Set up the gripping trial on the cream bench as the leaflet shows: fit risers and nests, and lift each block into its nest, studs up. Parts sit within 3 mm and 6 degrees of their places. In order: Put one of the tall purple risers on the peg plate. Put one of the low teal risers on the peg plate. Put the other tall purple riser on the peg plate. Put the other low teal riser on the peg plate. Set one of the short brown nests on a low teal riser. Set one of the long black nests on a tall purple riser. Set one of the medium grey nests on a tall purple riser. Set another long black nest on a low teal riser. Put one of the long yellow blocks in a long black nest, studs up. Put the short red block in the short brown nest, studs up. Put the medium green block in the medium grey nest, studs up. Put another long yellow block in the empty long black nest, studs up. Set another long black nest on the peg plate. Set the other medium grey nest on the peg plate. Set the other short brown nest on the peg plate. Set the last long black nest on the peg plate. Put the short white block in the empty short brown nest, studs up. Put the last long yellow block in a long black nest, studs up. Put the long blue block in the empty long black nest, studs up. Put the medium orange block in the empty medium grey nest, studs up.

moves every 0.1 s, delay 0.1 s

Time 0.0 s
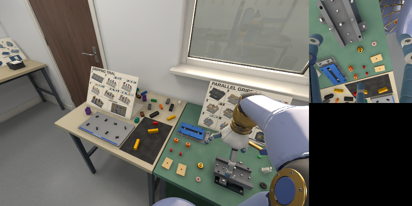C538 R574625331500600500403500477142t500418647i571541647m429541647e542536260

hold
R500498500
R500494500e500494500
R500487500e500486501
R500482500e500480501
R500477500e500479499
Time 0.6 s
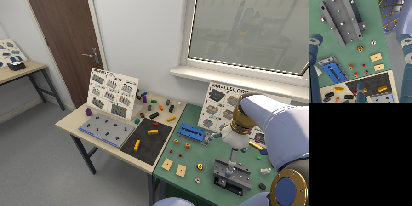C538 R574624331500600500403500477142t500418647i571541647m429541647e543536260

R500473500e500479498
R500474500e500479498
R500477500e500479500
R500479500e500479500
R500481500e500479501
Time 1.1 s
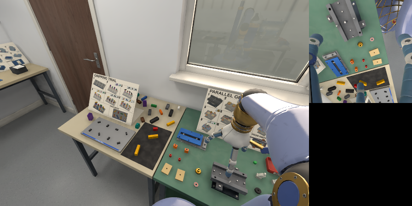C538 R574623331500600500403500477142t500418647i571541647m429541647e543538259

R500480500e500479501
R500479500e500479500
R500479500e500479500
R500479500e500479500
R500479500e500479500
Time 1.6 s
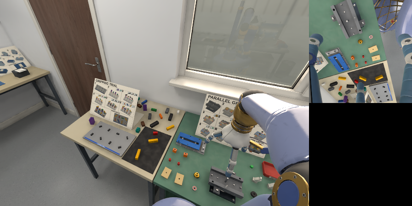C538 R574623331500600500403500477142t500418647i571541647m429541647e543537259

R500479500e500479500
R500479500e500479500
R500480500e500479501
R500482500e500479501
R500486500e500479503
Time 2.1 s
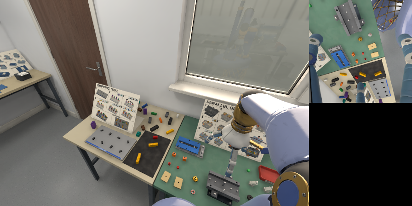C538 R574623331500600500403500477142t500418647i571541647m429541647e543538259

R500492500e500487502
hold
hold
hold
hold
R494500508t500503500i498499500m502499500
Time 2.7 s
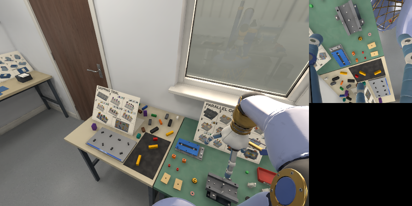C538 R574625331500600500403500477142t500418647i571541647m429541647e543536260

R486501516t500508500i493496500m507496500
R479503523500498500500t500512500i490494500m510494500
R474503529500497500500t500510500i491495500m509495500
R470504535500494500500t500508500i491495500m509495500
R466505539500492500500t500506500i491495500m509495500
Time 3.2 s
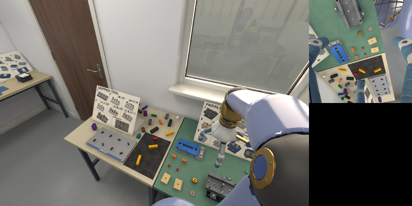C537 R566626340501600500403501475124t500430647i561535647m439535647e540536268

R464505541501491501500t500505500i491495500m509495500
R463504542501490501500t500505500i491495500m509495500
R464504542501490501500t500507500i491495500m509495500
R463505542501490501500t500508500i491494500m509495500
R463505542501490501500t500508500i490494500m510494500
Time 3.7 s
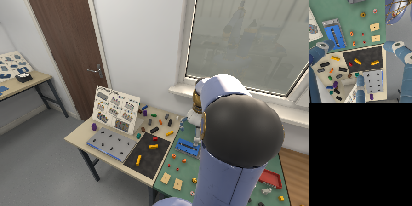C538 R548628361501600499409500460097t500440647i547527647m453527647e531538287

R464505542501490500500t500508500i490494500m510494500
R464505542501490500500t500508500i489494500m510494500
R463505542501490501500t500508500i489494500m511494500
R464505542501490501500t500511499i489494499m511494499
R464505542501490501500t500512499i495497499m505497499
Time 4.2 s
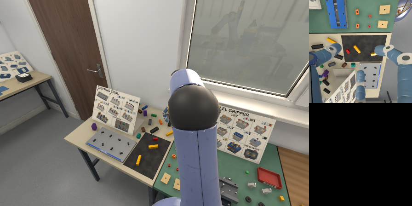C538 R530631381501600499416500445068t500452647i534519647m466520647e521545306

R465506542501490501500t500512500i496498500m504497500
R465507541501491501500t500508500i499500500m500499500e483530534
R468507538501494500500t500507498i488493496m512493496
R472507533501496500500t500502500i499499500m501500500
R479508525t500503499i497498499m504498499
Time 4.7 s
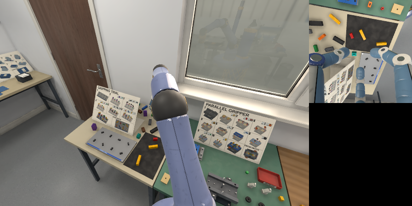C538 R509635405501600499427500431041t500469646i523514646m476513646e513561325

R486508518t500512497i489493495m512493495
R492504510t500499501i502501501m498501501
Rt500498502i506504502m494504502
Rt500495502
R501500500
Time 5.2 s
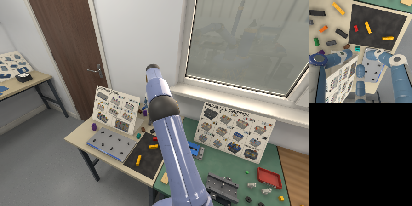C538 R502638413500600499429500430029t500474645i518510644m482510645e511570332

hold
hold
B501502499
B503506495
B506513490
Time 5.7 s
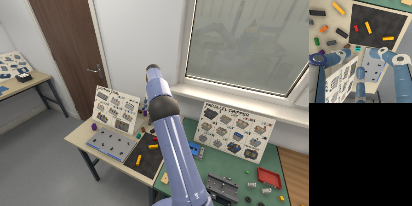C538 R502638413500600500429500430040t500471646i524514646m476514646e511570333

B509521484
B512528478
B515535473
B518541469
B521547464
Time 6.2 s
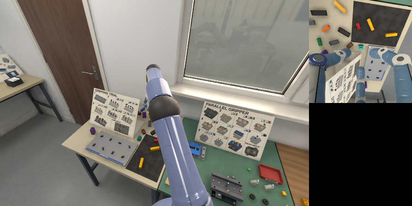C538 R502638413500600500429500430040t500471646i524514646m476514646e511570332

B524551461
B526555457
B528560454
B529563452
B531565450
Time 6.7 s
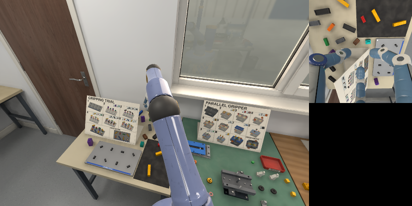C538 R502638413500600500429500430040t500471646i524514646m476514646e511570332

B532565449
B532566448
B531567448
B531566449
B530563451
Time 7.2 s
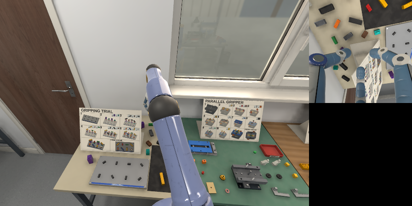C538 R502638413500600500429500430040t500471646i524514646m476514646e509570334

B528560454
B526557456
B525554459
B522548463
B519542467
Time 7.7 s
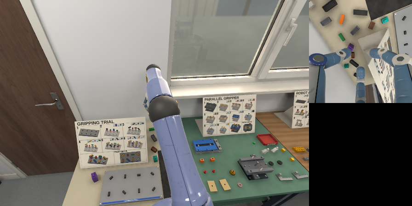C537 R503638413500600500429500430040t500471646i524514646m476514646e512570333

B517537472
B514531477
B510523482
B507516488
B504508494
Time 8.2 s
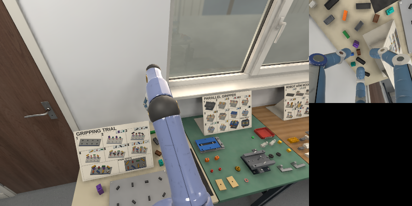C538 R503638413500600500429500430040t500471646i524514646m476514646e512570332

B504506498
B510511500
B519520500
B526526500
B528528500
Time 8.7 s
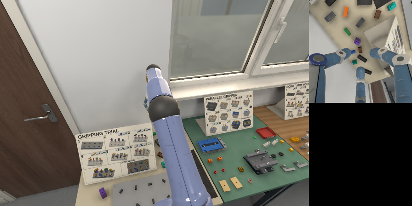C537 R502638413500600500429500430040t500471646i524514646m476514646e509570334

B525526500
B517519500
R501499499
hold
hold
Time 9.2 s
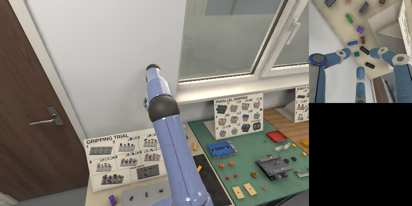C538 R503638413500600499429500430040t500471646i524514646m476514646e512570332

hold
hold
hold
hold
hold
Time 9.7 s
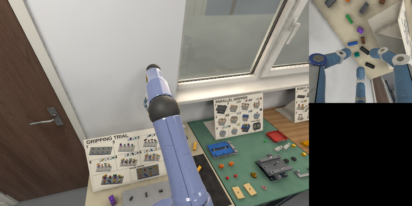C538 R502638413500600500429500430040t500471646i524514646m476514646e511570332

R500508500
R500517500
R500525500
R500532499
R500539499
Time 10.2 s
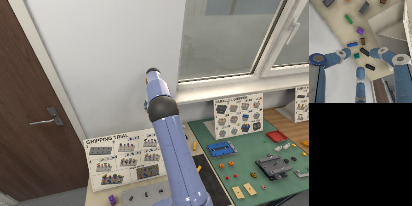C538 R503645413500600499429500430040t500471646i524514646m476514646e511571333

R500544500
R500547500
R500548500
R501548500e494518509
R500546500e494519509
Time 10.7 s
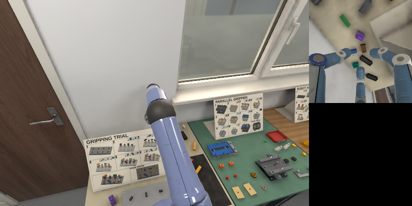C538 R503668413500600499429500430040t500471646i524514646m476514646e509577337

R500542499e496518508
R501536500e498517507
R500527500
R499520500
R500511500
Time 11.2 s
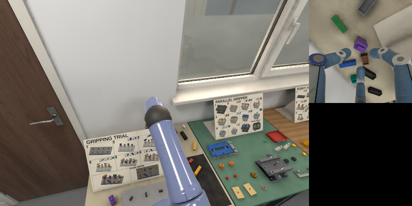C538 R503689413500600499429500430040t500471646i524514646m476514646e508587342

hold
hold
hold
hold
R499509500
R499518500501500501500
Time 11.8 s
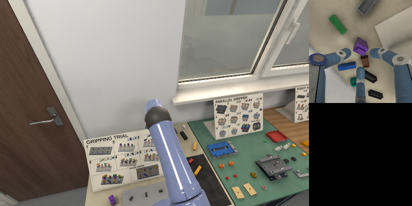C538 R503692413500600500429500430040t500471646i524514646m476514646e508589342

R500525500
R500525499
R500522500
R500518500
R501510500
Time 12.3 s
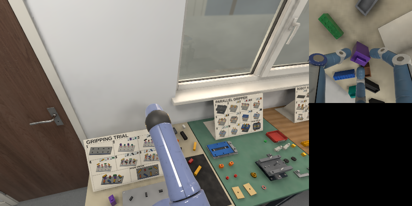C538 R502702413499600500429500430040t500471646i524514646m476514646e508595345

hold
hold
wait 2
Rt500503500i499499500m501499500
Rt500505500i497498500m503498500
hold
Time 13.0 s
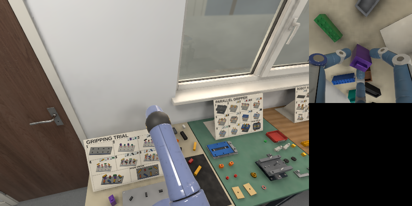C538 R503706413499600500429500430040t500472646i524514646m476514646e508597345

Rt500505500i497498500m503498500
Rt500505500i497498500m503498500
Rt500505500i497498500m503498500
Rt500501500i497498500m503498500
Rt500499500i496498500m504498500
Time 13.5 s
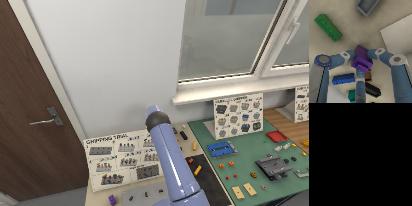C538 R503706413499600500429500430028t500480647i520511646m481511646e508597345

Rt500502500i499500500m501500500
Rt500506498i495497498m505498498
R500498500t500507498i493496497m506497497
R500490500t500506498i492496497m507496497
R500480499m507496497
R500469499
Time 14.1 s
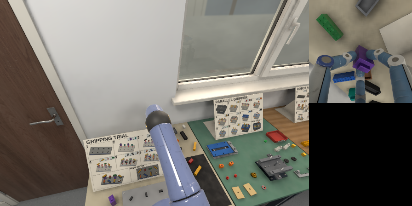C538 R503703413499600500429500430023t500483646i518510646m482510646e508596345

R499460499m508497497e497477490
R499452499
R499447498m508498497
R499444497
R499444496
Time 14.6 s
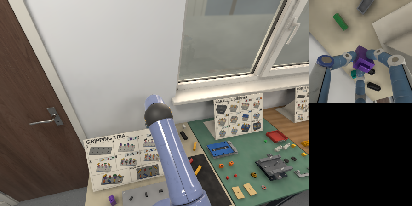C538 R502679412499600501429500430023t500483646i518510647m483510646e508582339

R498444494i492498496
R498444490
R497446486e499475480
R495447482499499499500
R493451476
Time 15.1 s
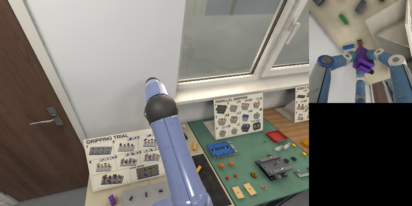C538 R501653408499600501428500430023t500483646i518510646m483510646e509567329

R491456469499498500500
R487469460499497500500
R484484453499496500500
R481496449499495500500
R480503447499494500500
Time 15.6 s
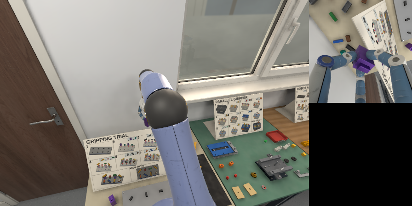C538 R495634387499600501432500427023t500483646i518510646m483510646e510551312

R481510448499494500500t500503499i492498497m508499497
R482515449499495500500
R483517449499495500500
R485518449499495500500t500502499i492499498
R486517450499495500500
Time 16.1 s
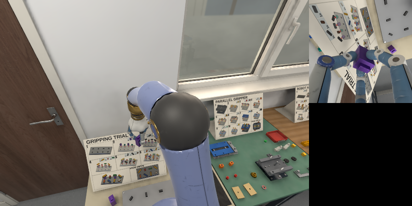C538 R486640363499600501439500421023t500484646i518511646m483511646e514542294

R486515449499495500500i491498497
R486514448499496501500
R487517450499496501500
R488527457499497500500
R490537464499498500500e485502499
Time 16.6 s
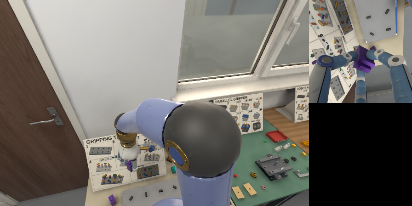C537 R478650334498600501446500416023t500484646i518511647m483511646e519538283

R492545473
R495549482
R497553488
R498553492
R499548495
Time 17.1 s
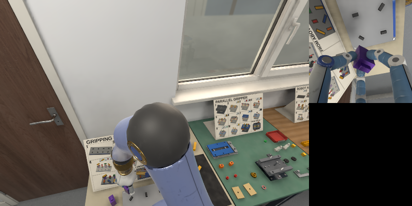C538 R474676322499600500447499415023t500484646i518511647m483511646e505543288

R500542498
R500534499
R500525500
R500513500
hold
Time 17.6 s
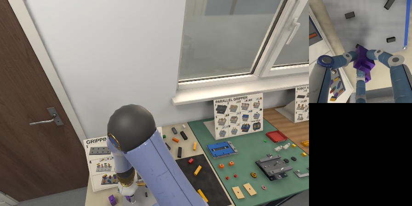C538 R474695321499600500447499415023t500484646i518511647m483511646e493554302

hold
hold
hold
R501502503499500501500
R501504505498500501500
R501505506498499501500
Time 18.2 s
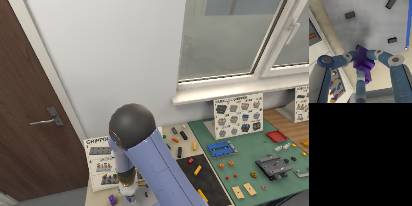C537 R474696321498600499447498415023t500484646i518511647m483511646e493555304

R500505504498499501500
R500505502
R500506501
R500506500
R500507500
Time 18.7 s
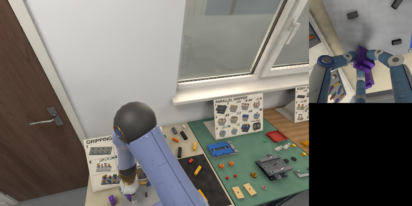C538 R474699323497600497448495415023t500484646i518511647m483511646e493558309

R501507500
R500505500
hold
hold
hold
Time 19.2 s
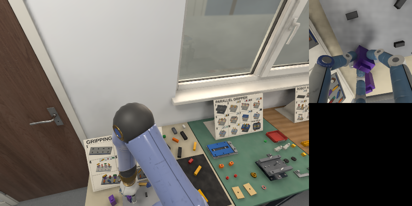C538 R474702323497600497448495415023t500484646i518511647m483511646e492560311

R501500500t500501500i495499499m504499499
Rt500499500i499500500m501500500
Ri501500500m499500500
R500500500t500498500i502501500m499501500
Rt500497500i502501500m499501500
Rt500497500i502502500m498502500
Rt500491500i505503500m494504500
Ri504502500m495503500
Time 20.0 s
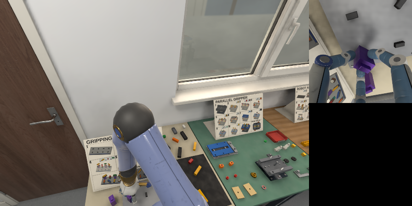C538 R474702323497600497448495415029t500480646i521512647m480512647e492560311

Rm497501500
hold
Rt500499501
hold
R500495500t500499500
R500486500
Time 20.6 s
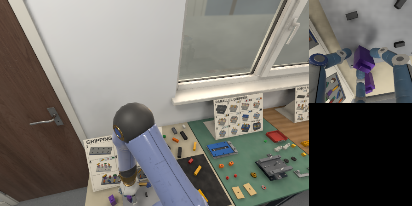C538 R474702323497600497448495415041t500472647i525514647m476514647e492560311

R500474501500502500500
R500465502500504500500
R500459504500508500500e517474467
R500455507500513500500e519475465
R499456509500517501500
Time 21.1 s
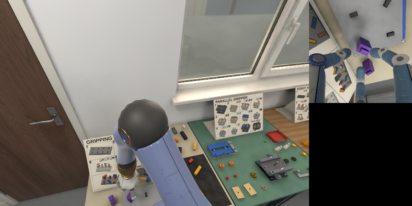C538 R474685324496600497441495420041t500471646i525514647m476514647e499550300

R499462511501519501500
R498469512500519501500
R498473513500519501500
R499474514500520501500
R499476515500520501500
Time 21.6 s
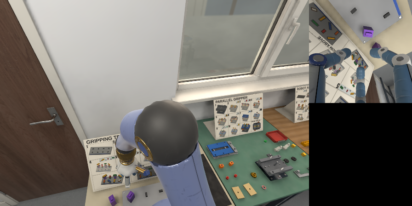C538 R474667330493600500417494444041t500471646i525514647m476514647e508542289

R498477517500519501500
R498479518500519502500
R498479520500519502500
R498481521499519502500
R498483522499519502500
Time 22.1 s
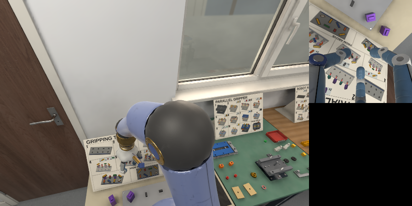C538 R473655340490599503403491477041t500471646i525514647m476514647e513540286

R498484523500519502500
R498485524500519502500
R497486524499519503500
R497488525499519503500
R497489526499518503500
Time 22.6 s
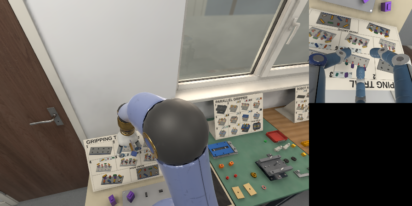C538 R471648351488599505401487509041t500471646i525514647m476514647e512541288

R497490526499518503500
R498491527499519503500e489506508
R498492527499519503500
R497493527499519503500
R497494528499519503500
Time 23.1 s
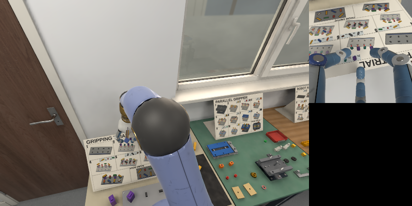C538 R470642367485599507412483545041t500471646i525514647m476514647e507544293

R497494528499519504500
R497495528499518504500
R498495527499518504500
R497495528499519504500
R497495528498519504500
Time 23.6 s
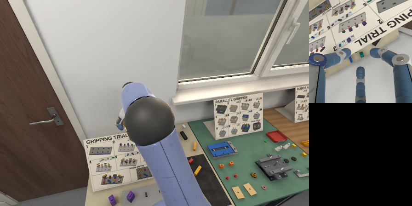C538 R468639382481598510434480573041t500471646i525514647m476514647e502549301

R497496528498518504500
R498496528498519504500
R497496527498519504500
R497497528498518504500
R497497529498518505500
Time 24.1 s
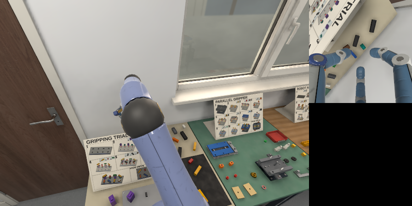C538 R466637396479597513465480591041t500471646i525514647m476514647e497556310

R498498531498518505500e494520520
R497498536498518505500
R495500542498518505500
R496504546498515504500
R496509544499510503500
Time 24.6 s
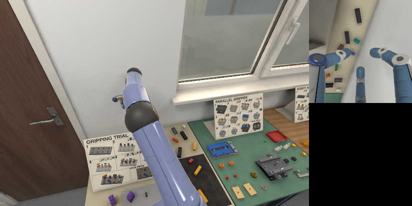C538 R464636416476596515498484599041t500471646i525514647m476514647e495570324

R497515534500506502500
R498519521
R499515510
R499507504
R499501501501500501500
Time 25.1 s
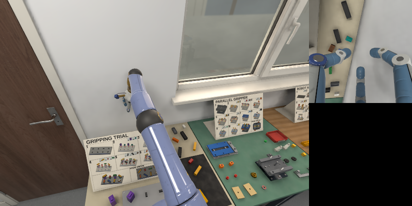C538 R463644428476596516505485599041t500471646i525514647m476514647e500590340

hold
hold
R501508501
R502517502
R502526503
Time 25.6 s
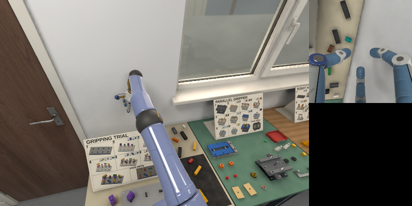C538 R463646429475595517506484599041t500471646i525514647m476514647e500589340

R502532502
R501540502
R501545501
R501549501
R501548500
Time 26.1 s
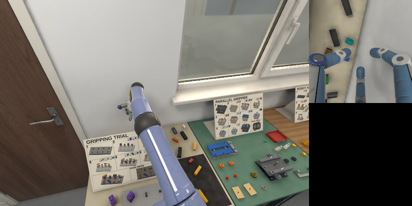C538 R464666429475595516506485599041t500471646i525514647m476514647e498594340

R501549500500500499500e494524504
R500547500
R500542500
R501536500
R500528500
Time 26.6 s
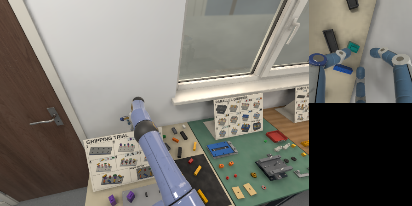C538 R464689429476596516505485599041t500471646i525514647m476514647e496607343

R500521500
R500512500
hold
hold
hold
hold
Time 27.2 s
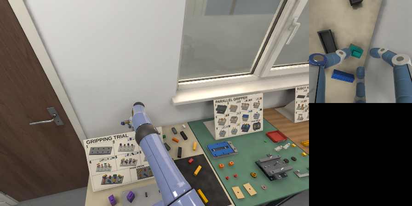C538 R464699429476596516505485599041t500471646i525514647m476514647e497613344

R501507500500498500500
R501515499500497500500
R501521499500497500500
R500522500
R501519500
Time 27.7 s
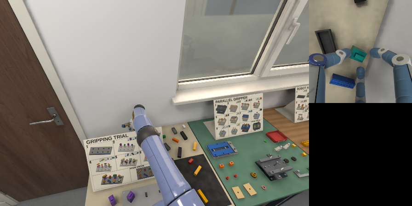C538 R464704429475596515502485599041t500471646i525514647m476514647e498617345

R501514500
R500508500
hold
hold
hold
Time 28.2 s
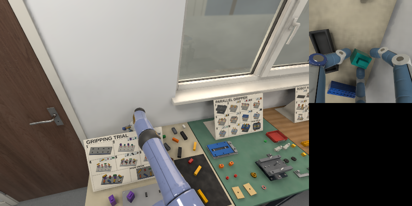C538 R464710429475596515502485599041t500471646i525514647m476514647e499623346

hold
hold
R500499500
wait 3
Rt500505500i495497500m505497500
hold
Rt500505500i495497500
Rt500505500i495497500m505497500
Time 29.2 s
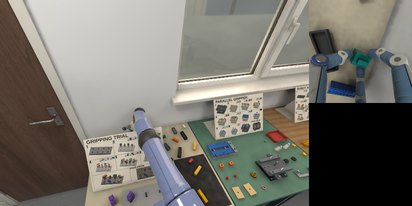C538 R464710429475596515502485599032t500476646i521512647m480512647e499622345

Rt500505500i495497500m505497500
Rt500501500i497498499m502499499
Rt500503498i493496496m506497497
Rt500504497i491496495m507496495
R500495500i492497496m507496496
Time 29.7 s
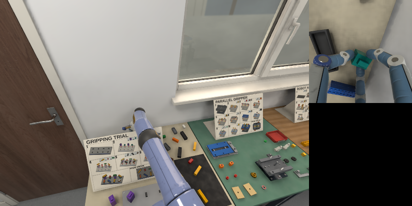C538 R464710429475596515502485599027t500479646i518510647m481510647e499622345

R500486500i493498497m507497497
R500475500t500504499m507498498
R501466499
R502459498
R503452496500499499500
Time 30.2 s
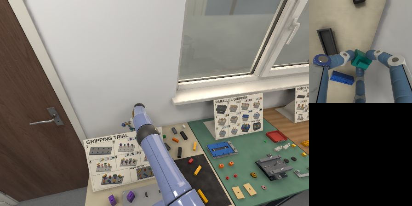C538 R465699429475596516502484599026t500479646i518510646m481510646e498614345

R504448494500497498500e493463489
R505447492500497498500
R507447490500497498500t500503499i494497498m508498497
R510448488500497497500
R513450484500497497500
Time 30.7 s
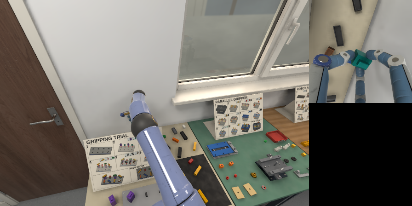C538 R467675426476596516497483599026t500479646i518510646m481510646e495593339

R515453481499496497500
R518455477499496497500
R521459473499497497500
R524463469500497497500
R527468466500497497500e507463468
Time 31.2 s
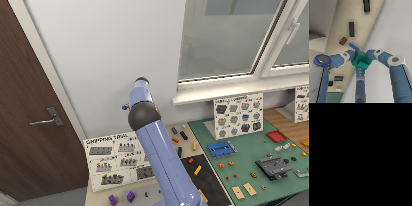C538 R475650415480597515491483598026t500479646i518510647m482510646e497572327

R530474463499496497500e509466467
R531480462499497497500
R533484460499497497500
R533488459499497497500
R533494459499496497500
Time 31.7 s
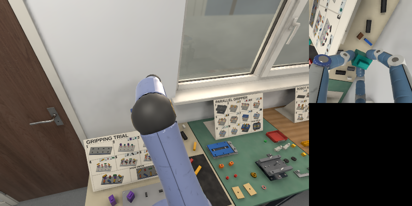C538 R493637394483597515484483597026t500479646i518510647m482510646e504552309

R534500458499497497500
R532508460499498498500
R530519463499498498500
R524528471i492498497m508498497
R516533480
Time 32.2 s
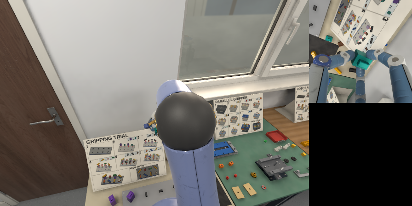C537 R508640375485598514479483596026t500479646i518510647m482510646e516541294

R509532489e492505509
R504527495e490506512
R501518498
hold
Rt500502499
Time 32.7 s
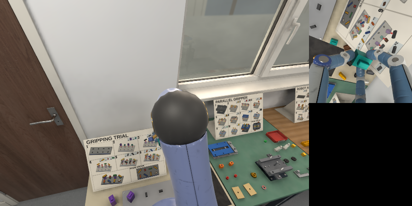C538 R512654369486598513479484596026t500480646i518510647m482511646e515543297

R500499500
hold
B499501500
R500500500 B494505500
B486510500
Rm509498497 B479515500
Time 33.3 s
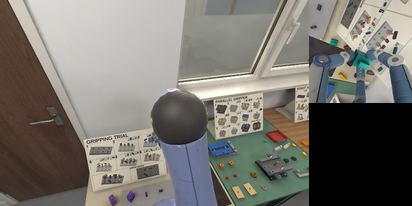C538 R512655369486598513479484596026t500479646i518510647m482510646e514543296

B474519500
B469522500
B465525500
B463526500
B462527500
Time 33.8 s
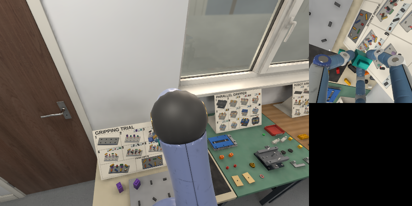C538 R512655369486598513479484596026t500479646i518510647m482511646e513543294

B463526500
B465525500
B469522500
B475518500
B481513500
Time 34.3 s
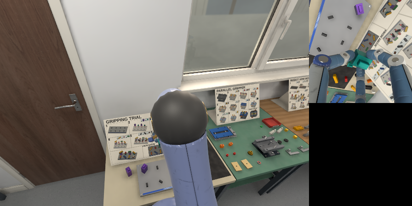C537 R512655369486598513479484596026t500479646i518510647m482511646e514543297

B488508500
hold
hold
hold
hold
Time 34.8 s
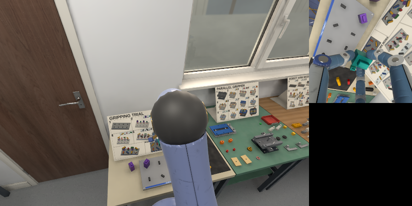C537 R512655369486598513479484596026t500479646i518510647m482511646e514543297

R500501499
R500508500
R499517500
R499526500
R499533500
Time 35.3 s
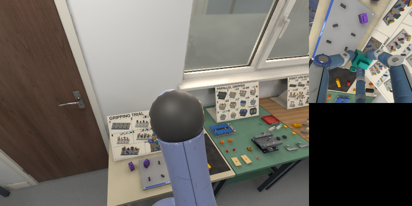C538 R512659369486598513479484596026t500479646i518510647m482511646e513544299

R500540500
R500546500
R501548500
R501547500
R500543500m509498496e505522531
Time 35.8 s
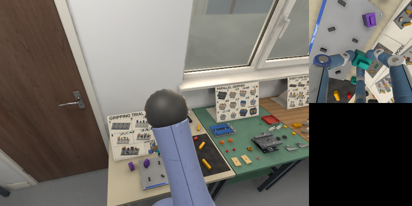C538 R512681369486598513479485596026t500479646i518510647m482511646e511553314

R500537500e507521527
R500529500e509517522
R500521500m508498497e510512516
R500511500e507506509
Rt500501500e503502503
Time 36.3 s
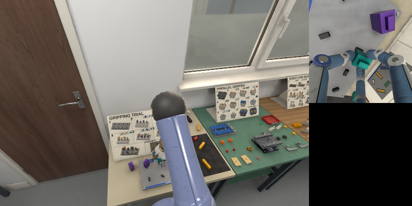C538 R512699369486598513479485596026t500479646i518510647m482511646e514563328

hold
hold
R500504501500499503500t500502499
R500508503499499505500
R501509503499499504500i492499497
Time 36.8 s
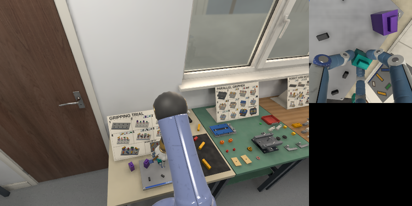C538 R512701369485598513478484596026t500479646i518510647m482511646e517564329

R500507501
R500506499
R500507500
R501506500
R500505500
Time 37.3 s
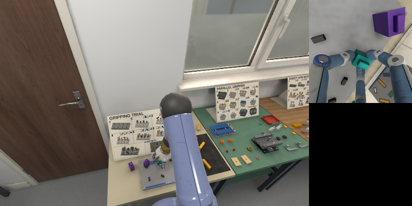C538 R512705369481598512478484596026t500479646i518510646m482511646e520568333

hold
hold
hold
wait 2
R500500499
hold
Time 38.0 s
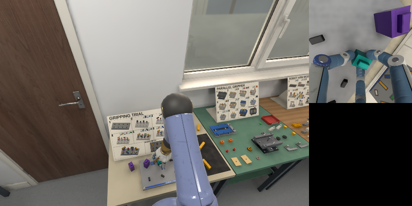C538 R512707369481598512478484596026t500479646i518511646m482511646e521569334

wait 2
Rt500501500i496499499m504499499
Rt500499500i500499500m501500500
Ri501501500m499500500
Rt500498500i501501500m499501500
Rt500497500i502501500m498501500
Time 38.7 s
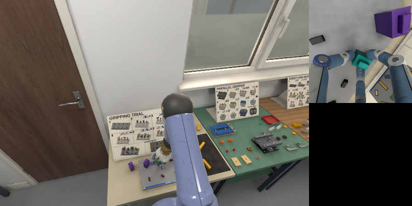C538 R512707369481598512478484596028t500479646i519511647m481511647e521569334

Rt500497500i502502500m498502500
Ri502502500
Rt500498500i503502499m498501499
Ri502501500
Rt500498501m499500500
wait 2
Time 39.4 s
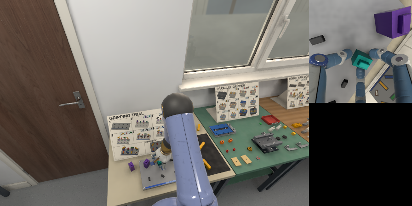C538 R512707369481598512478484596037t500474646i523514647m477513646e521569334

R500495500
R500487500
R498478499500499499500
R494471499500498498500
R485468498499494497500
R472469495498490494500
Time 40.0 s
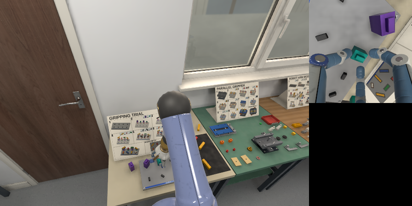C538 R511698369482598512476484596038t500473647i523514647m477513647e517563328

R460476494498488492500
R452486493498487492500e452502472
R450494493497486492500
R449499493497486492500
R453502493497488493500
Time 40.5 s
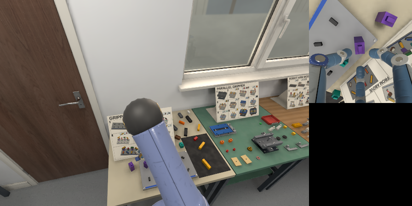C538 R491687366492600505455492589038t500473647i523514647m477513647e495560313

R459504493498491495500
R467505495499494497500
R475507496499496499500
R484506498
R493503499
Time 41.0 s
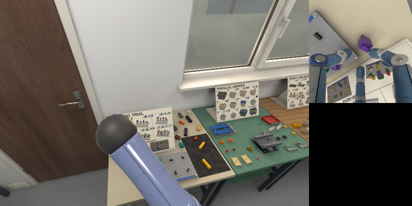C538 R471690363500600501441499581038t500473647i523514647m477513647e481567308

hold
hold
hold
R500509502500501500500t500499500i502500500m498501500
R499519503e492514507
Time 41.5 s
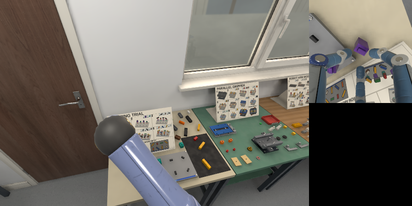C538 R469691363500600501441499581038t500473647i523514647m477513647e481568308

R499526503t500499500
R500527501
R501524500
R500518500
R500510500
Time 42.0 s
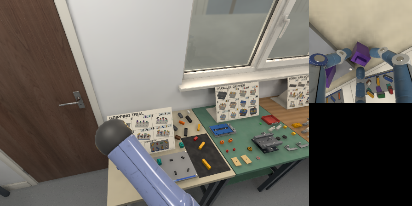C538 R469703363500600501442499581041t500472647i525514647m475514647e477576313

hold
hold
hold
Rt500503500i497499500m503499500
Rt500506500i495498500m505497500
Ri495498500
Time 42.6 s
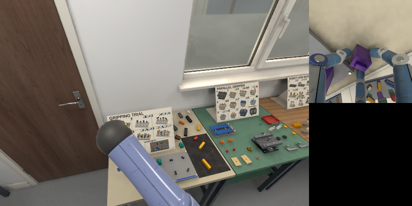C538 R469705363500600501442499581040t500473647i524514647m476514647e477578314

Rt500506500i495497500m505497500
Rt500501500i495497500m505497500
Ri495497500m505497500
Rt500503499i497499499m502499499
Rt500507498i493496497m506497497
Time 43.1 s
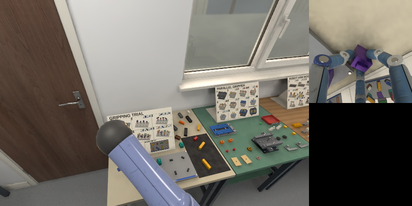C538 R469705364500600501442499581027t500478647i519511648m481510647e477577314

R500498500t500508498i492496496m508496496
R501490500t500506498i492496496
R501480500500499500500t500504498
R504468500500496500500
R508461501500491500500
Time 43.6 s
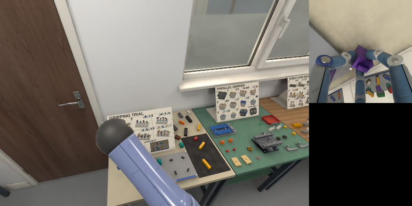C538 R469701363500600501441499581024t500482646i518510647m482509647e478575313

R514461503500486500500
R520465504500483499500
R526473505500481499500i492497497m508498497e520480496
R531479506500480500500e521484501
R535487507500480500500
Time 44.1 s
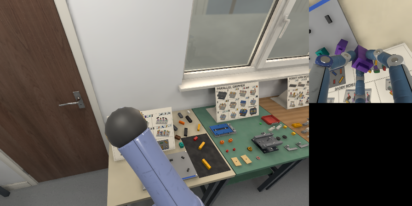C538 R477683365500600502423499564024t500481646i518510647m482509647e488561308

R537493507500480499500
R537499507500481499500
R537503507500481500500i492498497m509498497
R537506507500481500500
R537507507500480499500
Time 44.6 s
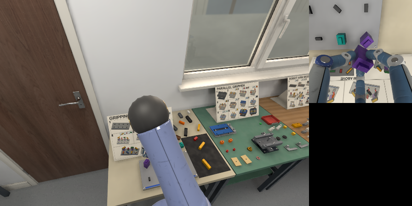C538 R499681369499600501404499529024t500482646i518510647m482510647e501557313

R536508507500480499500
R536509507500481500500
R537511507501481500500
R538513507501481500500
R537516507501484500500
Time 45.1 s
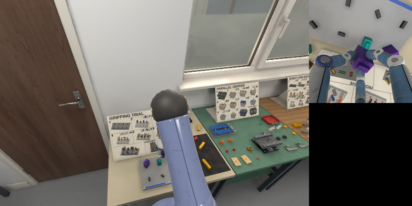C538 R516685372499600501400499496024t500482646i518510647m482510647e514558322

R536519507500488500500t500502499i491499496e521513518
R526520505500494500500
R515519502m508498496
R507511501
Ri492498497
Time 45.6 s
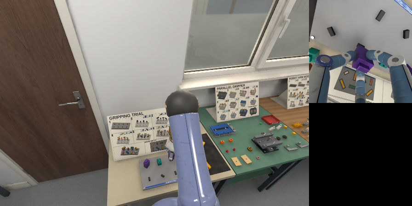C538 R531695375499600501402499478024t500482646i518511646m482510647e524564331

Rm508499497
hold
R500500500500499500500
R501503500500497501500
R501506500499496502500
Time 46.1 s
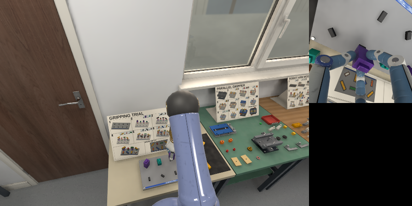C538 R532696375499600501403499477024t500482646i518511646m482511646e524565331

R501507501
R501506500
R500507499
R500507500
R500506501
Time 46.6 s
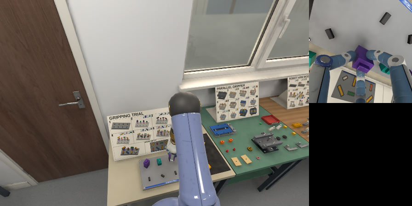C538 R532700375497600500403497474024t500482646i518511646m482511646e527567334

R500505500
Rm509498497
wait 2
Rt500501500i496499499m504499499
Rt500501500i499500500m500500499
Rt500499500i501500500m499501500
Rt500498500i501501500m499501500
Rt500497500i502501500m498501500
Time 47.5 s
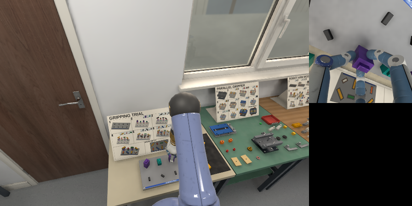C538 R532702375497600500403497474026t500481646i519511647m481511646e527568335

Rt500497500i502502500m498502500
Rt500493500i505503500m495503500
hold
Rt500495500
hold
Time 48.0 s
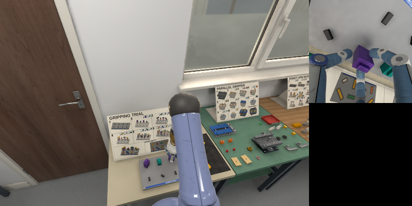C538 R532702375497600500403497474039t500473646i524514647m476514646e527568335

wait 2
R500495500
R500486500
R503477504500502500500
R507471511499506500500
R514474522499511499500
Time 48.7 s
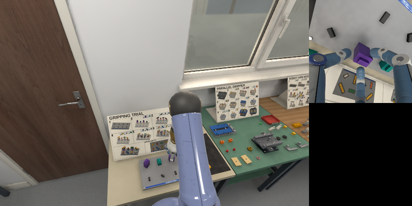C538 R532698375497600500403497475041t500472646i525515647m475514647e527565332

R520483533499516498500
R524493539499519498500
R526501541500519499500
R525507539500518499500e503530522
R523512535500515498500
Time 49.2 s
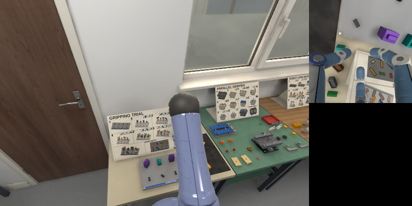C538 R543689393499600499400499504041t500472646i525515647m475514647e527570336

R517516528501511498500
R511519517501506499500
R505515508501502500500
R502507503
hold
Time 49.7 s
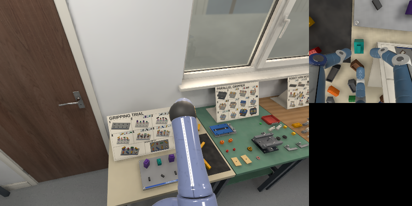C538 R551697405501600498402501521041t500472646i525515647m475514647e529584345

hold
hold
R499508500
R498517501
R499522501
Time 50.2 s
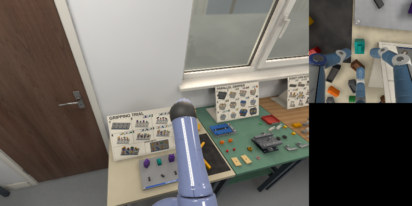C538 R551699405501600499402501520041t500472646i525515647m475514647e530585345

R500523500
R500521499
R500516500
R500509500
hold
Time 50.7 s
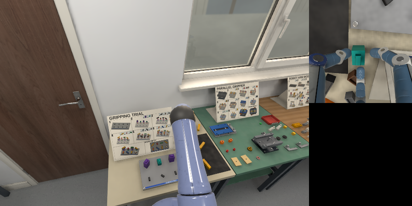C538 R551710405501600499402501520041t500472646i525515647m475514647e531593348

hold
hold
Rt500502500i497498499m502499500
Rt500504500i495497499m504497500
Ri495497500
Rt500504500i496498500m504498500
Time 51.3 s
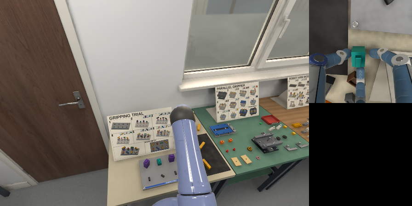C538 R551710405501600499402501520037t500474646i523513646m477513647e531593348

Rt500504500i496498500m504498500
Rt500504500i496497500m504498500
Rt500504500i496497500m504498500
Rt500499500i501500500m504498500
Ri501500499m504497500
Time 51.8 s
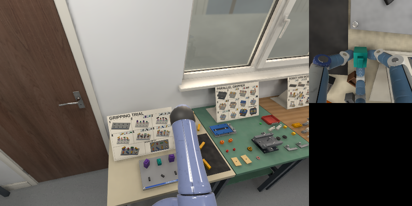C538 R551710405501600499402501520026t500478647i518511647m483510647e531593348

Rm504497500
Rt500502500i497498499m502499499
Rt500504499i494496498m503498498
R500498500
R500491500m503498498
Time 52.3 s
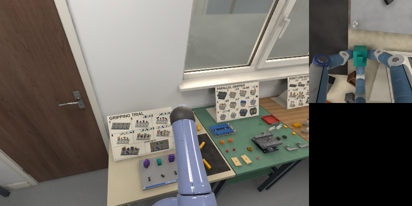C538 R551710405501600499402501520023t500478647i518510646m486508646e531593348

R500482498500498500500t500504498
R500477494500492500500m503499498
R499477488500486500500i495497498
R499480484500482500500t500504499e499475489
R499484480499481500500i495496498m504498499
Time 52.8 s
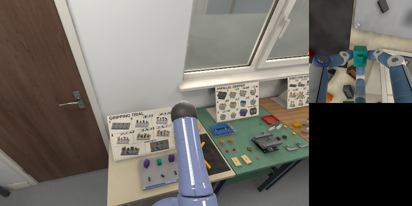C538 R550702403501600500400501510022t500478646i517510646m487507645e531585345

R498489478499482500500t500505499i494495498
R498493476499482500500t500505498i494495497
R499495476499482499500m505498498
R498497476499482500500t500506498
R498501475499482500500i494495497
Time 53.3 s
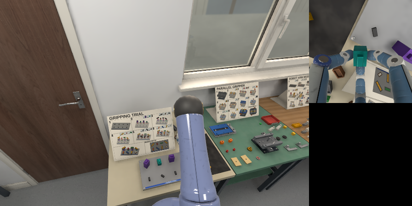C538 R550697391502600500403501476021t500479646i517510646m487507646e532574339

R498505475499483500500
R499510480500489500500
R499514487500495500500
R500510493499498500500
R500504498
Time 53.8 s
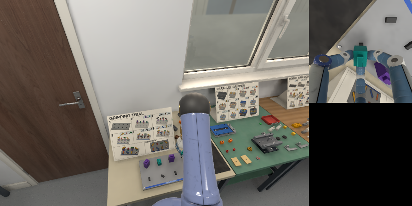C538 R549700381502600500411501454021t500479647i517510646m487508646e535570336

R500500500
hold
R500500500
R500503501500499499500
R500505501499498498500
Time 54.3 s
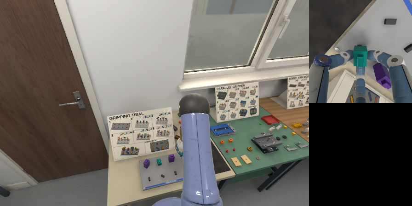C538 R549702380502600499412501453021t500479647i517510646m487508646e535571337

R500506501499498498500
R500506500
R500507500
R500507500i493495497m504497498
R499506500
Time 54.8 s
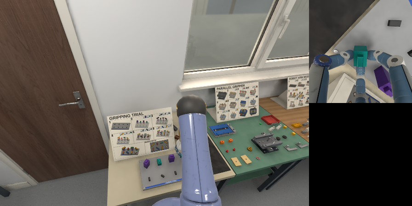C538 R549705380504600498413502451021t500479647i517510646m487508646e534574339

R500505500
R500503500
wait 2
Rt500503499i497497498m502499499
Rt500501500i500500501m501500500
Rt500499500i501500500m499500500
Rt500498500i501501500m498501500
Rt500498500i502501500m498501500
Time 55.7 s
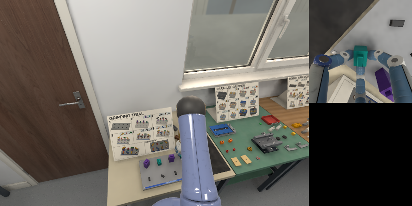C538 R549707380504600498413502451024t500477647i518512647m486508646e534575340

Rt500497500i503501500m497502500
Rt500494500i506503500m491506500
Rt500496499
Rt500498500
Ri502500500
Rm498501500
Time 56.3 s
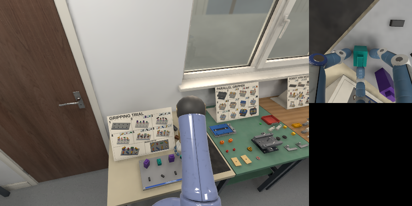C538 R549707380504600498413502451039t500472646i523515647m477513646e534575340

hold
R500495500
R501485500
R507477505500500501500e501488491
R516474513500500502500
R526478524500500503500
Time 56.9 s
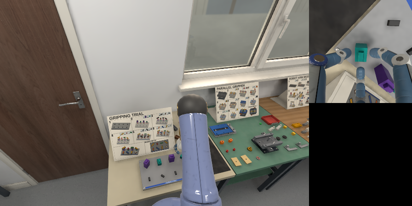C538 R550701381504600498413502451041t500472647i524514647m475514646e534572338

R534483535500500504500
R531491544499501505500
R520497551499501506500
R502502552500501506500
R484505550501501506500
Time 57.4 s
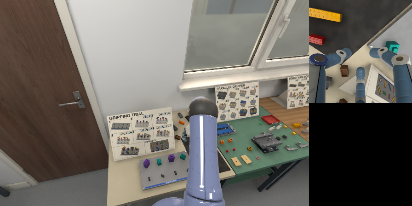C538 R563694400496600497413494452041t500472647i524514647m475514646e546580342

R471507543501500505500
R465507534501500504500
R467507524501500503500
R473508516
R482506510501500501500
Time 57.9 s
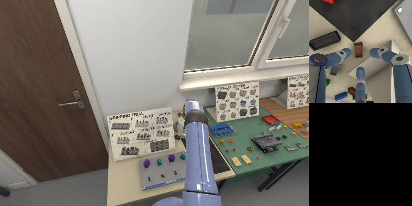C538 R550697420487599496413487452041t500472647i524514647m475514646e545600350

hold
R498501501
hold
hold
R500508499
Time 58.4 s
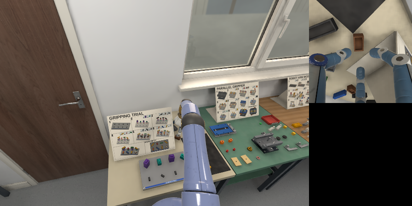C538 R546699423487599497413487452041t500472647i524514647m475514646e543604351

R501516499
R501522499
R500523499
R500521499
R500516500
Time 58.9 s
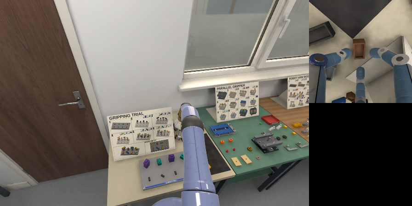C538 R546706422487599497413487452041t500472647i524514647m475514646e543610352

R500508501
R500503500
Rt500499500
hold
Rt500502500i497498499m502499500
Rt500504501i495497500m504498501
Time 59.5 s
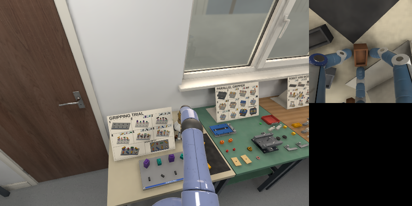C538 R546711423487599497413487452040t500473646i524514647m475514646e543613352

hold
Rt500504500i496498500m504497500
Rt500505500i495497500m505497500
Rt500505500i495497500m505497500
Rt500499500i500499500m505497500
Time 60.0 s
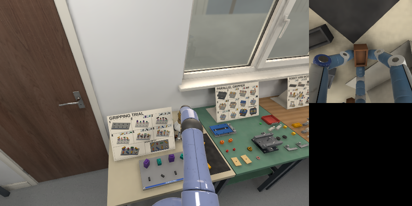C538 R546711423487599497413487452028t500478646i519511647m480511647e543613352

Rm505497500
Rt500501500i498498499m501499500
Rt500505499i492496497m504498498
R500500499t500507498i489494496m506496496
R500492498i491494496m507496496
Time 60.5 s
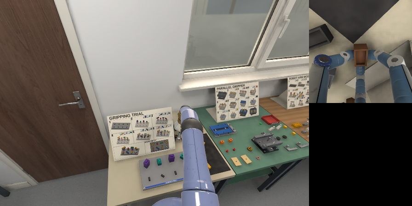C538 R546711423487599497413487452024t500479647i518511647m484509647e543613352

R500482498e497484499
R501470498500501500500i494495497m505498498e496475497
R502462497500502500500t500505499i495495498m503499499e497468494
R503455495500505500500t500505498
R505449494499509499500t500506498i494494497m504498498
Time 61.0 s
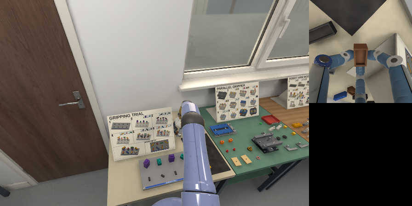C538 R547698421487599498412487454023t500479647i517511647m485508646e542602350

R506447492499512499500i493494496m505497497
R506448488500514499500t500507497i492493496
R505452479500514499500
R503458469499514499500t500506497i493493496
R499471459499514499500
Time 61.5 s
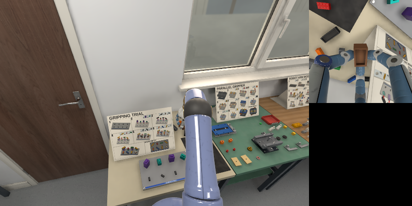C538 R549674416488599502404489473022t500479647i517510647m485508646e541579342

R495485452499514499500e485457467
R489500450499513499500
R483512452499512499500
R479521456499513499500
R475526461500513499500
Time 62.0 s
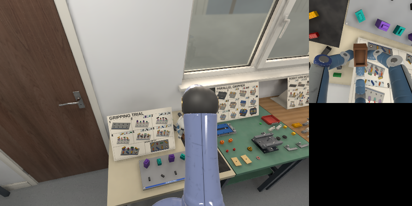C538 R544669390491599505400491499022t500479646i517510647m485508646e534558326

R470529468500514499500
R465530474500514500500
R462530480500513500500
R460528485500511500500t500507498m504498499
R461524488500508500500
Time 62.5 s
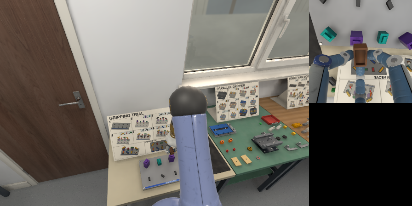C538 R527685376493599508403491524022t500479646i517510647m485508646e525556323

R466521491500505500500
R474517494
R481514496500501500500
R490508498
hold
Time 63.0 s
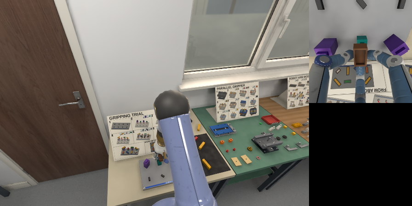C538 R513694372494599508405492530022t500479647i517510647m485508646e516561326

hold
hold
R498504500497499500500e492506504
R497508501494499499500e487511507
R497509501
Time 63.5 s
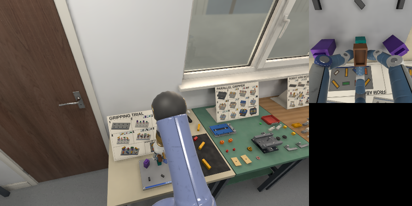C537 R511696372494600505405493530022t500479647i517510647m485508646e514562327

R499507500
R500506500t500507497i494493497m503498499
R500507500
R500507500
R500505499
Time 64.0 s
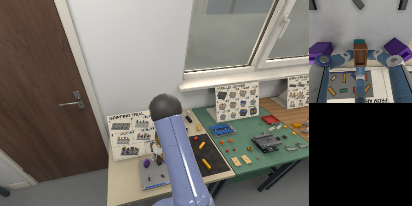C538 R511700372495600503405494530023t500479647i517510647m485508647e512566330

R500503500
R500501500
hold
hold
Rt500504498i497496498m502499499
Rt500499500i499500500m501500500
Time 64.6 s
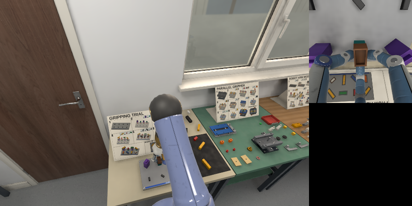C538 R511701372495600503405494530023t500479647i517510647m485508647e512567331

Ri501500500m499500500
Rt500499500i501501500m498501500
Rt500498500i502501500m498501500
Rt500497500i503501500m497502500
Rt500493500i507503500m492505500
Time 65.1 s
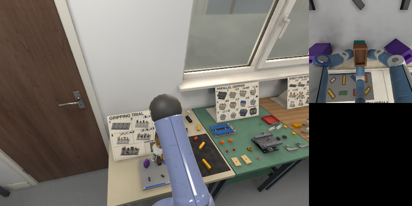C538 R511701372495600503405494530028t500476647i519511648m483509647e512567331

Rt500495500i505503499
Rt500498500
hold
hold
hold
R500496500
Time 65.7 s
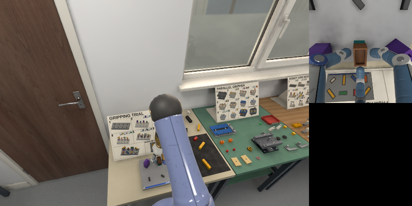C538 R511701372495600503405494530041t500472647i525514647m475514647e512567331

R500488499
R498480496499501499500
R496474491499502499500
R491473483499503499500
R486475473499504498500
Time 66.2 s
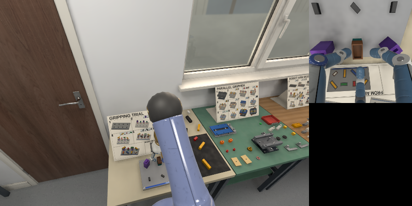C538 R510692370496600503405495532041t500472647i525514647m475514647e511562325

R481480465498504497500
R479485461498505497500
R480490462498505498500
R483493466499504498500
R486497472499502499500
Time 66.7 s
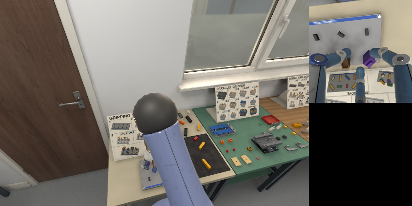C538 R500684351499600501408499540041t500472647i525514647m475514647e504552309

R489500479
R493502487e493500492
R497501494e494501496
Re498500499
hold
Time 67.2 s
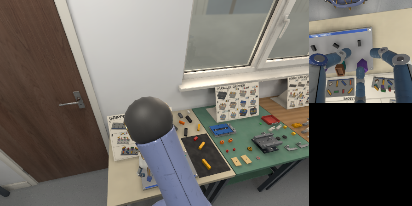C538 R496683344500600501409500540041t500472647i525514647m475514647e501550303

hold
B502499500
B508495500
B516490500
B524485500
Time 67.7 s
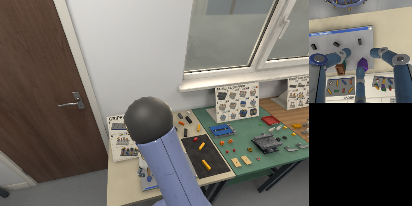C537 R496683344500600501409500540041t500472647i525514647m475514647e501550302

B531482500
B536478500
B540476499
B542475499
B542475500
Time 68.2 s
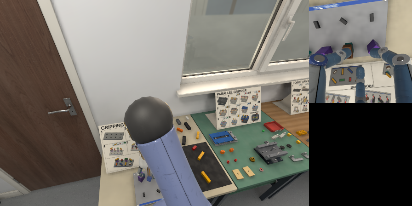C538 R496683344500600501409500540041t500472647i525514647m475514647e500550300

B540476500
B535479500
B529482500
B521486500
B513492500
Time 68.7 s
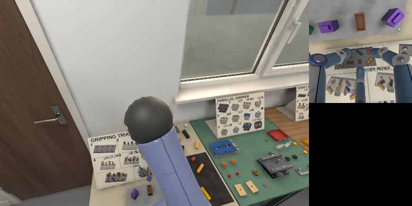C538 R496684343500600500409500540041t500472647i525514647m475514647e501550301

hold
hold
hold
hold
hold
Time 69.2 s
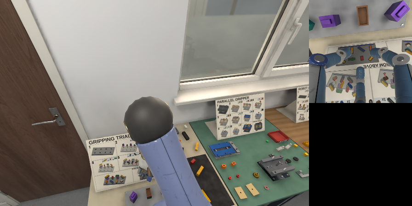C537 R496683344500600501409500540041t500472647i525514647m475514647e501550303

hold
R500490500
R500479501
R500468501
R499461503
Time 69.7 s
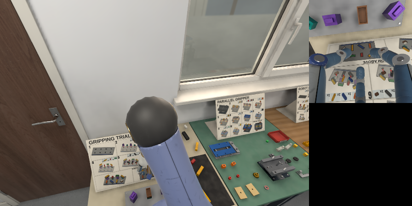C538 R496677344500600501409500540041t500472647i525514647m475514647e503548299

R497454507
R495449511
R492449517
R489451524
R485458532
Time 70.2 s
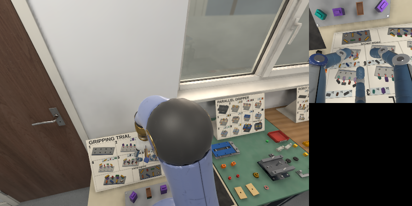C537 R493652350500600501409499541041t500472647i525515647m475514647e513540288

R482465538e483508512
R479476544
R477485548
R476495550
R476503551
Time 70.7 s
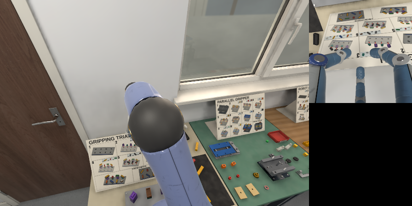C538 R483638371500600500409500541041t500472647i525515647m475514647e505546296

R476512550
R477519548
R479527544
R481535540
R484543535
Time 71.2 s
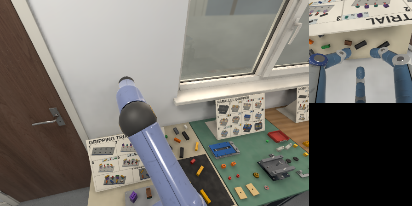C538 R471647396501600500409501540041t500472647i525515647m475514647e494564317

R486548529e490544528
R489552523e491542523
R491554518
R494556514
R496556510
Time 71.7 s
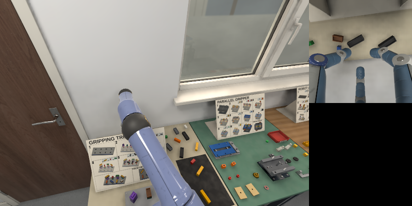C538 R465673408501600500409501540041t500472647i525515647m475514647e489588332

R497552506
R498545504
R499536502
R500527501
R500515500
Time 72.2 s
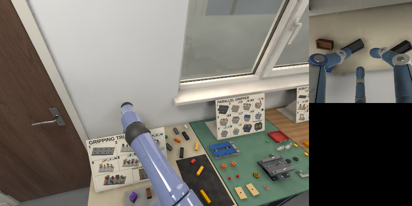C538 R464695411500600500408500540041t500472647i525515647m475514647e489604338

R500506500
hold
hold
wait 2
R501499500
R501499501
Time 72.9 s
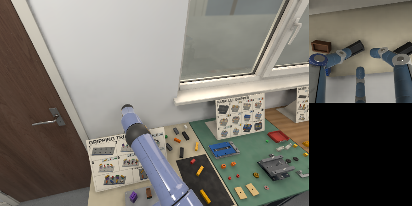C538 R464699411500600501408500540041t500472647i525515647m475514647e489607339

hold
hold
hold
R502508499
R504517499
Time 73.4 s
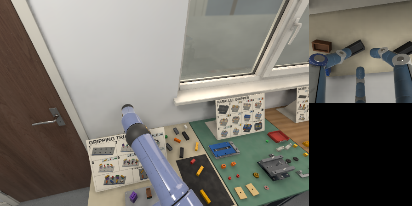C538 R464699411500600501408500540041t500472647i525515647m475514647e489607339

R504523499
R502524500
R500522500
R500517500
R500509500
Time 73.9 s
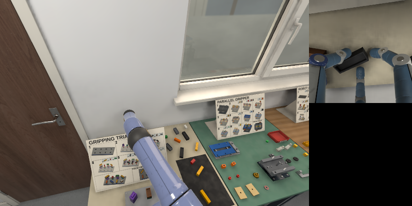C538 R465710411500600500408500540041t500472647i525515647m475514647e490614340

hold
hold
Rt500504500i498498500m503499500
Rt500506500i496497500m505498500
Rt500506500
Rt500506500i496498500m505497500
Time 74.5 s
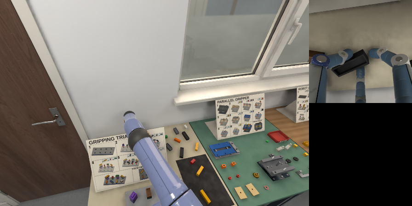C538 R465712411500600500408500540034t500476647i522513647m479513647e490615341

Rt500506500i496498500m505497500
Rt500506500i496498500m505497500
Rt500500499i496498500m500499499
Rt500504498i498499499m504497498
Rt500508497i494496497m508494496
Ri495497497
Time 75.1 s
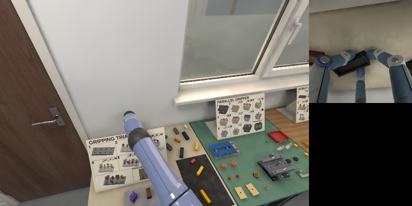C538 R465712411500600501408500540026t500480647i518510647m481511647e490615341

R500498500t500506498i496498498m507495497
R500490500
R500480499
R501468499e496477495
R500459499e496473493
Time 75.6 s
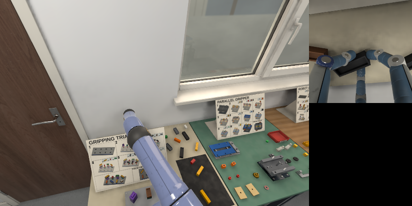C538 R465706411500600501408500540025t500481647i518510646m482512647e490612340

R500451499
R501446498i495497498m507494497
R501444497t500507497i494497497m508493496
R501443496
R501443495
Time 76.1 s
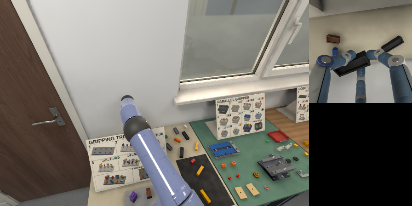C538 R466679410500600501409499540025t500481647i518510646m482512647e489594335

R501443494
R501444492
R501444490e502476488
R502445487e502476485
R502448482499499500500
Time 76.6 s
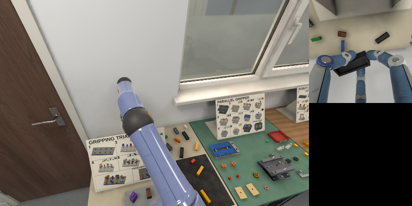C538 R466649406500600501409499540024t500481647i517510646m482512647e492579329

R503455472499498500500
R504466462500496499500
R504486453500494499500
R504504447499493499500
R505514445498492499500
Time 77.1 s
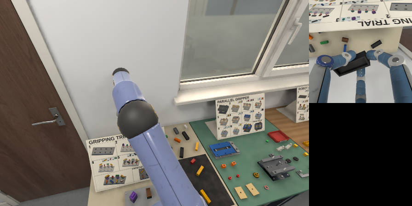C537 R468633388499600502406499534024t500481647i517510646m482512647e494560313

R505516445499492499500
R505517444499492500500e513477464
R505517445499492500500
R505516445499492499500
R505516445499492499500
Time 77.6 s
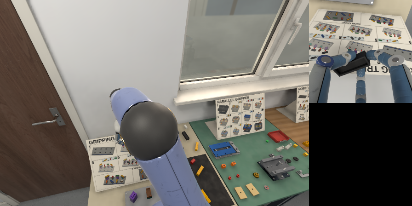C538 R470642359499600501402499520024t500481647i517510646m482512647e502546293

R505516445499492499500
R505516447499492499500
R505520449499493500500
R504525451499494500500
R503534459499496500500
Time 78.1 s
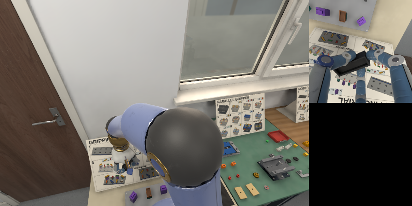C538 R473652330499600501400499507024t500481647i517510646m482512647e513539281

R503543467
R502550477499499500500
R501551484
R501548491500500500500e461519517
R501543495
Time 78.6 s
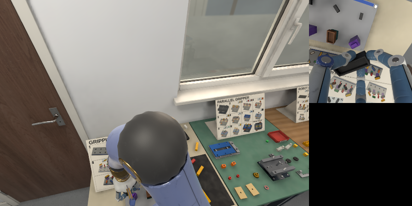C538 R474676316500600500400500503024t500481647i517510646m482511647e503543283

R500534498
R500526499i496497499m508493496
R500514500
hold
hold
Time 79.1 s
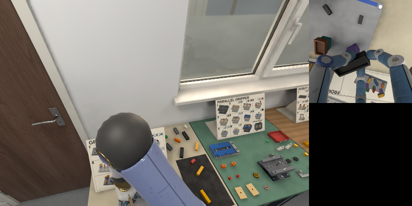C538 R474690315500600500400500503025t500481647i518510646m482512647e491551291

hold
R501503503500498500500
R502506505501497500500
R501507504
R500506501
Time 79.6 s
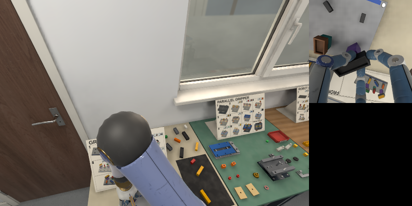C538 R474691316500600501400500501025t500481647i518510646m482512647e491552293

R500506501
R500507500
R500507500
R500506500i495498498m507493497
Rt500505498i496499498m506493497
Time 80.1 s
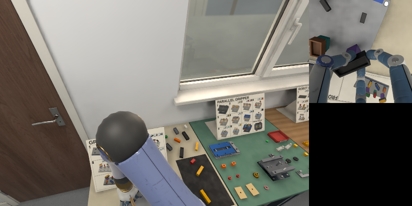C538 R474695317500600501400500501025t500481647i518510647m482512647e489554296

Ri497499499m505494497
Rt500506498i496498499m506493497
hold
Rt500504498i497498499m505495498
Rt500502499i499500499m502498499
Rt500499500i501500500m499500500
Rt500499500i501501500m499501500
Rt500498500i502501500m498501500
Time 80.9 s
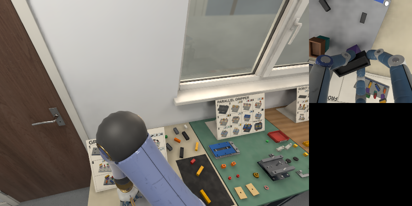C538 R474696316500600501400500501027t500480647i519511647m481512647e488555297

Rt500498500i502502500m498501500
Rt500493500i505503500m495502500
Ri503502500m497501500
Rt500496499
hold
hold
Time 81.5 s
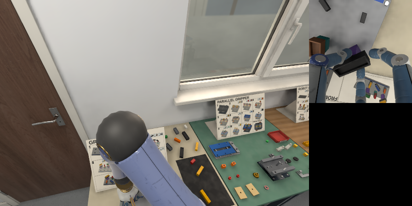C538 R474696316500600501400500501038t500473647i523514647m477514647e488555297

hold
R500499500
R501491500
R503480501
R508470505500501500500
R514465509500502500500
R524465516500504500500
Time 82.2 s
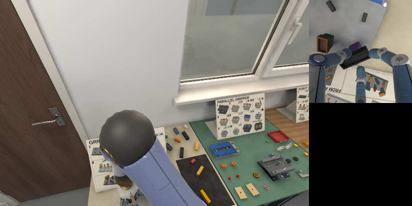C538 R476688317500600501400500501038t500472646i523514647m477514647e494550292

R532466522501507500500
R538471528501510500500
R540477531501512500500
R541482534501513500500e518495500
R541484536501514500500
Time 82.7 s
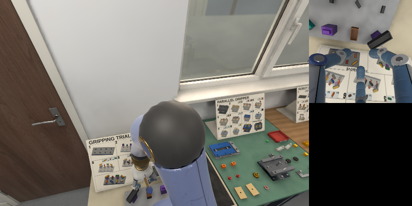C538 R492672329498600502401498515038t500472646i523514647m477514647e511541287

R540487539502515500500
R539490541502515500500
R538492542502515500500
R536492544502515500500
R534493545501515500500
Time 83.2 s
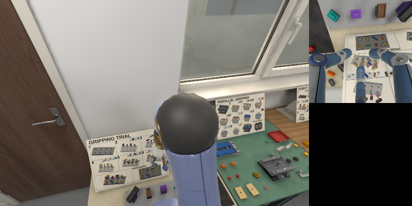C538 R513665349498600505409496540038t500472646i523514647m477514647e516541293

R532493546501515501500
R530493548502515501500
R529493549502514501500
R526493550502514501500
R523493551502515502500e499520532
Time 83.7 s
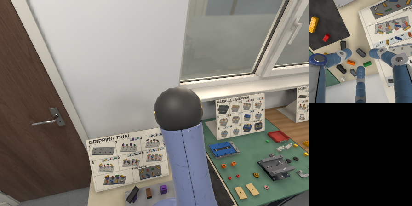C538 R528661372497600507421494561038t500472646i523514647m477514647e516548308

R521495551502515502500e499523534
R519498552503514502500e502526534
R517502554503514502500
R515507553502515502500
R512514553502515502500
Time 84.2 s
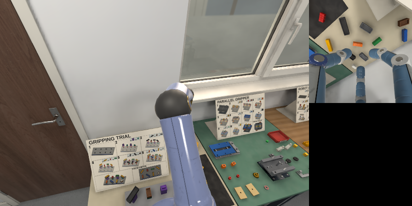C538 R541659401496599510442490581038t500472646i523514647m477514647e517562327

R510521551502513502500
R507529546502511502500
R505537541502510502500
R503544533503507501500
R502549525503505501500
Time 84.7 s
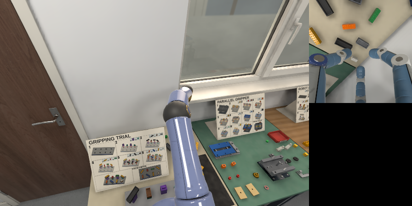C538 R546672427495599511463488592038t500472646i523514647m477514647e525587345

R501547517
R500543511
R499535506501500500500
R499526503
R500514501
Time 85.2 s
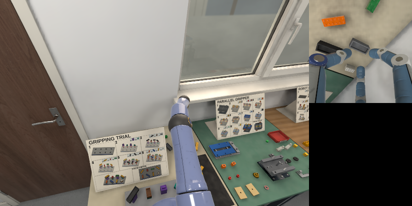C538 R547695435495599513467487593038t500472646i523514647m477514647e531608352

R500505500
hold
hold
R502508499t500499500i502500500m498500499
R504516498
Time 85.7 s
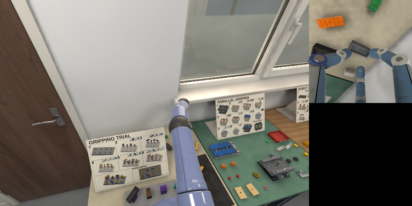C538 R547699435495599513467486593038t500472646i523514647m477514647e531610352

R504522498
R503523499
R502521499
R501516500
R500508500
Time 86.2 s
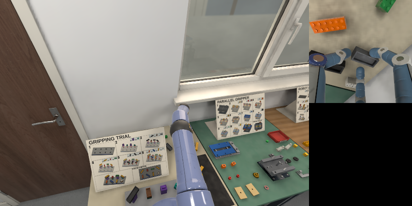C538 R548709434495599513467486593041t500472646i525514647m475514646e533617353

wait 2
Rt500499501
Rt500501501i497499500m502499500
Rt500504501i495498500m504498501
R500502500t500504500m504498500
Rt500505500i495497500m504498500
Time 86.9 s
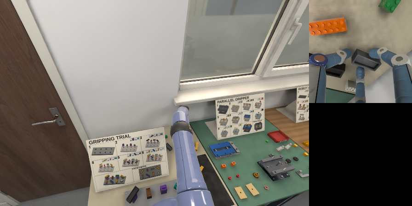C537 R548711434495599513467486593037t500473647i523513647m476513647e534618353

Rt500505500i496497500m505497500
Rt500504500i495497500
Rt500505500i495497500m505498500
Rt500502499i496498498m504498498
Rt500504498i492496496m508496496
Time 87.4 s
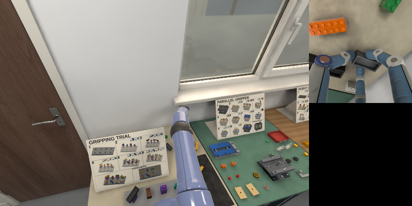C537 R548711434495599513467486593025t500480647i518510648m481511648e534618353

hold
R499499500
R499491500m507497497e495494500
R500480499500499500500e493485499
R501469495500497500500
R501462490500496500500
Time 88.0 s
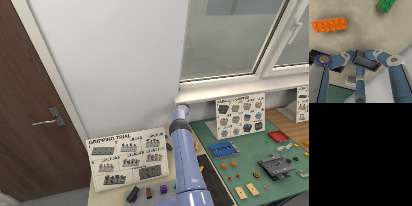C538 R548706434495599513466486593024t500480646i517509647m482510647e532615353

R501457481499493499500
R501456472499489499500
R501459465499484499500
R500463461498482499500
R498468458497481499500e492454476
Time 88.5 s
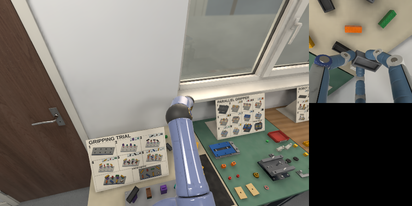C538 R549686423494599513451486586024t500480646i517509647m482510647e527589346

R496472457498481499500e492459475
R494475455498480499500
R492478454498480499500
R488480454498480499500
R485482454498480500500i492498497
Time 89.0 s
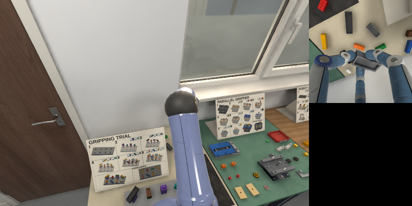C538 R546671398492599509422488562024t500480646i517509647m482510647e524565332

R483483454498480500500
R480485455498481500500
R477486456498481500500
R474487457498480500500
R471489459498480500500
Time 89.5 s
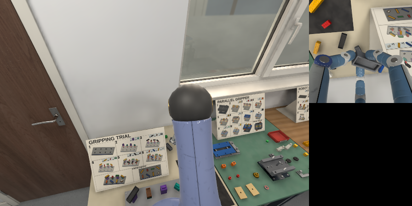C538 R535662374490599504406489531024t500480646i517510647m481510647e524549313

R467492461499480501500
R465495463499481501500
R463499464499481501500
R460507467499481501500
R459515469499483501500e489498493
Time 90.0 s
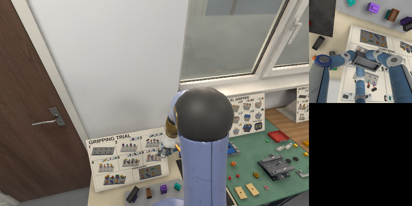C538 R517660354488599500401488497024t500480646i517510647m481510647e524541297

R461525474499487501500
R466533479499491501500
R476538485500495501500
R486538491500498501500
R493533496
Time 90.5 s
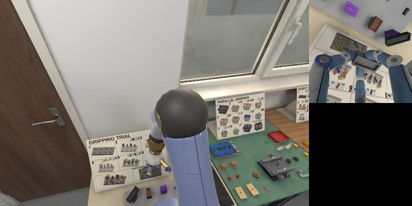C538 R500674343488599497403488479024t500480646i517510647m481510647e516544300

R497525499500500501500
R499513500
hold
hold
hold
R501500500 B500499500
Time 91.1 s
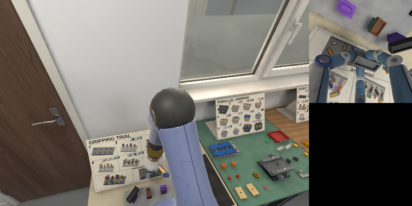C538 R498685342487599497403487478024t500480646i517510647m481510647e514549310

B495495500
B488487500
R501499499 B482482500
B483482500
B489488500
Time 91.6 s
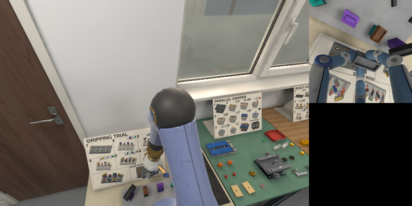C538 R499685342487599497403487478024t500480646i517510647m481510647e515549309

B494492500
Rt500503499m508498497 B492489500
B487481500
B483476500
B484477500
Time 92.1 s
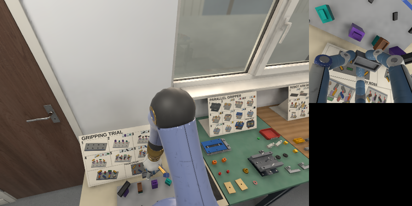C538 R499685342487599497403487478024t500480646i517510647m482510647e514549310

B489484500
hold
hold
hold
hold
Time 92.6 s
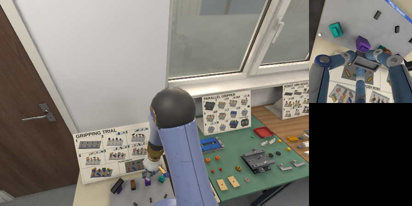C538 R499685342487599497403487478024t500480646i517510647m482510647e514549310

R501505498
R501511497500501500500
R501513497
R502512497
R501510498
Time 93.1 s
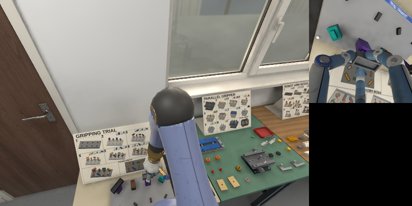C538 R499689341487599497403487479024t500480646i517510647m482510647e514551313

R500508500
R500507501
R500507500
R500506500
R500505500i492497496
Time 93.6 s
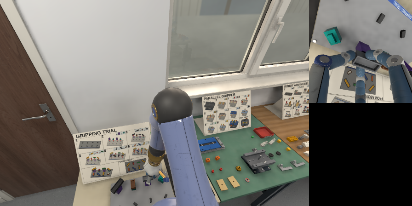C538 R499693341487599497403487479024t500480646i517510647m482510647e515554317

hold
hold
Ri492498497
Rt500502499
Ri494498497m506498497
Rt500501500i498499499m502499499
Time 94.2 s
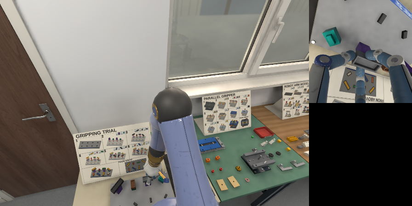C538 R499695341487599497403487479024t500480646i517510646m481510647e515555319

Rt500499500i501500500m499500500
Ri501501500m499501500
Rt500498500i501501500m499501500
Rt500497500i502501500m498501500
Rt500494500i505503500m496503500
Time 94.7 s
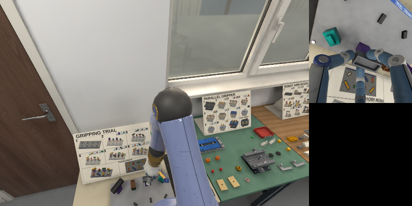C538 R499695341487599497403487479029t500479646i519511647m479511647e515555319

Rt500494500i505503500
Rm497502500
hold
Ri501501500
hold
R500499500
R501491501500501499500
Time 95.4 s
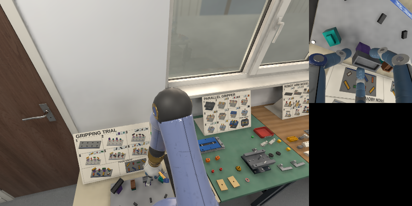C538 R499695341487599497403487479040t500472646i524514647m475514647e515555319

R502483504
R506480514500503499500
R512483525499507499500
R515489534499512498500
R517496538499516497500
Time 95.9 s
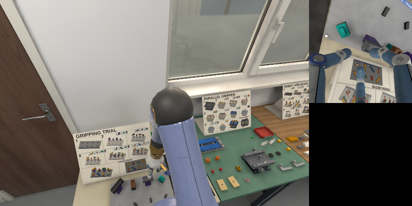C537 R502688346488599497402488484041t500472646i524514647m475514647e514551314

R518501538499518497500
R518503538499518497500e491516517
R517504538499518497500e490518518
R516506538500518497500e492519518
R517507537500518497500e494520519
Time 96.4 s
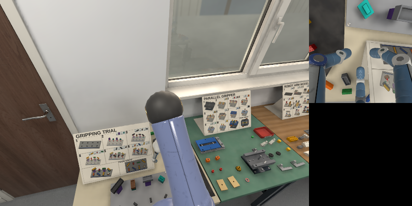C538 R511688366492600497402493516041t500472646i524514647m475514647e510558321

R517508537500518497500e495522519
R516508537501518498500e496523519
R516508536501518498500
R518508537501518497500
R518510537501518497500
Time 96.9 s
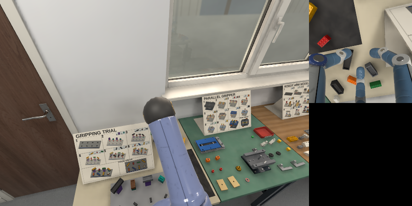C538 R521692388497600499414498550041t500472646i524514647m475514647e508571332

R517511537501515498500
R515511534501510499500
R513510527501506499500
R509510519
R505506510
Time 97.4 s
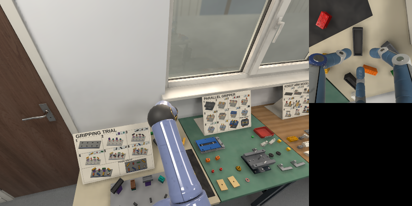C538 R528697404500600499425501567041t500472646i524514647m475514647e510586342

R502502503
hold
hold
hold
hold
R501508499
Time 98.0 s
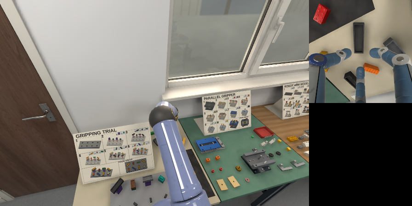C538 R530699406500600500425500567041t500472646i524514647m475514647e511588343

R502516498500501500500
R502521499
R501522499
R501520499
R501516499
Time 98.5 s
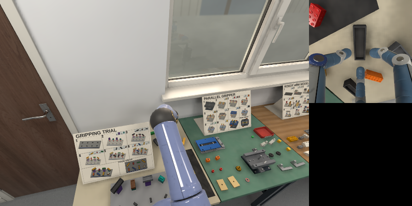C538 R530707406500600500426500567041t500472646i524514647m475514647e512593345

R500508500
R499503500
Re496501499
hold
hold
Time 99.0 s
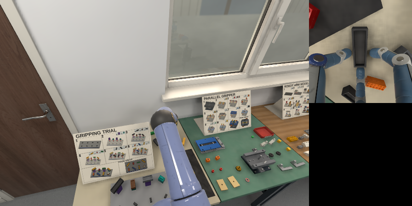C538 R530711406500600500426500567041t500472646i524514647m475514647e512596346

Rt500502500i498499500m503498500
Rt500504500i496497500m505497500
hold
Rt500504500i496498500m505497500
Rt500504500i496498500m505497500
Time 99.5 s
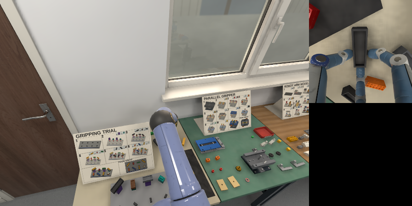C538 R530711406500600500426500567032t500476646i521512647m480512647e512596346

Rt500504500i496498500m505497500
Rt500504500i495497500m505497500
Rt500501500i497498499m503499499
Rt500504498i494496496m506496496
Rt500505498i493496496m507496496
R500498500
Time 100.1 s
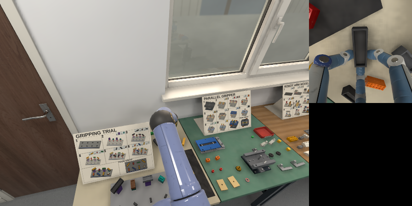C538 R530711406500600500426500567024t500479647i518510647m484509647e512596346

R500490499t500505498
R499482496500498500500
R496477487500494500500
R492475479500489500500
R491479475500485500500
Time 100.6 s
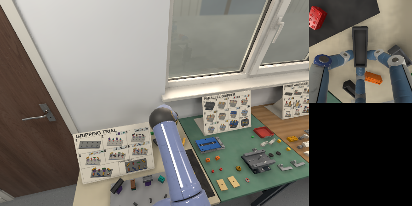C538 R530706404500600500425500566023t500479646i517511646m485509646e511590344

R491485474500482500500i495495498m505497498
R490490473499481500500
R489492472499481499500
R490494472499481499500
R491495473499481500500e497484487
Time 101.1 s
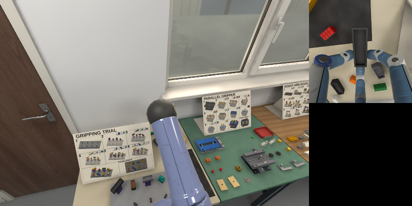C538 R524697390500600501407500537024t500479646i518510647m485508646e510575336

R490496473499481500500e498485488
R490497473499481500500e500485488
R491497473499481500500
R491497473499481500500
R490497473500482500500
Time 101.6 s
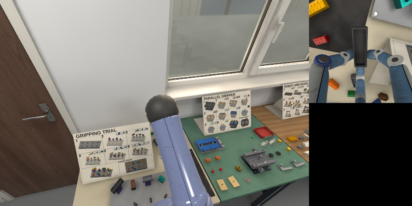C538 R520695377500600500400500506023t500479646i518510647m485508646e510566329

R490498473500482500500
R490499472499481500500
R490499472499481499500
R489499469499483499500
R488500467499485500500
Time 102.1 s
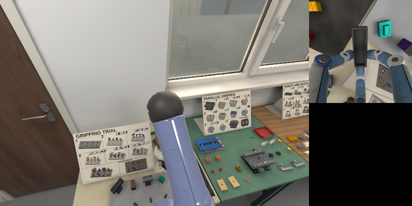C538 R515694362501600500404501472023t500479646i518510647m485508646e511559322

R490503471500491500500i494495497m504498498
R493505479500496500500
R496503488
R499501496
hold
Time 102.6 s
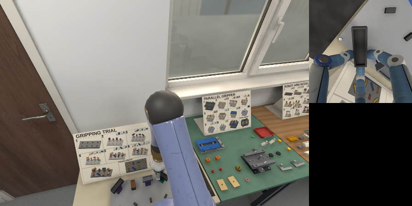C538 R510696348501600500411501455023t500479646i518510647m485509646e510557319

hold
R499503500498501499500
R498506500497502497500
R498507500
R499506500499501499500
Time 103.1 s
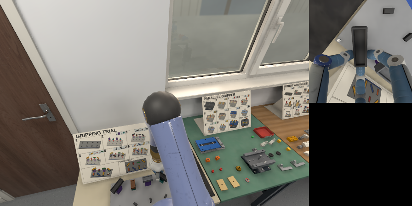C538 R509697348503600498410502456023t500479646i518510647m485509646e508558320

R501506500
R500507500
R500507500
R500505500
Rt500506497m503498499
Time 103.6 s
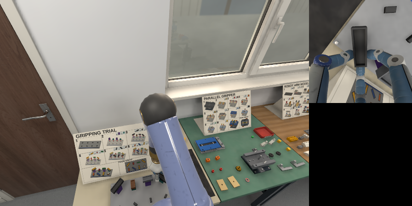C538 R509701348504600497410502457024t500479646i518510647m485509646e506561322

R500501500
hold
hold
Rt500504499i495496498m502498499
Rt500501499i498498499m501499499
Rt500499500i501500500m499500500
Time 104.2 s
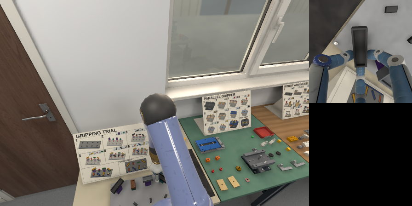C538 R509702348504600497410502457024t500479646i518510647m484509646e506562323

Rt500499500i501501500m499501500
Rt500499500i502501500m498501500
Rt500498500i502501500m498502500
Rt500495500i504502500m495503500
Rm494503500
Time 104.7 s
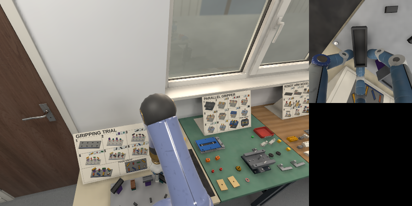C538 R509702348504600497410502457029t500477646i520511647m482510646e506562323

Rt500498500i502502500
hold
Rm499501500
hold
R500498500
R501490500
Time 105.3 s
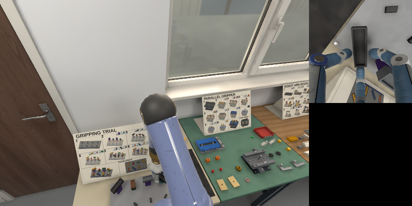C538 R509702348504600497410502457038t500473646i523514647m477513646e506562323

R503482501500502500500
R511478505501506500500e505485486
R520478509501511501500e510487489
R528485513501515501500
R533493515501517501500
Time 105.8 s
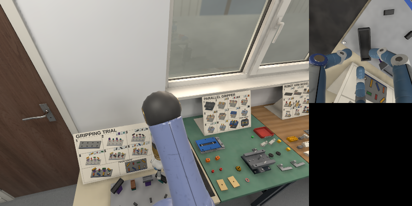C538 R512694349503600498407502462038t500473646i523514647m477513646e509556318

R534500516501518501500
R535504515501519501500
R534506515501519500500
R534506515501519500500
R533507516501517501500
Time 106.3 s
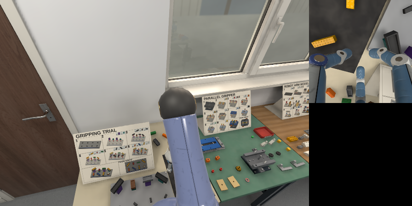C538 R531693358501600499400500498038t500473646i523514647m477513646e519557323

R533509515501515501500
R527510512501510500500
R519509508501505500500e510510511
R510506504
hold
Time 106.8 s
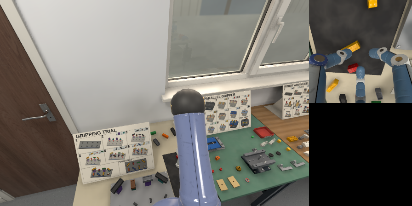C538 R546698364499600500402499520038t500473646i523514647m477513646e528563330

hold
hold
hold
R502507499t500502500i497498499m502499500
R504514497i496498499m503498499
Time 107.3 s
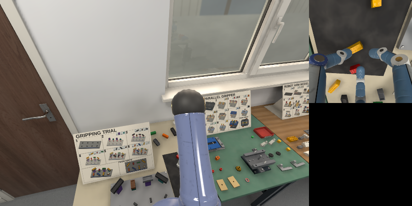C538 R547698365499600500402499520038t500473646i523514647m477513646e528564331

R504519498t500505498i493495497m507496497
R502521499t500499500i500499500m501500500
R501519499t500502499i497498499m503498499
R500514499t500499502i502502502m498501502
R500507500t500501500i499500500m501500500
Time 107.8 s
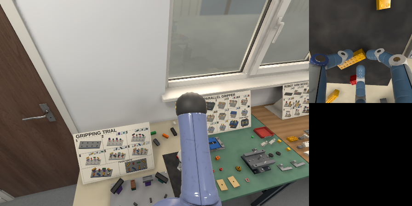C538 R548707364499600500402499520030t500476645i519510645m481511645e533570336

Rt500504499i495497498m505497498
R500500500t500500501i502501500m499501500
Rt500499501i503502501m497501501
Rm496502502
hold
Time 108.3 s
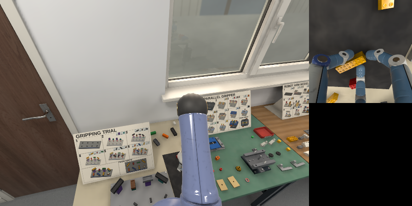C538 R548710364499600500402499520029t500477647i519511646m481511645e534571337

Rt500505500i497498501m503498501
Rm504498500
Rt500505500i496497500m505497500
Rt500505500i495497500m505497500
Rt500505500i495497500m505497500
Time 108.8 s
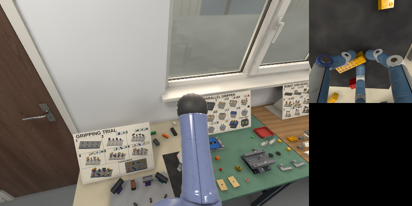C538 R548710364499600500402499520021t500482647i517509647m484509647e534571337

Rt500505500i495497500m505497500
Rt500500499i495497499m500500499
Rt500503498i496498498m505497497
Rt500507497i493496496m509494495
hold
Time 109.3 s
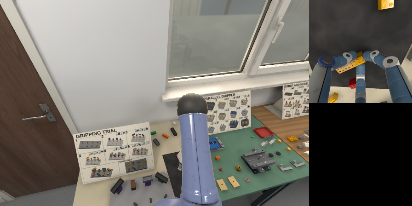C538 R548710364499600500402499520016t500484647i512507647m485509647e534571337

R500495500500501500500
R499486500
R496479498500505500500m507494496
R491477495500511500500
R487479494500516500500
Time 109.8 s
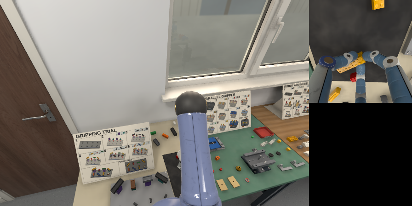C538 R547704363499600501403499525014t500485647i511506646m486509647e531567334

R485484493499518500500e477490487
R486489494499518500500e478493490
R485491494499518500500e481495491
R484493494500519501500e483495491
R484494493500519501500e483496491
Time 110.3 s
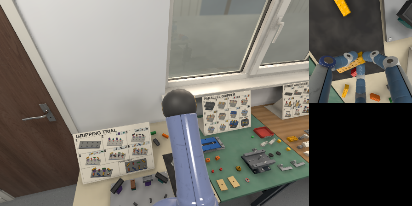C538 R539696360499600501417499555014t500485647i511506646m486509647e521561328

R484494493500519500500m507493496e483496491
R484495492499518500500
R483496493499518500500
R483496493499518500500
R483497493500519500500
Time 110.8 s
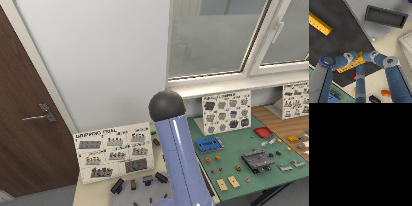C538 R531693356499600501440499580014t500485647i511506646m486508647e512559323

R484497493500519500500
R483497493500519501500
R483497492500518501500t500507497i496498498
R483497492500518500500
R483498492499518500500e481501488
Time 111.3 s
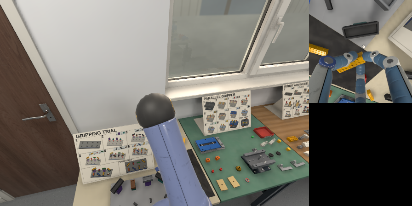C538 R522692352499600501471498596014t500485647i511506646m486508647e505558318

R482498492499518501500e481501488
R479498491500518501500e482500486
R478500491500515500500e484500487
R479503491500510500500
R485503493
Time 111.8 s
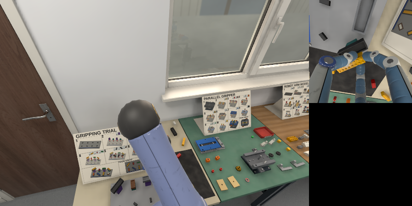C537 R511691348499600501502499600014t500485647i511506646m486508647e495558311

R493501496500501500500
R498500499
Ri497498498m506493496
hold
R501502502498500500500
R503505504495500498500
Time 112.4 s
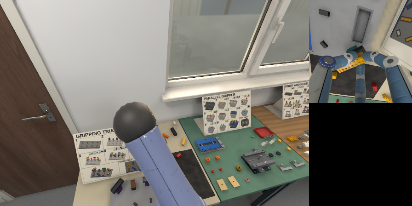C538 R508692347499600501504499600014t500485647i512507646m486508647e493558309

R503507505494500497500
R502506503
R501506501
R501506500
R500505500
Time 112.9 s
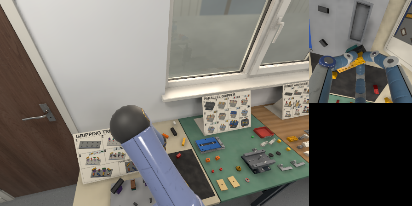C538 R509695348502600495504505600014t500485647i512507646m486508647e489563312

R500504500
R500502500
R500501500
hold
hold
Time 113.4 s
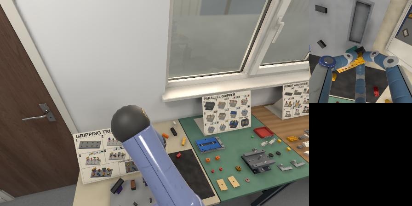C538 R509697348502600495504505600014t500485647i512506646m486508646e489564314

Rt500504498i499499499m503496498
Rt500500501i500500501m501500500
Rt500499500i501500500m499500500
Rt500499500i501501500m498501500
Rt500498499i502501499
Rt500497499i503502499m497502500
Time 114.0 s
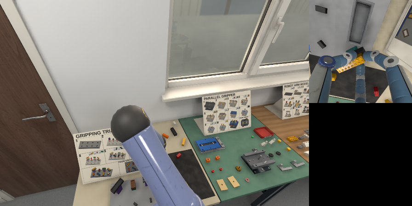C538 R509697348502600495504505600016t500483648i513507647m485508646e489564314

Rt500494499i506503500m494504500
Rt500496500i505503501m493504501
Rm496502501
Rm500500501
Ri501501500
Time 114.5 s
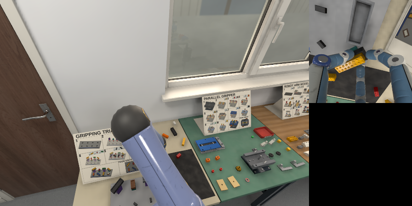C538 R509697348502600495504505600029t500477647i519510647m479512647e489564314

hold
R500495500
R501486501
R507480507500499500500
R515480515500498500500
R523485525501496500500
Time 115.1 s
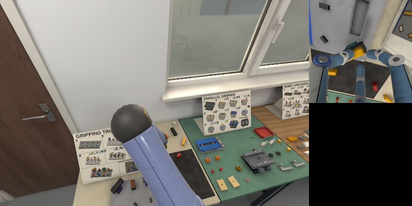C537 R511691350502600496503504600029t500477647i519511646m480512647e491562312

R531493532501494500500e513506519
R535501536501493501500e516512528
R536506538502492501500
R536509538503492500500
R536511538503493500500
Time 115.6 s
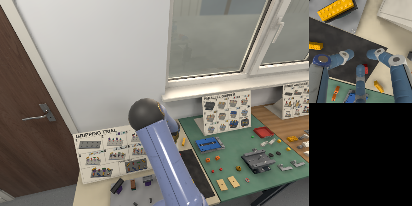C538 R526690366501600497492503600029t500477647i519511646m480512647e499565322

R533512535502494501500
R530512531502495501500
R524511525502496500500
R517511519e509516514
R510509511
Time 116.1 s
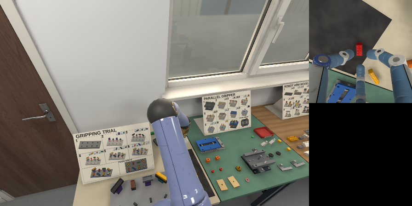C538 R542696383500600500482501598029t500477647i519511646m480512647e510575336

R504504504
hold
R499500500
hold
R500504499t500499500i501501500m499500500
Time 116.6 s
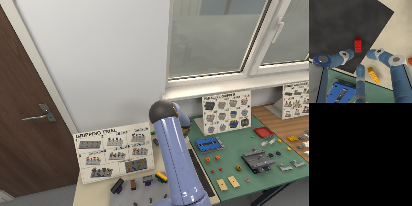C538 R545698386501600500481500598029t500477647i519511646m480512647e512578338

R502511497
R502517497
R502521498
R501520499
R501517500
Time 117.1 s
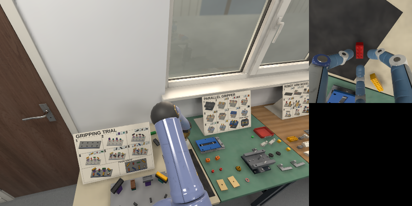C538 R546706385501600500482500598031t500476647i520512647m479512647e513582341

R500511500
R500505500
hold
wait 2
Rt500506500i496497500m505497500
hold
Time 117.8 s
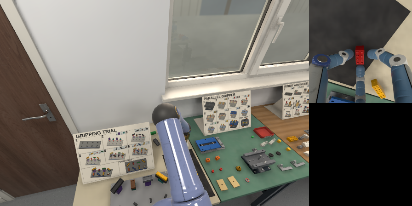C538 R546710385501600500482500598031t500476647i520512647m479512647e514585343

Rt500506499i496497500m506497499
Rt500506499i496498500m506497499
Rt500505500i496498500m505497500
Rt500499500i499500500m501500500
Rt500502498i495497497m504497497
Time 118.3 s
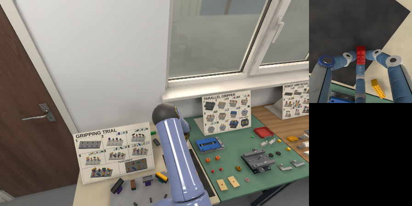C538 R546710385501600500481500598017t500484647i516509647m486508647e514585343

Rt500505497i492495496m507496496
R500495500500499500500i494496497m505497497
R499486499t500506498i494496497
R494476496500498500500
R487469491500496500500i495495497e487477483
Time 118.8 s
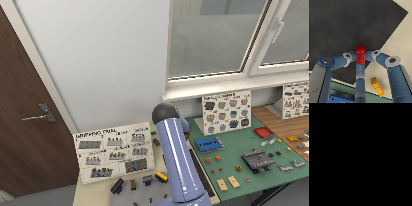C538 R546707385500600501481500598015t500484646i514509646m488507646e514583341

R478468485500491500500t500505498m505497498
R470472479499486500500
R465477476499482500500
R463481475499481500500
R462485474499481500500
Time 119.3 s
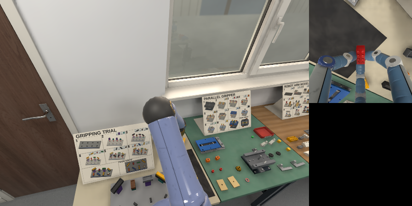C538 R533692376500600501462499593015t500485646i514508646m488507646e507568329

R461488474499481500500e484483473
R461490474499481500500
R462492474499480500500
R462493473499480500500
R461494473499481500500i495494497
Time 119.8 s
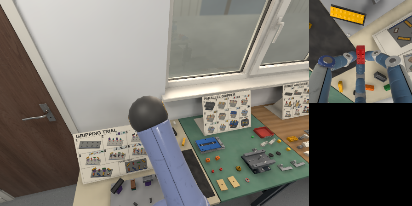C538 R513686363500600501432500574015t500485646i514508646m488507646e500558315

R460495473500481500500
R461496473499481500500
R460498473499481500500e487496478
R459501472499482500500t500505498i496495498m502498499e485499479
R460506473500485500500t500504498i497496498m501499499
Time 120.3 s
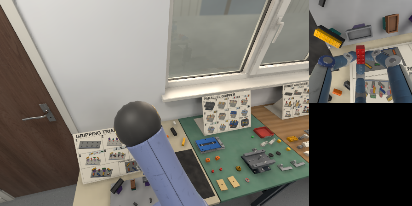C538 R492684348501600500411501545014t500484646i514508646m488507646e494554302

R464511475500489500500
R473516481500494501500
R483519489
R492516495
R498508498499500500500t500505498i496495498m502498499
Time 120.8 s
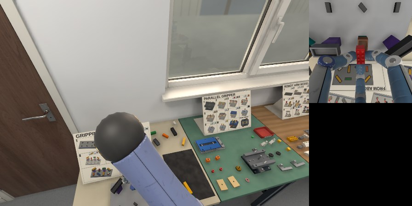C538 R475690337501600501404500530015t500484646i515508646m488507646e486557298

hold
Ri497496498m501499500
hold
R500501501500501500500
R499503503498503499500
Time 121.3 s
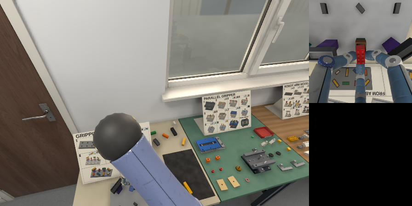C538 R475692337501600500404501530015t500484646i515508646m487507646e485558299

R499505503498504499500
R500505502
R501506500
R500506500
R500505500
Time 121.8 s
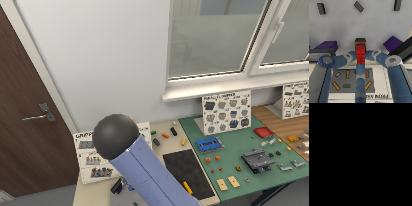C538 R475694338502600498406502533015t500484646i515508646m487507646e484560301

R500504500
hold
R500501500
hold
hold
hold
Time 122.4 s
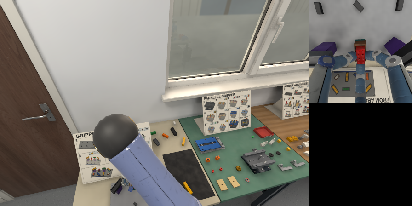C538 R475697338502600498406502533015t500484646i515508646m487507646e483562303

Rt500502499i498498499m500499500
Rt500499500i499500500m501500500
Ri501500500m499501500
Rt500499500i502501500m498501500
Rt500498500i503501500m497501500
Rt500497500i503501500m497502500
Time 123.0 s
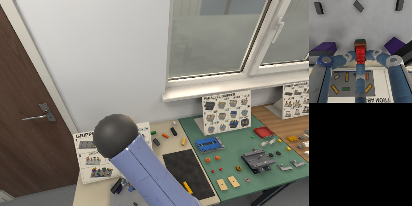C538 R475697338502600498406502533019t500483647i516509647m486508647e483562303

Rt500496500i503502500m495503500
hold
Ri501501500
Rt500499500
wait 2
R501495500
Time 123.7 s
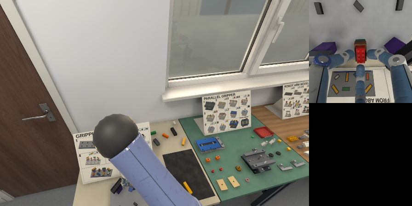C538 R475697338502600498406502533028t500478647i519511647m481511647e483562303

R502486501
R509478505500501500500
R520476510e514485494
R532479518500502500500e518487501
R541485524500504500500
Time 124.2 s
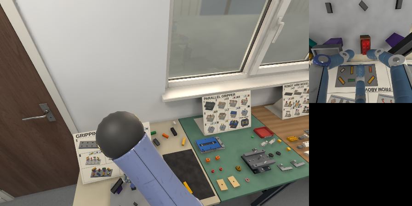C537 R479689340501600498406502534029t500478647i519511647m481511647e487557300

R545491530500506500500
R545496534501507500500
R543500538501507499500
R540503540501507499500
R536506543501507500500e508517530
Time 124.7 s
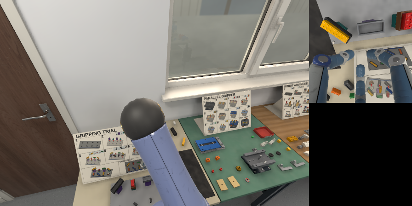C538 R501685356501600499410501544029t500478647i519511647m481511647e498555310

R531507546501507500500e507521531
R527508549502507500500e507523531
R524509551502507500500
R519509553502507500500
R514509554502507500500
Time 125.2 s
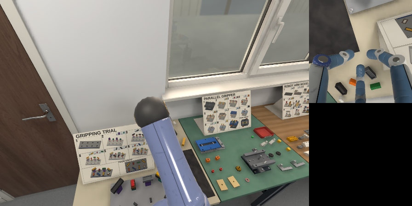C538 R518689380501600499416501555029t500478647i519511647m481511647e503567326

R509510555502507500500
R505510556502506500500
R501510553502505501500
R499510548502504501500
R497510539
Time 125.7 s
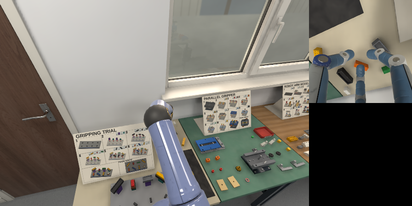C538 R522693406501600500422501563029t500478647i519511647m481511647e508587342

R496509529
R497507518
R498504508
hold
hold
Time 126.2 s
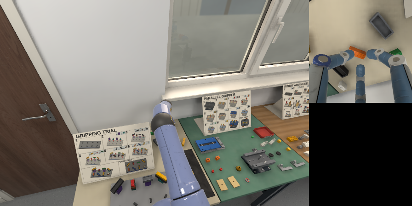C538 R522698422501600501424500565029t500478647i519511647m481511647e513601348

R499499500
hold
hold
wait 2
B502504500
B508515500
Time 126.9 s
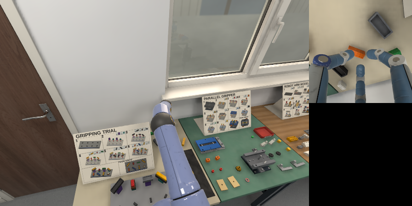C538 R521698422500600502424499565029t500478647i519511647m481511647e513601348

R498500500 B515527500
B518534501
B516530501
B510518500
B507510500
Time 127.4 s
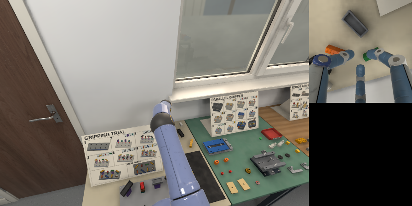C538 R521698422501600502424499565029t500478647i519511647m481511647e513601348

B511511500
B517518500
B519519500
B514514499
hold
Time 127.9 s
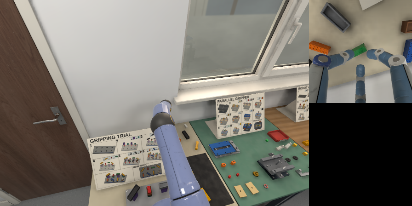C538 R521698422500600502424499565029t500478647i519511647m481511647e513601348

hold
hold
hold
hold
hold
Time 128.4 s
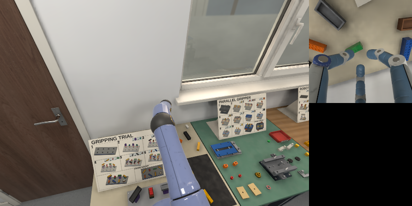C538 R521698422500600502424499565029t500478647i519511647m481511647e513601348

hold
R501508499t500498500i501501500m499501500
R503516497
R503521498t500499500
R501522499
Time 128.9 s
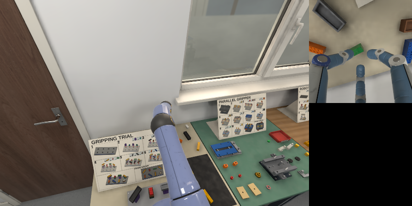C538 R522701422500600501424499565031t500476647i520512647m480512647e513602348

R500521499
R500516500
R500508500
hold
hold
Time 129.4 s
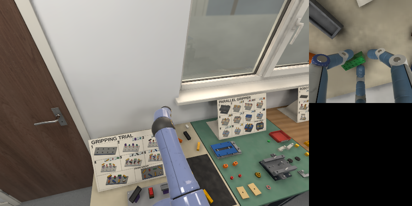C538 R522710421500600501424499565031t500476647i520512647m480512647e514608350

R501500500
hold
hold
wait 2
R501500500
hold
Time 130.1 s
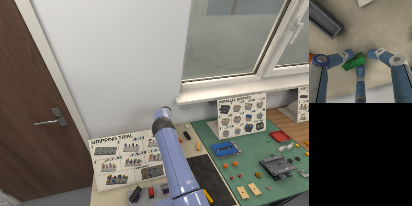C538 R522711421500600502424499565031t500476647i520512647m480512647e514608350

R500500500
hold
Rt500505500i496497500m504497500
hold
Rt500505500i495497500m504497500
Rt500505500i495498500m505497500
Rt500505500i495498500m505498500
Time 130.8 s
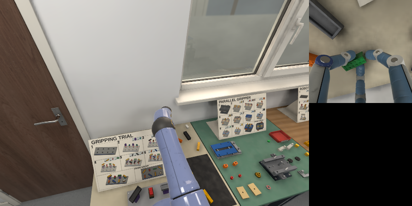C538 R522711421500600502424499565023t500481647i517510647m483510647e514608350

Rt500503500i495497500m502499500
Ri498499499m502498499
Rt500505497i494496496m507495496
Rt500506496i493496495m509495495
Rt500506497
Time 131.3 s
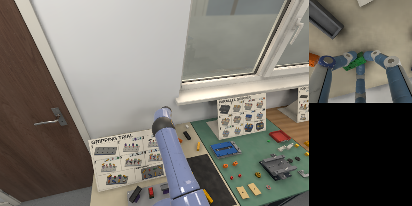C538 R522711421500600502424499565016t500484647i513508647m485508647e514608350

R500495500i494497497
R500486500i496498499m506494497
R500475499
R501465499
R501458499
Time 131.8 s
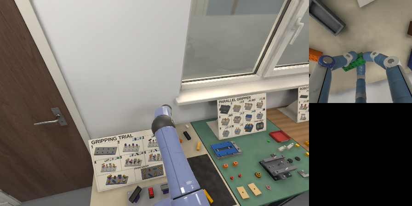C538 R522705421500600502424499565014t500484646i511507646m487509646e513604349

R501451499
R501447498m506493497e497470489
R502446496e497472488
R504446495
R505446494
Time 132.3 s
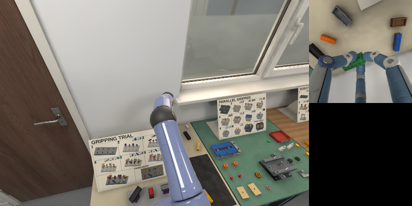C538 R523680420500600502424499565014t500484646i511507646m487508647e512588343

R506446492
R508447488
R512452482
R517458474i497498498m506493496
R519475466499501500500e500467473
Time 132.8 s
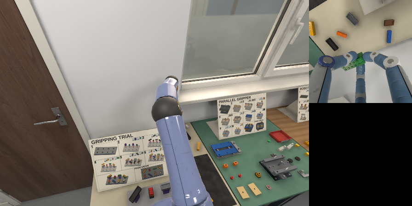C538 R527652415500600502424499565014t500484646i511507646m487508647e514572335

R519497458e498470472
R517514454499502500500e499474472
R514521452499503500500e500477473
R508523451499503500500
R503523451499502499500
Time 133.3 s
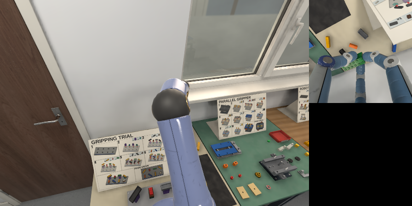C538 R535649396500600503426498567014t500484646i511507646m487508647e515556320

R497523451499502499500i498498499m506492496
R491523452499503500500
R485523453499503500500
R480522454499502500500
R476522456499502500500e492493482
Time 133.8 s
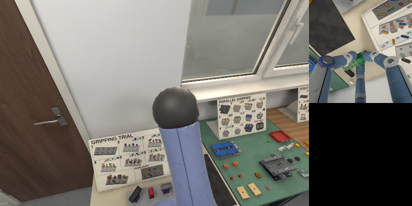C538 R534662370500600503429498571014t500484647i511507646m486508647e515547307

R473523460500502500500
R473524465
R476525471499501500500
R482524480
R488522488
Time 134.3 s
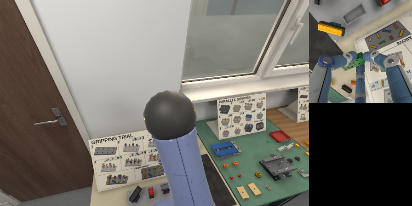C537 R520676348500600503431498573014t500484647i511507646m486508647e510546301

R494516494
hold
R500501500i500499500m505494497
Rt500505498m504495497
hold
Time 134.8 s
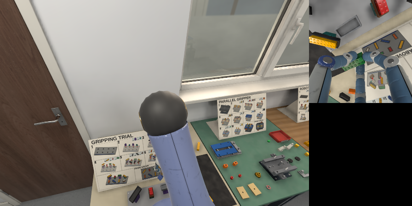C538 R517683344500600502432499573014t500484647i512507646m486508647e508548305

R500500500m505495497
B499500500
B492503500
B479506500
B467509500
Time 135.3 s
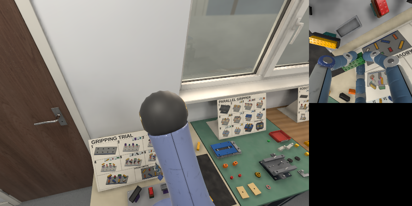C538 R517683344500600502431499573014t500484647i512507646m487508647e508548304

B464509500
B471508500
B485504500
hold
hold
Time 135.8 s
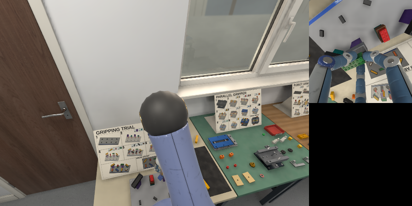C537 R517683345500600502431498573014t500484647i512507646m487508647e509548306

hold
hold
hold
hold
hold
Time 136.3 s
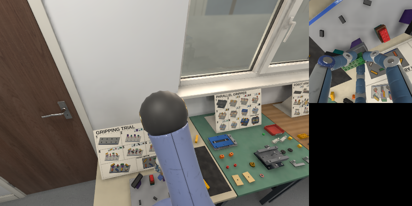C538 R517683344500600502431499573014t500484647i512507646m487508647e509548305

R499505501501500499500
R498510502501501498500
R497512503501501498500
R497512502
R499510501501500499500
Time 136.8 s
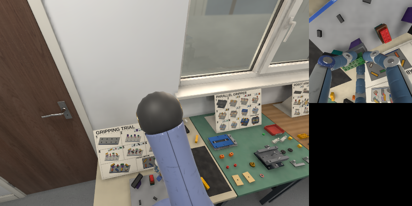C538 R516686345502600503432499573014t500484647i512507646m487508647e506551308

R500507500
R500505500
R500505500
R500504500
R500503500
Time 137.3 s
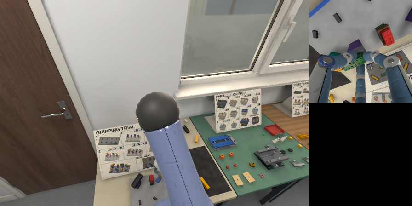C538 R516690346503600504432499573014t500484647i512507646m487508647e506553311

hold
Ri499500499m504494497
Rt500506497i498500499m505493497
Rt500507497i497499499
Rt500505498i498499500m504495498
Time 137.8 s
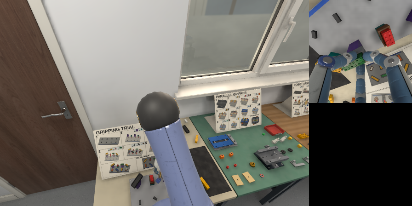C538 R516691346503600504432499573014t500484647i512507646m487508646e506553312

Rt500502499i499500500m501498499
Rt500499500i501500500m499500500
Rt500499500i502501500m499501500
Rt500498500i502501500m498501500
Rt500498500i503502500m497502501
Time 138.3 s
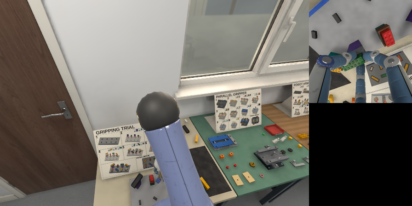C538 R516691346503600504432499573016t500482647i513507646m486508646e506553312

R500500500t500495500i505503500m495503501
Rm494503501
Rt500498500m493503501
Ri502501500m497501500
Rm499500500
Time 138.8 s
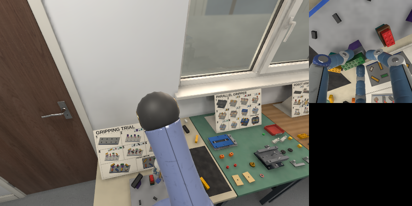C538 R516691346503600504432499573028t500477647i518510646m481511647e506553312

Rm501499500
R500498500
R502491502
R505483505500501500500
R514481514500503500500
R523484524500507500500
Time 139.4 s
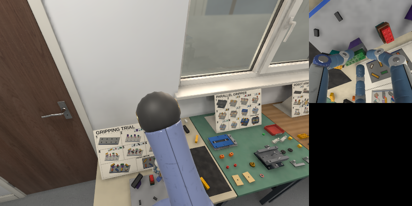C538 R517687347503600504432499574029t500477647i519511646m480511647e506551309

R530490532499512501500
R534494536500516501500
R535498536500518501500e504515524
R534501536500519501500
R533503536500519501500
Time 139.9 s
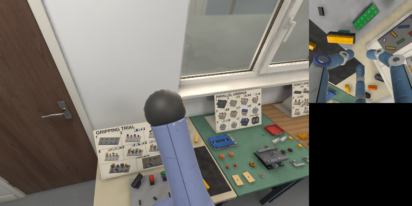C538 R532682363502600503451499587029t500477647i519511646m481511647e510555316

R533504535501519500500
R533505535501519500500
R533506534501519501500
R533507535500520501500
R533507535500520501500
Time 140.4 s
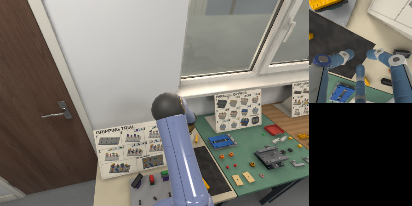C538 R550685381502600501484499599029t500477647i519511646m481511647e515567331

R533508535501519500500
R533508535501519500500e517533523
R533510535501519501500e521537523
R534512536501517501500
R532514534501513500500
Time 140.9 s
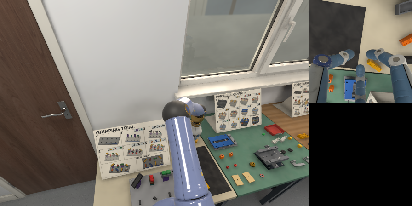C538 R567689400501600500520500598029t500477647i519511646m481511647e525585344

R528516530501509500500
R520517521
R513517513
R505511507
hold
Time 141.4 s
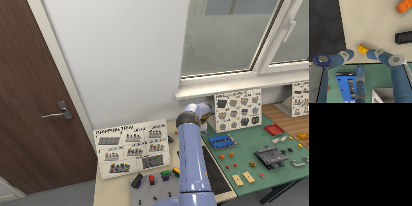C538 R580698413500600499534500594029t500477647i519511646m481511647e538603351

hold
hold
hold
R502507499500501500500t500499500i502501501m499501500
R503515498
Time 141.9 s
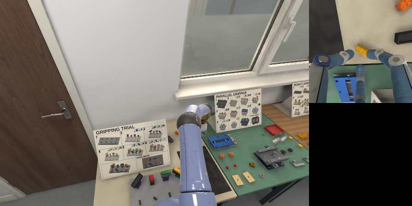C538 R580699413500600500533500594029t500477647i519511646m481511647e539603351

R502521498i501501500
R501523499
R500520499
R500516500
R500509500
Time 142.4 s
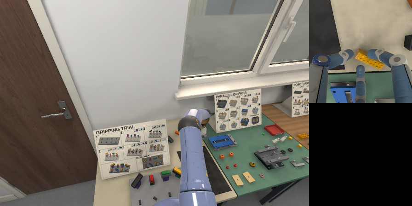C538 R581708413500600500534500594031t500477647i520512646m480512647e541610352

hold
hold
hold
Rt500504500i498499500m503499500
Rt500506500i496498500m504498500
Rt500506500i496498500m504497500
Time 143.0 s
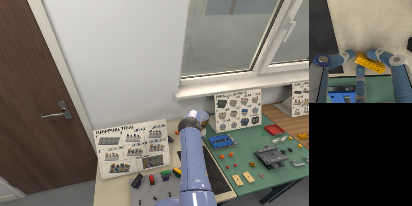C538 R581711413500600500534500594030t500477647i520512646m480512647e541611352

Rt500506500i496498500m504497500
Rt500506500i496498500m504497500
Rt500506500i496498500m505498500
Rt500506500i496497500m505497500
Rt500503498i496498498m504498498
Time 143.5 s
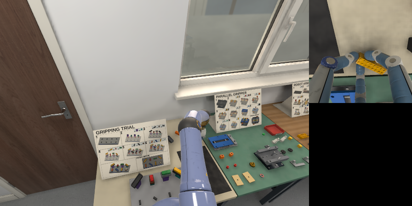C538 R581711413500600500534500594015t500487648i515509647m486508647e541611352

Rt500505496i492496495m508496495
hold
R500498499t500504498
R500490499i493497497
R499480499
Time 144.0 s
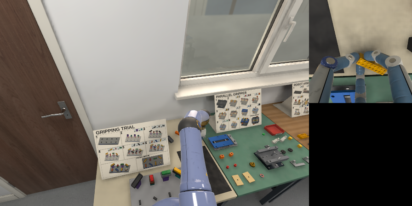C538 R581710412500600500534500594013t500489646i514508646m486507646e541611352

R496469497500501500500e488478497
R491462493
R482459487500501500500
R474459480500502500500
R466465474499502500500
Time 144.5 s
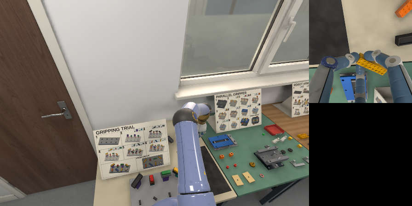C538 R577695410500600501536499593013t500489646i514508646m486507646e534597349

R460473469499502500500
R457482467499503500500e462466477
R455488465499503500500e463471475
R455493465498503500500e467475474
R454496464498503501500e469477473
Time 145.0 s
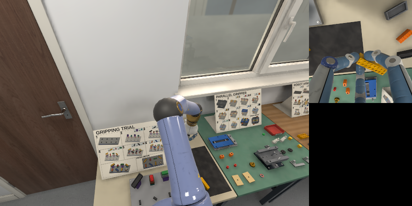C538 R555681392501600502540498591013t500489646i514508646m486507646e515576338

R454499464499503501500
R454501464499503500500
R454502464499503500500
R455502465499503500500
R455502464499503500500e477489470
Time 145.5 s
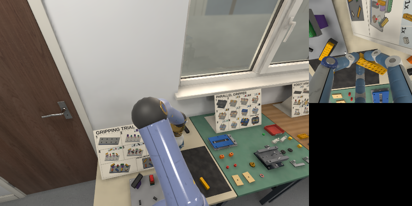C538 R533681375500600502545498589013t500489646i514508646m486507646e501564323

R455502464499503500500t500503499i492498497m508498497e477490469
R455502465499503500500e480491469
R456502465499503501500e482492469
R456503465499503501500e483494468
R455503464499503500500
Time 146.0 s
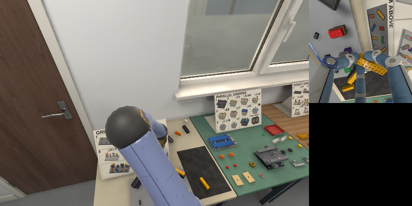C538 R507683354500600501550499586013t500489646i514509646m486508647e489559306

R456504465499502500500
R457504466499502501500
R460504468
R465505472500501500500
R473506479
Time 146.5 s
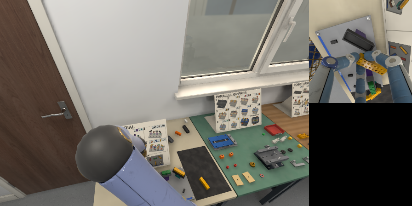C538 R486684338500600501553499585013t500489646i514509646m486508647e482557289

R481507485e490505488
R490504492m509497496
R496501497
hold
hold
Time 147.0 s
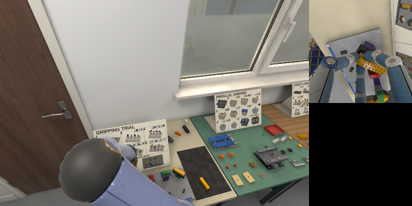C538 R477687331500600501554499584013t500489646i514509646m486508647e478558283

R501503502499499499500
R500506503499498498500
R500507502
R500506501500500499500
R500505500
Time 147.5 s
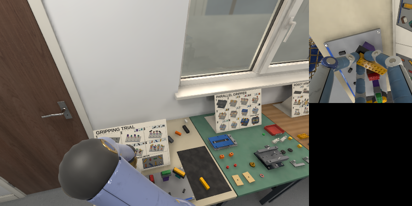C538 R477689332502600500552499585013t500489646i514509646m486508647e476560284

R500504500
R500503500
hold
hold
R500499500
R500496500
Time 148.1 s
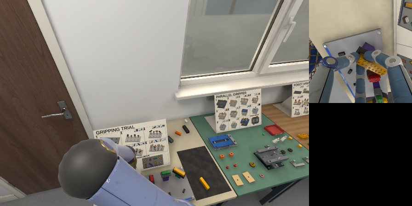C538 R477691332503600500553498585013t500489646i514508646m487508646e475562285

R501494500
R501494500t500502499i492498496
hold
hold
Ri492499497
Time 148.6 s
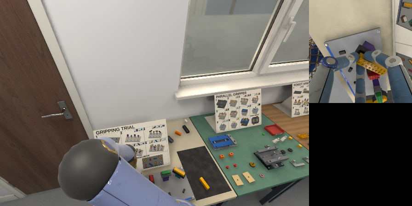C538 R477689332502600500553499585013t500488646i514508646m487508646e476560284

hold
hold
Rm509498496
R500500499499500500500
R500502499
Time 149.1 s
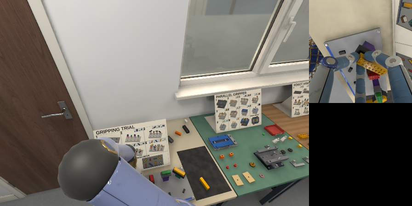C538 R477689332502600500553499585013t500489646i514509646m487508646e476560284

R500504500
R500505501t500501499
R500504500
R500503500
R500502500
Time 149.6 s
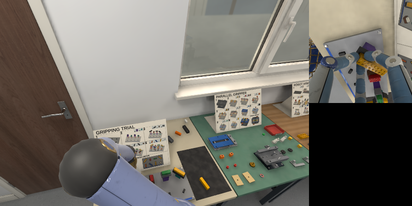C538 R477691332503600499553499585013t500488646i514509646m487508646e475562286

hold
hold
R500499500
R500496500
R501494500
R501495500
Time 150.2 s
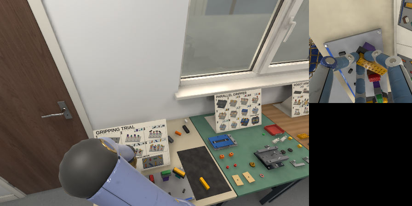C538 R477690332502600499553499585013t500488646i514509646m487508646e475561285

hold
R500499500i492498497
hold
hold
R500500499501499501500
R500500499502499501500
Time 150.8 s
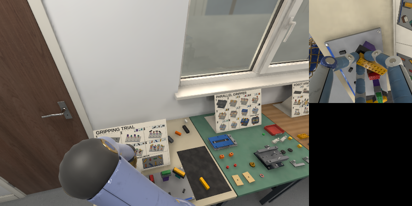C538 R478689332502600499552499585013t500488646i514509646m487508646e476560285

R501502499
R500504500501500501500
R500505501
R500504500
R500503500
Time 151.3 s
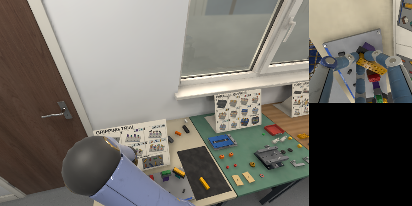C538 R477691332501600501552498585013t500488646i514509646m487508646e477560286

R500502500
hold
R500502500
hold
hold
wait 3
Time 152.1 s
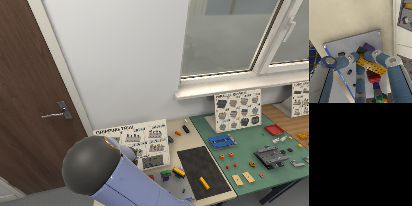C538 R477691332501600502552498585013t500488646i514508646m487507646e477560286

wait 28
Ri492498496
hold
hold
R500499500m508499497
R500496500
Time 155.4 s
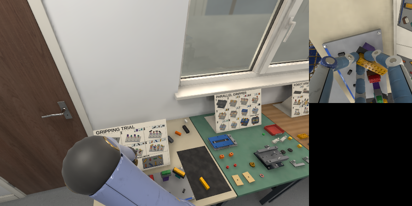C538 R477691332501600502552498585013t500488646i514508646m487507646e476560286

R500495500
R500496500
R500498500
Rm508498496
hold
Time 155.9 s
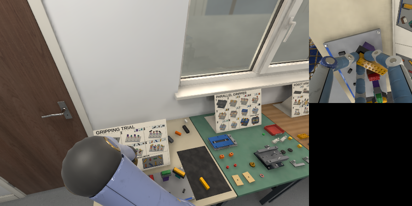C538 R477689332501600502552498585013t500488646i514508646m487508646e477559285

hold
R500499500498500498500
R500500501497500497500
R500501501
R501503500499501499500
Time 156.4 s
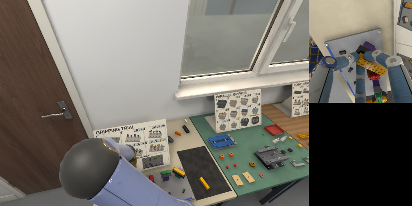C538 R477689332503600499552499586013t500488646i514508646m487508646e476561285

R501504500
R500504501500500500500
R500503501
R500502500
Ri492499497
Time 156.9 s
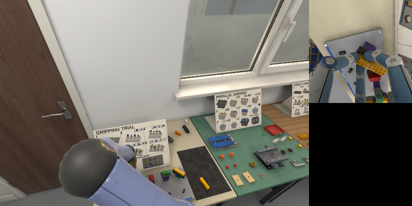C538 R478691332504600498552499585013t500488646i514508645m487507646e475562286

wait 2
R500499500
R500496500e499500495
R500495500
R500495500
hold
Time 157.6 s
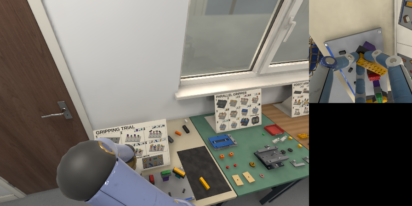C538 R478690332504600499552499585013t500488646i514508646m487507646e475562284

hold
hold
R501500500500500502500
R502500500499499505500
R502499500499499505500
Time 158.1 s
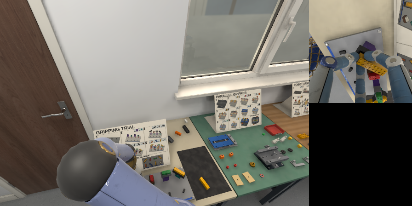C538 R478689332503600499552500585013t500488646i514508646m487507646e476561285

R501500500500499504500
hold
R500502500
R501503500
R501504500
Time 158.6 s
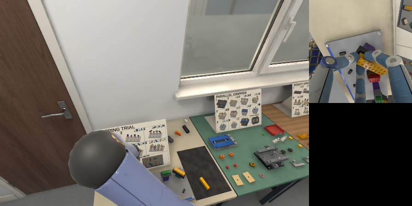C538 R478689332497600498551503586013t500488646i514508646m487507646e479559288

R500504500
R500503500m508499497
hold
hold
R499501500
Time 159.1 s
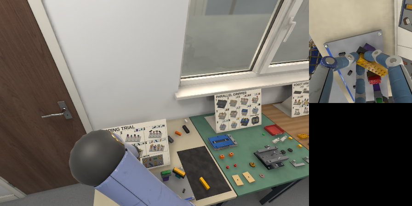C538 R478691332497600498551503586013t500488646i514508646m487507645e478560289

R499501500499500500500
R500501500497500501500
R500501501496500503500t501502499
Rt501502499
Rm507499498
hold
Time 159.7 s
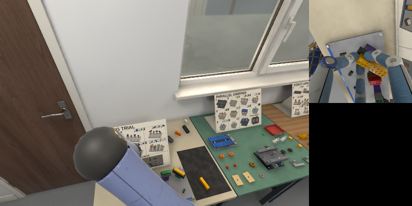C538 R478691332495600494551507586013t500488646i514508646m487507645e479560291

R500501500
hold
Rt501503499
R499502499t501503499
hold
Rt501502499
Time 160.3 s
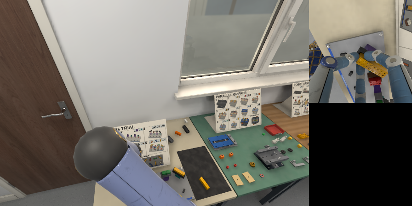C538 R478691332495600494551507586013t500488646i514508646m487508645e479560292

Rt501502499
Rt501502499
Ri494499498m505499498
Rt500501500i498500500m502500500
R499501500t500499500i501500500m499500500
R500500500t500499500i501501500m499501500
R500500501t500498500i502501500m498501500
R500499501t500497500i502502500m498502500
R500498500t500493500i505503500m495503500
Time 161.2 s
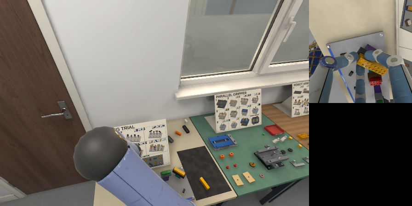C538 R478691332495600494551508586016t500487646i516509646m486508645e479560291

R500498500t500493500m495503501
Ri503502501m497502501
Rt500497500i500500501
hold
R501498500t500496500i501501500m497502500
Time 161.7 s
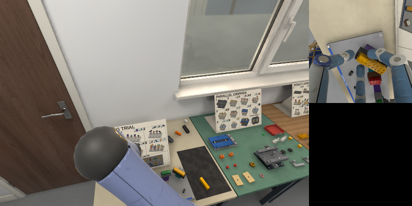C538 R478690332495600494551508586029t500478647i521512646m481511646e479559291

R505493501500496500500t500494500i505503500m495503500
R509487501501492500500
R512486501502487500500t500497500
R512487501502484499500
R512488502502482499500
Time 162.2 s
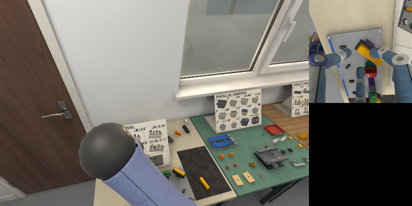C538 R481685333495600495538506592040t500472647i525514647m476514646e483556290

R511489502502482499500
R512489502502482499500
R512489502502482499500
R512489502502482499500
R512489502501482498500e509493494
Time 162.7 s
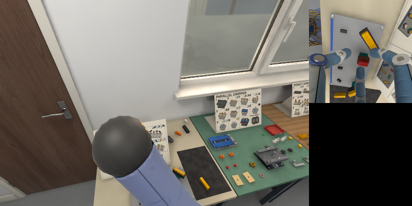C538 R487680334497600498509502600041t500472647i525514647m476514646e491550289

R512489502501482498500e509494494
R513490502501482498500
R514490502501486499500
R514490502501490499500
R510494502
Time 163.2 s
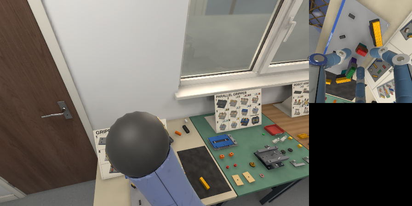C538 R495673335500600500476500597041t500472647i525514647m476514646e498546286

hold
hold
hold
hold
B505501500
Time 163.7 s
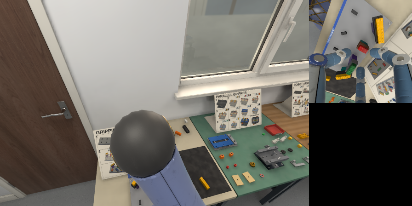C538 R496672335501600500474500597041t500472647i525514647m476514646e500545286

B513504500
B522506500
B530508500
B536510500
B539511500
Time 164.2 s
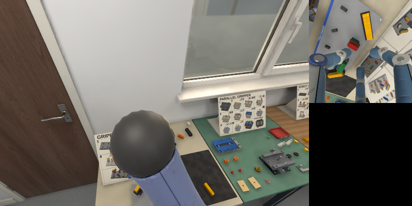C537 R496672335501600500474500597041t500472647i525514647m476514646e500545284

B542511500
B541511500
B538510500
B532508500
B525506501
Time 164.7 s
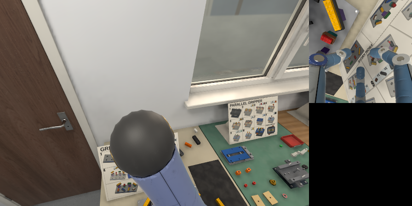C538 R496672335501600500474500597041t500472647i525514647m476514646e500545284

B515504500
hold
hold
hold
hold
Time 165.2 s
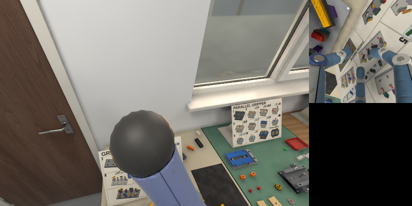C537 R496672335501600500474500597041t500472647i525514647m476514646e499545286

hold
hold
R500490500
R500479501
R499467503
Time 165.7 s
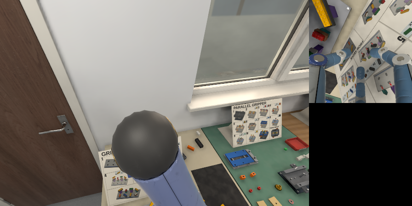C538 R496670335501600500474500597041t500472647i525514647m476514646e501544285

R497460506
R493454513
R490452520
R485456529e495501500
R480464537
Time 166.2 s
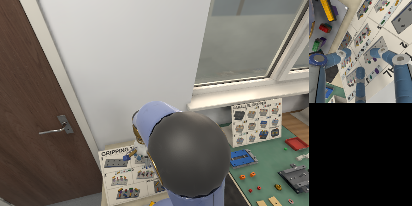C538 R493647342500600500474500597041t500472647i525514647m476514646e514539278

R475475544
R474486548
R473496551
R472503551
R473511550
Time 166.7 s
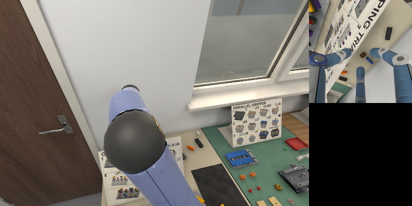C538 R480638365502600500474501597041t500472647i525514647m476514646e496547288

R474518548e473537540
R476527545
R478535540
R481543534
R484548529
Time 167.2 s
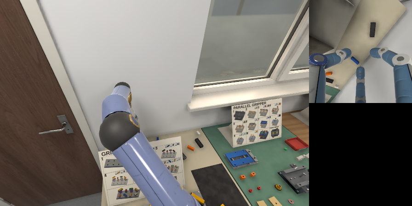C538 R468651388502600499474501597041t500472647i525514647m476514646e483566310

R487553523
R490556519
R493557514e492537518
R495557510
R497553506
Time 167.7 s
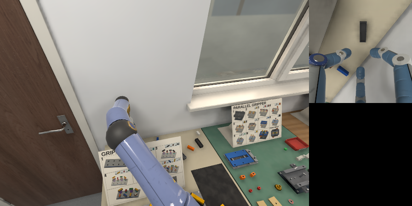C538 R462679398502600499474501597041t500472647i525514647m476514646e479587323

R498547504
R499538502
R500528501
R500515500
R500505499
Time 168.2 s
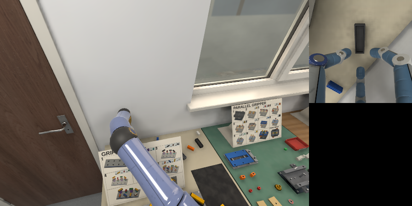C538 R461699400501600500474501597041t500472647i525514647m476514646e478600329

hold
hold
R501507500
R501515500
R501521500
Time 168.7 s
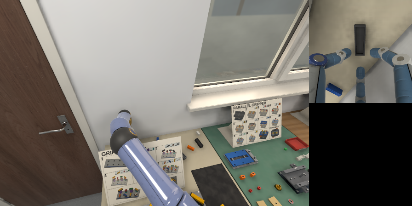C538 R461701400501600500474500597041t500472647i525514647m476514646e478601329

R501522500
R501519501
R501515500
R500508500
hold
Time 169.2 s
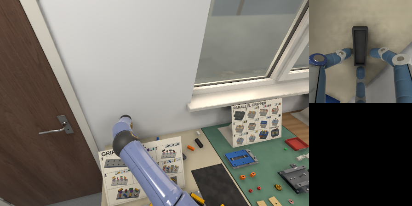C538 R462711400501600500474500597041t500472647i525514647m476514646e478608331

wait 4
R499499500
hold
hold
hold
Rt500505500i496497500m504498500
hold
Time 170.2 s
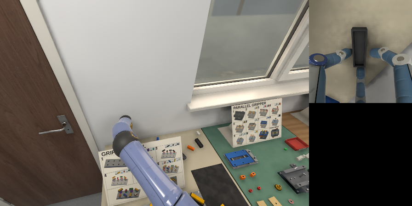C538 R461711400501600500474500597041t500472647i525514647m476514646e478608331

Rt500505500i496498500m504498500
Rt500505500i495498500m504498500
Rt500505500i495498500m504498500
Rt500505500i495497500m504497500
Rt500499500i500499500m504497500
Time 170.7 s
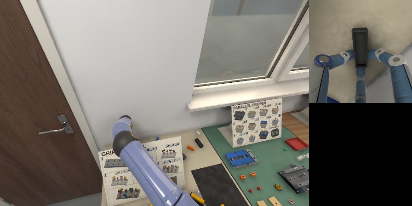C538 R461711400501600500474500597027t500479647i519512647m481511646e478608331

Rt500503498i495497497m503498498
Rt500507497i492495496m506496497
Rm505497497
R500495500
R500486500500501500500i493494497e497493496
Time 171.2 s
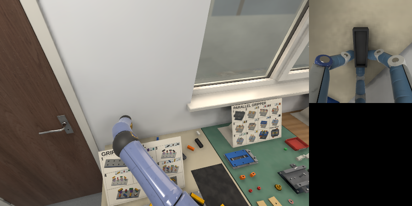C538 R461711400501600500474500597024t500480646i518511647m483509646e478608331

R501476500m505498498
R501467499500502500500
R501458498500505500500
R501451497500508500500
R502447495500511500500
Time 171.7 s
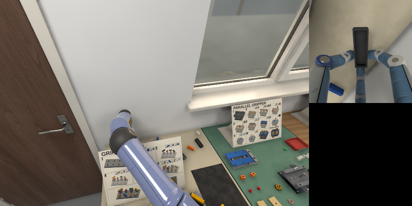C538 R462697400501600501478500598024t500481647i518511647m484510646e478599328

R503447494499515499500
R503447492499517499500e499474482
R504447489499518499500
R505448485500519500500i494493497
R507449482500519500500
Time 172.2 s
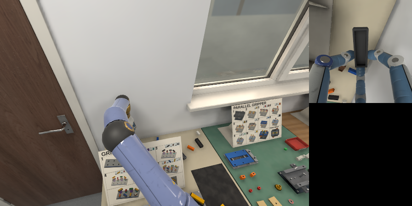C538 R463669396501600501504499600024t500481647i518511647m484510646e478583319

R509451478499519499500
R510454474499519499500
R512459468499519499500e504471466
R514464462499518499500e505471461
R515472457499518499500e508471458
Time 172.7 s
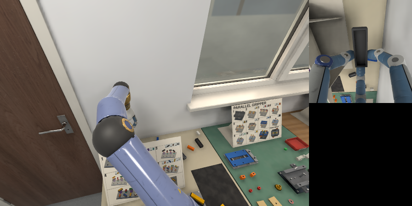C538 R467647385500600501535499594024t500480647i519511647m484510646e480565304

R517480453499519499500e512472457
R518488451499519499500e514474455
R518495449499519499500e516477456
R518503449499519499500e518481458
R518509450499518499500e518485460
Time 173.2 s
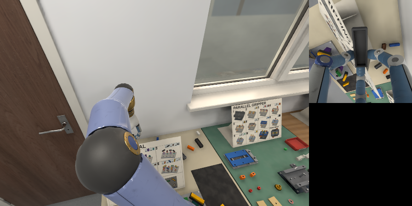C538 R476635359500600501567499575024t500480647i519510647m484510646e487551281

R517516453499517499500e514491464
R516525456499516499500
R513534462499513499500
R511541470499510499500i493494496m503498498
R507543479500506499500
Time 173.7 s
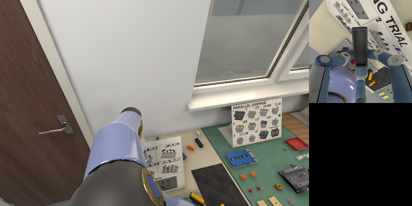C537 R485646335500600501585499552024t500480647i519510647m484510646e494546264

R505541488
R503535493500501500500
R501528497
R500518499
R500507500
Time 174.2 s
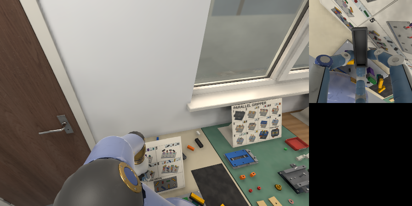C538 R487665329501600500588499547024t500480647i518510647m484510645e488549268

hold
Rm502498500
hold
B498499500
B492495500
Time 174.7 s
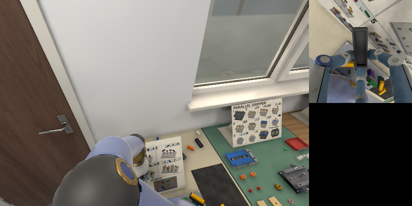C538 R487668329501600500588499547024t500480647i518511646m483510646e487550269

B482489500
B473484500
B465480500
B459476501
B455473501
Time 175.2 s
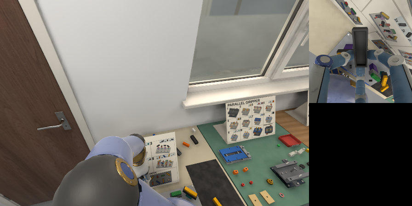C538 R487668329501600500588499547024t500480647i518511646m483510646e487550269

B452471500
B451471500
R500500500 B452472500
B457475500
B463478500
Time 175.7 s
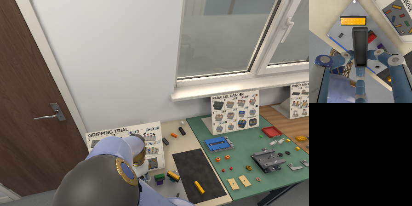C537 R487668329501600500588499547024t500480647i518511646m483510646e487550269

B470482501
B478487501
B488493500
hold
hold
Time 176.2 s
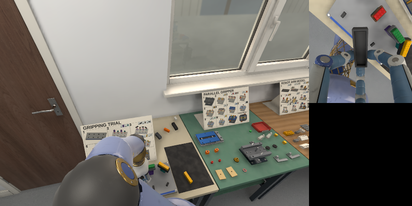C537 R487668329501600501588499547024t500480647i518511646m483510646e486550270

hold
hold
R501508500
R502517499i494494497m504499498
R502526499
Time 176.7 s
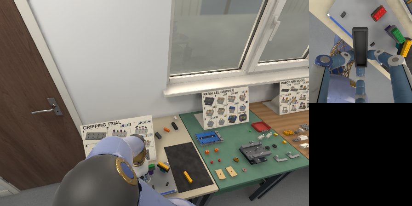C538 R487669329501600500588499547024t500480647i518511646m483510646e486550270

R501532499
R501539500
R500543500e480522530
R500541500e482523529
R500535500e487521527
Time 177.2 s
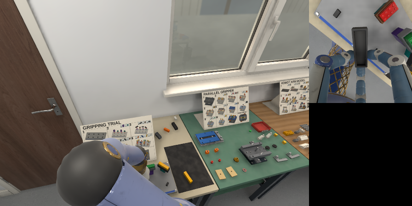C538 R488685328502600500588498547024t500480647i518511647m484510646e477559282

R500528500e491517522
R500521500e494513516
R500511500e497507509
hold
hold
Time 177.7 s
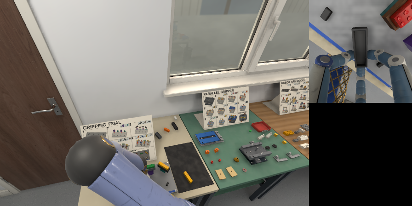C538 R488702328502600500588498547024t500480647i518511647m484510646e472567292

Rm502498499
R500500500501501501500
R500501498501502502500
R500502497502503503500
R501503497502503503500
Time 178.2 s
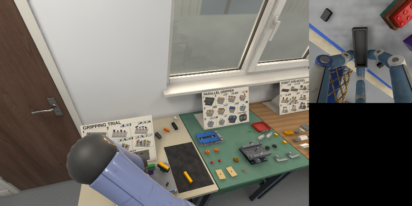C538 R488702328500600501589499546024t500480647i518511647m483510646e473567293

R501503498502502503500
R500504498
R500505499
R500506500
R500507501
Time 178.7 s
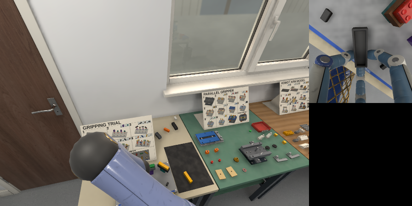C538 R488704327497600504590502543024t500480647i518511647m483510646e473568295

R500507500
R500505500
hold
R500501501
hold
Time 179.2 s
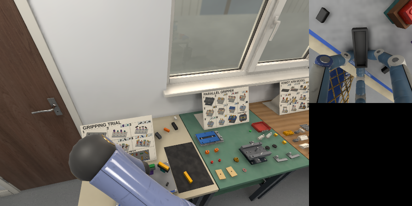C538 R488707327497600503590502543024t500480647i518511646m483510646e471571296

hold
R500500500t500505498i495495498m502499499
Rt500502499i498498499m501500500
Rt500499500i501500500m499500500
Rt500499500i501501500m499500500
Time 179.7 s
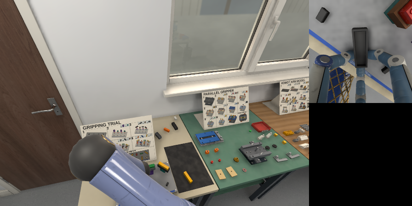C538 R488707327496600503590502543026t500480647i518511647m483511646e471571296

Rt500498500i502501500m498501500
Rt500498500m498501500
Rt500494500i504502500m495503500
Rt500495500i503501500m496502500
hold
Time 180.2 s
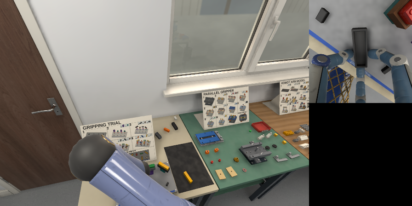C538 R488707327496600504590502543034t500475647i522513647m479512646e471571296

hold
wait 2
R500498500
R500491500
R501482500
R503471501
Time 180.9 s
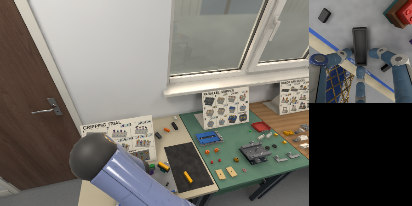C538 R488706327496600503590502543038t500473647i523513647m477513646e472569295

R506465503
R514462511e525472485
R521463520499501500500e520480489
R527469529499502499500e515488500
R531478535499503499500e509497512
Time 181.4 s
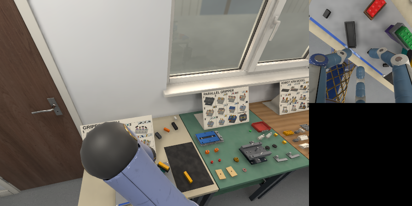C537 R495686333495600503591503542038t500473647i523513647m477513646e484555290

R532486540499505499500
R532491542500506499500
R530492544500507499500
R528491546500507499500
R522492548500508499500
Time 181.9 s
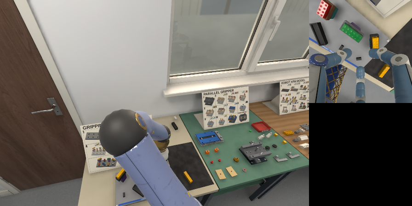C538 R511679354497600502594502533038t500473647i523513647m477513646e488557301

R518493550500508499500
R514496551500507499500e498525532
R512499552500506499500e500528533
R511501552500506500500e505528533
R511501552501506500500
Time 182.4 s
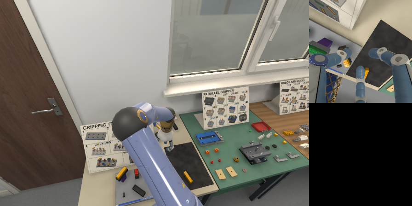C538 R519677378499600501598501521038t500473647i523513647m477513646e488569318

R511500552501507500500
R510500553501507500500
R506504553501505500500
R500510551501504500500
R491522542
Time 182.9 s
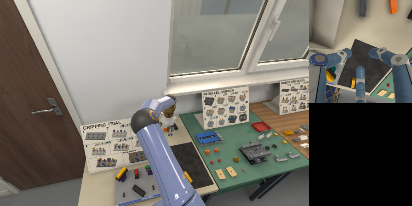C538 R524678406500600500599500510038t500473647i523513647m477513646e496586336

R484533533
R481537523e505538513
R481534516
R484528510
R487521507
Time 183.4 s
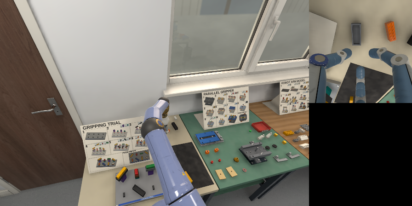C538 R517695422500600500600500508038t500473647i523513647m477513646e503606346

R492511503
R497504501
R499500500
hold
R499501500t500499500i502501500m498501501
R499507499
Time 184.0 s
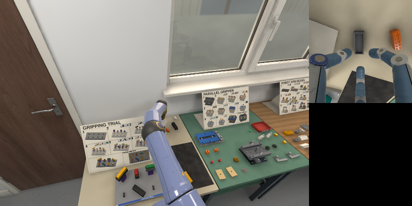C538 R514699423500600501600500508038t500473647i523513647m477513646e503611346

R498514499
R498520499
R499522499
R500520499
R500515500
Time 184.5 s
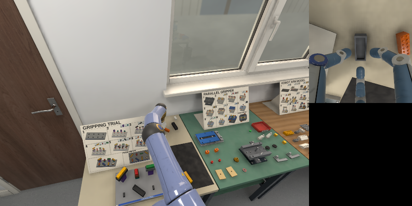C538 R513707423500600501600500509041t500472647i525514647m475514647e503615347

R500508500
hold
hold
hold
Rt500506500i495497500m505497500
hold
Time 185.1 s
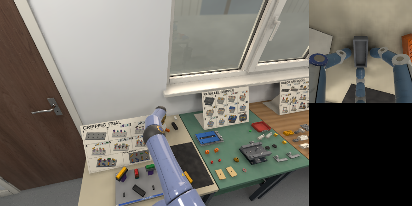C538 R513711423500600501600500508041t500472647i525514647m475514647e504618347

Rt500506500i495497500m505497500
Rt500506500i495497500m506497500
Rt500506500i495497500m505497500
Rt500501499i499499499m506497499
Rt500503499i497498499m503498499
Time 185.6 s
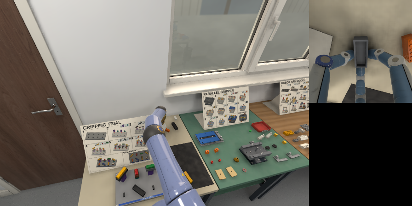C538 R513711423500600501600500508026t500480648i519511648m483510647e504618347

Rt500506497i492495496m506497496
Rt500508497i490494496m507496496
Ri492495496m506497497
R500495500t500506498i493494497m505497498
R500485500
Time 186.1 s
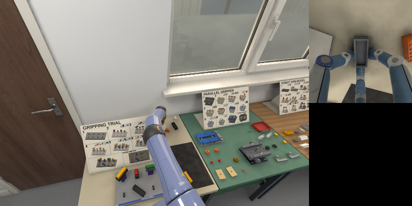C538 R513711423500600501600500508023t500481647i518511647m484509646e504618347

R499474500
R499465499e493479495
R499457500e494476494
R497449502t500507497i492494496e497475494
R498446503i492493496m506497498
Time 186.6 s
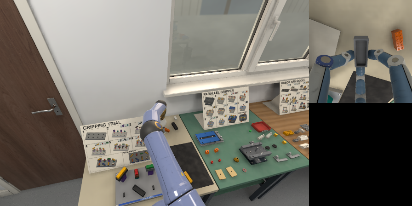C538 R513696423499600502600500508023t500481647i518511647m484509646e501608346

R499444504
R500444502
R503444498
R505445492
R506447486
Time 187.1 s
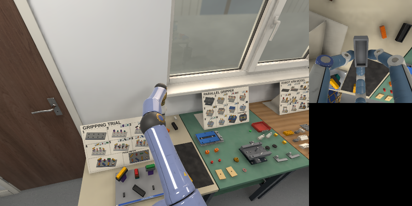C538 R513667424500600502600500508023t500481647i518511647m485509647e503594343

R504452477e490466479
R500461466e481464471
R494478458499501500500e475466464
R488500454499503500500
R481519456499504499500
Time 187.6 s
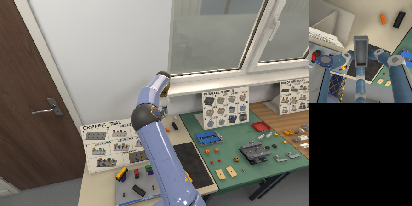C538 R513645410499600502600501508023t500481647i518511647m485509647e496576330

R475530460499505499500
R471534465499505499500
R468535469499505500500
R466533471499506500500
R465532469500506500500e475508477
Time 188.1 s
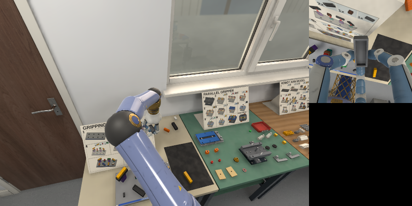C538 R500659390499600502600501499023t500481647i518511647m485509647e483571314

R467529466500506500500
R471525462500506500500
R475522457500506500500
R480520452500506500500
R484518450499506500500
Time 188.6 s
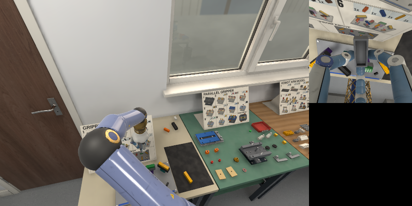C538 R484674371500600502599501488023t500481647i518511647m485509647e472572300

R488518450499506500500i492493496m504497498e491496466
R488519450500506500500
R486521451500506500500
R484523453499506500500
R481526456499505500500
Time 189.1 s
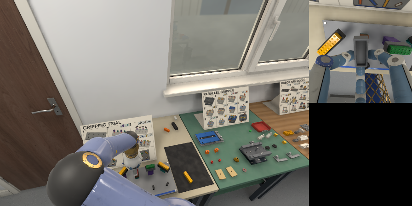C538 R477683347499600503597501478023t500481647i518511647m485509647e468569282

R479527461500504500500e489511476
R480526467500503500500e489514480
R484523475e491513486
R488519483
R492513490
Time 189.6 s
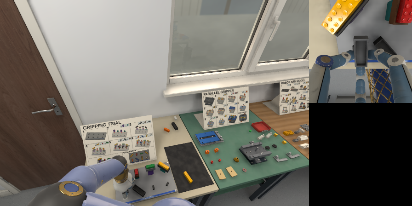C537 R467697327500600503595501470023t500481647i518511647m484509647e463575271

R496506495
hold
hold
hold
R500503498
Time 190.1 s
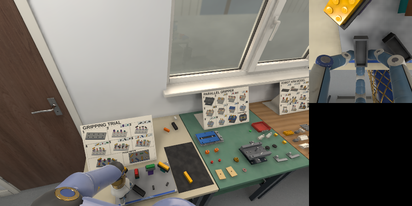C538 R464702323500600503595501470023t500481647i518511647m484509647e461576270

R501505496501501500500
R501506497
R500506499
R500507500
R500507500
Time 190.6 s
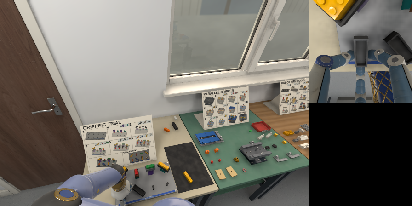C538 R464705322500600504595501470023t500481647i518511647m484509647e460578270

R500506500
R500505500
R500503500
hold
hold
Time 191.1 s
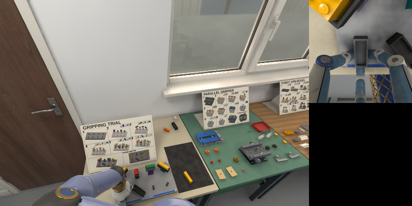C538 R464707322500600504595501470025t500480647i519511647m484509647e459580271

Rt500503499i496496498m502499499
Rt500501500i499500500m501500500
Rt500499500i501500500m499500500
Rt500498500i501501500m498501500
Ri502501500m498501500
Rt500497500i503501500m497502500
Rt500494500i505502500m494504500
Ri503501500
Rt500497499i501501499m496502500
hold
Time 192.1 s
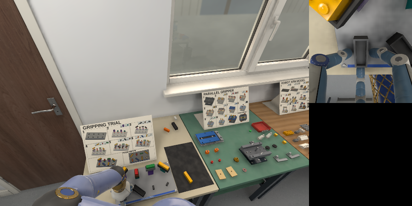C538 R464707322500600504595501470038t500473647i524514647m478513647e459580271

hold
hold
R500495500500499500500
R501486501
R502478502500495500500
R504472505500489499500e511481494
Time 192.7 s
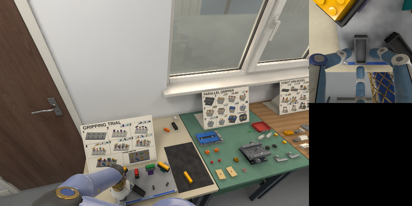C538 R465704322499600504596502471038t500473646i523514646m477513647e461578270

R507470509499485499500e512482497
R509472513499483499500
R511474516499482499500
R513477519499481499500
R515479520499481499500
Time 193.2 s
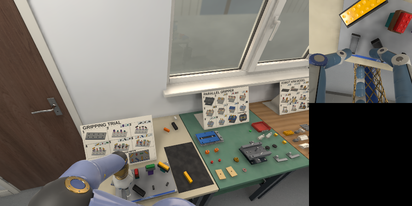C538 R469689328500600502600500500038t500473646i523514646m477513647e467568270

R516480522499482499500
R515482521499486499500
R513486519499491500500
R509491514500496500500
hold
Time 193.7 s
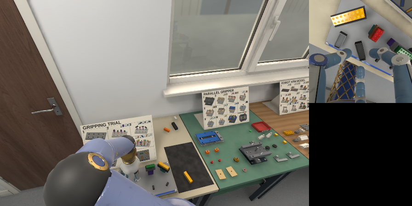C538 R476680338500600501597500525038t500473646i523514646m477513647e473562278

hold
hold
R501500500
hold
B505501500
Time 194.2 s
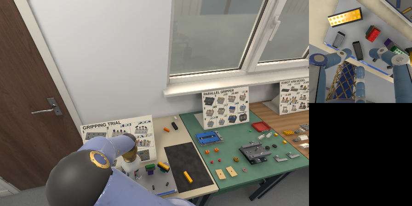C538 R477679339500600501597499525038t500473646i523514646m477513647e474562279

B513504500
B523507500
B531509500
B536511500
B540512499
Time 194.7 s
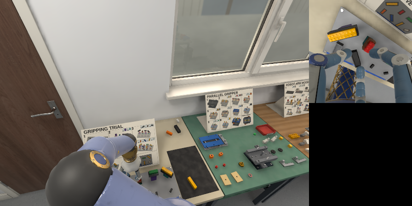C537 R477679339500600501597499525038t500473646i523514646m477513647e475561278

B540512499
B539512500
B535511500
B528508500
B519505500
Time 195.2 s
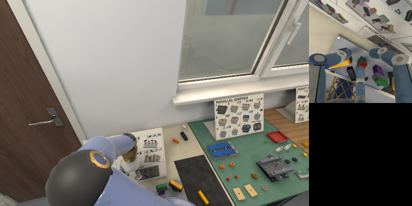C538 R477680339501600501597499525038t500473646i523514646m477513647e475561278

B509503500
hold
hold
hold
hold
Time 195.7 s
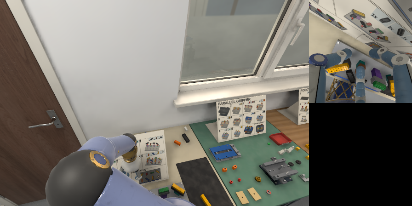C537 R477679339500600501597499525038t500473646i523514646m477513647e474562279

hold
R501490500
R501479502
R501468505500501500500
R501461509500502500500
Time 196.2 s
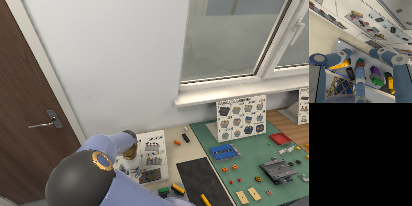C538 R477673340500600501597500525038t500473646i523514646m477513647e476559278

R502456516500503500500
R504454525499504500500e507494501
R505457534499505499500
R506462541500506499500
R507468546500506500500
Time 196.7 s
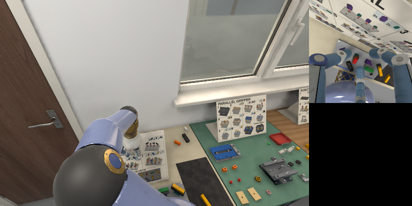C538 R479651352500600501598499518038t500473646i523514646m477513647e481554277

R508474549500506500500
R508479553500506500500
R508485554500506500500
R509495554501506500500
R508507553501506501500e500528548
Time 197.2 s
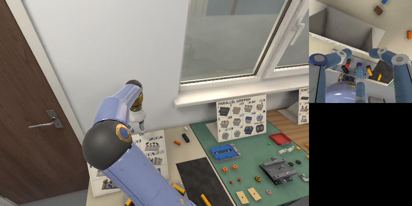C538 R483639379501600500600499507038t500473646i523514646m477513647e481561296

R507522548501506501500
R506535542501506501500
R504544533501506501500
R503550526502506501500
R502554519502505501500
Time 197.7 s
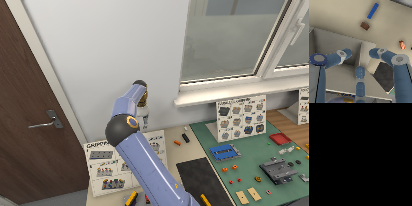C538 R486655400501600500600499496038t500473646i523514646m477513647e482577319

R501556514501504500500e497532516
R501557509501503500500e495533514
R500556506e496531512
R500551504e498527510
R500546502e499524508
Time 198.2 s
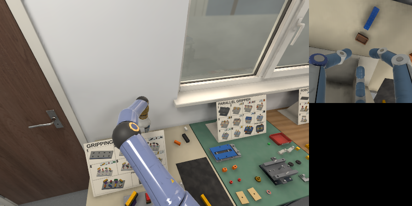C538 R487684406501600500600499491038t500473646i523514646m477513647e481594329

R500537501e499519505
R500527500e499515504
R500514500
hold
hold
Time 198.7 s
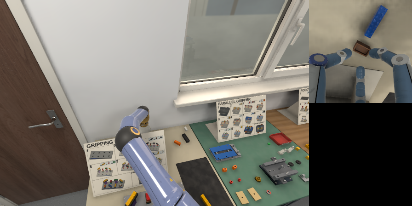C538 R487699407501600500600499491038t500473646i523514646m477513647e481604332

hold
R499508500t500499500i501500500m499501500
R498516500500499500500
R498522500
R499523499
R500520499
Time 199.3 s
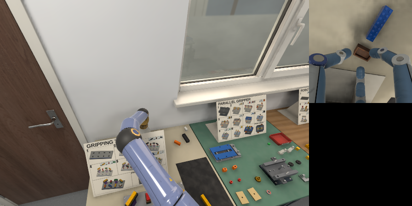C538 R486704407501600501600499492040t500472646i524514646m476514647e481607333

R500515500
R500508500
R500503500
hold
hold
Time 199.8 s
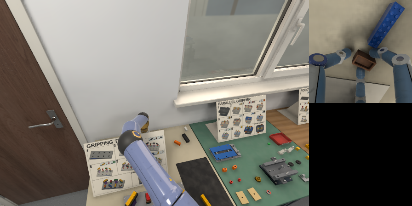C538 R486711407501600501600499492040t500472646i524514646m476514647e482611334

Rt500502500i498499500m503498500
Rt500504500i496498500m505497500
Rt500504500i496498500
Rt500504500i496498500m505497500
Rt500504500i496498500m505497500
Rt500504500i496498500m505497500
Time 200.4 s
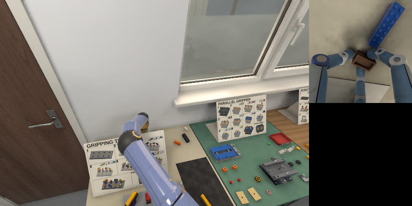C538 R486711407501600501600499492031t500476646i520512647m481511647e482611334

Rt500504500i500500499m501500499
Rt500504500i500500499
Rt500501500i495498499m506497498
Rt500503498i490495497m510494496
R500498500
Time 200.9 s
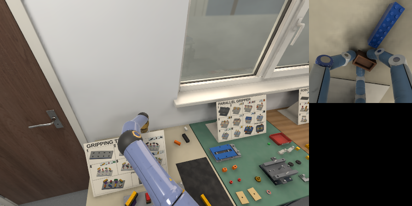C538 R486711407501600501600499492025t500481647i519511647m483510647e482611334

R500490500t500504498m509496497
R500480500500499500500i492497497m509498497
R501468499500498500500
R502459499500497500500e497476492
R502451498500495500500
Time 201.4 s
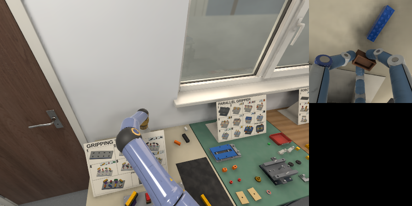C538 R487701407500600501600500494023t500481646i519510647m483509647e481606333

R502447496500492500500
R505444494499489500500
R506444493499487500500
R508444490499486499500e504467485
R510446487499485499500e505468483
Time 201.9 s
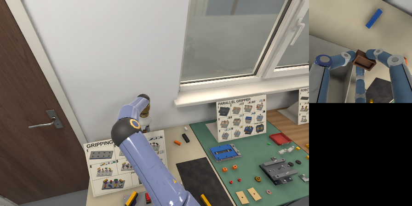C538 R488673404500600502599500512023t500481646i519510647m483509647e482588327

R513447484499485500500i491498497e507467481
R516450480499485500500
R520454474499485499500
R524459469500485499500
R527468464499485500500
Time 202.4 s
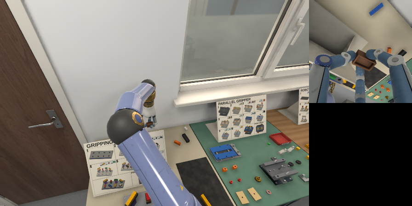C538 R497647393500600502592500538023t500481646i519510647m483509647e486569315

R530477460499485499500
R533487457499485499500
R533496456499484499500e521472468
R534505456499484499500e522476471
R533512456499485499500
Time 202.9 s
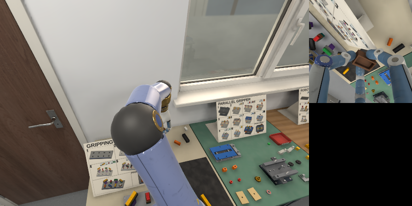C538 R513639372499600502578499562023t500481646i519510647m483509647e496550297

R531520459499485499500
R528528462499485499500
R524537468499487499500
R520544474499489499500
R515549481500492499500t500502499i491498496m510498496
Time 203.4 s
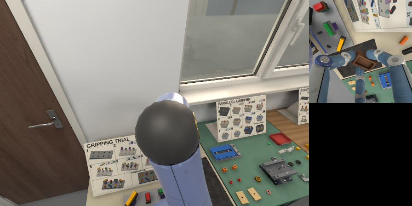C537 R527651354499600501562499579023t500481646i519510647m483509647e509542289

R510550486500495500500
R506548491
R504543495501499500500
R502535497
R501525498e498513521
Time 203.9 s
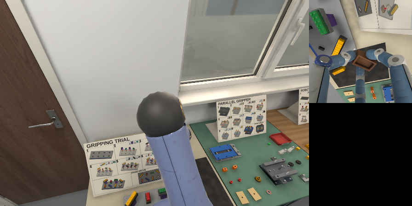C538 R532679346500600501554500584023t500481646i519510646m483509647e507548304

R500513499e498508511
R500504500500500500500e500502503
hold
hold
hold
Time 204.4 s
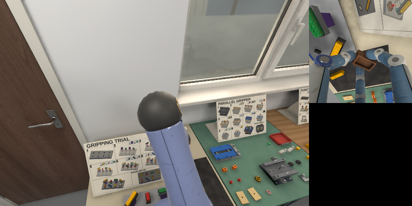C538 R532683346500600501554499584023t500481646i519510646m483509647e507552310

B492501500
B478502500
B463502500
B451503500
B444504500
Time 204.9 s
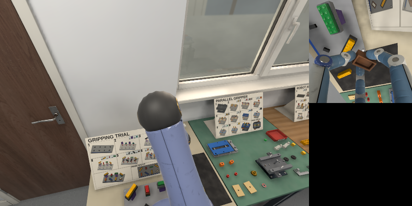C538 R532683346500600501554499584023t500481646i519510646m483509647e506552313

B442504500
Rm510498496 B446503500
R500500501 B452503500
Rt500501499 B465503500
B479502500
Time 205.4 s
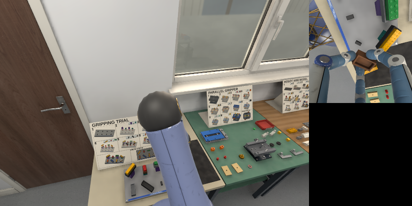C537 R532683346500600501554499584023t500481646i519510646m483509647e507552311

hold
Rt500502500i490499497
hold
hold
hold
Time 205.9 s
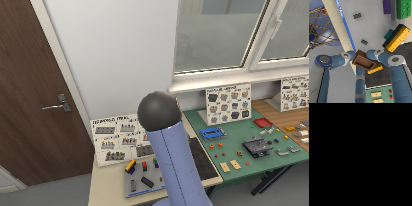C538 R532683346500600501554499584024t500481646i519511647m483509647e507552310

hold
R500506501
R500514503i490498496
R499521503
R499525501
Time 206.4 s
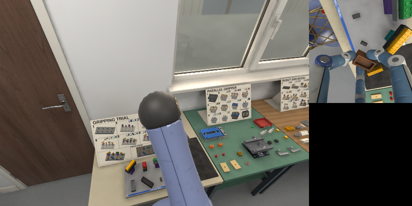C537 R532686347500600501554499584024t500481646i519511647m483509647e507554313

R500526501
R500525501
R500522500
R500517500
R500509500
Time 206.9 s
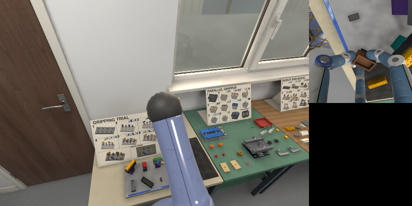C538 R532701347500600500554500584023t500481646i518511647m483509647e511561325

hold
hold
hold
R500502501501498499500
R501504501502496498500
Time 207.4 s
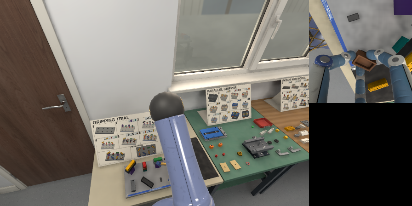C538 R532702347500600501554500584023t500481646i518511647m483509647e513563327

R501505501
R500505500
R499506500
R500507500
R500507500
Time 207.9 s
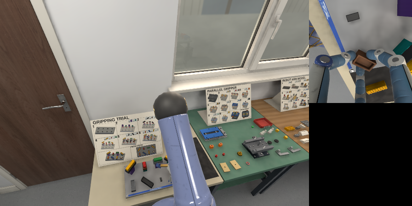C538 R532705347502600502551497586023t500481646i518511647m483509647e515564329

R500505500
R500503500
R500501500i491498497
hold
hold
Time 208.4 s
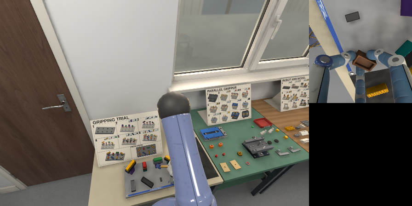C538 R532707347502600502551497586023t500481646i518511646m483509647e518565331

hold
hold
hold
R500500499e498500500
hold
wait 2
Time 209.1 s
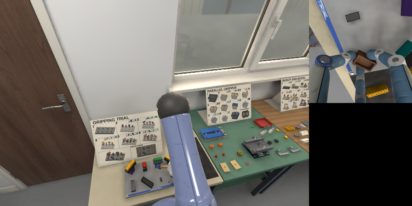C538 R532707347502600502551497586024t500481646i519511647m483509647e518566331

Ri495499498m505499498
Rt500499500i499500500m500499500
Ri501500500m499500500
Rt500498500i501501500m499501500
Rt500497500i502501500m499501500
Rt500497500i502502500m498502500
Rt500495500i504502499m495503499
Rt500495500i502501499
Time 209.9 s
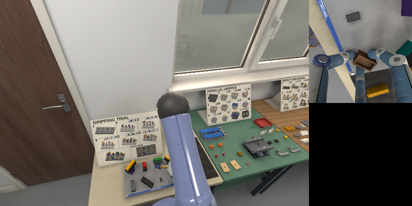C538 R532707347502600502551497586030t500478646i521512647m481511647e518566331

hold
hold
hold
hold
R500495501
R500486501
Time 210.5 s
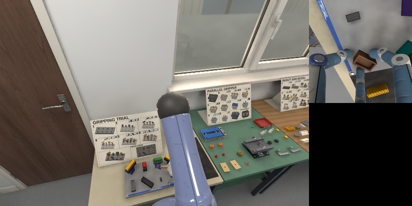C538 R532707347502600502551497586038t500473646i523513646m476513646e518566331

R502477503500498500500
R504469507500496500500
R508467516500492499500
R513468526499488499500
R518474536499484499500
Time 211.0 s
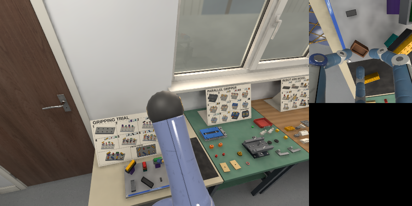C538 R534695351501600503546497589038t500473646i523513646m476513646e510559322

R521483542499482500500
R522491545500481500500e507514518
R522497545500482500500e509518522
R522500545500482499500
R522503545500482500500
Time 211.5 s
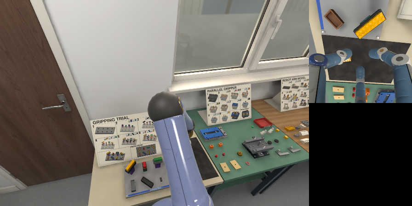C538 R543687370501600502519498598038t500473646i523513646m476513646e512563327

R522505545501481500500
R522507545501481500500
R522508545501482500500
R522510545501483500500
R520513542501486501500
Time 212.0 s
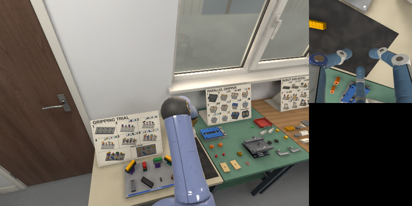C538 R556689396501600500482500598038t500473646i523513646m476513646e523577340

R518515537502490501500
R514516529502494500500
R509517519
R504514511
R501507505
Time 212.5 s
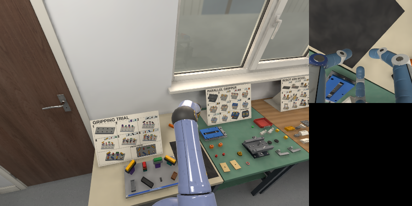C538 R564697412501600500466500594038t500473646i523513646m476513646e533594349

R500502501
hold
hold
B501500500
B506499500
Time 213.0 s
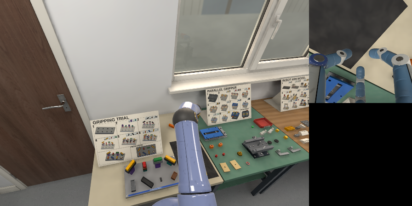C538 R565699414500600501466499594038t500473646i523513646m476513646e534596349

B514499500
B522498500
B529498500
B533497500
B537497500
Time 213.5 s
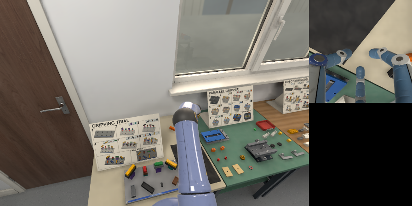C537 R565699414500600502466499594038t500473646i523513646m476513646e534596351

B539497500
B540497500
B539497500
B537497499
B532497499
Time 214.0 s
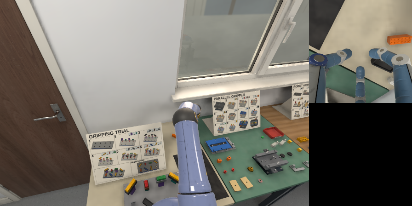C537 R565699414500600501466499594038t500473646i523513646m476513646e534596349

B526498500
B519499500
B512499500
hold
hold
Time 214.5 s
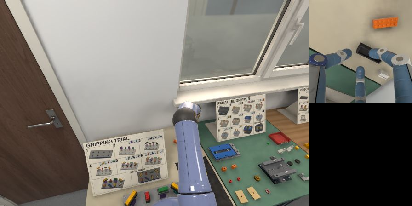C538 R565699414500600501466499594038t500473646i523513646m476513646e534596349

hold
hold
hold
hold
R499507501500499500500t500498500i502501500m499501500
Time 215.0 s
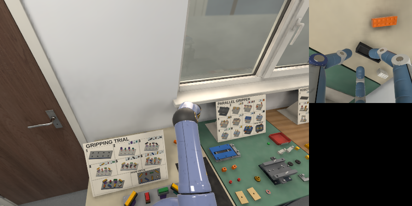C538 R565699414500600501466499594038t500473646i523513646m476513646e534596349

R499515503
R499521503500499500500
R499522502
R500519501
R500515500
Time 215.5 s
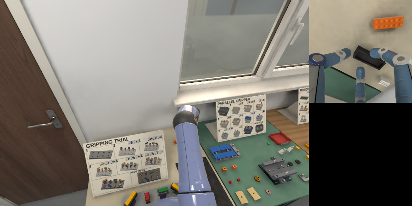C538 R564707415500600501465499594041t500471646i525514646m475514646e535602351

R500509499
hold
hold
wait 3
R500499501
hold
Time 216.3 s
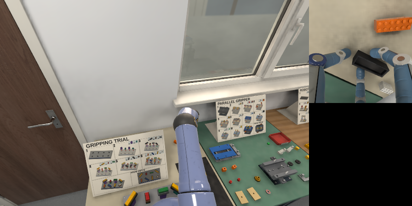C538 R564711415500600501465499594041t500471646i525514646m475514646e536605351

hold
hold
Rt500504500i497498500m504498500
hold
Ri497498500m504498500
Rt500503500i497498500m504498500
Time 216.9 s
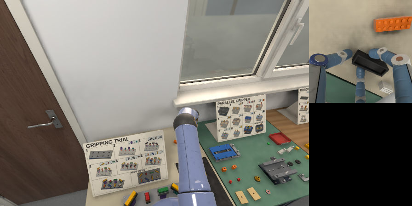C538 R564711415500600501465499594035t500475646i523513646m478513646e536605351

Rt500503500i497498500m504498500
Rt500503500i497498500m504498500
Rt500503500i496498500m504497500
Rt500503501i500501500m499500500
R500500500t500503501m499500500
Rt500500499i497499499m504498499
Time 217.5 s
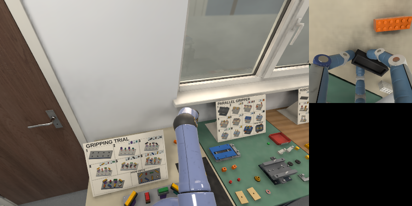C538 R564711415500600501465499594027t500479646i520511647m482510647e536605351

Rt500503498i492495498m509495497
Rt500503498i492495497m509495496
R500495499
R499486498i493498497m507498497
R497476492
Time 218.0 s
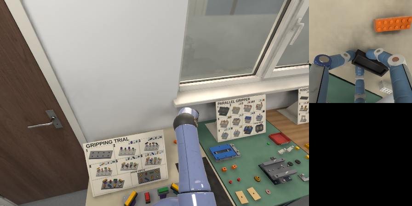C538 R564711415500600501465499594024t500480646i519510646m483508646e536604351

R494472481500501500500
R491471469
R487472460500502500500
R485475453499503500500e480454476
R484478450499504500500e481458474
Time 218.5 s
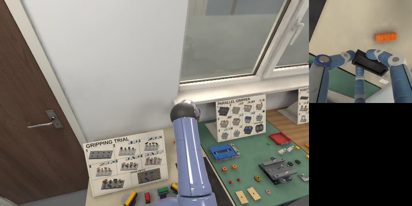C538 R561698405500600503466498594024t500480646i519510646m483508646e530584345

R483480448499504500500
R484482447499503500500
R483484447498503500500
R483485447498503500500
R483486447499503500500
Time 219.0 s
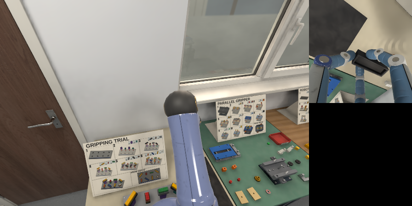C538 R552686376501600503472497596024t500480646i519510646m483508646e523562329

R484487447499504500500
R485488449
R486490454499502500500e495480469
R488494462
R490498471
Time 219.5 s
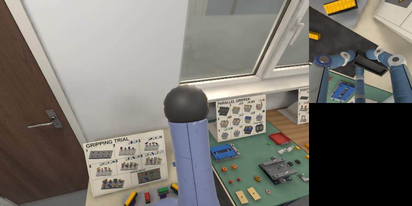C538 R543680350501600503477497597024t500480646i519510646m483508646e521548310

R494501482
R498501492
hold
R500500500499501500500
hold
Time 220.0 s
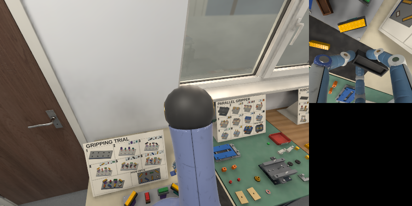C538 R541680341501600503478497597024t500480646i519510646m483508646e521545305

hold
hold
B499501500
B494505500
B486510500
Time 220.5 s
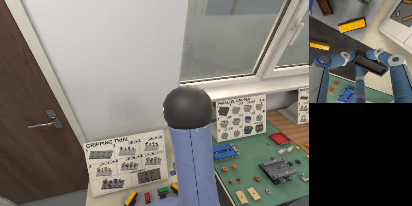C538 R540680341501600502478498598024t500480646i519510646m483508646e520546306

B479515500
R500499499 B473519500
B468523500
B464526500
B462528500
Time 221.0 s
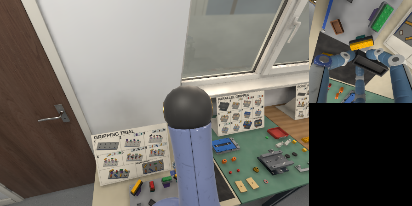C538 R540680341501600502478498598024t500480646i519510646m483508646e521546308

B462527500
Ri492498497 B463526500
B465525500
B470522500
B475518500
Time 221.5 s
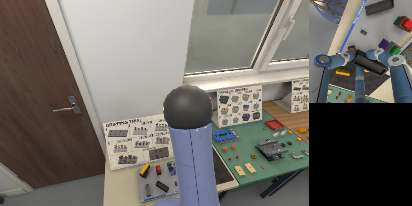C537 R541680341501600502478498598024t500480646i519510646m483508646e520545306

B482513500
B489508500
hold
hold
hold
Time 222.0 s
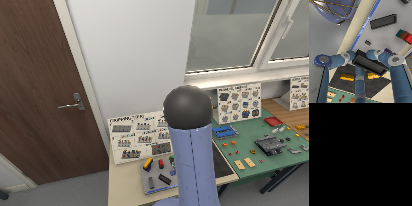C538 R541680341501600502478498598024t500480646i519510646m483508646e520545306

hold
hold
hold
R500508500
R499516501m508499498
R499525502
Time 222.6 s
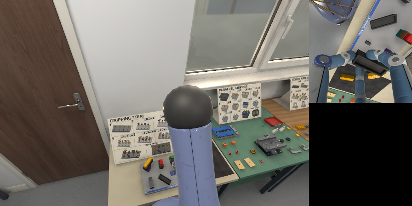C537 R540681341501600502478498598024t500480646i519510646m483508646e520546307

R499530501
R500532500m508498497
R500531500
R500526500
R500520500
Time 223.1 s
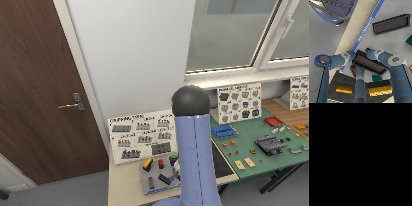C538 R540697341501600502478499598024t500481646i519510646m483509647e528555322

R500510500
R500503500
hold
hold
Rt500502499
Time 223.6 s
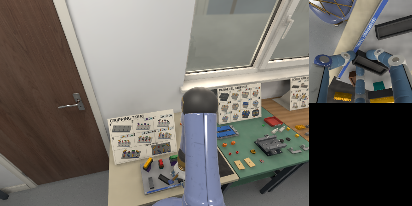C538 R540702341501600502478498598024t500481646i519510646m483509647e534559327

R500500500501500500500m508497496
R499503502503499499500
R499504503504498499500
R499505503503498499500m508498497
R499505501
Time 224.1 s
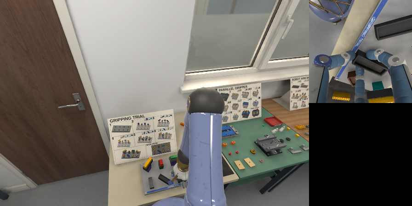C538 R540703342502600505477495597024t500481646i519510646m483508647e540560327

R500506501
R501507501
R500507500
R500505499
R500502500
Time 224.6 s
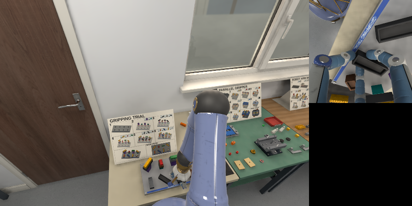C538 R540707343502600506476495597024t500481646i519510646m483508647e544563330

hold
hold
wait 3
R500500499
hold
R500500499
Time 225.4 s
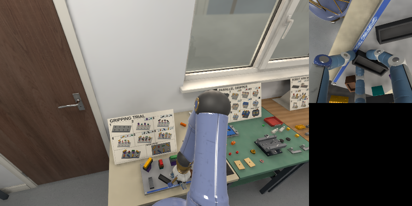C538 R540708343502600506476494597024t500481645i519510646m483509647e546564330

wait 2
Rt500501500i496498498m504499498
Rt500499500i500499500m500499500
Ri501500500m499500500
Rt500498500i501501500m499501500
Rt500497500i502502500m499501500
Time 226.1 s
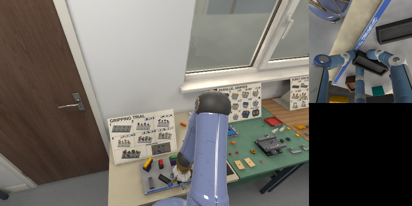C538 R540708342502600506476494597026t500480645i519511646m482509647e546564330

Rt500497500i502502500m498502500
Rt500497500i503502500m497502500
Ri502501500m496503499
Rt500497501
Rm498502500
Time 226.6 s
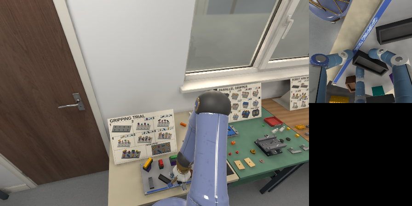C538 R540708342502600506476494597035t500476646i523513646m478512647e546564330

hold
Rt500499500
R500495500
R501486500
R501475502
R502467506
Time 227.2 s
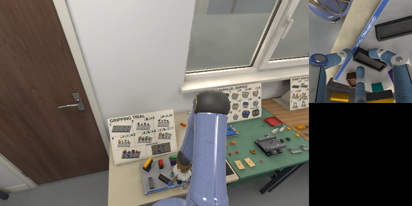C538 R540704342502600506476494597037t500473646i523513647m476513647e543561328

R504462515501499500500
R507461527502499500500e451484475
R512467537502499499500e465494486
R515477545502499499500e481504501
R518488550502498498500
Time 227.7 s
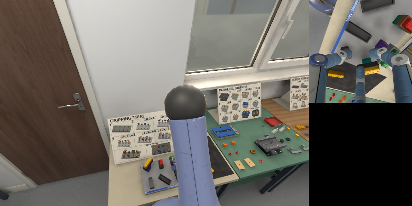C537 R544685355502600509475491596038t500473646i523513647m476513647e522551316

R519496552503498498500
R519502552504499499500
R519506552504499499500
R519509552504498499500
R518511552504498499500
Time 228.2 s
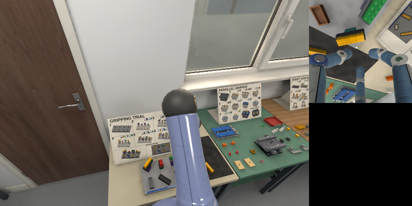C538 R554685383504599514472488595038t500473646i523513647m476513647e521561327

R518512551504499499500
R518513551504499499500
R518514551504498499500e512537525
R519514551504498499500e513540524
R518514548e515541521
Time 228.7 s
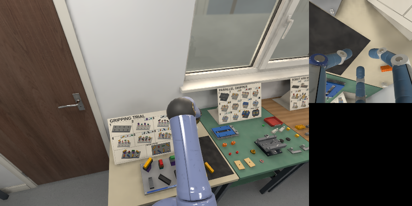C538 R563692410505598518468484594038t500473646i523513647m476513647e527578341

R516513543503500500500e518540518
R513513535e516536513
R510512526
R507510517502500500500
hold
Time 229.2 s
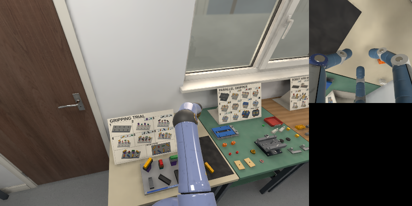C538 R570698428505598520468483593038t500473646i523513647m476513647e534599350

hold
hold
hold
B501499500
R500500500 B506497500
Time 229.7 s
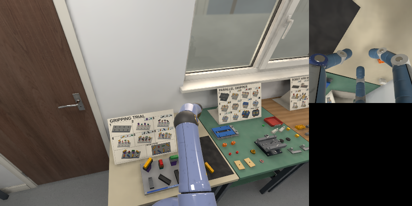C538 R570699429505598521468481593038t500473646i523513647m476513647e536601350

B512494500
B519490500
B525486500
B530484500
B535482500
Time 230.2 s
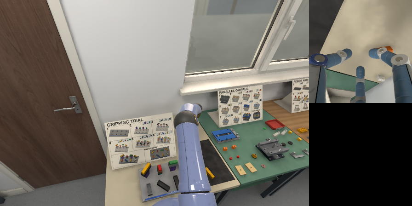C537 R570699429505598522468481593038t500473646i523513647m476513647e535601349

B538480500
B540478500
B541478499
B541478500
B540479500
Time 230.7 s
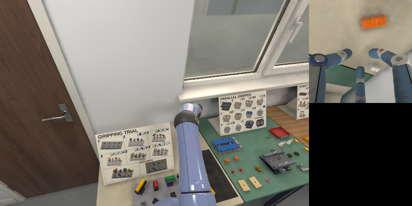C538 R570699429505598521468481593038t500473646i523513647m476513647e535601348

B538480500
B534482500
B529484500
B523487500
B517491500
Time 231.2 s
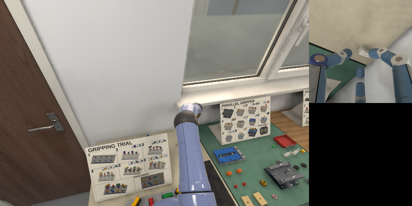C538 R570699429505598521468481593038t500473646i523513647m476513647e535601349

B511494500
hold
hold
hold
hold
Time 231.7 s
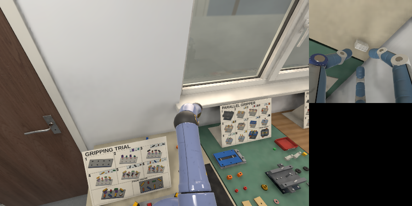C537 R570699429505598521468481593038t500473646i523513647m476513647e536601351

hold
hold
R499507500500499500500t500503500i498499500m503499500
R499515500t500502500i497498499m504498499
R499520500500499500500t500505498i493496497m508496497
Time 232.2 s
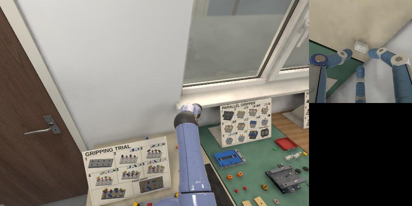C538 R570700429505598521467481593037t500474646i523513646m477513647e536601351

R499521500t500501500i499500500m501499500
R500518500t500503499i497498499m503498499
R501514499t500499501i502501501m497501501
R501507500501500500500i502501501m498501501
hold
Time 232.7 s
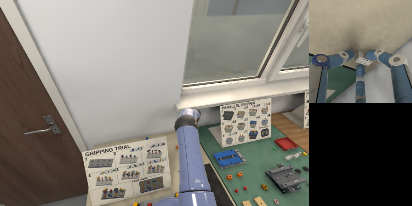C538 R570710429505598521467481592028t500477646i519511645m481511646e537608352

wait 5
R500500501
hold
R500500500
hold
Rt500502500i498499500m502499500
Rt500504500i496498500m504498500
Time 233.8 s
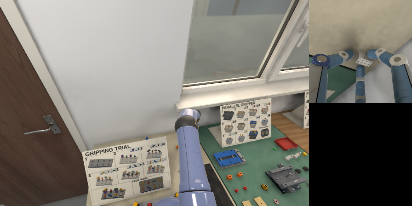C538 R570710429504597522467481592031t500477646i520512646m480512647e538608352

Rm504498500
Rt500504500i496498500m504498500
Rt500504500i496498500m504497500
Rt500504500i496498500m504497500
Rt500504500i496498500m505497500
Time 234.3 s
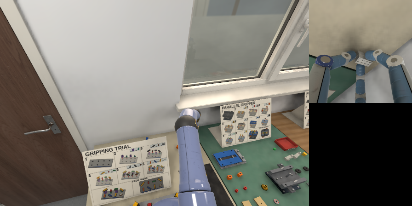C538 R570710429504597522467481592021t500482646i516510646m484509647e538608352

Rt500502500i501500500m500500499
Rt500502499i496497498m505498497
Rt500504497i492495495m509496495
R500498500t500504498i492496496m508496496
R499491499i492497497
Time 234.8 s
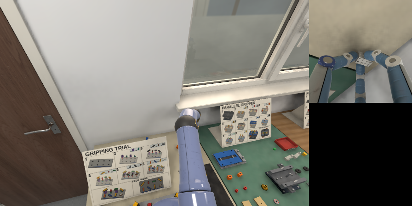C538 R570710429504597522467481592015t500485646i515508646m486507646e538608352

R499482496m507497497
R496475488500502500500
R493472478499505501500t500504498
R490472467499510501500
R489474460499515502500e475457483
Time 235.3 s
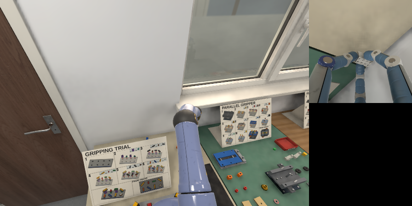C538 R568701425505597522470480593015t500485646i514507646m486507646e534596349

R487477456499518502500e474459480
R486480454499519502500e476462478
R486482452499519501500
R486483452498519501500
R487485453498519502500
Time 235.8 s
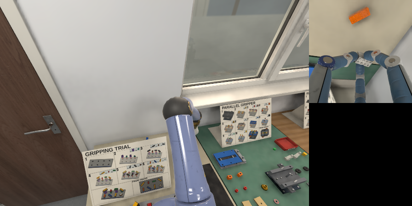C538 R562689402508598521500479598015t500485646i514508646m486507646e522574338

R487486453499519502500
R486487451499519501500
R486488451499519501500i492498496
R486490452499518501500e481480471
R486491452500517501500e482482470
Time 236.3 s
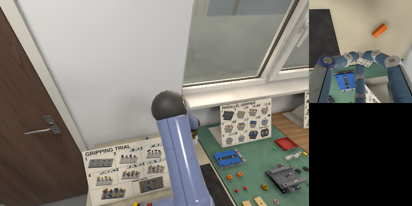C538 R555682376512598517533480592015t500485646i514508646m486507646e514559324

R487495455500513500500
R490500461499508500500
R493506471499504500500
R495510482499502500500
R498508491
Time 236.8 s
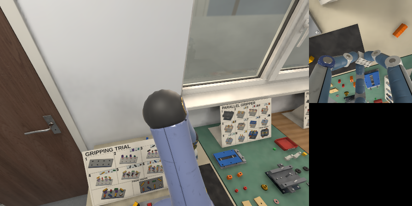C538 R549680355514598516550479584015t500485646i514508646m486507646e510551311

R499503497
hold
hold
hold
B495502500
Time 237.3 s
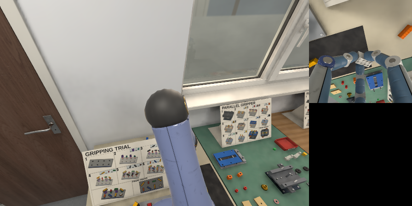C538 R548682353514598515551480584015t500485646i514508646m486507646e511551312

B486505500
Ri492497496m508498497 B476509500
B468512500
B460515500
B454517500
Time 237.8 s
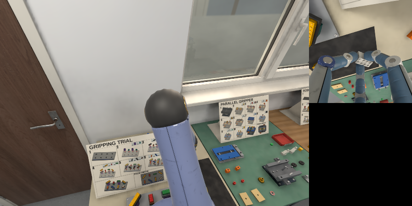C538 R548682353514598515551480584015t500485646i514508646m486507646e511551314

B450519500
B449520500
B449520500
B451518500
B456516500
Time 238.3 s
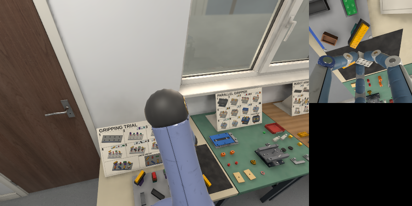C538 R548682353514598515551480584015t500486646i514508646m486507646e511551312

B462514500
B471511500
B480508500
hold
hold
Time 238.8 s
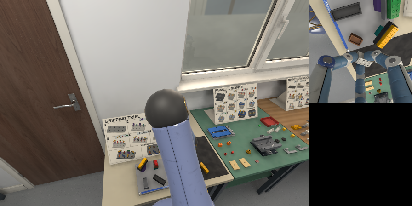C537 R548682353514598515551480584015t500485646i514508646m486507646e511551312

hold
hold
hold
hold
R500508500
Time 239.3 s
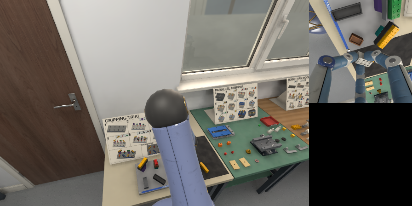C538 R548682353514598515551480584015t500486646i514508646m486507646e511551312

R500517500
R500524500
R500527500
R500525500t500503499i491498497
R501519500
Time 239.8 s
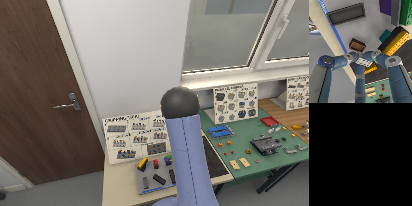C538 R548692353515598514551480584015t500486646i514508646m486507646e520555320

R500509501
R499502501
hold
hold
hold
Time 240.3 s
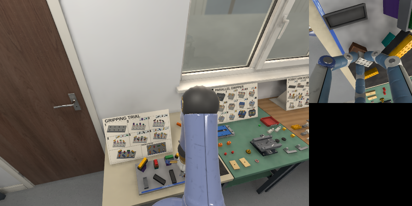C538 R548697353514598515551480584015t500486646i513508647m486507647e533557324

hold
R500500499
hold
Ri491497496m509498497
hold
hold
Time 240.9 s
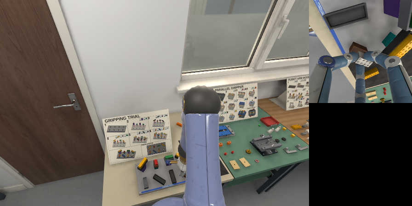C538 R548697352514598514551480584015t500486646i513508647m486507647e534557324

R501503498500499499500t500502499
R502506496499498499500
R503506496499499499500
R502506497499499499500
R501506498
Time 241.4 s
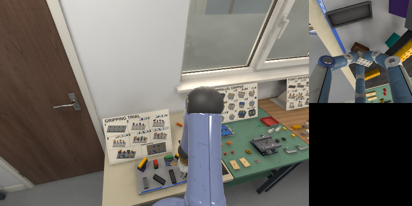C538 R549699351515598514549480585015t500485646i514508647m486507647e537558325

R500506500
R500505500
R500504500
R500503500
R500502500
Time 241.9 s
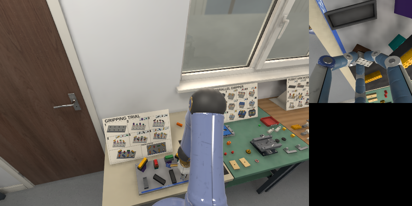C538 R549702351516598513549481585015t500485646i514508647m486507647e541560328

hold
R500500500
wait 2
Rt500501499i495499498m504499498
Rt500501500i499500500m501500500
Rt500499500i501500500m499501500
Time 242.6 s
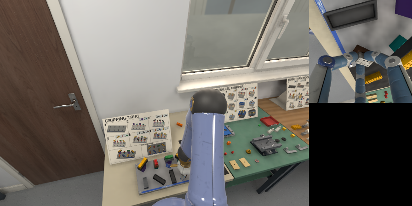C538 R549703351516598513549481585016t500485646i514509647m486508647e541561328

Rt500498500i501501500m499501500
Rt500497500i502501500m498501500
Rt500497500i502502500m498501500
Rt500494500i505503499m495504499
hold
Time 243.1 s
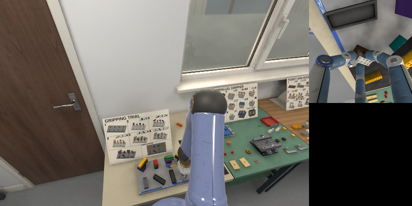C538 R549703351516598513549481585022t500482646i517510647m483509647e541561328

Rt500496501i503501500m497502500
hold
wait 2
R501495500
R503487500500502500500
R508484501500506501500
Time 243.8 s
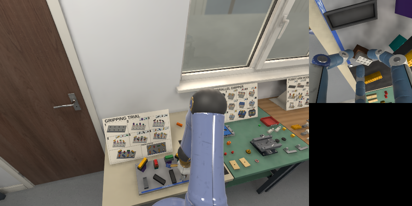C538 R549702351516598513549481585031t500477647i520512647m479512647e540560328

R514485503500512503500
R518488506501516505500
R517490507501517504500
R518494505500518504500
R517495504499518504500
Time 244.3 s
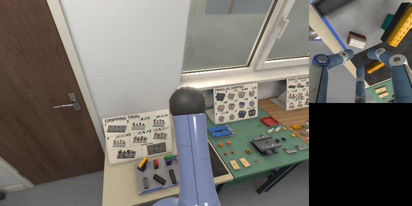C538 R556695353512599511567483572031t500477647i520512647m479512647e524558325

R518496504499518503500
R518496504499518503500
R518497505500518504500
R519498505500518504500
R519498504499518503500
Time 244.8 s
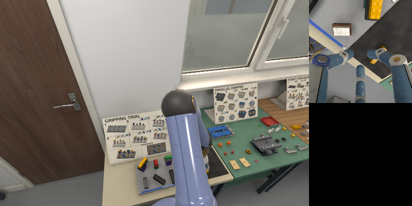C538 R565693355508599507588490546031t500477647i520512647m479512647e522562329

R518498504499518503500
R517499505499517503500
R518500505499517503500e502514512
R519502505498518503500e504516513
R521504506498518503500e509517514
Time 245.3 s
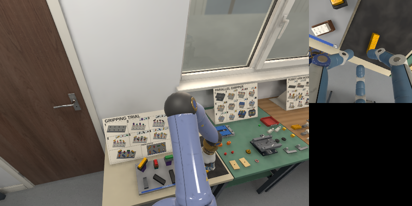C538 R575692357504600503599496516031t500477647i520512647m479512647e523568334

R521508505499514502500
R516513504500508501500
R509513502500503500500
hold
hold
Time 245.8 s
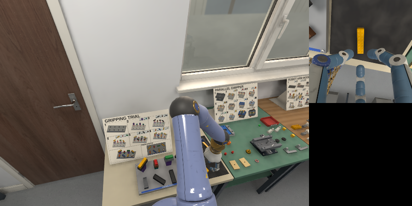C538 R583697359501600500600499495031t500477647i520512647m479512647e529576340

hold
R500507498
R501515496
R501520496
R501521497
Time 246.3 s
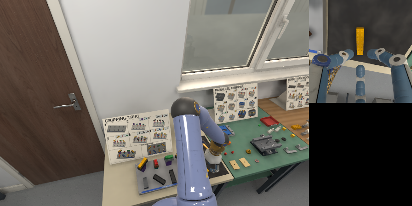C538 R584700359501600501600499495031t500477647i520512647m479512647e531578342

R500519499
R500515500
R500508500
hold
hold
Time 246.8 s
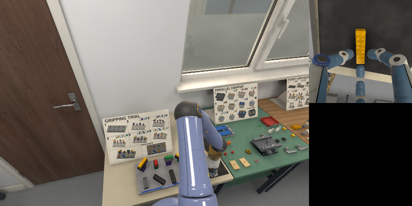C538 R584709358501600500600499495031t500477647i520512647m479512647e534583344

hold
Rt500506500i496497500m505497500
hold
Rt500506500i495497500m505497500
Rt500506500i495498500m505497500
Rt500506500i495498500m505497500
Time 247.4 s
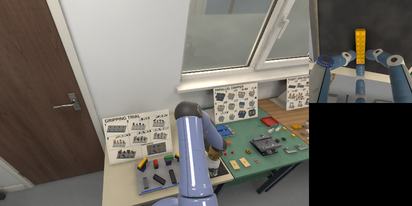C538 R584709358501600501600499495022t500482647i517509647m483509647e534583344

Rt500500499i499500500m506497500
Rt500503498i496497497m505497497
Rt500507497i491494495m508496495
R500496500t500507497i492494496m505497496
R499487500
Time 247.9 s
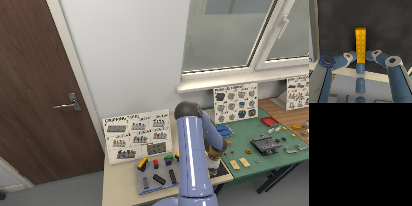C538 R584709358501600501600499495015t500484647i514509647m488507647e534583344

R495477499
R490470497500501500500e482479488
R480468494500504500500e474476484
R468469492500506500500e468474478
R457474490500507500500i494493496e464474474
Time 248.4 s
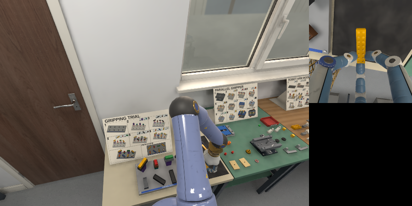C538 R579697357501600501600499493014t500485646i514509647m489507646e527574339

R451481488499507500500e463478473
R449487487499507500500e464482473
R448492486499508501500e465486473
R448497487500508501500m504498498e468490474
R448502487500507501500e470493475
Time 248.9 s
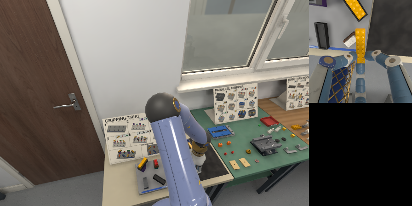C538 R555688351502600502598499480014t500485647i514508647m489507646e508562324

R454509488499506500500
R462516490499504500500
R474520493500502501500
R486521496i494493496m503498498
R494516499
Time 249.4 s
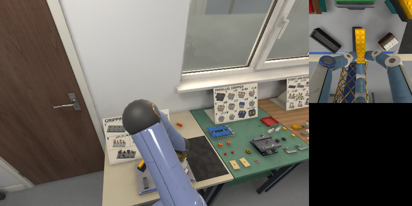C538 R533693345502600502596499471014t500485647i514508647m489507646e496563317

R498508500
Ri495494497m501499500
Rt500505498i496495497m500499500
hold
R500501499501501501500i495495497
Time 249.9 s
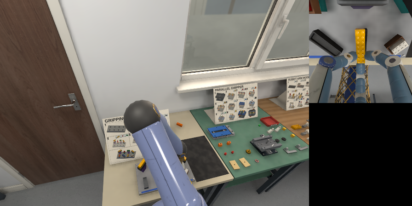C538 R531698345501600502596499471014t500485647i514508646m488507646e496565320

R501502495503502501500
R502503494504503501500
R503503494503503501500
R502504496502502501500
R501505498
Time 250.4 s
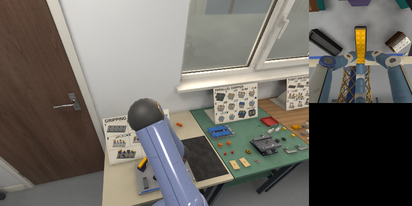C538 R532699343500600506594502467015t500485647i514509646m488507646e499564321

R500506500
R500506500
R500505500
R500504500
R500503500
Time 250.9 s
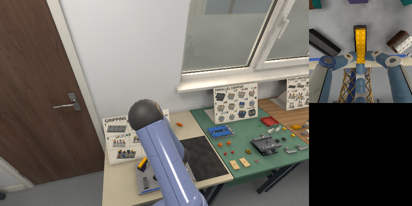C538 R532702342499600507594503466015t500485647i514509646m488507646e498567323

hold
hold
hold
R500497500
R500494500
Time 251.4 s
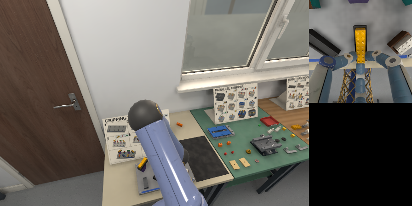C538 R532703342499600507594503466015t500485647i514509646m488507646e498568324

R501492500
R500492500
R500495500
hold
hold
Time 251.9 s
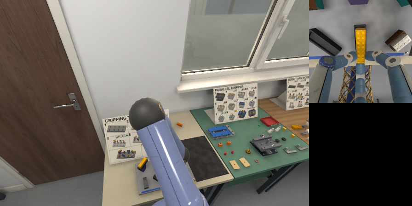C538 R532699342499600507594503467015t500485647i514509646m487507646e499564322

hold
R500500501497499502500
R500499501493499504500
R501499501492499504500
R501500500493499503500
R501500500495499502500
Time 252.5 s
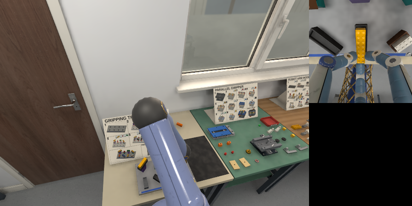C538 R532699342495600499594504467015t500485647i514509646m487507646e501565323

R501500500496499502500
R500502500
R500504500
R500505500
R500505500
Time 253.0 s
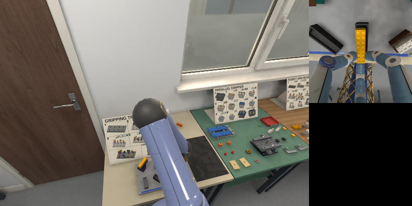C538 R532700342493600493595505468015t500485647i514509646m487507646e501568326

R500505500
R500504500
Ri496494498m502500500
hold
Rm502500499
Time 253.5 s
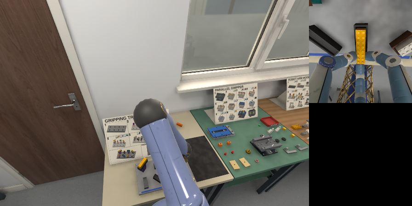C538 R532702342493600494595505468014t500485647i514509646m487506646e501569327

Rt500506497i495494497m503499498
Rt500507497i494493497
R500498499
R500495499m502499499
R500494500t500506497i495494497m501499500
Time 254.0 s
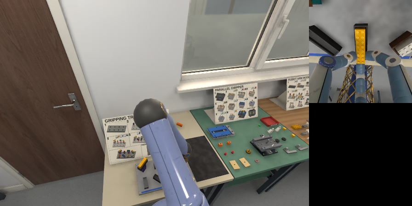C538 R532702342493600494595505468014t500485647i514508646m489507646e501569327

R500494500t500505498i496495498
R500496500
hold
Ri495494497
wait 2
R499500500504500498500
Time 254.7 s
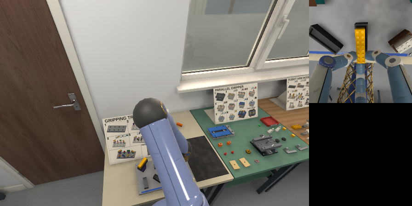C538 R532700342493600494595505468015t500485647i515509647m488507646e501567325

R499500499508500496500
R499499499508501496500
R499500499506501497500
R500503499
R500504499
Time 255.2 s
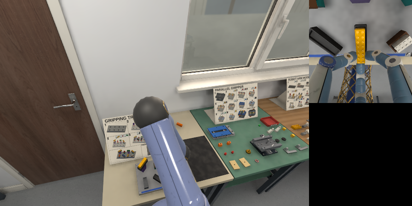C537 R532700342497600503595504468014t500485647i515509647m488507646e502564323

R500505500
R500506500
R500505500
R500503501501500500500
hold
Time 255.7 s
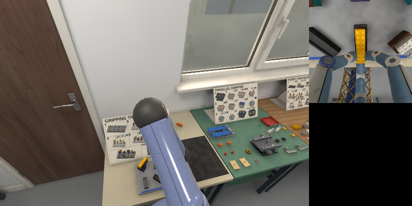C538 R532702342498600504595503468014t500485647i515509647m488507646e501566325

hold
hold
R500497499
R500494499
R501493500
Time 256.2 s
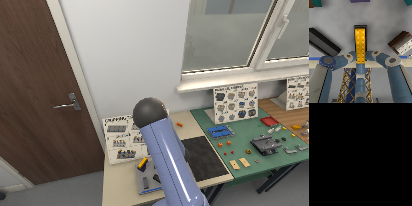C538 R532702342498600505595503468014t500485647i515509647m488507646e501566325

R501493500
R500496500
hold
hold
hold
R500499500500500497500
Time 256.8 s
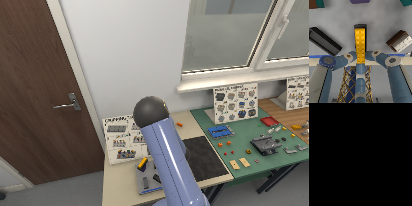C538 R532700342498600505595503468015t500485647i515509647m488507646e502564323

R499499500501500494500
R499500499501500493500
R499501499501500495500
R500503500
R500505500500500499500
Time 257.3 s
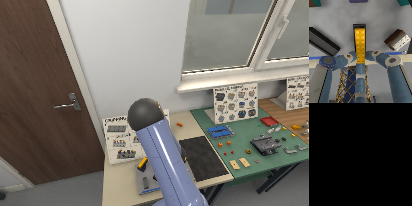C538 R532700342506600506595496468014t500485647i515509647m488507646e498564320

R500505500
R500504500
R500503500
R500503500
hold
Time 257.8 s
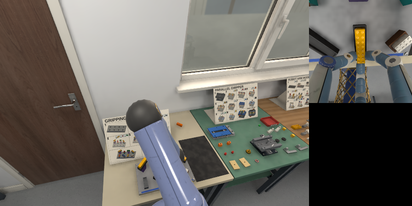C538 R532702342507600506595495468014t500485647i515508647m488507646e497566322

hold
hold
Rt500503499i497497499m500499500
Rt500499500i499500500m501500500
Ri501500500m499501500
Rt500498500i502501500m498501500
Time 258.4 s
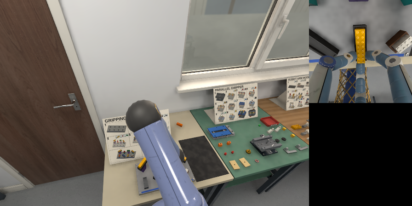C538 R532703342507600506595495468015t500484647i515509647m488507647e497567322

Rt500498500m497501500
Rt500497500i503501500m497502500
Rt500494500i505503500m493504500
Ri504502500
hold
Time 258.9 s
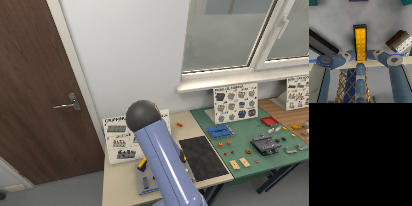C538 R532703342507600506595495468022t500481647i518510647m485509646e497567322

hold
hold
hold
R500495500500499500500
R500487501500495500500
R500483501499490500500
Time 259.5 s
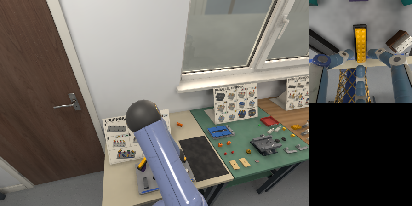C538 R532702342507600506595495469032t500477647i521512647m480512647e497566322

R499485500498485499500
R498488501498482499500
R498490501498481499500
R499492502498481500500
R498492502498481500500
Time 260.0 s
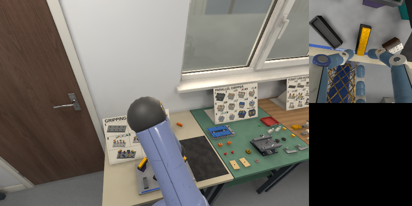C538 R531695343507600505600494495032t500477647i521512647m480512647e499559316

R498492502498481500500
R497492501498481500500
R497493502498481500500
R497493502498480500500
R496493503499481500500
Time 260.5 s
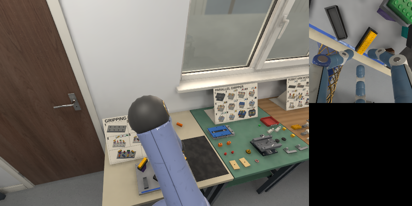C538 R530691344505600504595494530032t500477647i521512647m480512647e501556313

R496493503499481500500
R496493503499481500500
R496493503498481500500
R495493503498480500500
R495494504499481500500
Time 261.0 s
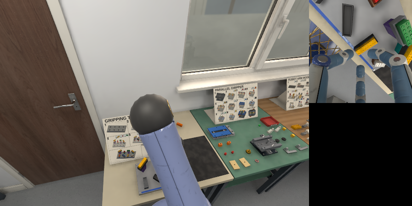C538 R528687345504600503581495559032t500477647i521512647m480512647e502554310

R495494504499481500500
R495494504499481500500
R494494504499481500500
R494495504498481500500
R494495504498481501500e500499498
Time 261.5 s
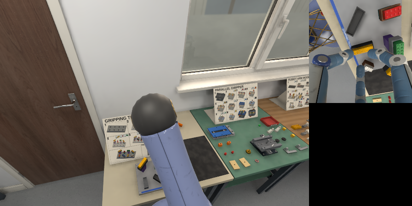C538 R525684347503600502552497585032t500477647i521512647m480512647e504552308

R494495504499481501500
R494494504499481501500
R493494505499481500500
R491493507499482500500
R488492508499485501500
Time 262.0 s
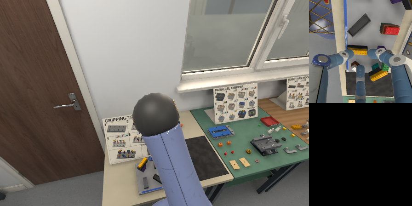C538 R521681349502600500519500598032t500477647i521512647m480512647e505550307

R490493507500489501500
R495497503
R499499501500499500500
hold
hold
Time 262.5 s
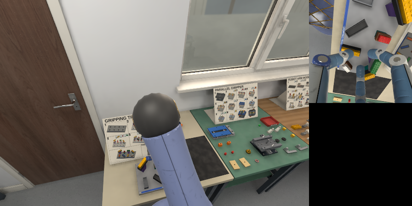C538 R517678352501600500503500600032t500477647i521512647m480512647e505550306

R500500500 B502500500
B507500500
B516499500
B525499500
B532499500
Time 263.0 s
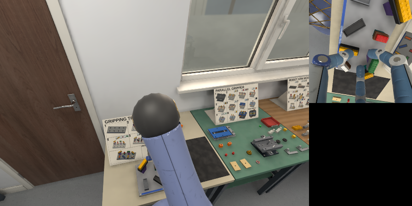C537 R517678352501600500503500600032t500477647i521512647m480512647e505550306

B536499499
B540498499
B541498500
B541498500
B538498499
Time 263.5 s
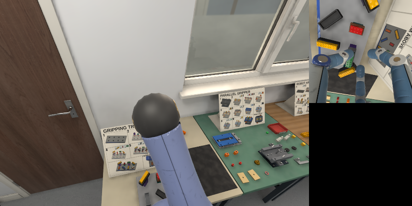C537 R517678352501600500503500600032t500477647i521512647m480512647e504550308

B534498499
B527499500
B519500500
B510500500
hold
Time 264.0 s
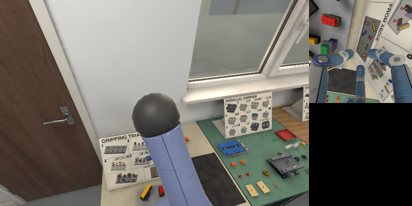C538 R517678352501600499503501600032t500477647i521512647m480512647e505550305

hold
hold
hold
hold
R500498500
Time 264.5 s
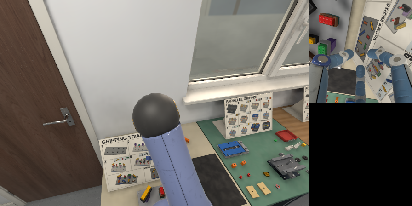C538 R517678352501600499503500600032t500477647i521512647m480512647e505550305

R500490500
R500479501
R500468503
R499460506
R497454513
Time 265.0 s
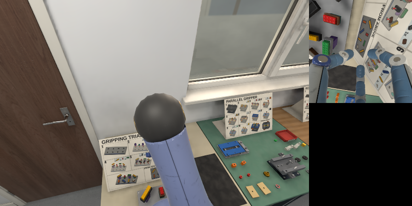C538 R517670353501600500503500600032t500477647i521512647m479512647e507546300

R496452521
R495455530
R493460539
R491470547e483514523
R490479552e479521532
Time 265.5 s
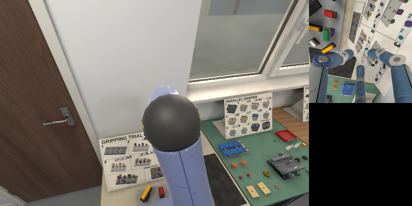C537 R515649363501600500503500600032t500477647i521512647m479512647e510543295

R489488555
R489495556
R489504556
R490511556
R491521553
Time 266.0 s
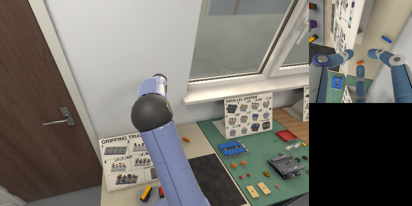C538 R509641393502600499503501600032t500477647i521512647m479512647e502557316

R491530548
R492539542
R493546535
R495552528
R496555522
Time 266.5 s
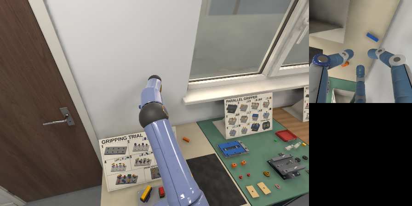C538 R505657417502600498503502600032t500477647i521512647m479512647e504581337

R497557516
R498557511
R499553507e499535510
R500548504
R499538503
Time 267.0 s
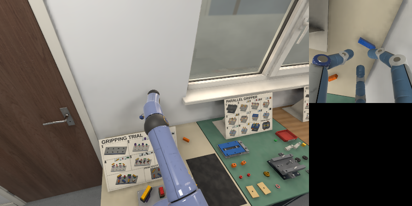C538 R503683424502600499503501600032t500477647i521512647m479512647e506603346

R500528501
R500516500
hold
hold
hold
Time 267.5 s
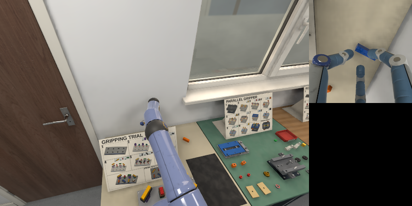C538 R503698425501600499503501600032t500477647i521512647m479512647e507611348

hold
hold
R501500501
hold
hold
hold
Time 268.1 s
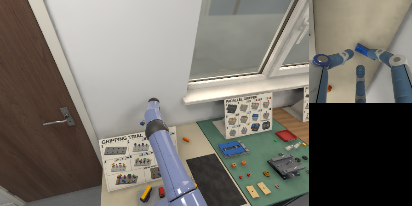C538 R503698425501600499503501600032t500477647i521512647m479512647e507611348

R501507499
R502516498500501500500
R502522498
R501523499
R501521499
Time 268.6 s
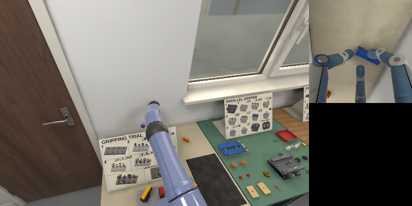C538 R504705425501600499504501600032t500477647i521512647m479512647e507614348

R500516500
R500508500
hold
R500500500
hold
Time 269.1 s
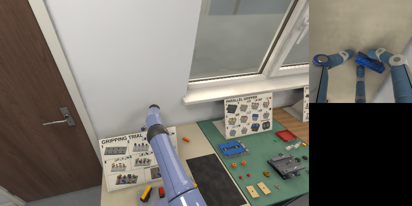C538 R504710424501600499504501600032t500477647i521512647m479512647e508619349

hold
Rt500504500i496498500m502499500
Rt500506500i495497500m504498500
Rt500506500i495497500m504498500
Rt500506499i494497499m504497500
Rt500506500i494497500m504497500
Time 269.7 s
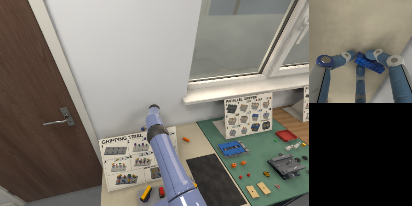C538 R504710424501600499504501600023t500482647i517510647m482510647e508619349

Rt500505500i495497500m504497500
Rt500501499i498499499m502499499
Rt500503497i494496495m507497496
R500498500t500505497i492496495m508496496
R500490500i493496496
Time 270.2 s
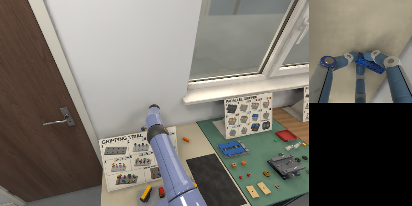C538 R504710424501600499504501600015t500486646i513507647m485508647e508619349

R500480499t500504498i493497497m507497497
R500468499500499500500
R499459498500498500500
R499452496500496500500
R498446494499495500500
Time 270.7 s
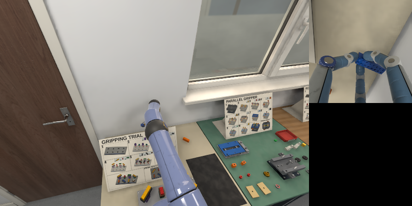C538 R504698424501600500502500600014t500487646i513507646m485508646e506609347

R497444491499493499500
R496444489499491499500e493464485
R495445485499490500500e492464482
R494447482499489500500
R492449477499488499500
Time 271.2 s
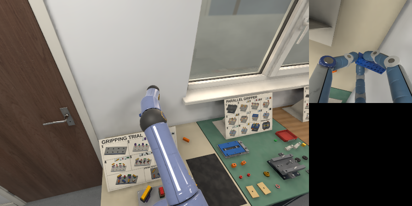C538 R503672420501600500491500600014t500487646i513507646m485508646e503588340

R490451472499488499500
R488456466499488499500
R487460461499488500500
R485467456499488500500
R483474453499488499500
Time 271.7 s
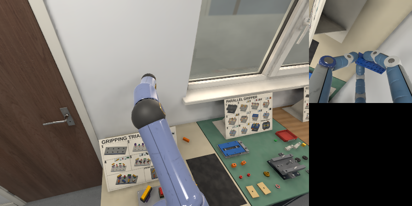C538 R497647406501600500470500595014t500487646i513507646m485508646e500566324

R482482450498488499500
R482488448498488499500e501473458
R481493446499488499500
R480496446499488500500
R481497446498488500500t500503499i492498497
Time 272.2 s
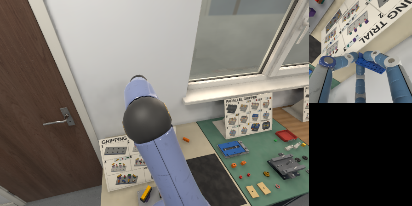C538 R487636377502600500448501585014t500487646i513507646m485508646e501549301

R482499447498489499500
R481501446499489499500
R481503446499488499500
R482507447499488500500
R482513449499488500500
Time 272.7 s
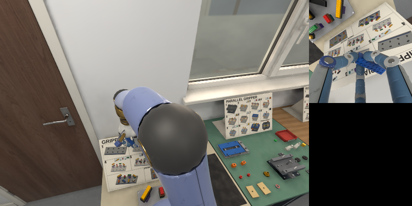C538 R478636352502600500433501574014t500486646i513508647m485508646e511540283

R482519451499489500500
R483526454498490500500
R486533459498491500500
R488540464499493500500
R490546471500495500500e472508498
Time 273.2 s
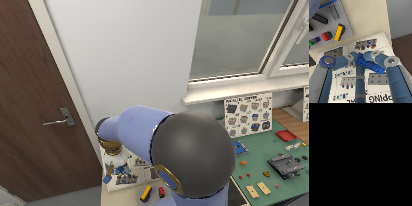C538 R468648324503600499418502558014t500486646i513508647m485508646e514538277

R493549479500497500500e466512501
R495547487499498501500e466514506
R498542493
R499534497500500501500
R500526499
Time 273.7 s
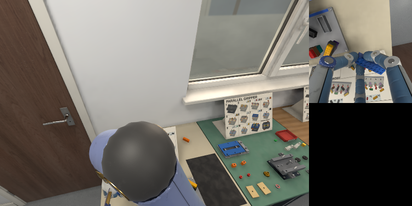C538 R465672313503600499415503553014t500486646i513508647m485508646e497544279

R500514500m508498496
hold
hold
hold
hold
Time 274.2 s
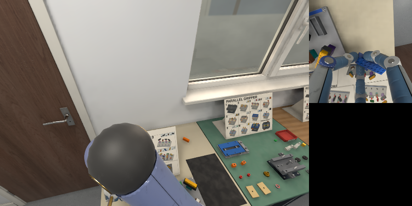C538 R465679313503600499415503553014t500487646i513508647m485508646e492548282

B498495500
B493487500
B487479500
B483471500
B479465500
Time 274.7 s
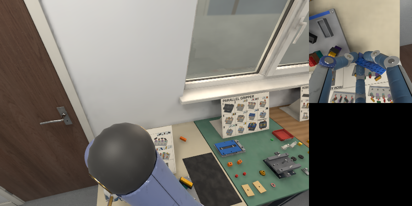C538 R465679313503600499415503553014t500487646i513508647m485508646e491548282

B477461500
B475459500
B476459501
B477461501
B480466500
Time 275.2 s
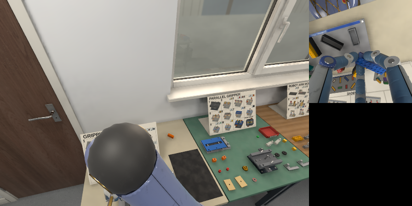C537 R465679313502600499415502553014t500487646i513508647m485508646e492548282

B484473500
B489481500
B494490500
B498492500
B500483500
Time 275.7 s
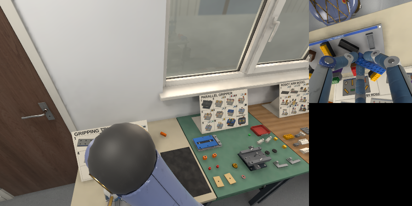C537 R465679313502600499415502553014t500487646i513508647m485508646e492548282

B499471500
Ri492497496m507498497 B499465500
B499467500
B499477501
B499490500
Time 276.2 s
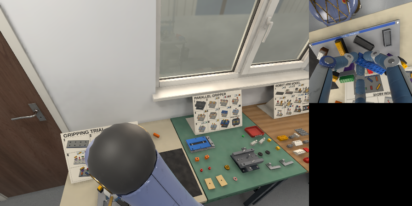C538 R465679313502600499415502553014t500487646i513508646m485508646e491548281

hold
hold
hold
hold
hold
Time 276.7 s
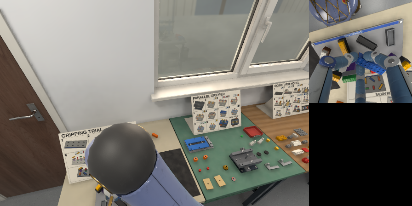C538 R465679313502600499415502553014t500487646i513508646m485508646e492548282

hold
hold
R501506501
R501514501
R501521501
R501525500
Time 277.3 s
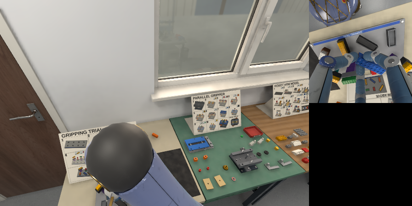C537 R465681314503600499415502553014t500487646i513508646m485508646e490549283

R501527500
R501526500
R500522500
R500517500
R500509500
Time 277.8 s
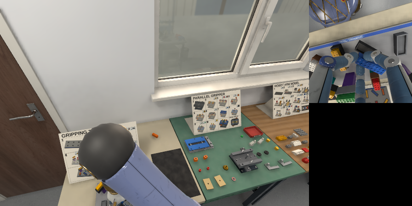C538 R465696314503600499415503553014t500487646i513508646m485508646e482557291

R500503500
hold
hold
R501503498501500502500
R501507496501500503500
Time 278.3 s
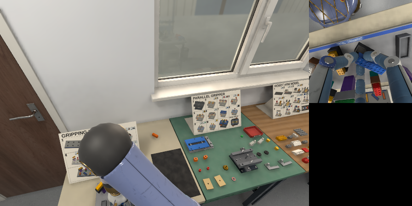C538 R465698314502600499415502553014t500487646i513508646m485508646e481559293

R501507497
R500506499
R500505500
R501505500
R500504500
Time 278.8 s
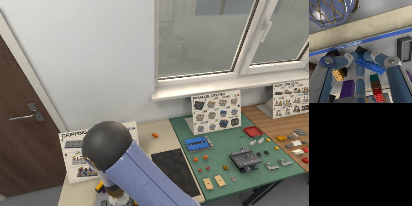C538 R465702313500600500415500553014t500487646i513508646m485508646e481560296

R500503500
hold
hold
hold
R500500500t500501500i496499498m504499499
Rt500501500i500500501m501500500
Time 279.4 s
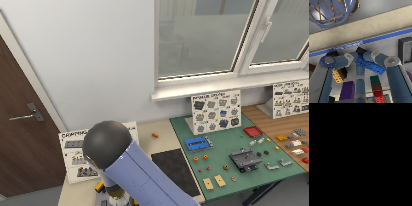C538 R465703313500600500415500553014t500487646i513507646m485508646e480561297

Rt500499500i501500500m499500500
Rt500498500i501501500m498501500
Rt500497500i502501500
Rt500497500i503502500m498502500
Rt500494500i506504500m496503500
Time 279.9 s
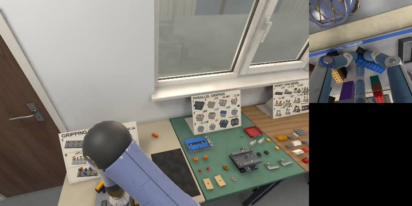C538 R465703313500600500415500553018t500484646i514508646m483509646e480561297

Ri507504500
Ri504502500m499501500
hold
Rt500499500i499500500
hold
R501494500
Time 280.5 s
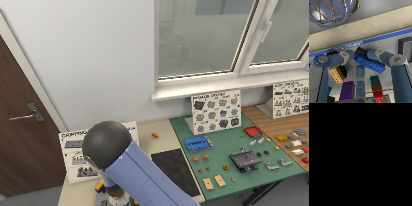C538 R465703313500600500415500553029t500478646i520512646m480511646e480561297

R501485501
R505476505
R512469510
R522468519
R531473528
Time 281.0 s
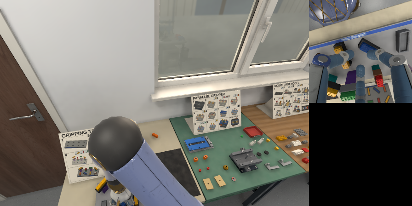C538 R468694315500600500415500553029t500478646i519512646m480511646e487554293

R537480536
R538488541500501500500
R537493544e517500520
R535498545e512504522
R533501547e511508527
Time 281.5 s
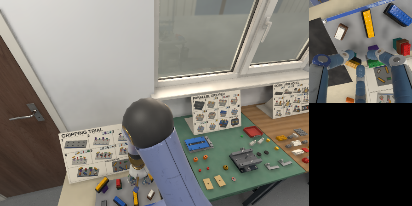C538 R488684336499600500415499553029t500478646i519512646m480511646e501549299

R531504549501501499500e511511530
R528506550e509514531
R524507552
R521507553501501500500
R518507554
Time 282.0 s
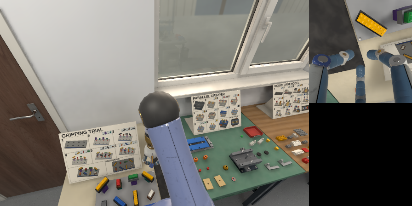C538 R503687362500600500416500554029t500478646i519512646m480511646e507555315

R515507554
R512507556501501500500
R509507556
R506507556
R502508557
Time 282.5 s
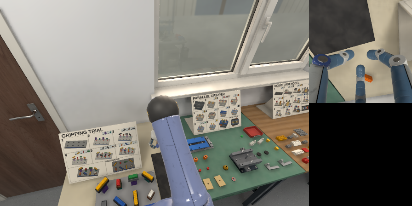C538 R509690388500600499417500555029t500478646i519512646m480511646e510569332

R499509557e501545527
R497509554501501500500
R495509549
R495509540
R495509530
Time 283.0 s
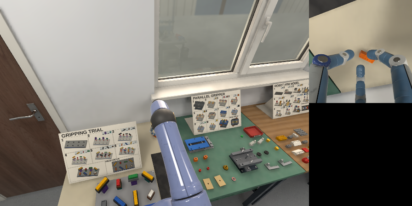C538 R509695419500600499417501556029t500478646i519512646m480511646e513594346

R496507519
hold
R499500502
hold
hold
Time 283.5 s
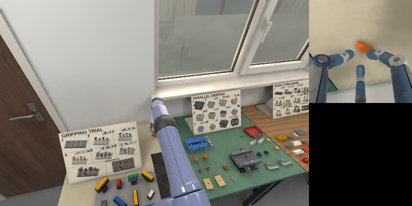C538 R508697426500600500417500556029t500478646i519512646m480511646e515607350

R500508498t500499500i502500500m499500500
R500516497
R500523497t500499500
R500523498
R500521499
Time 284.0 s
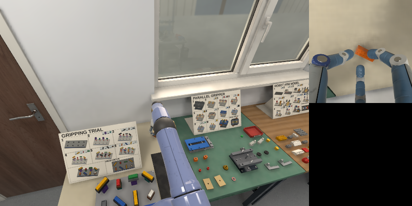C538 R508705425500600500417500556031t500477646i521512646m480511646e515609350

R500516500
R500509500
hold
hold
R500500500500499500500
hold
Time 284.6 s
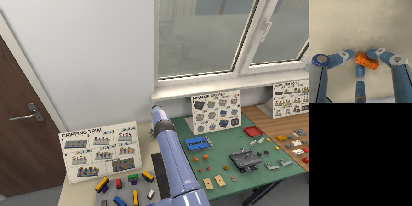C538 R508710425500600500417500556031t500477646i521512646m480511646e515614351

hold
Rt500502500i498500500m502499500
Rt500505500i496498500m504498500
Rm504498500
Rt500505500i497498500m504498500
Rt500505500i497498500m504498500
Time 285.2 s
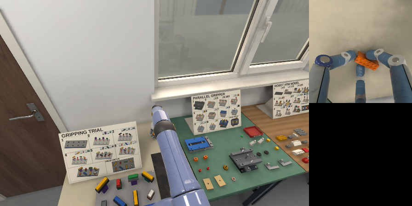C538 R508710425500600500417500555023t500481646i518510646m483510646e515614351

Rt500504500i497498500m504498500
Rt500505500i496498500m504498500
Rt500501500i499499500m501500500
Rt500503498i496498498m504498497
Rt500505497i493496496m508496495
R500498499m507496496
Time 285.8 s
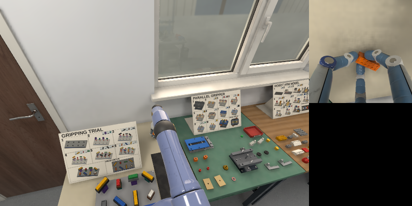C538 R508710425500600500417500555016t500486647i515509647m486508647e515614351

R500489498t500504498i494497497
R500480496
R499472488500501500500
R498469476500502500500
R496469463500504500500
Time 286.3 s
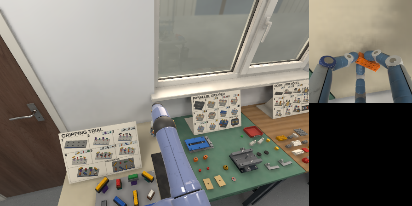C538 R508705423500600500417500555014t500487646i515508646m487507646e514605349

R495472453499506500500e486442473
R493477448499507500500e485448470
R491481446499509500500
R489484446499510500500
R487486446498510500500
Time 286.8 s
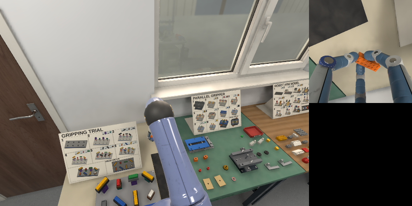C538 R505690399499600502424498564014t500487646i515508646m487507646e507575335

R484488446498510500500
R482490446498510499500
R480491447498510499500
R477491448498510500500
R475491449499510500500
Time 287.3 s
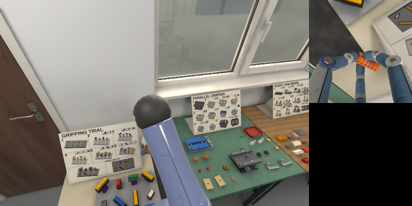C538 R497684373499600501435499576014t500487646i515508646m487507646e502559317

R473491450499510500500
R470492452499510500500e486488464
R468492454499511500500
R465492455499510500500
R464493457499510500500
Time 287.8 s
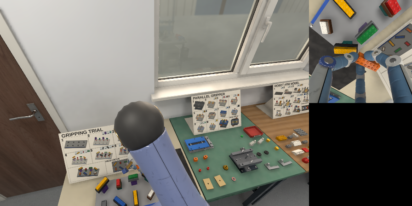C538 R481679345499600501452499588014t500487646i515508646m487507646e496551298

R463496458499510500500
R460499459499510500500i493498497m506498498
R458503461499509500500
R458508464499508500500
R459516467499507500500
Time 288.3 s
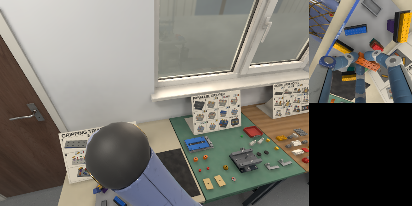C538 R461678323499600501469499595014t500487646i514509646m486508646e489550283

R461523471500505501500
R469531478500503501500
R479535485
R488532493e479522504
R495525498e485516506
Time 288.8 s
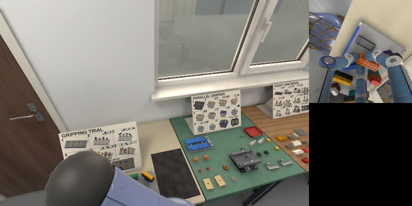C537 R444689310500600500476500597014t500487646i514509646m486508646e475560277

R499514500
hold
hold
hold
R501503498502500499500
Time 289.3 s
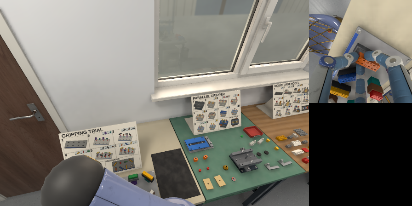C538 R441698308499600500476500597014t500487646i514509646m486508646e470565279

R501507497503500498500
R501508497503500499500t500503499m507497497
R501507499
R501505500
R500504500
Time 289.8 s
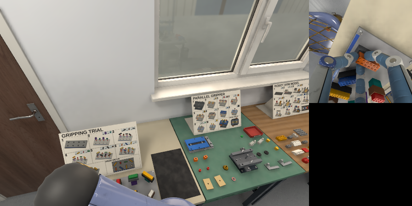C538 R442701307501600504476497597014t500487646i514509646m486508646e468567276

R499504500
hold
hold
R501500500
hold
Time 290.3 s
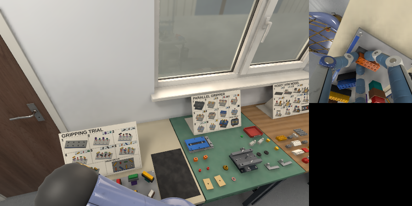C538 R442703307501600504476497597014t500487646i514509646m486508646e467568277

hold
Rt500502499i495497498m506498498
Rt500501499i498499499m502499499
Rt500499500i500501500m499500500
Rt500499500i501501500m499501500
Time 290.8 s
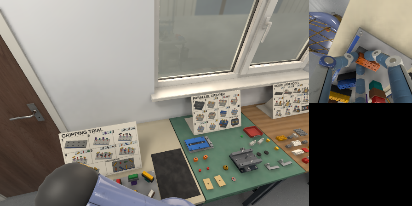C538 R442703307501600504476497597015t500486646i515508646m487508646e467568277

Rt500498500i502501500m498501500
Rt500497500i502501500m498502500
Rt500494500i504503500m496502500
Rm497502500
Rt500496500i502501500
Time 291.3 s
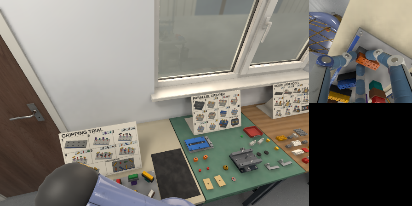C538 R442703307501600504476497597021t500483646i517510646m484509647e467568277

Rm499501500
hold
hold
R500498501
R500491501
R500481500500502500500
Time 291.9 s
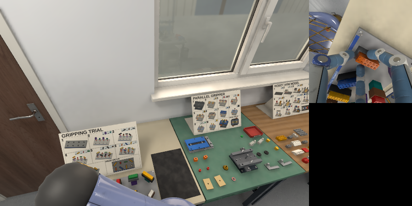C538 R442702308501600504476497597028t500478646i520511646m481511647e468568277

R500471500499507500500
R500463501499512500500t500500501
R500458503499516500500
R499456505499518501500
R498459509498517501500
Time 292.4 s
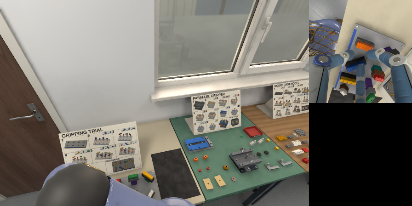C538 R442687308500600502492498600028t500478647i520511646m481511647e476559271

R498464513498515500500
R497473516499511499500
R497483516500506499500
R497492511500502500500
hold
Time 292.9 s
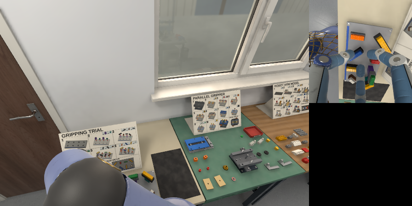C538 R440670315500600500515500599028t500478647i520511646m481511647e482553270

hold
hold
hold
hold
hold
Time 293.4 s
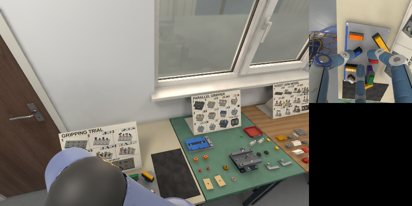C538 R440670316499600500515500599028t500478647i520511646m481511647e482553271

hold
hold
hold
hold
hold
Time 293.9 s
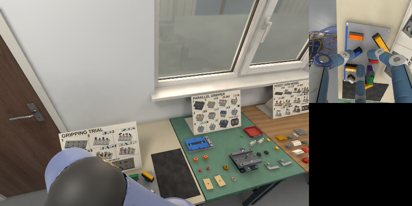C538 R440670316499600500515500599028t500478647i520511646m481511647e482553271

done
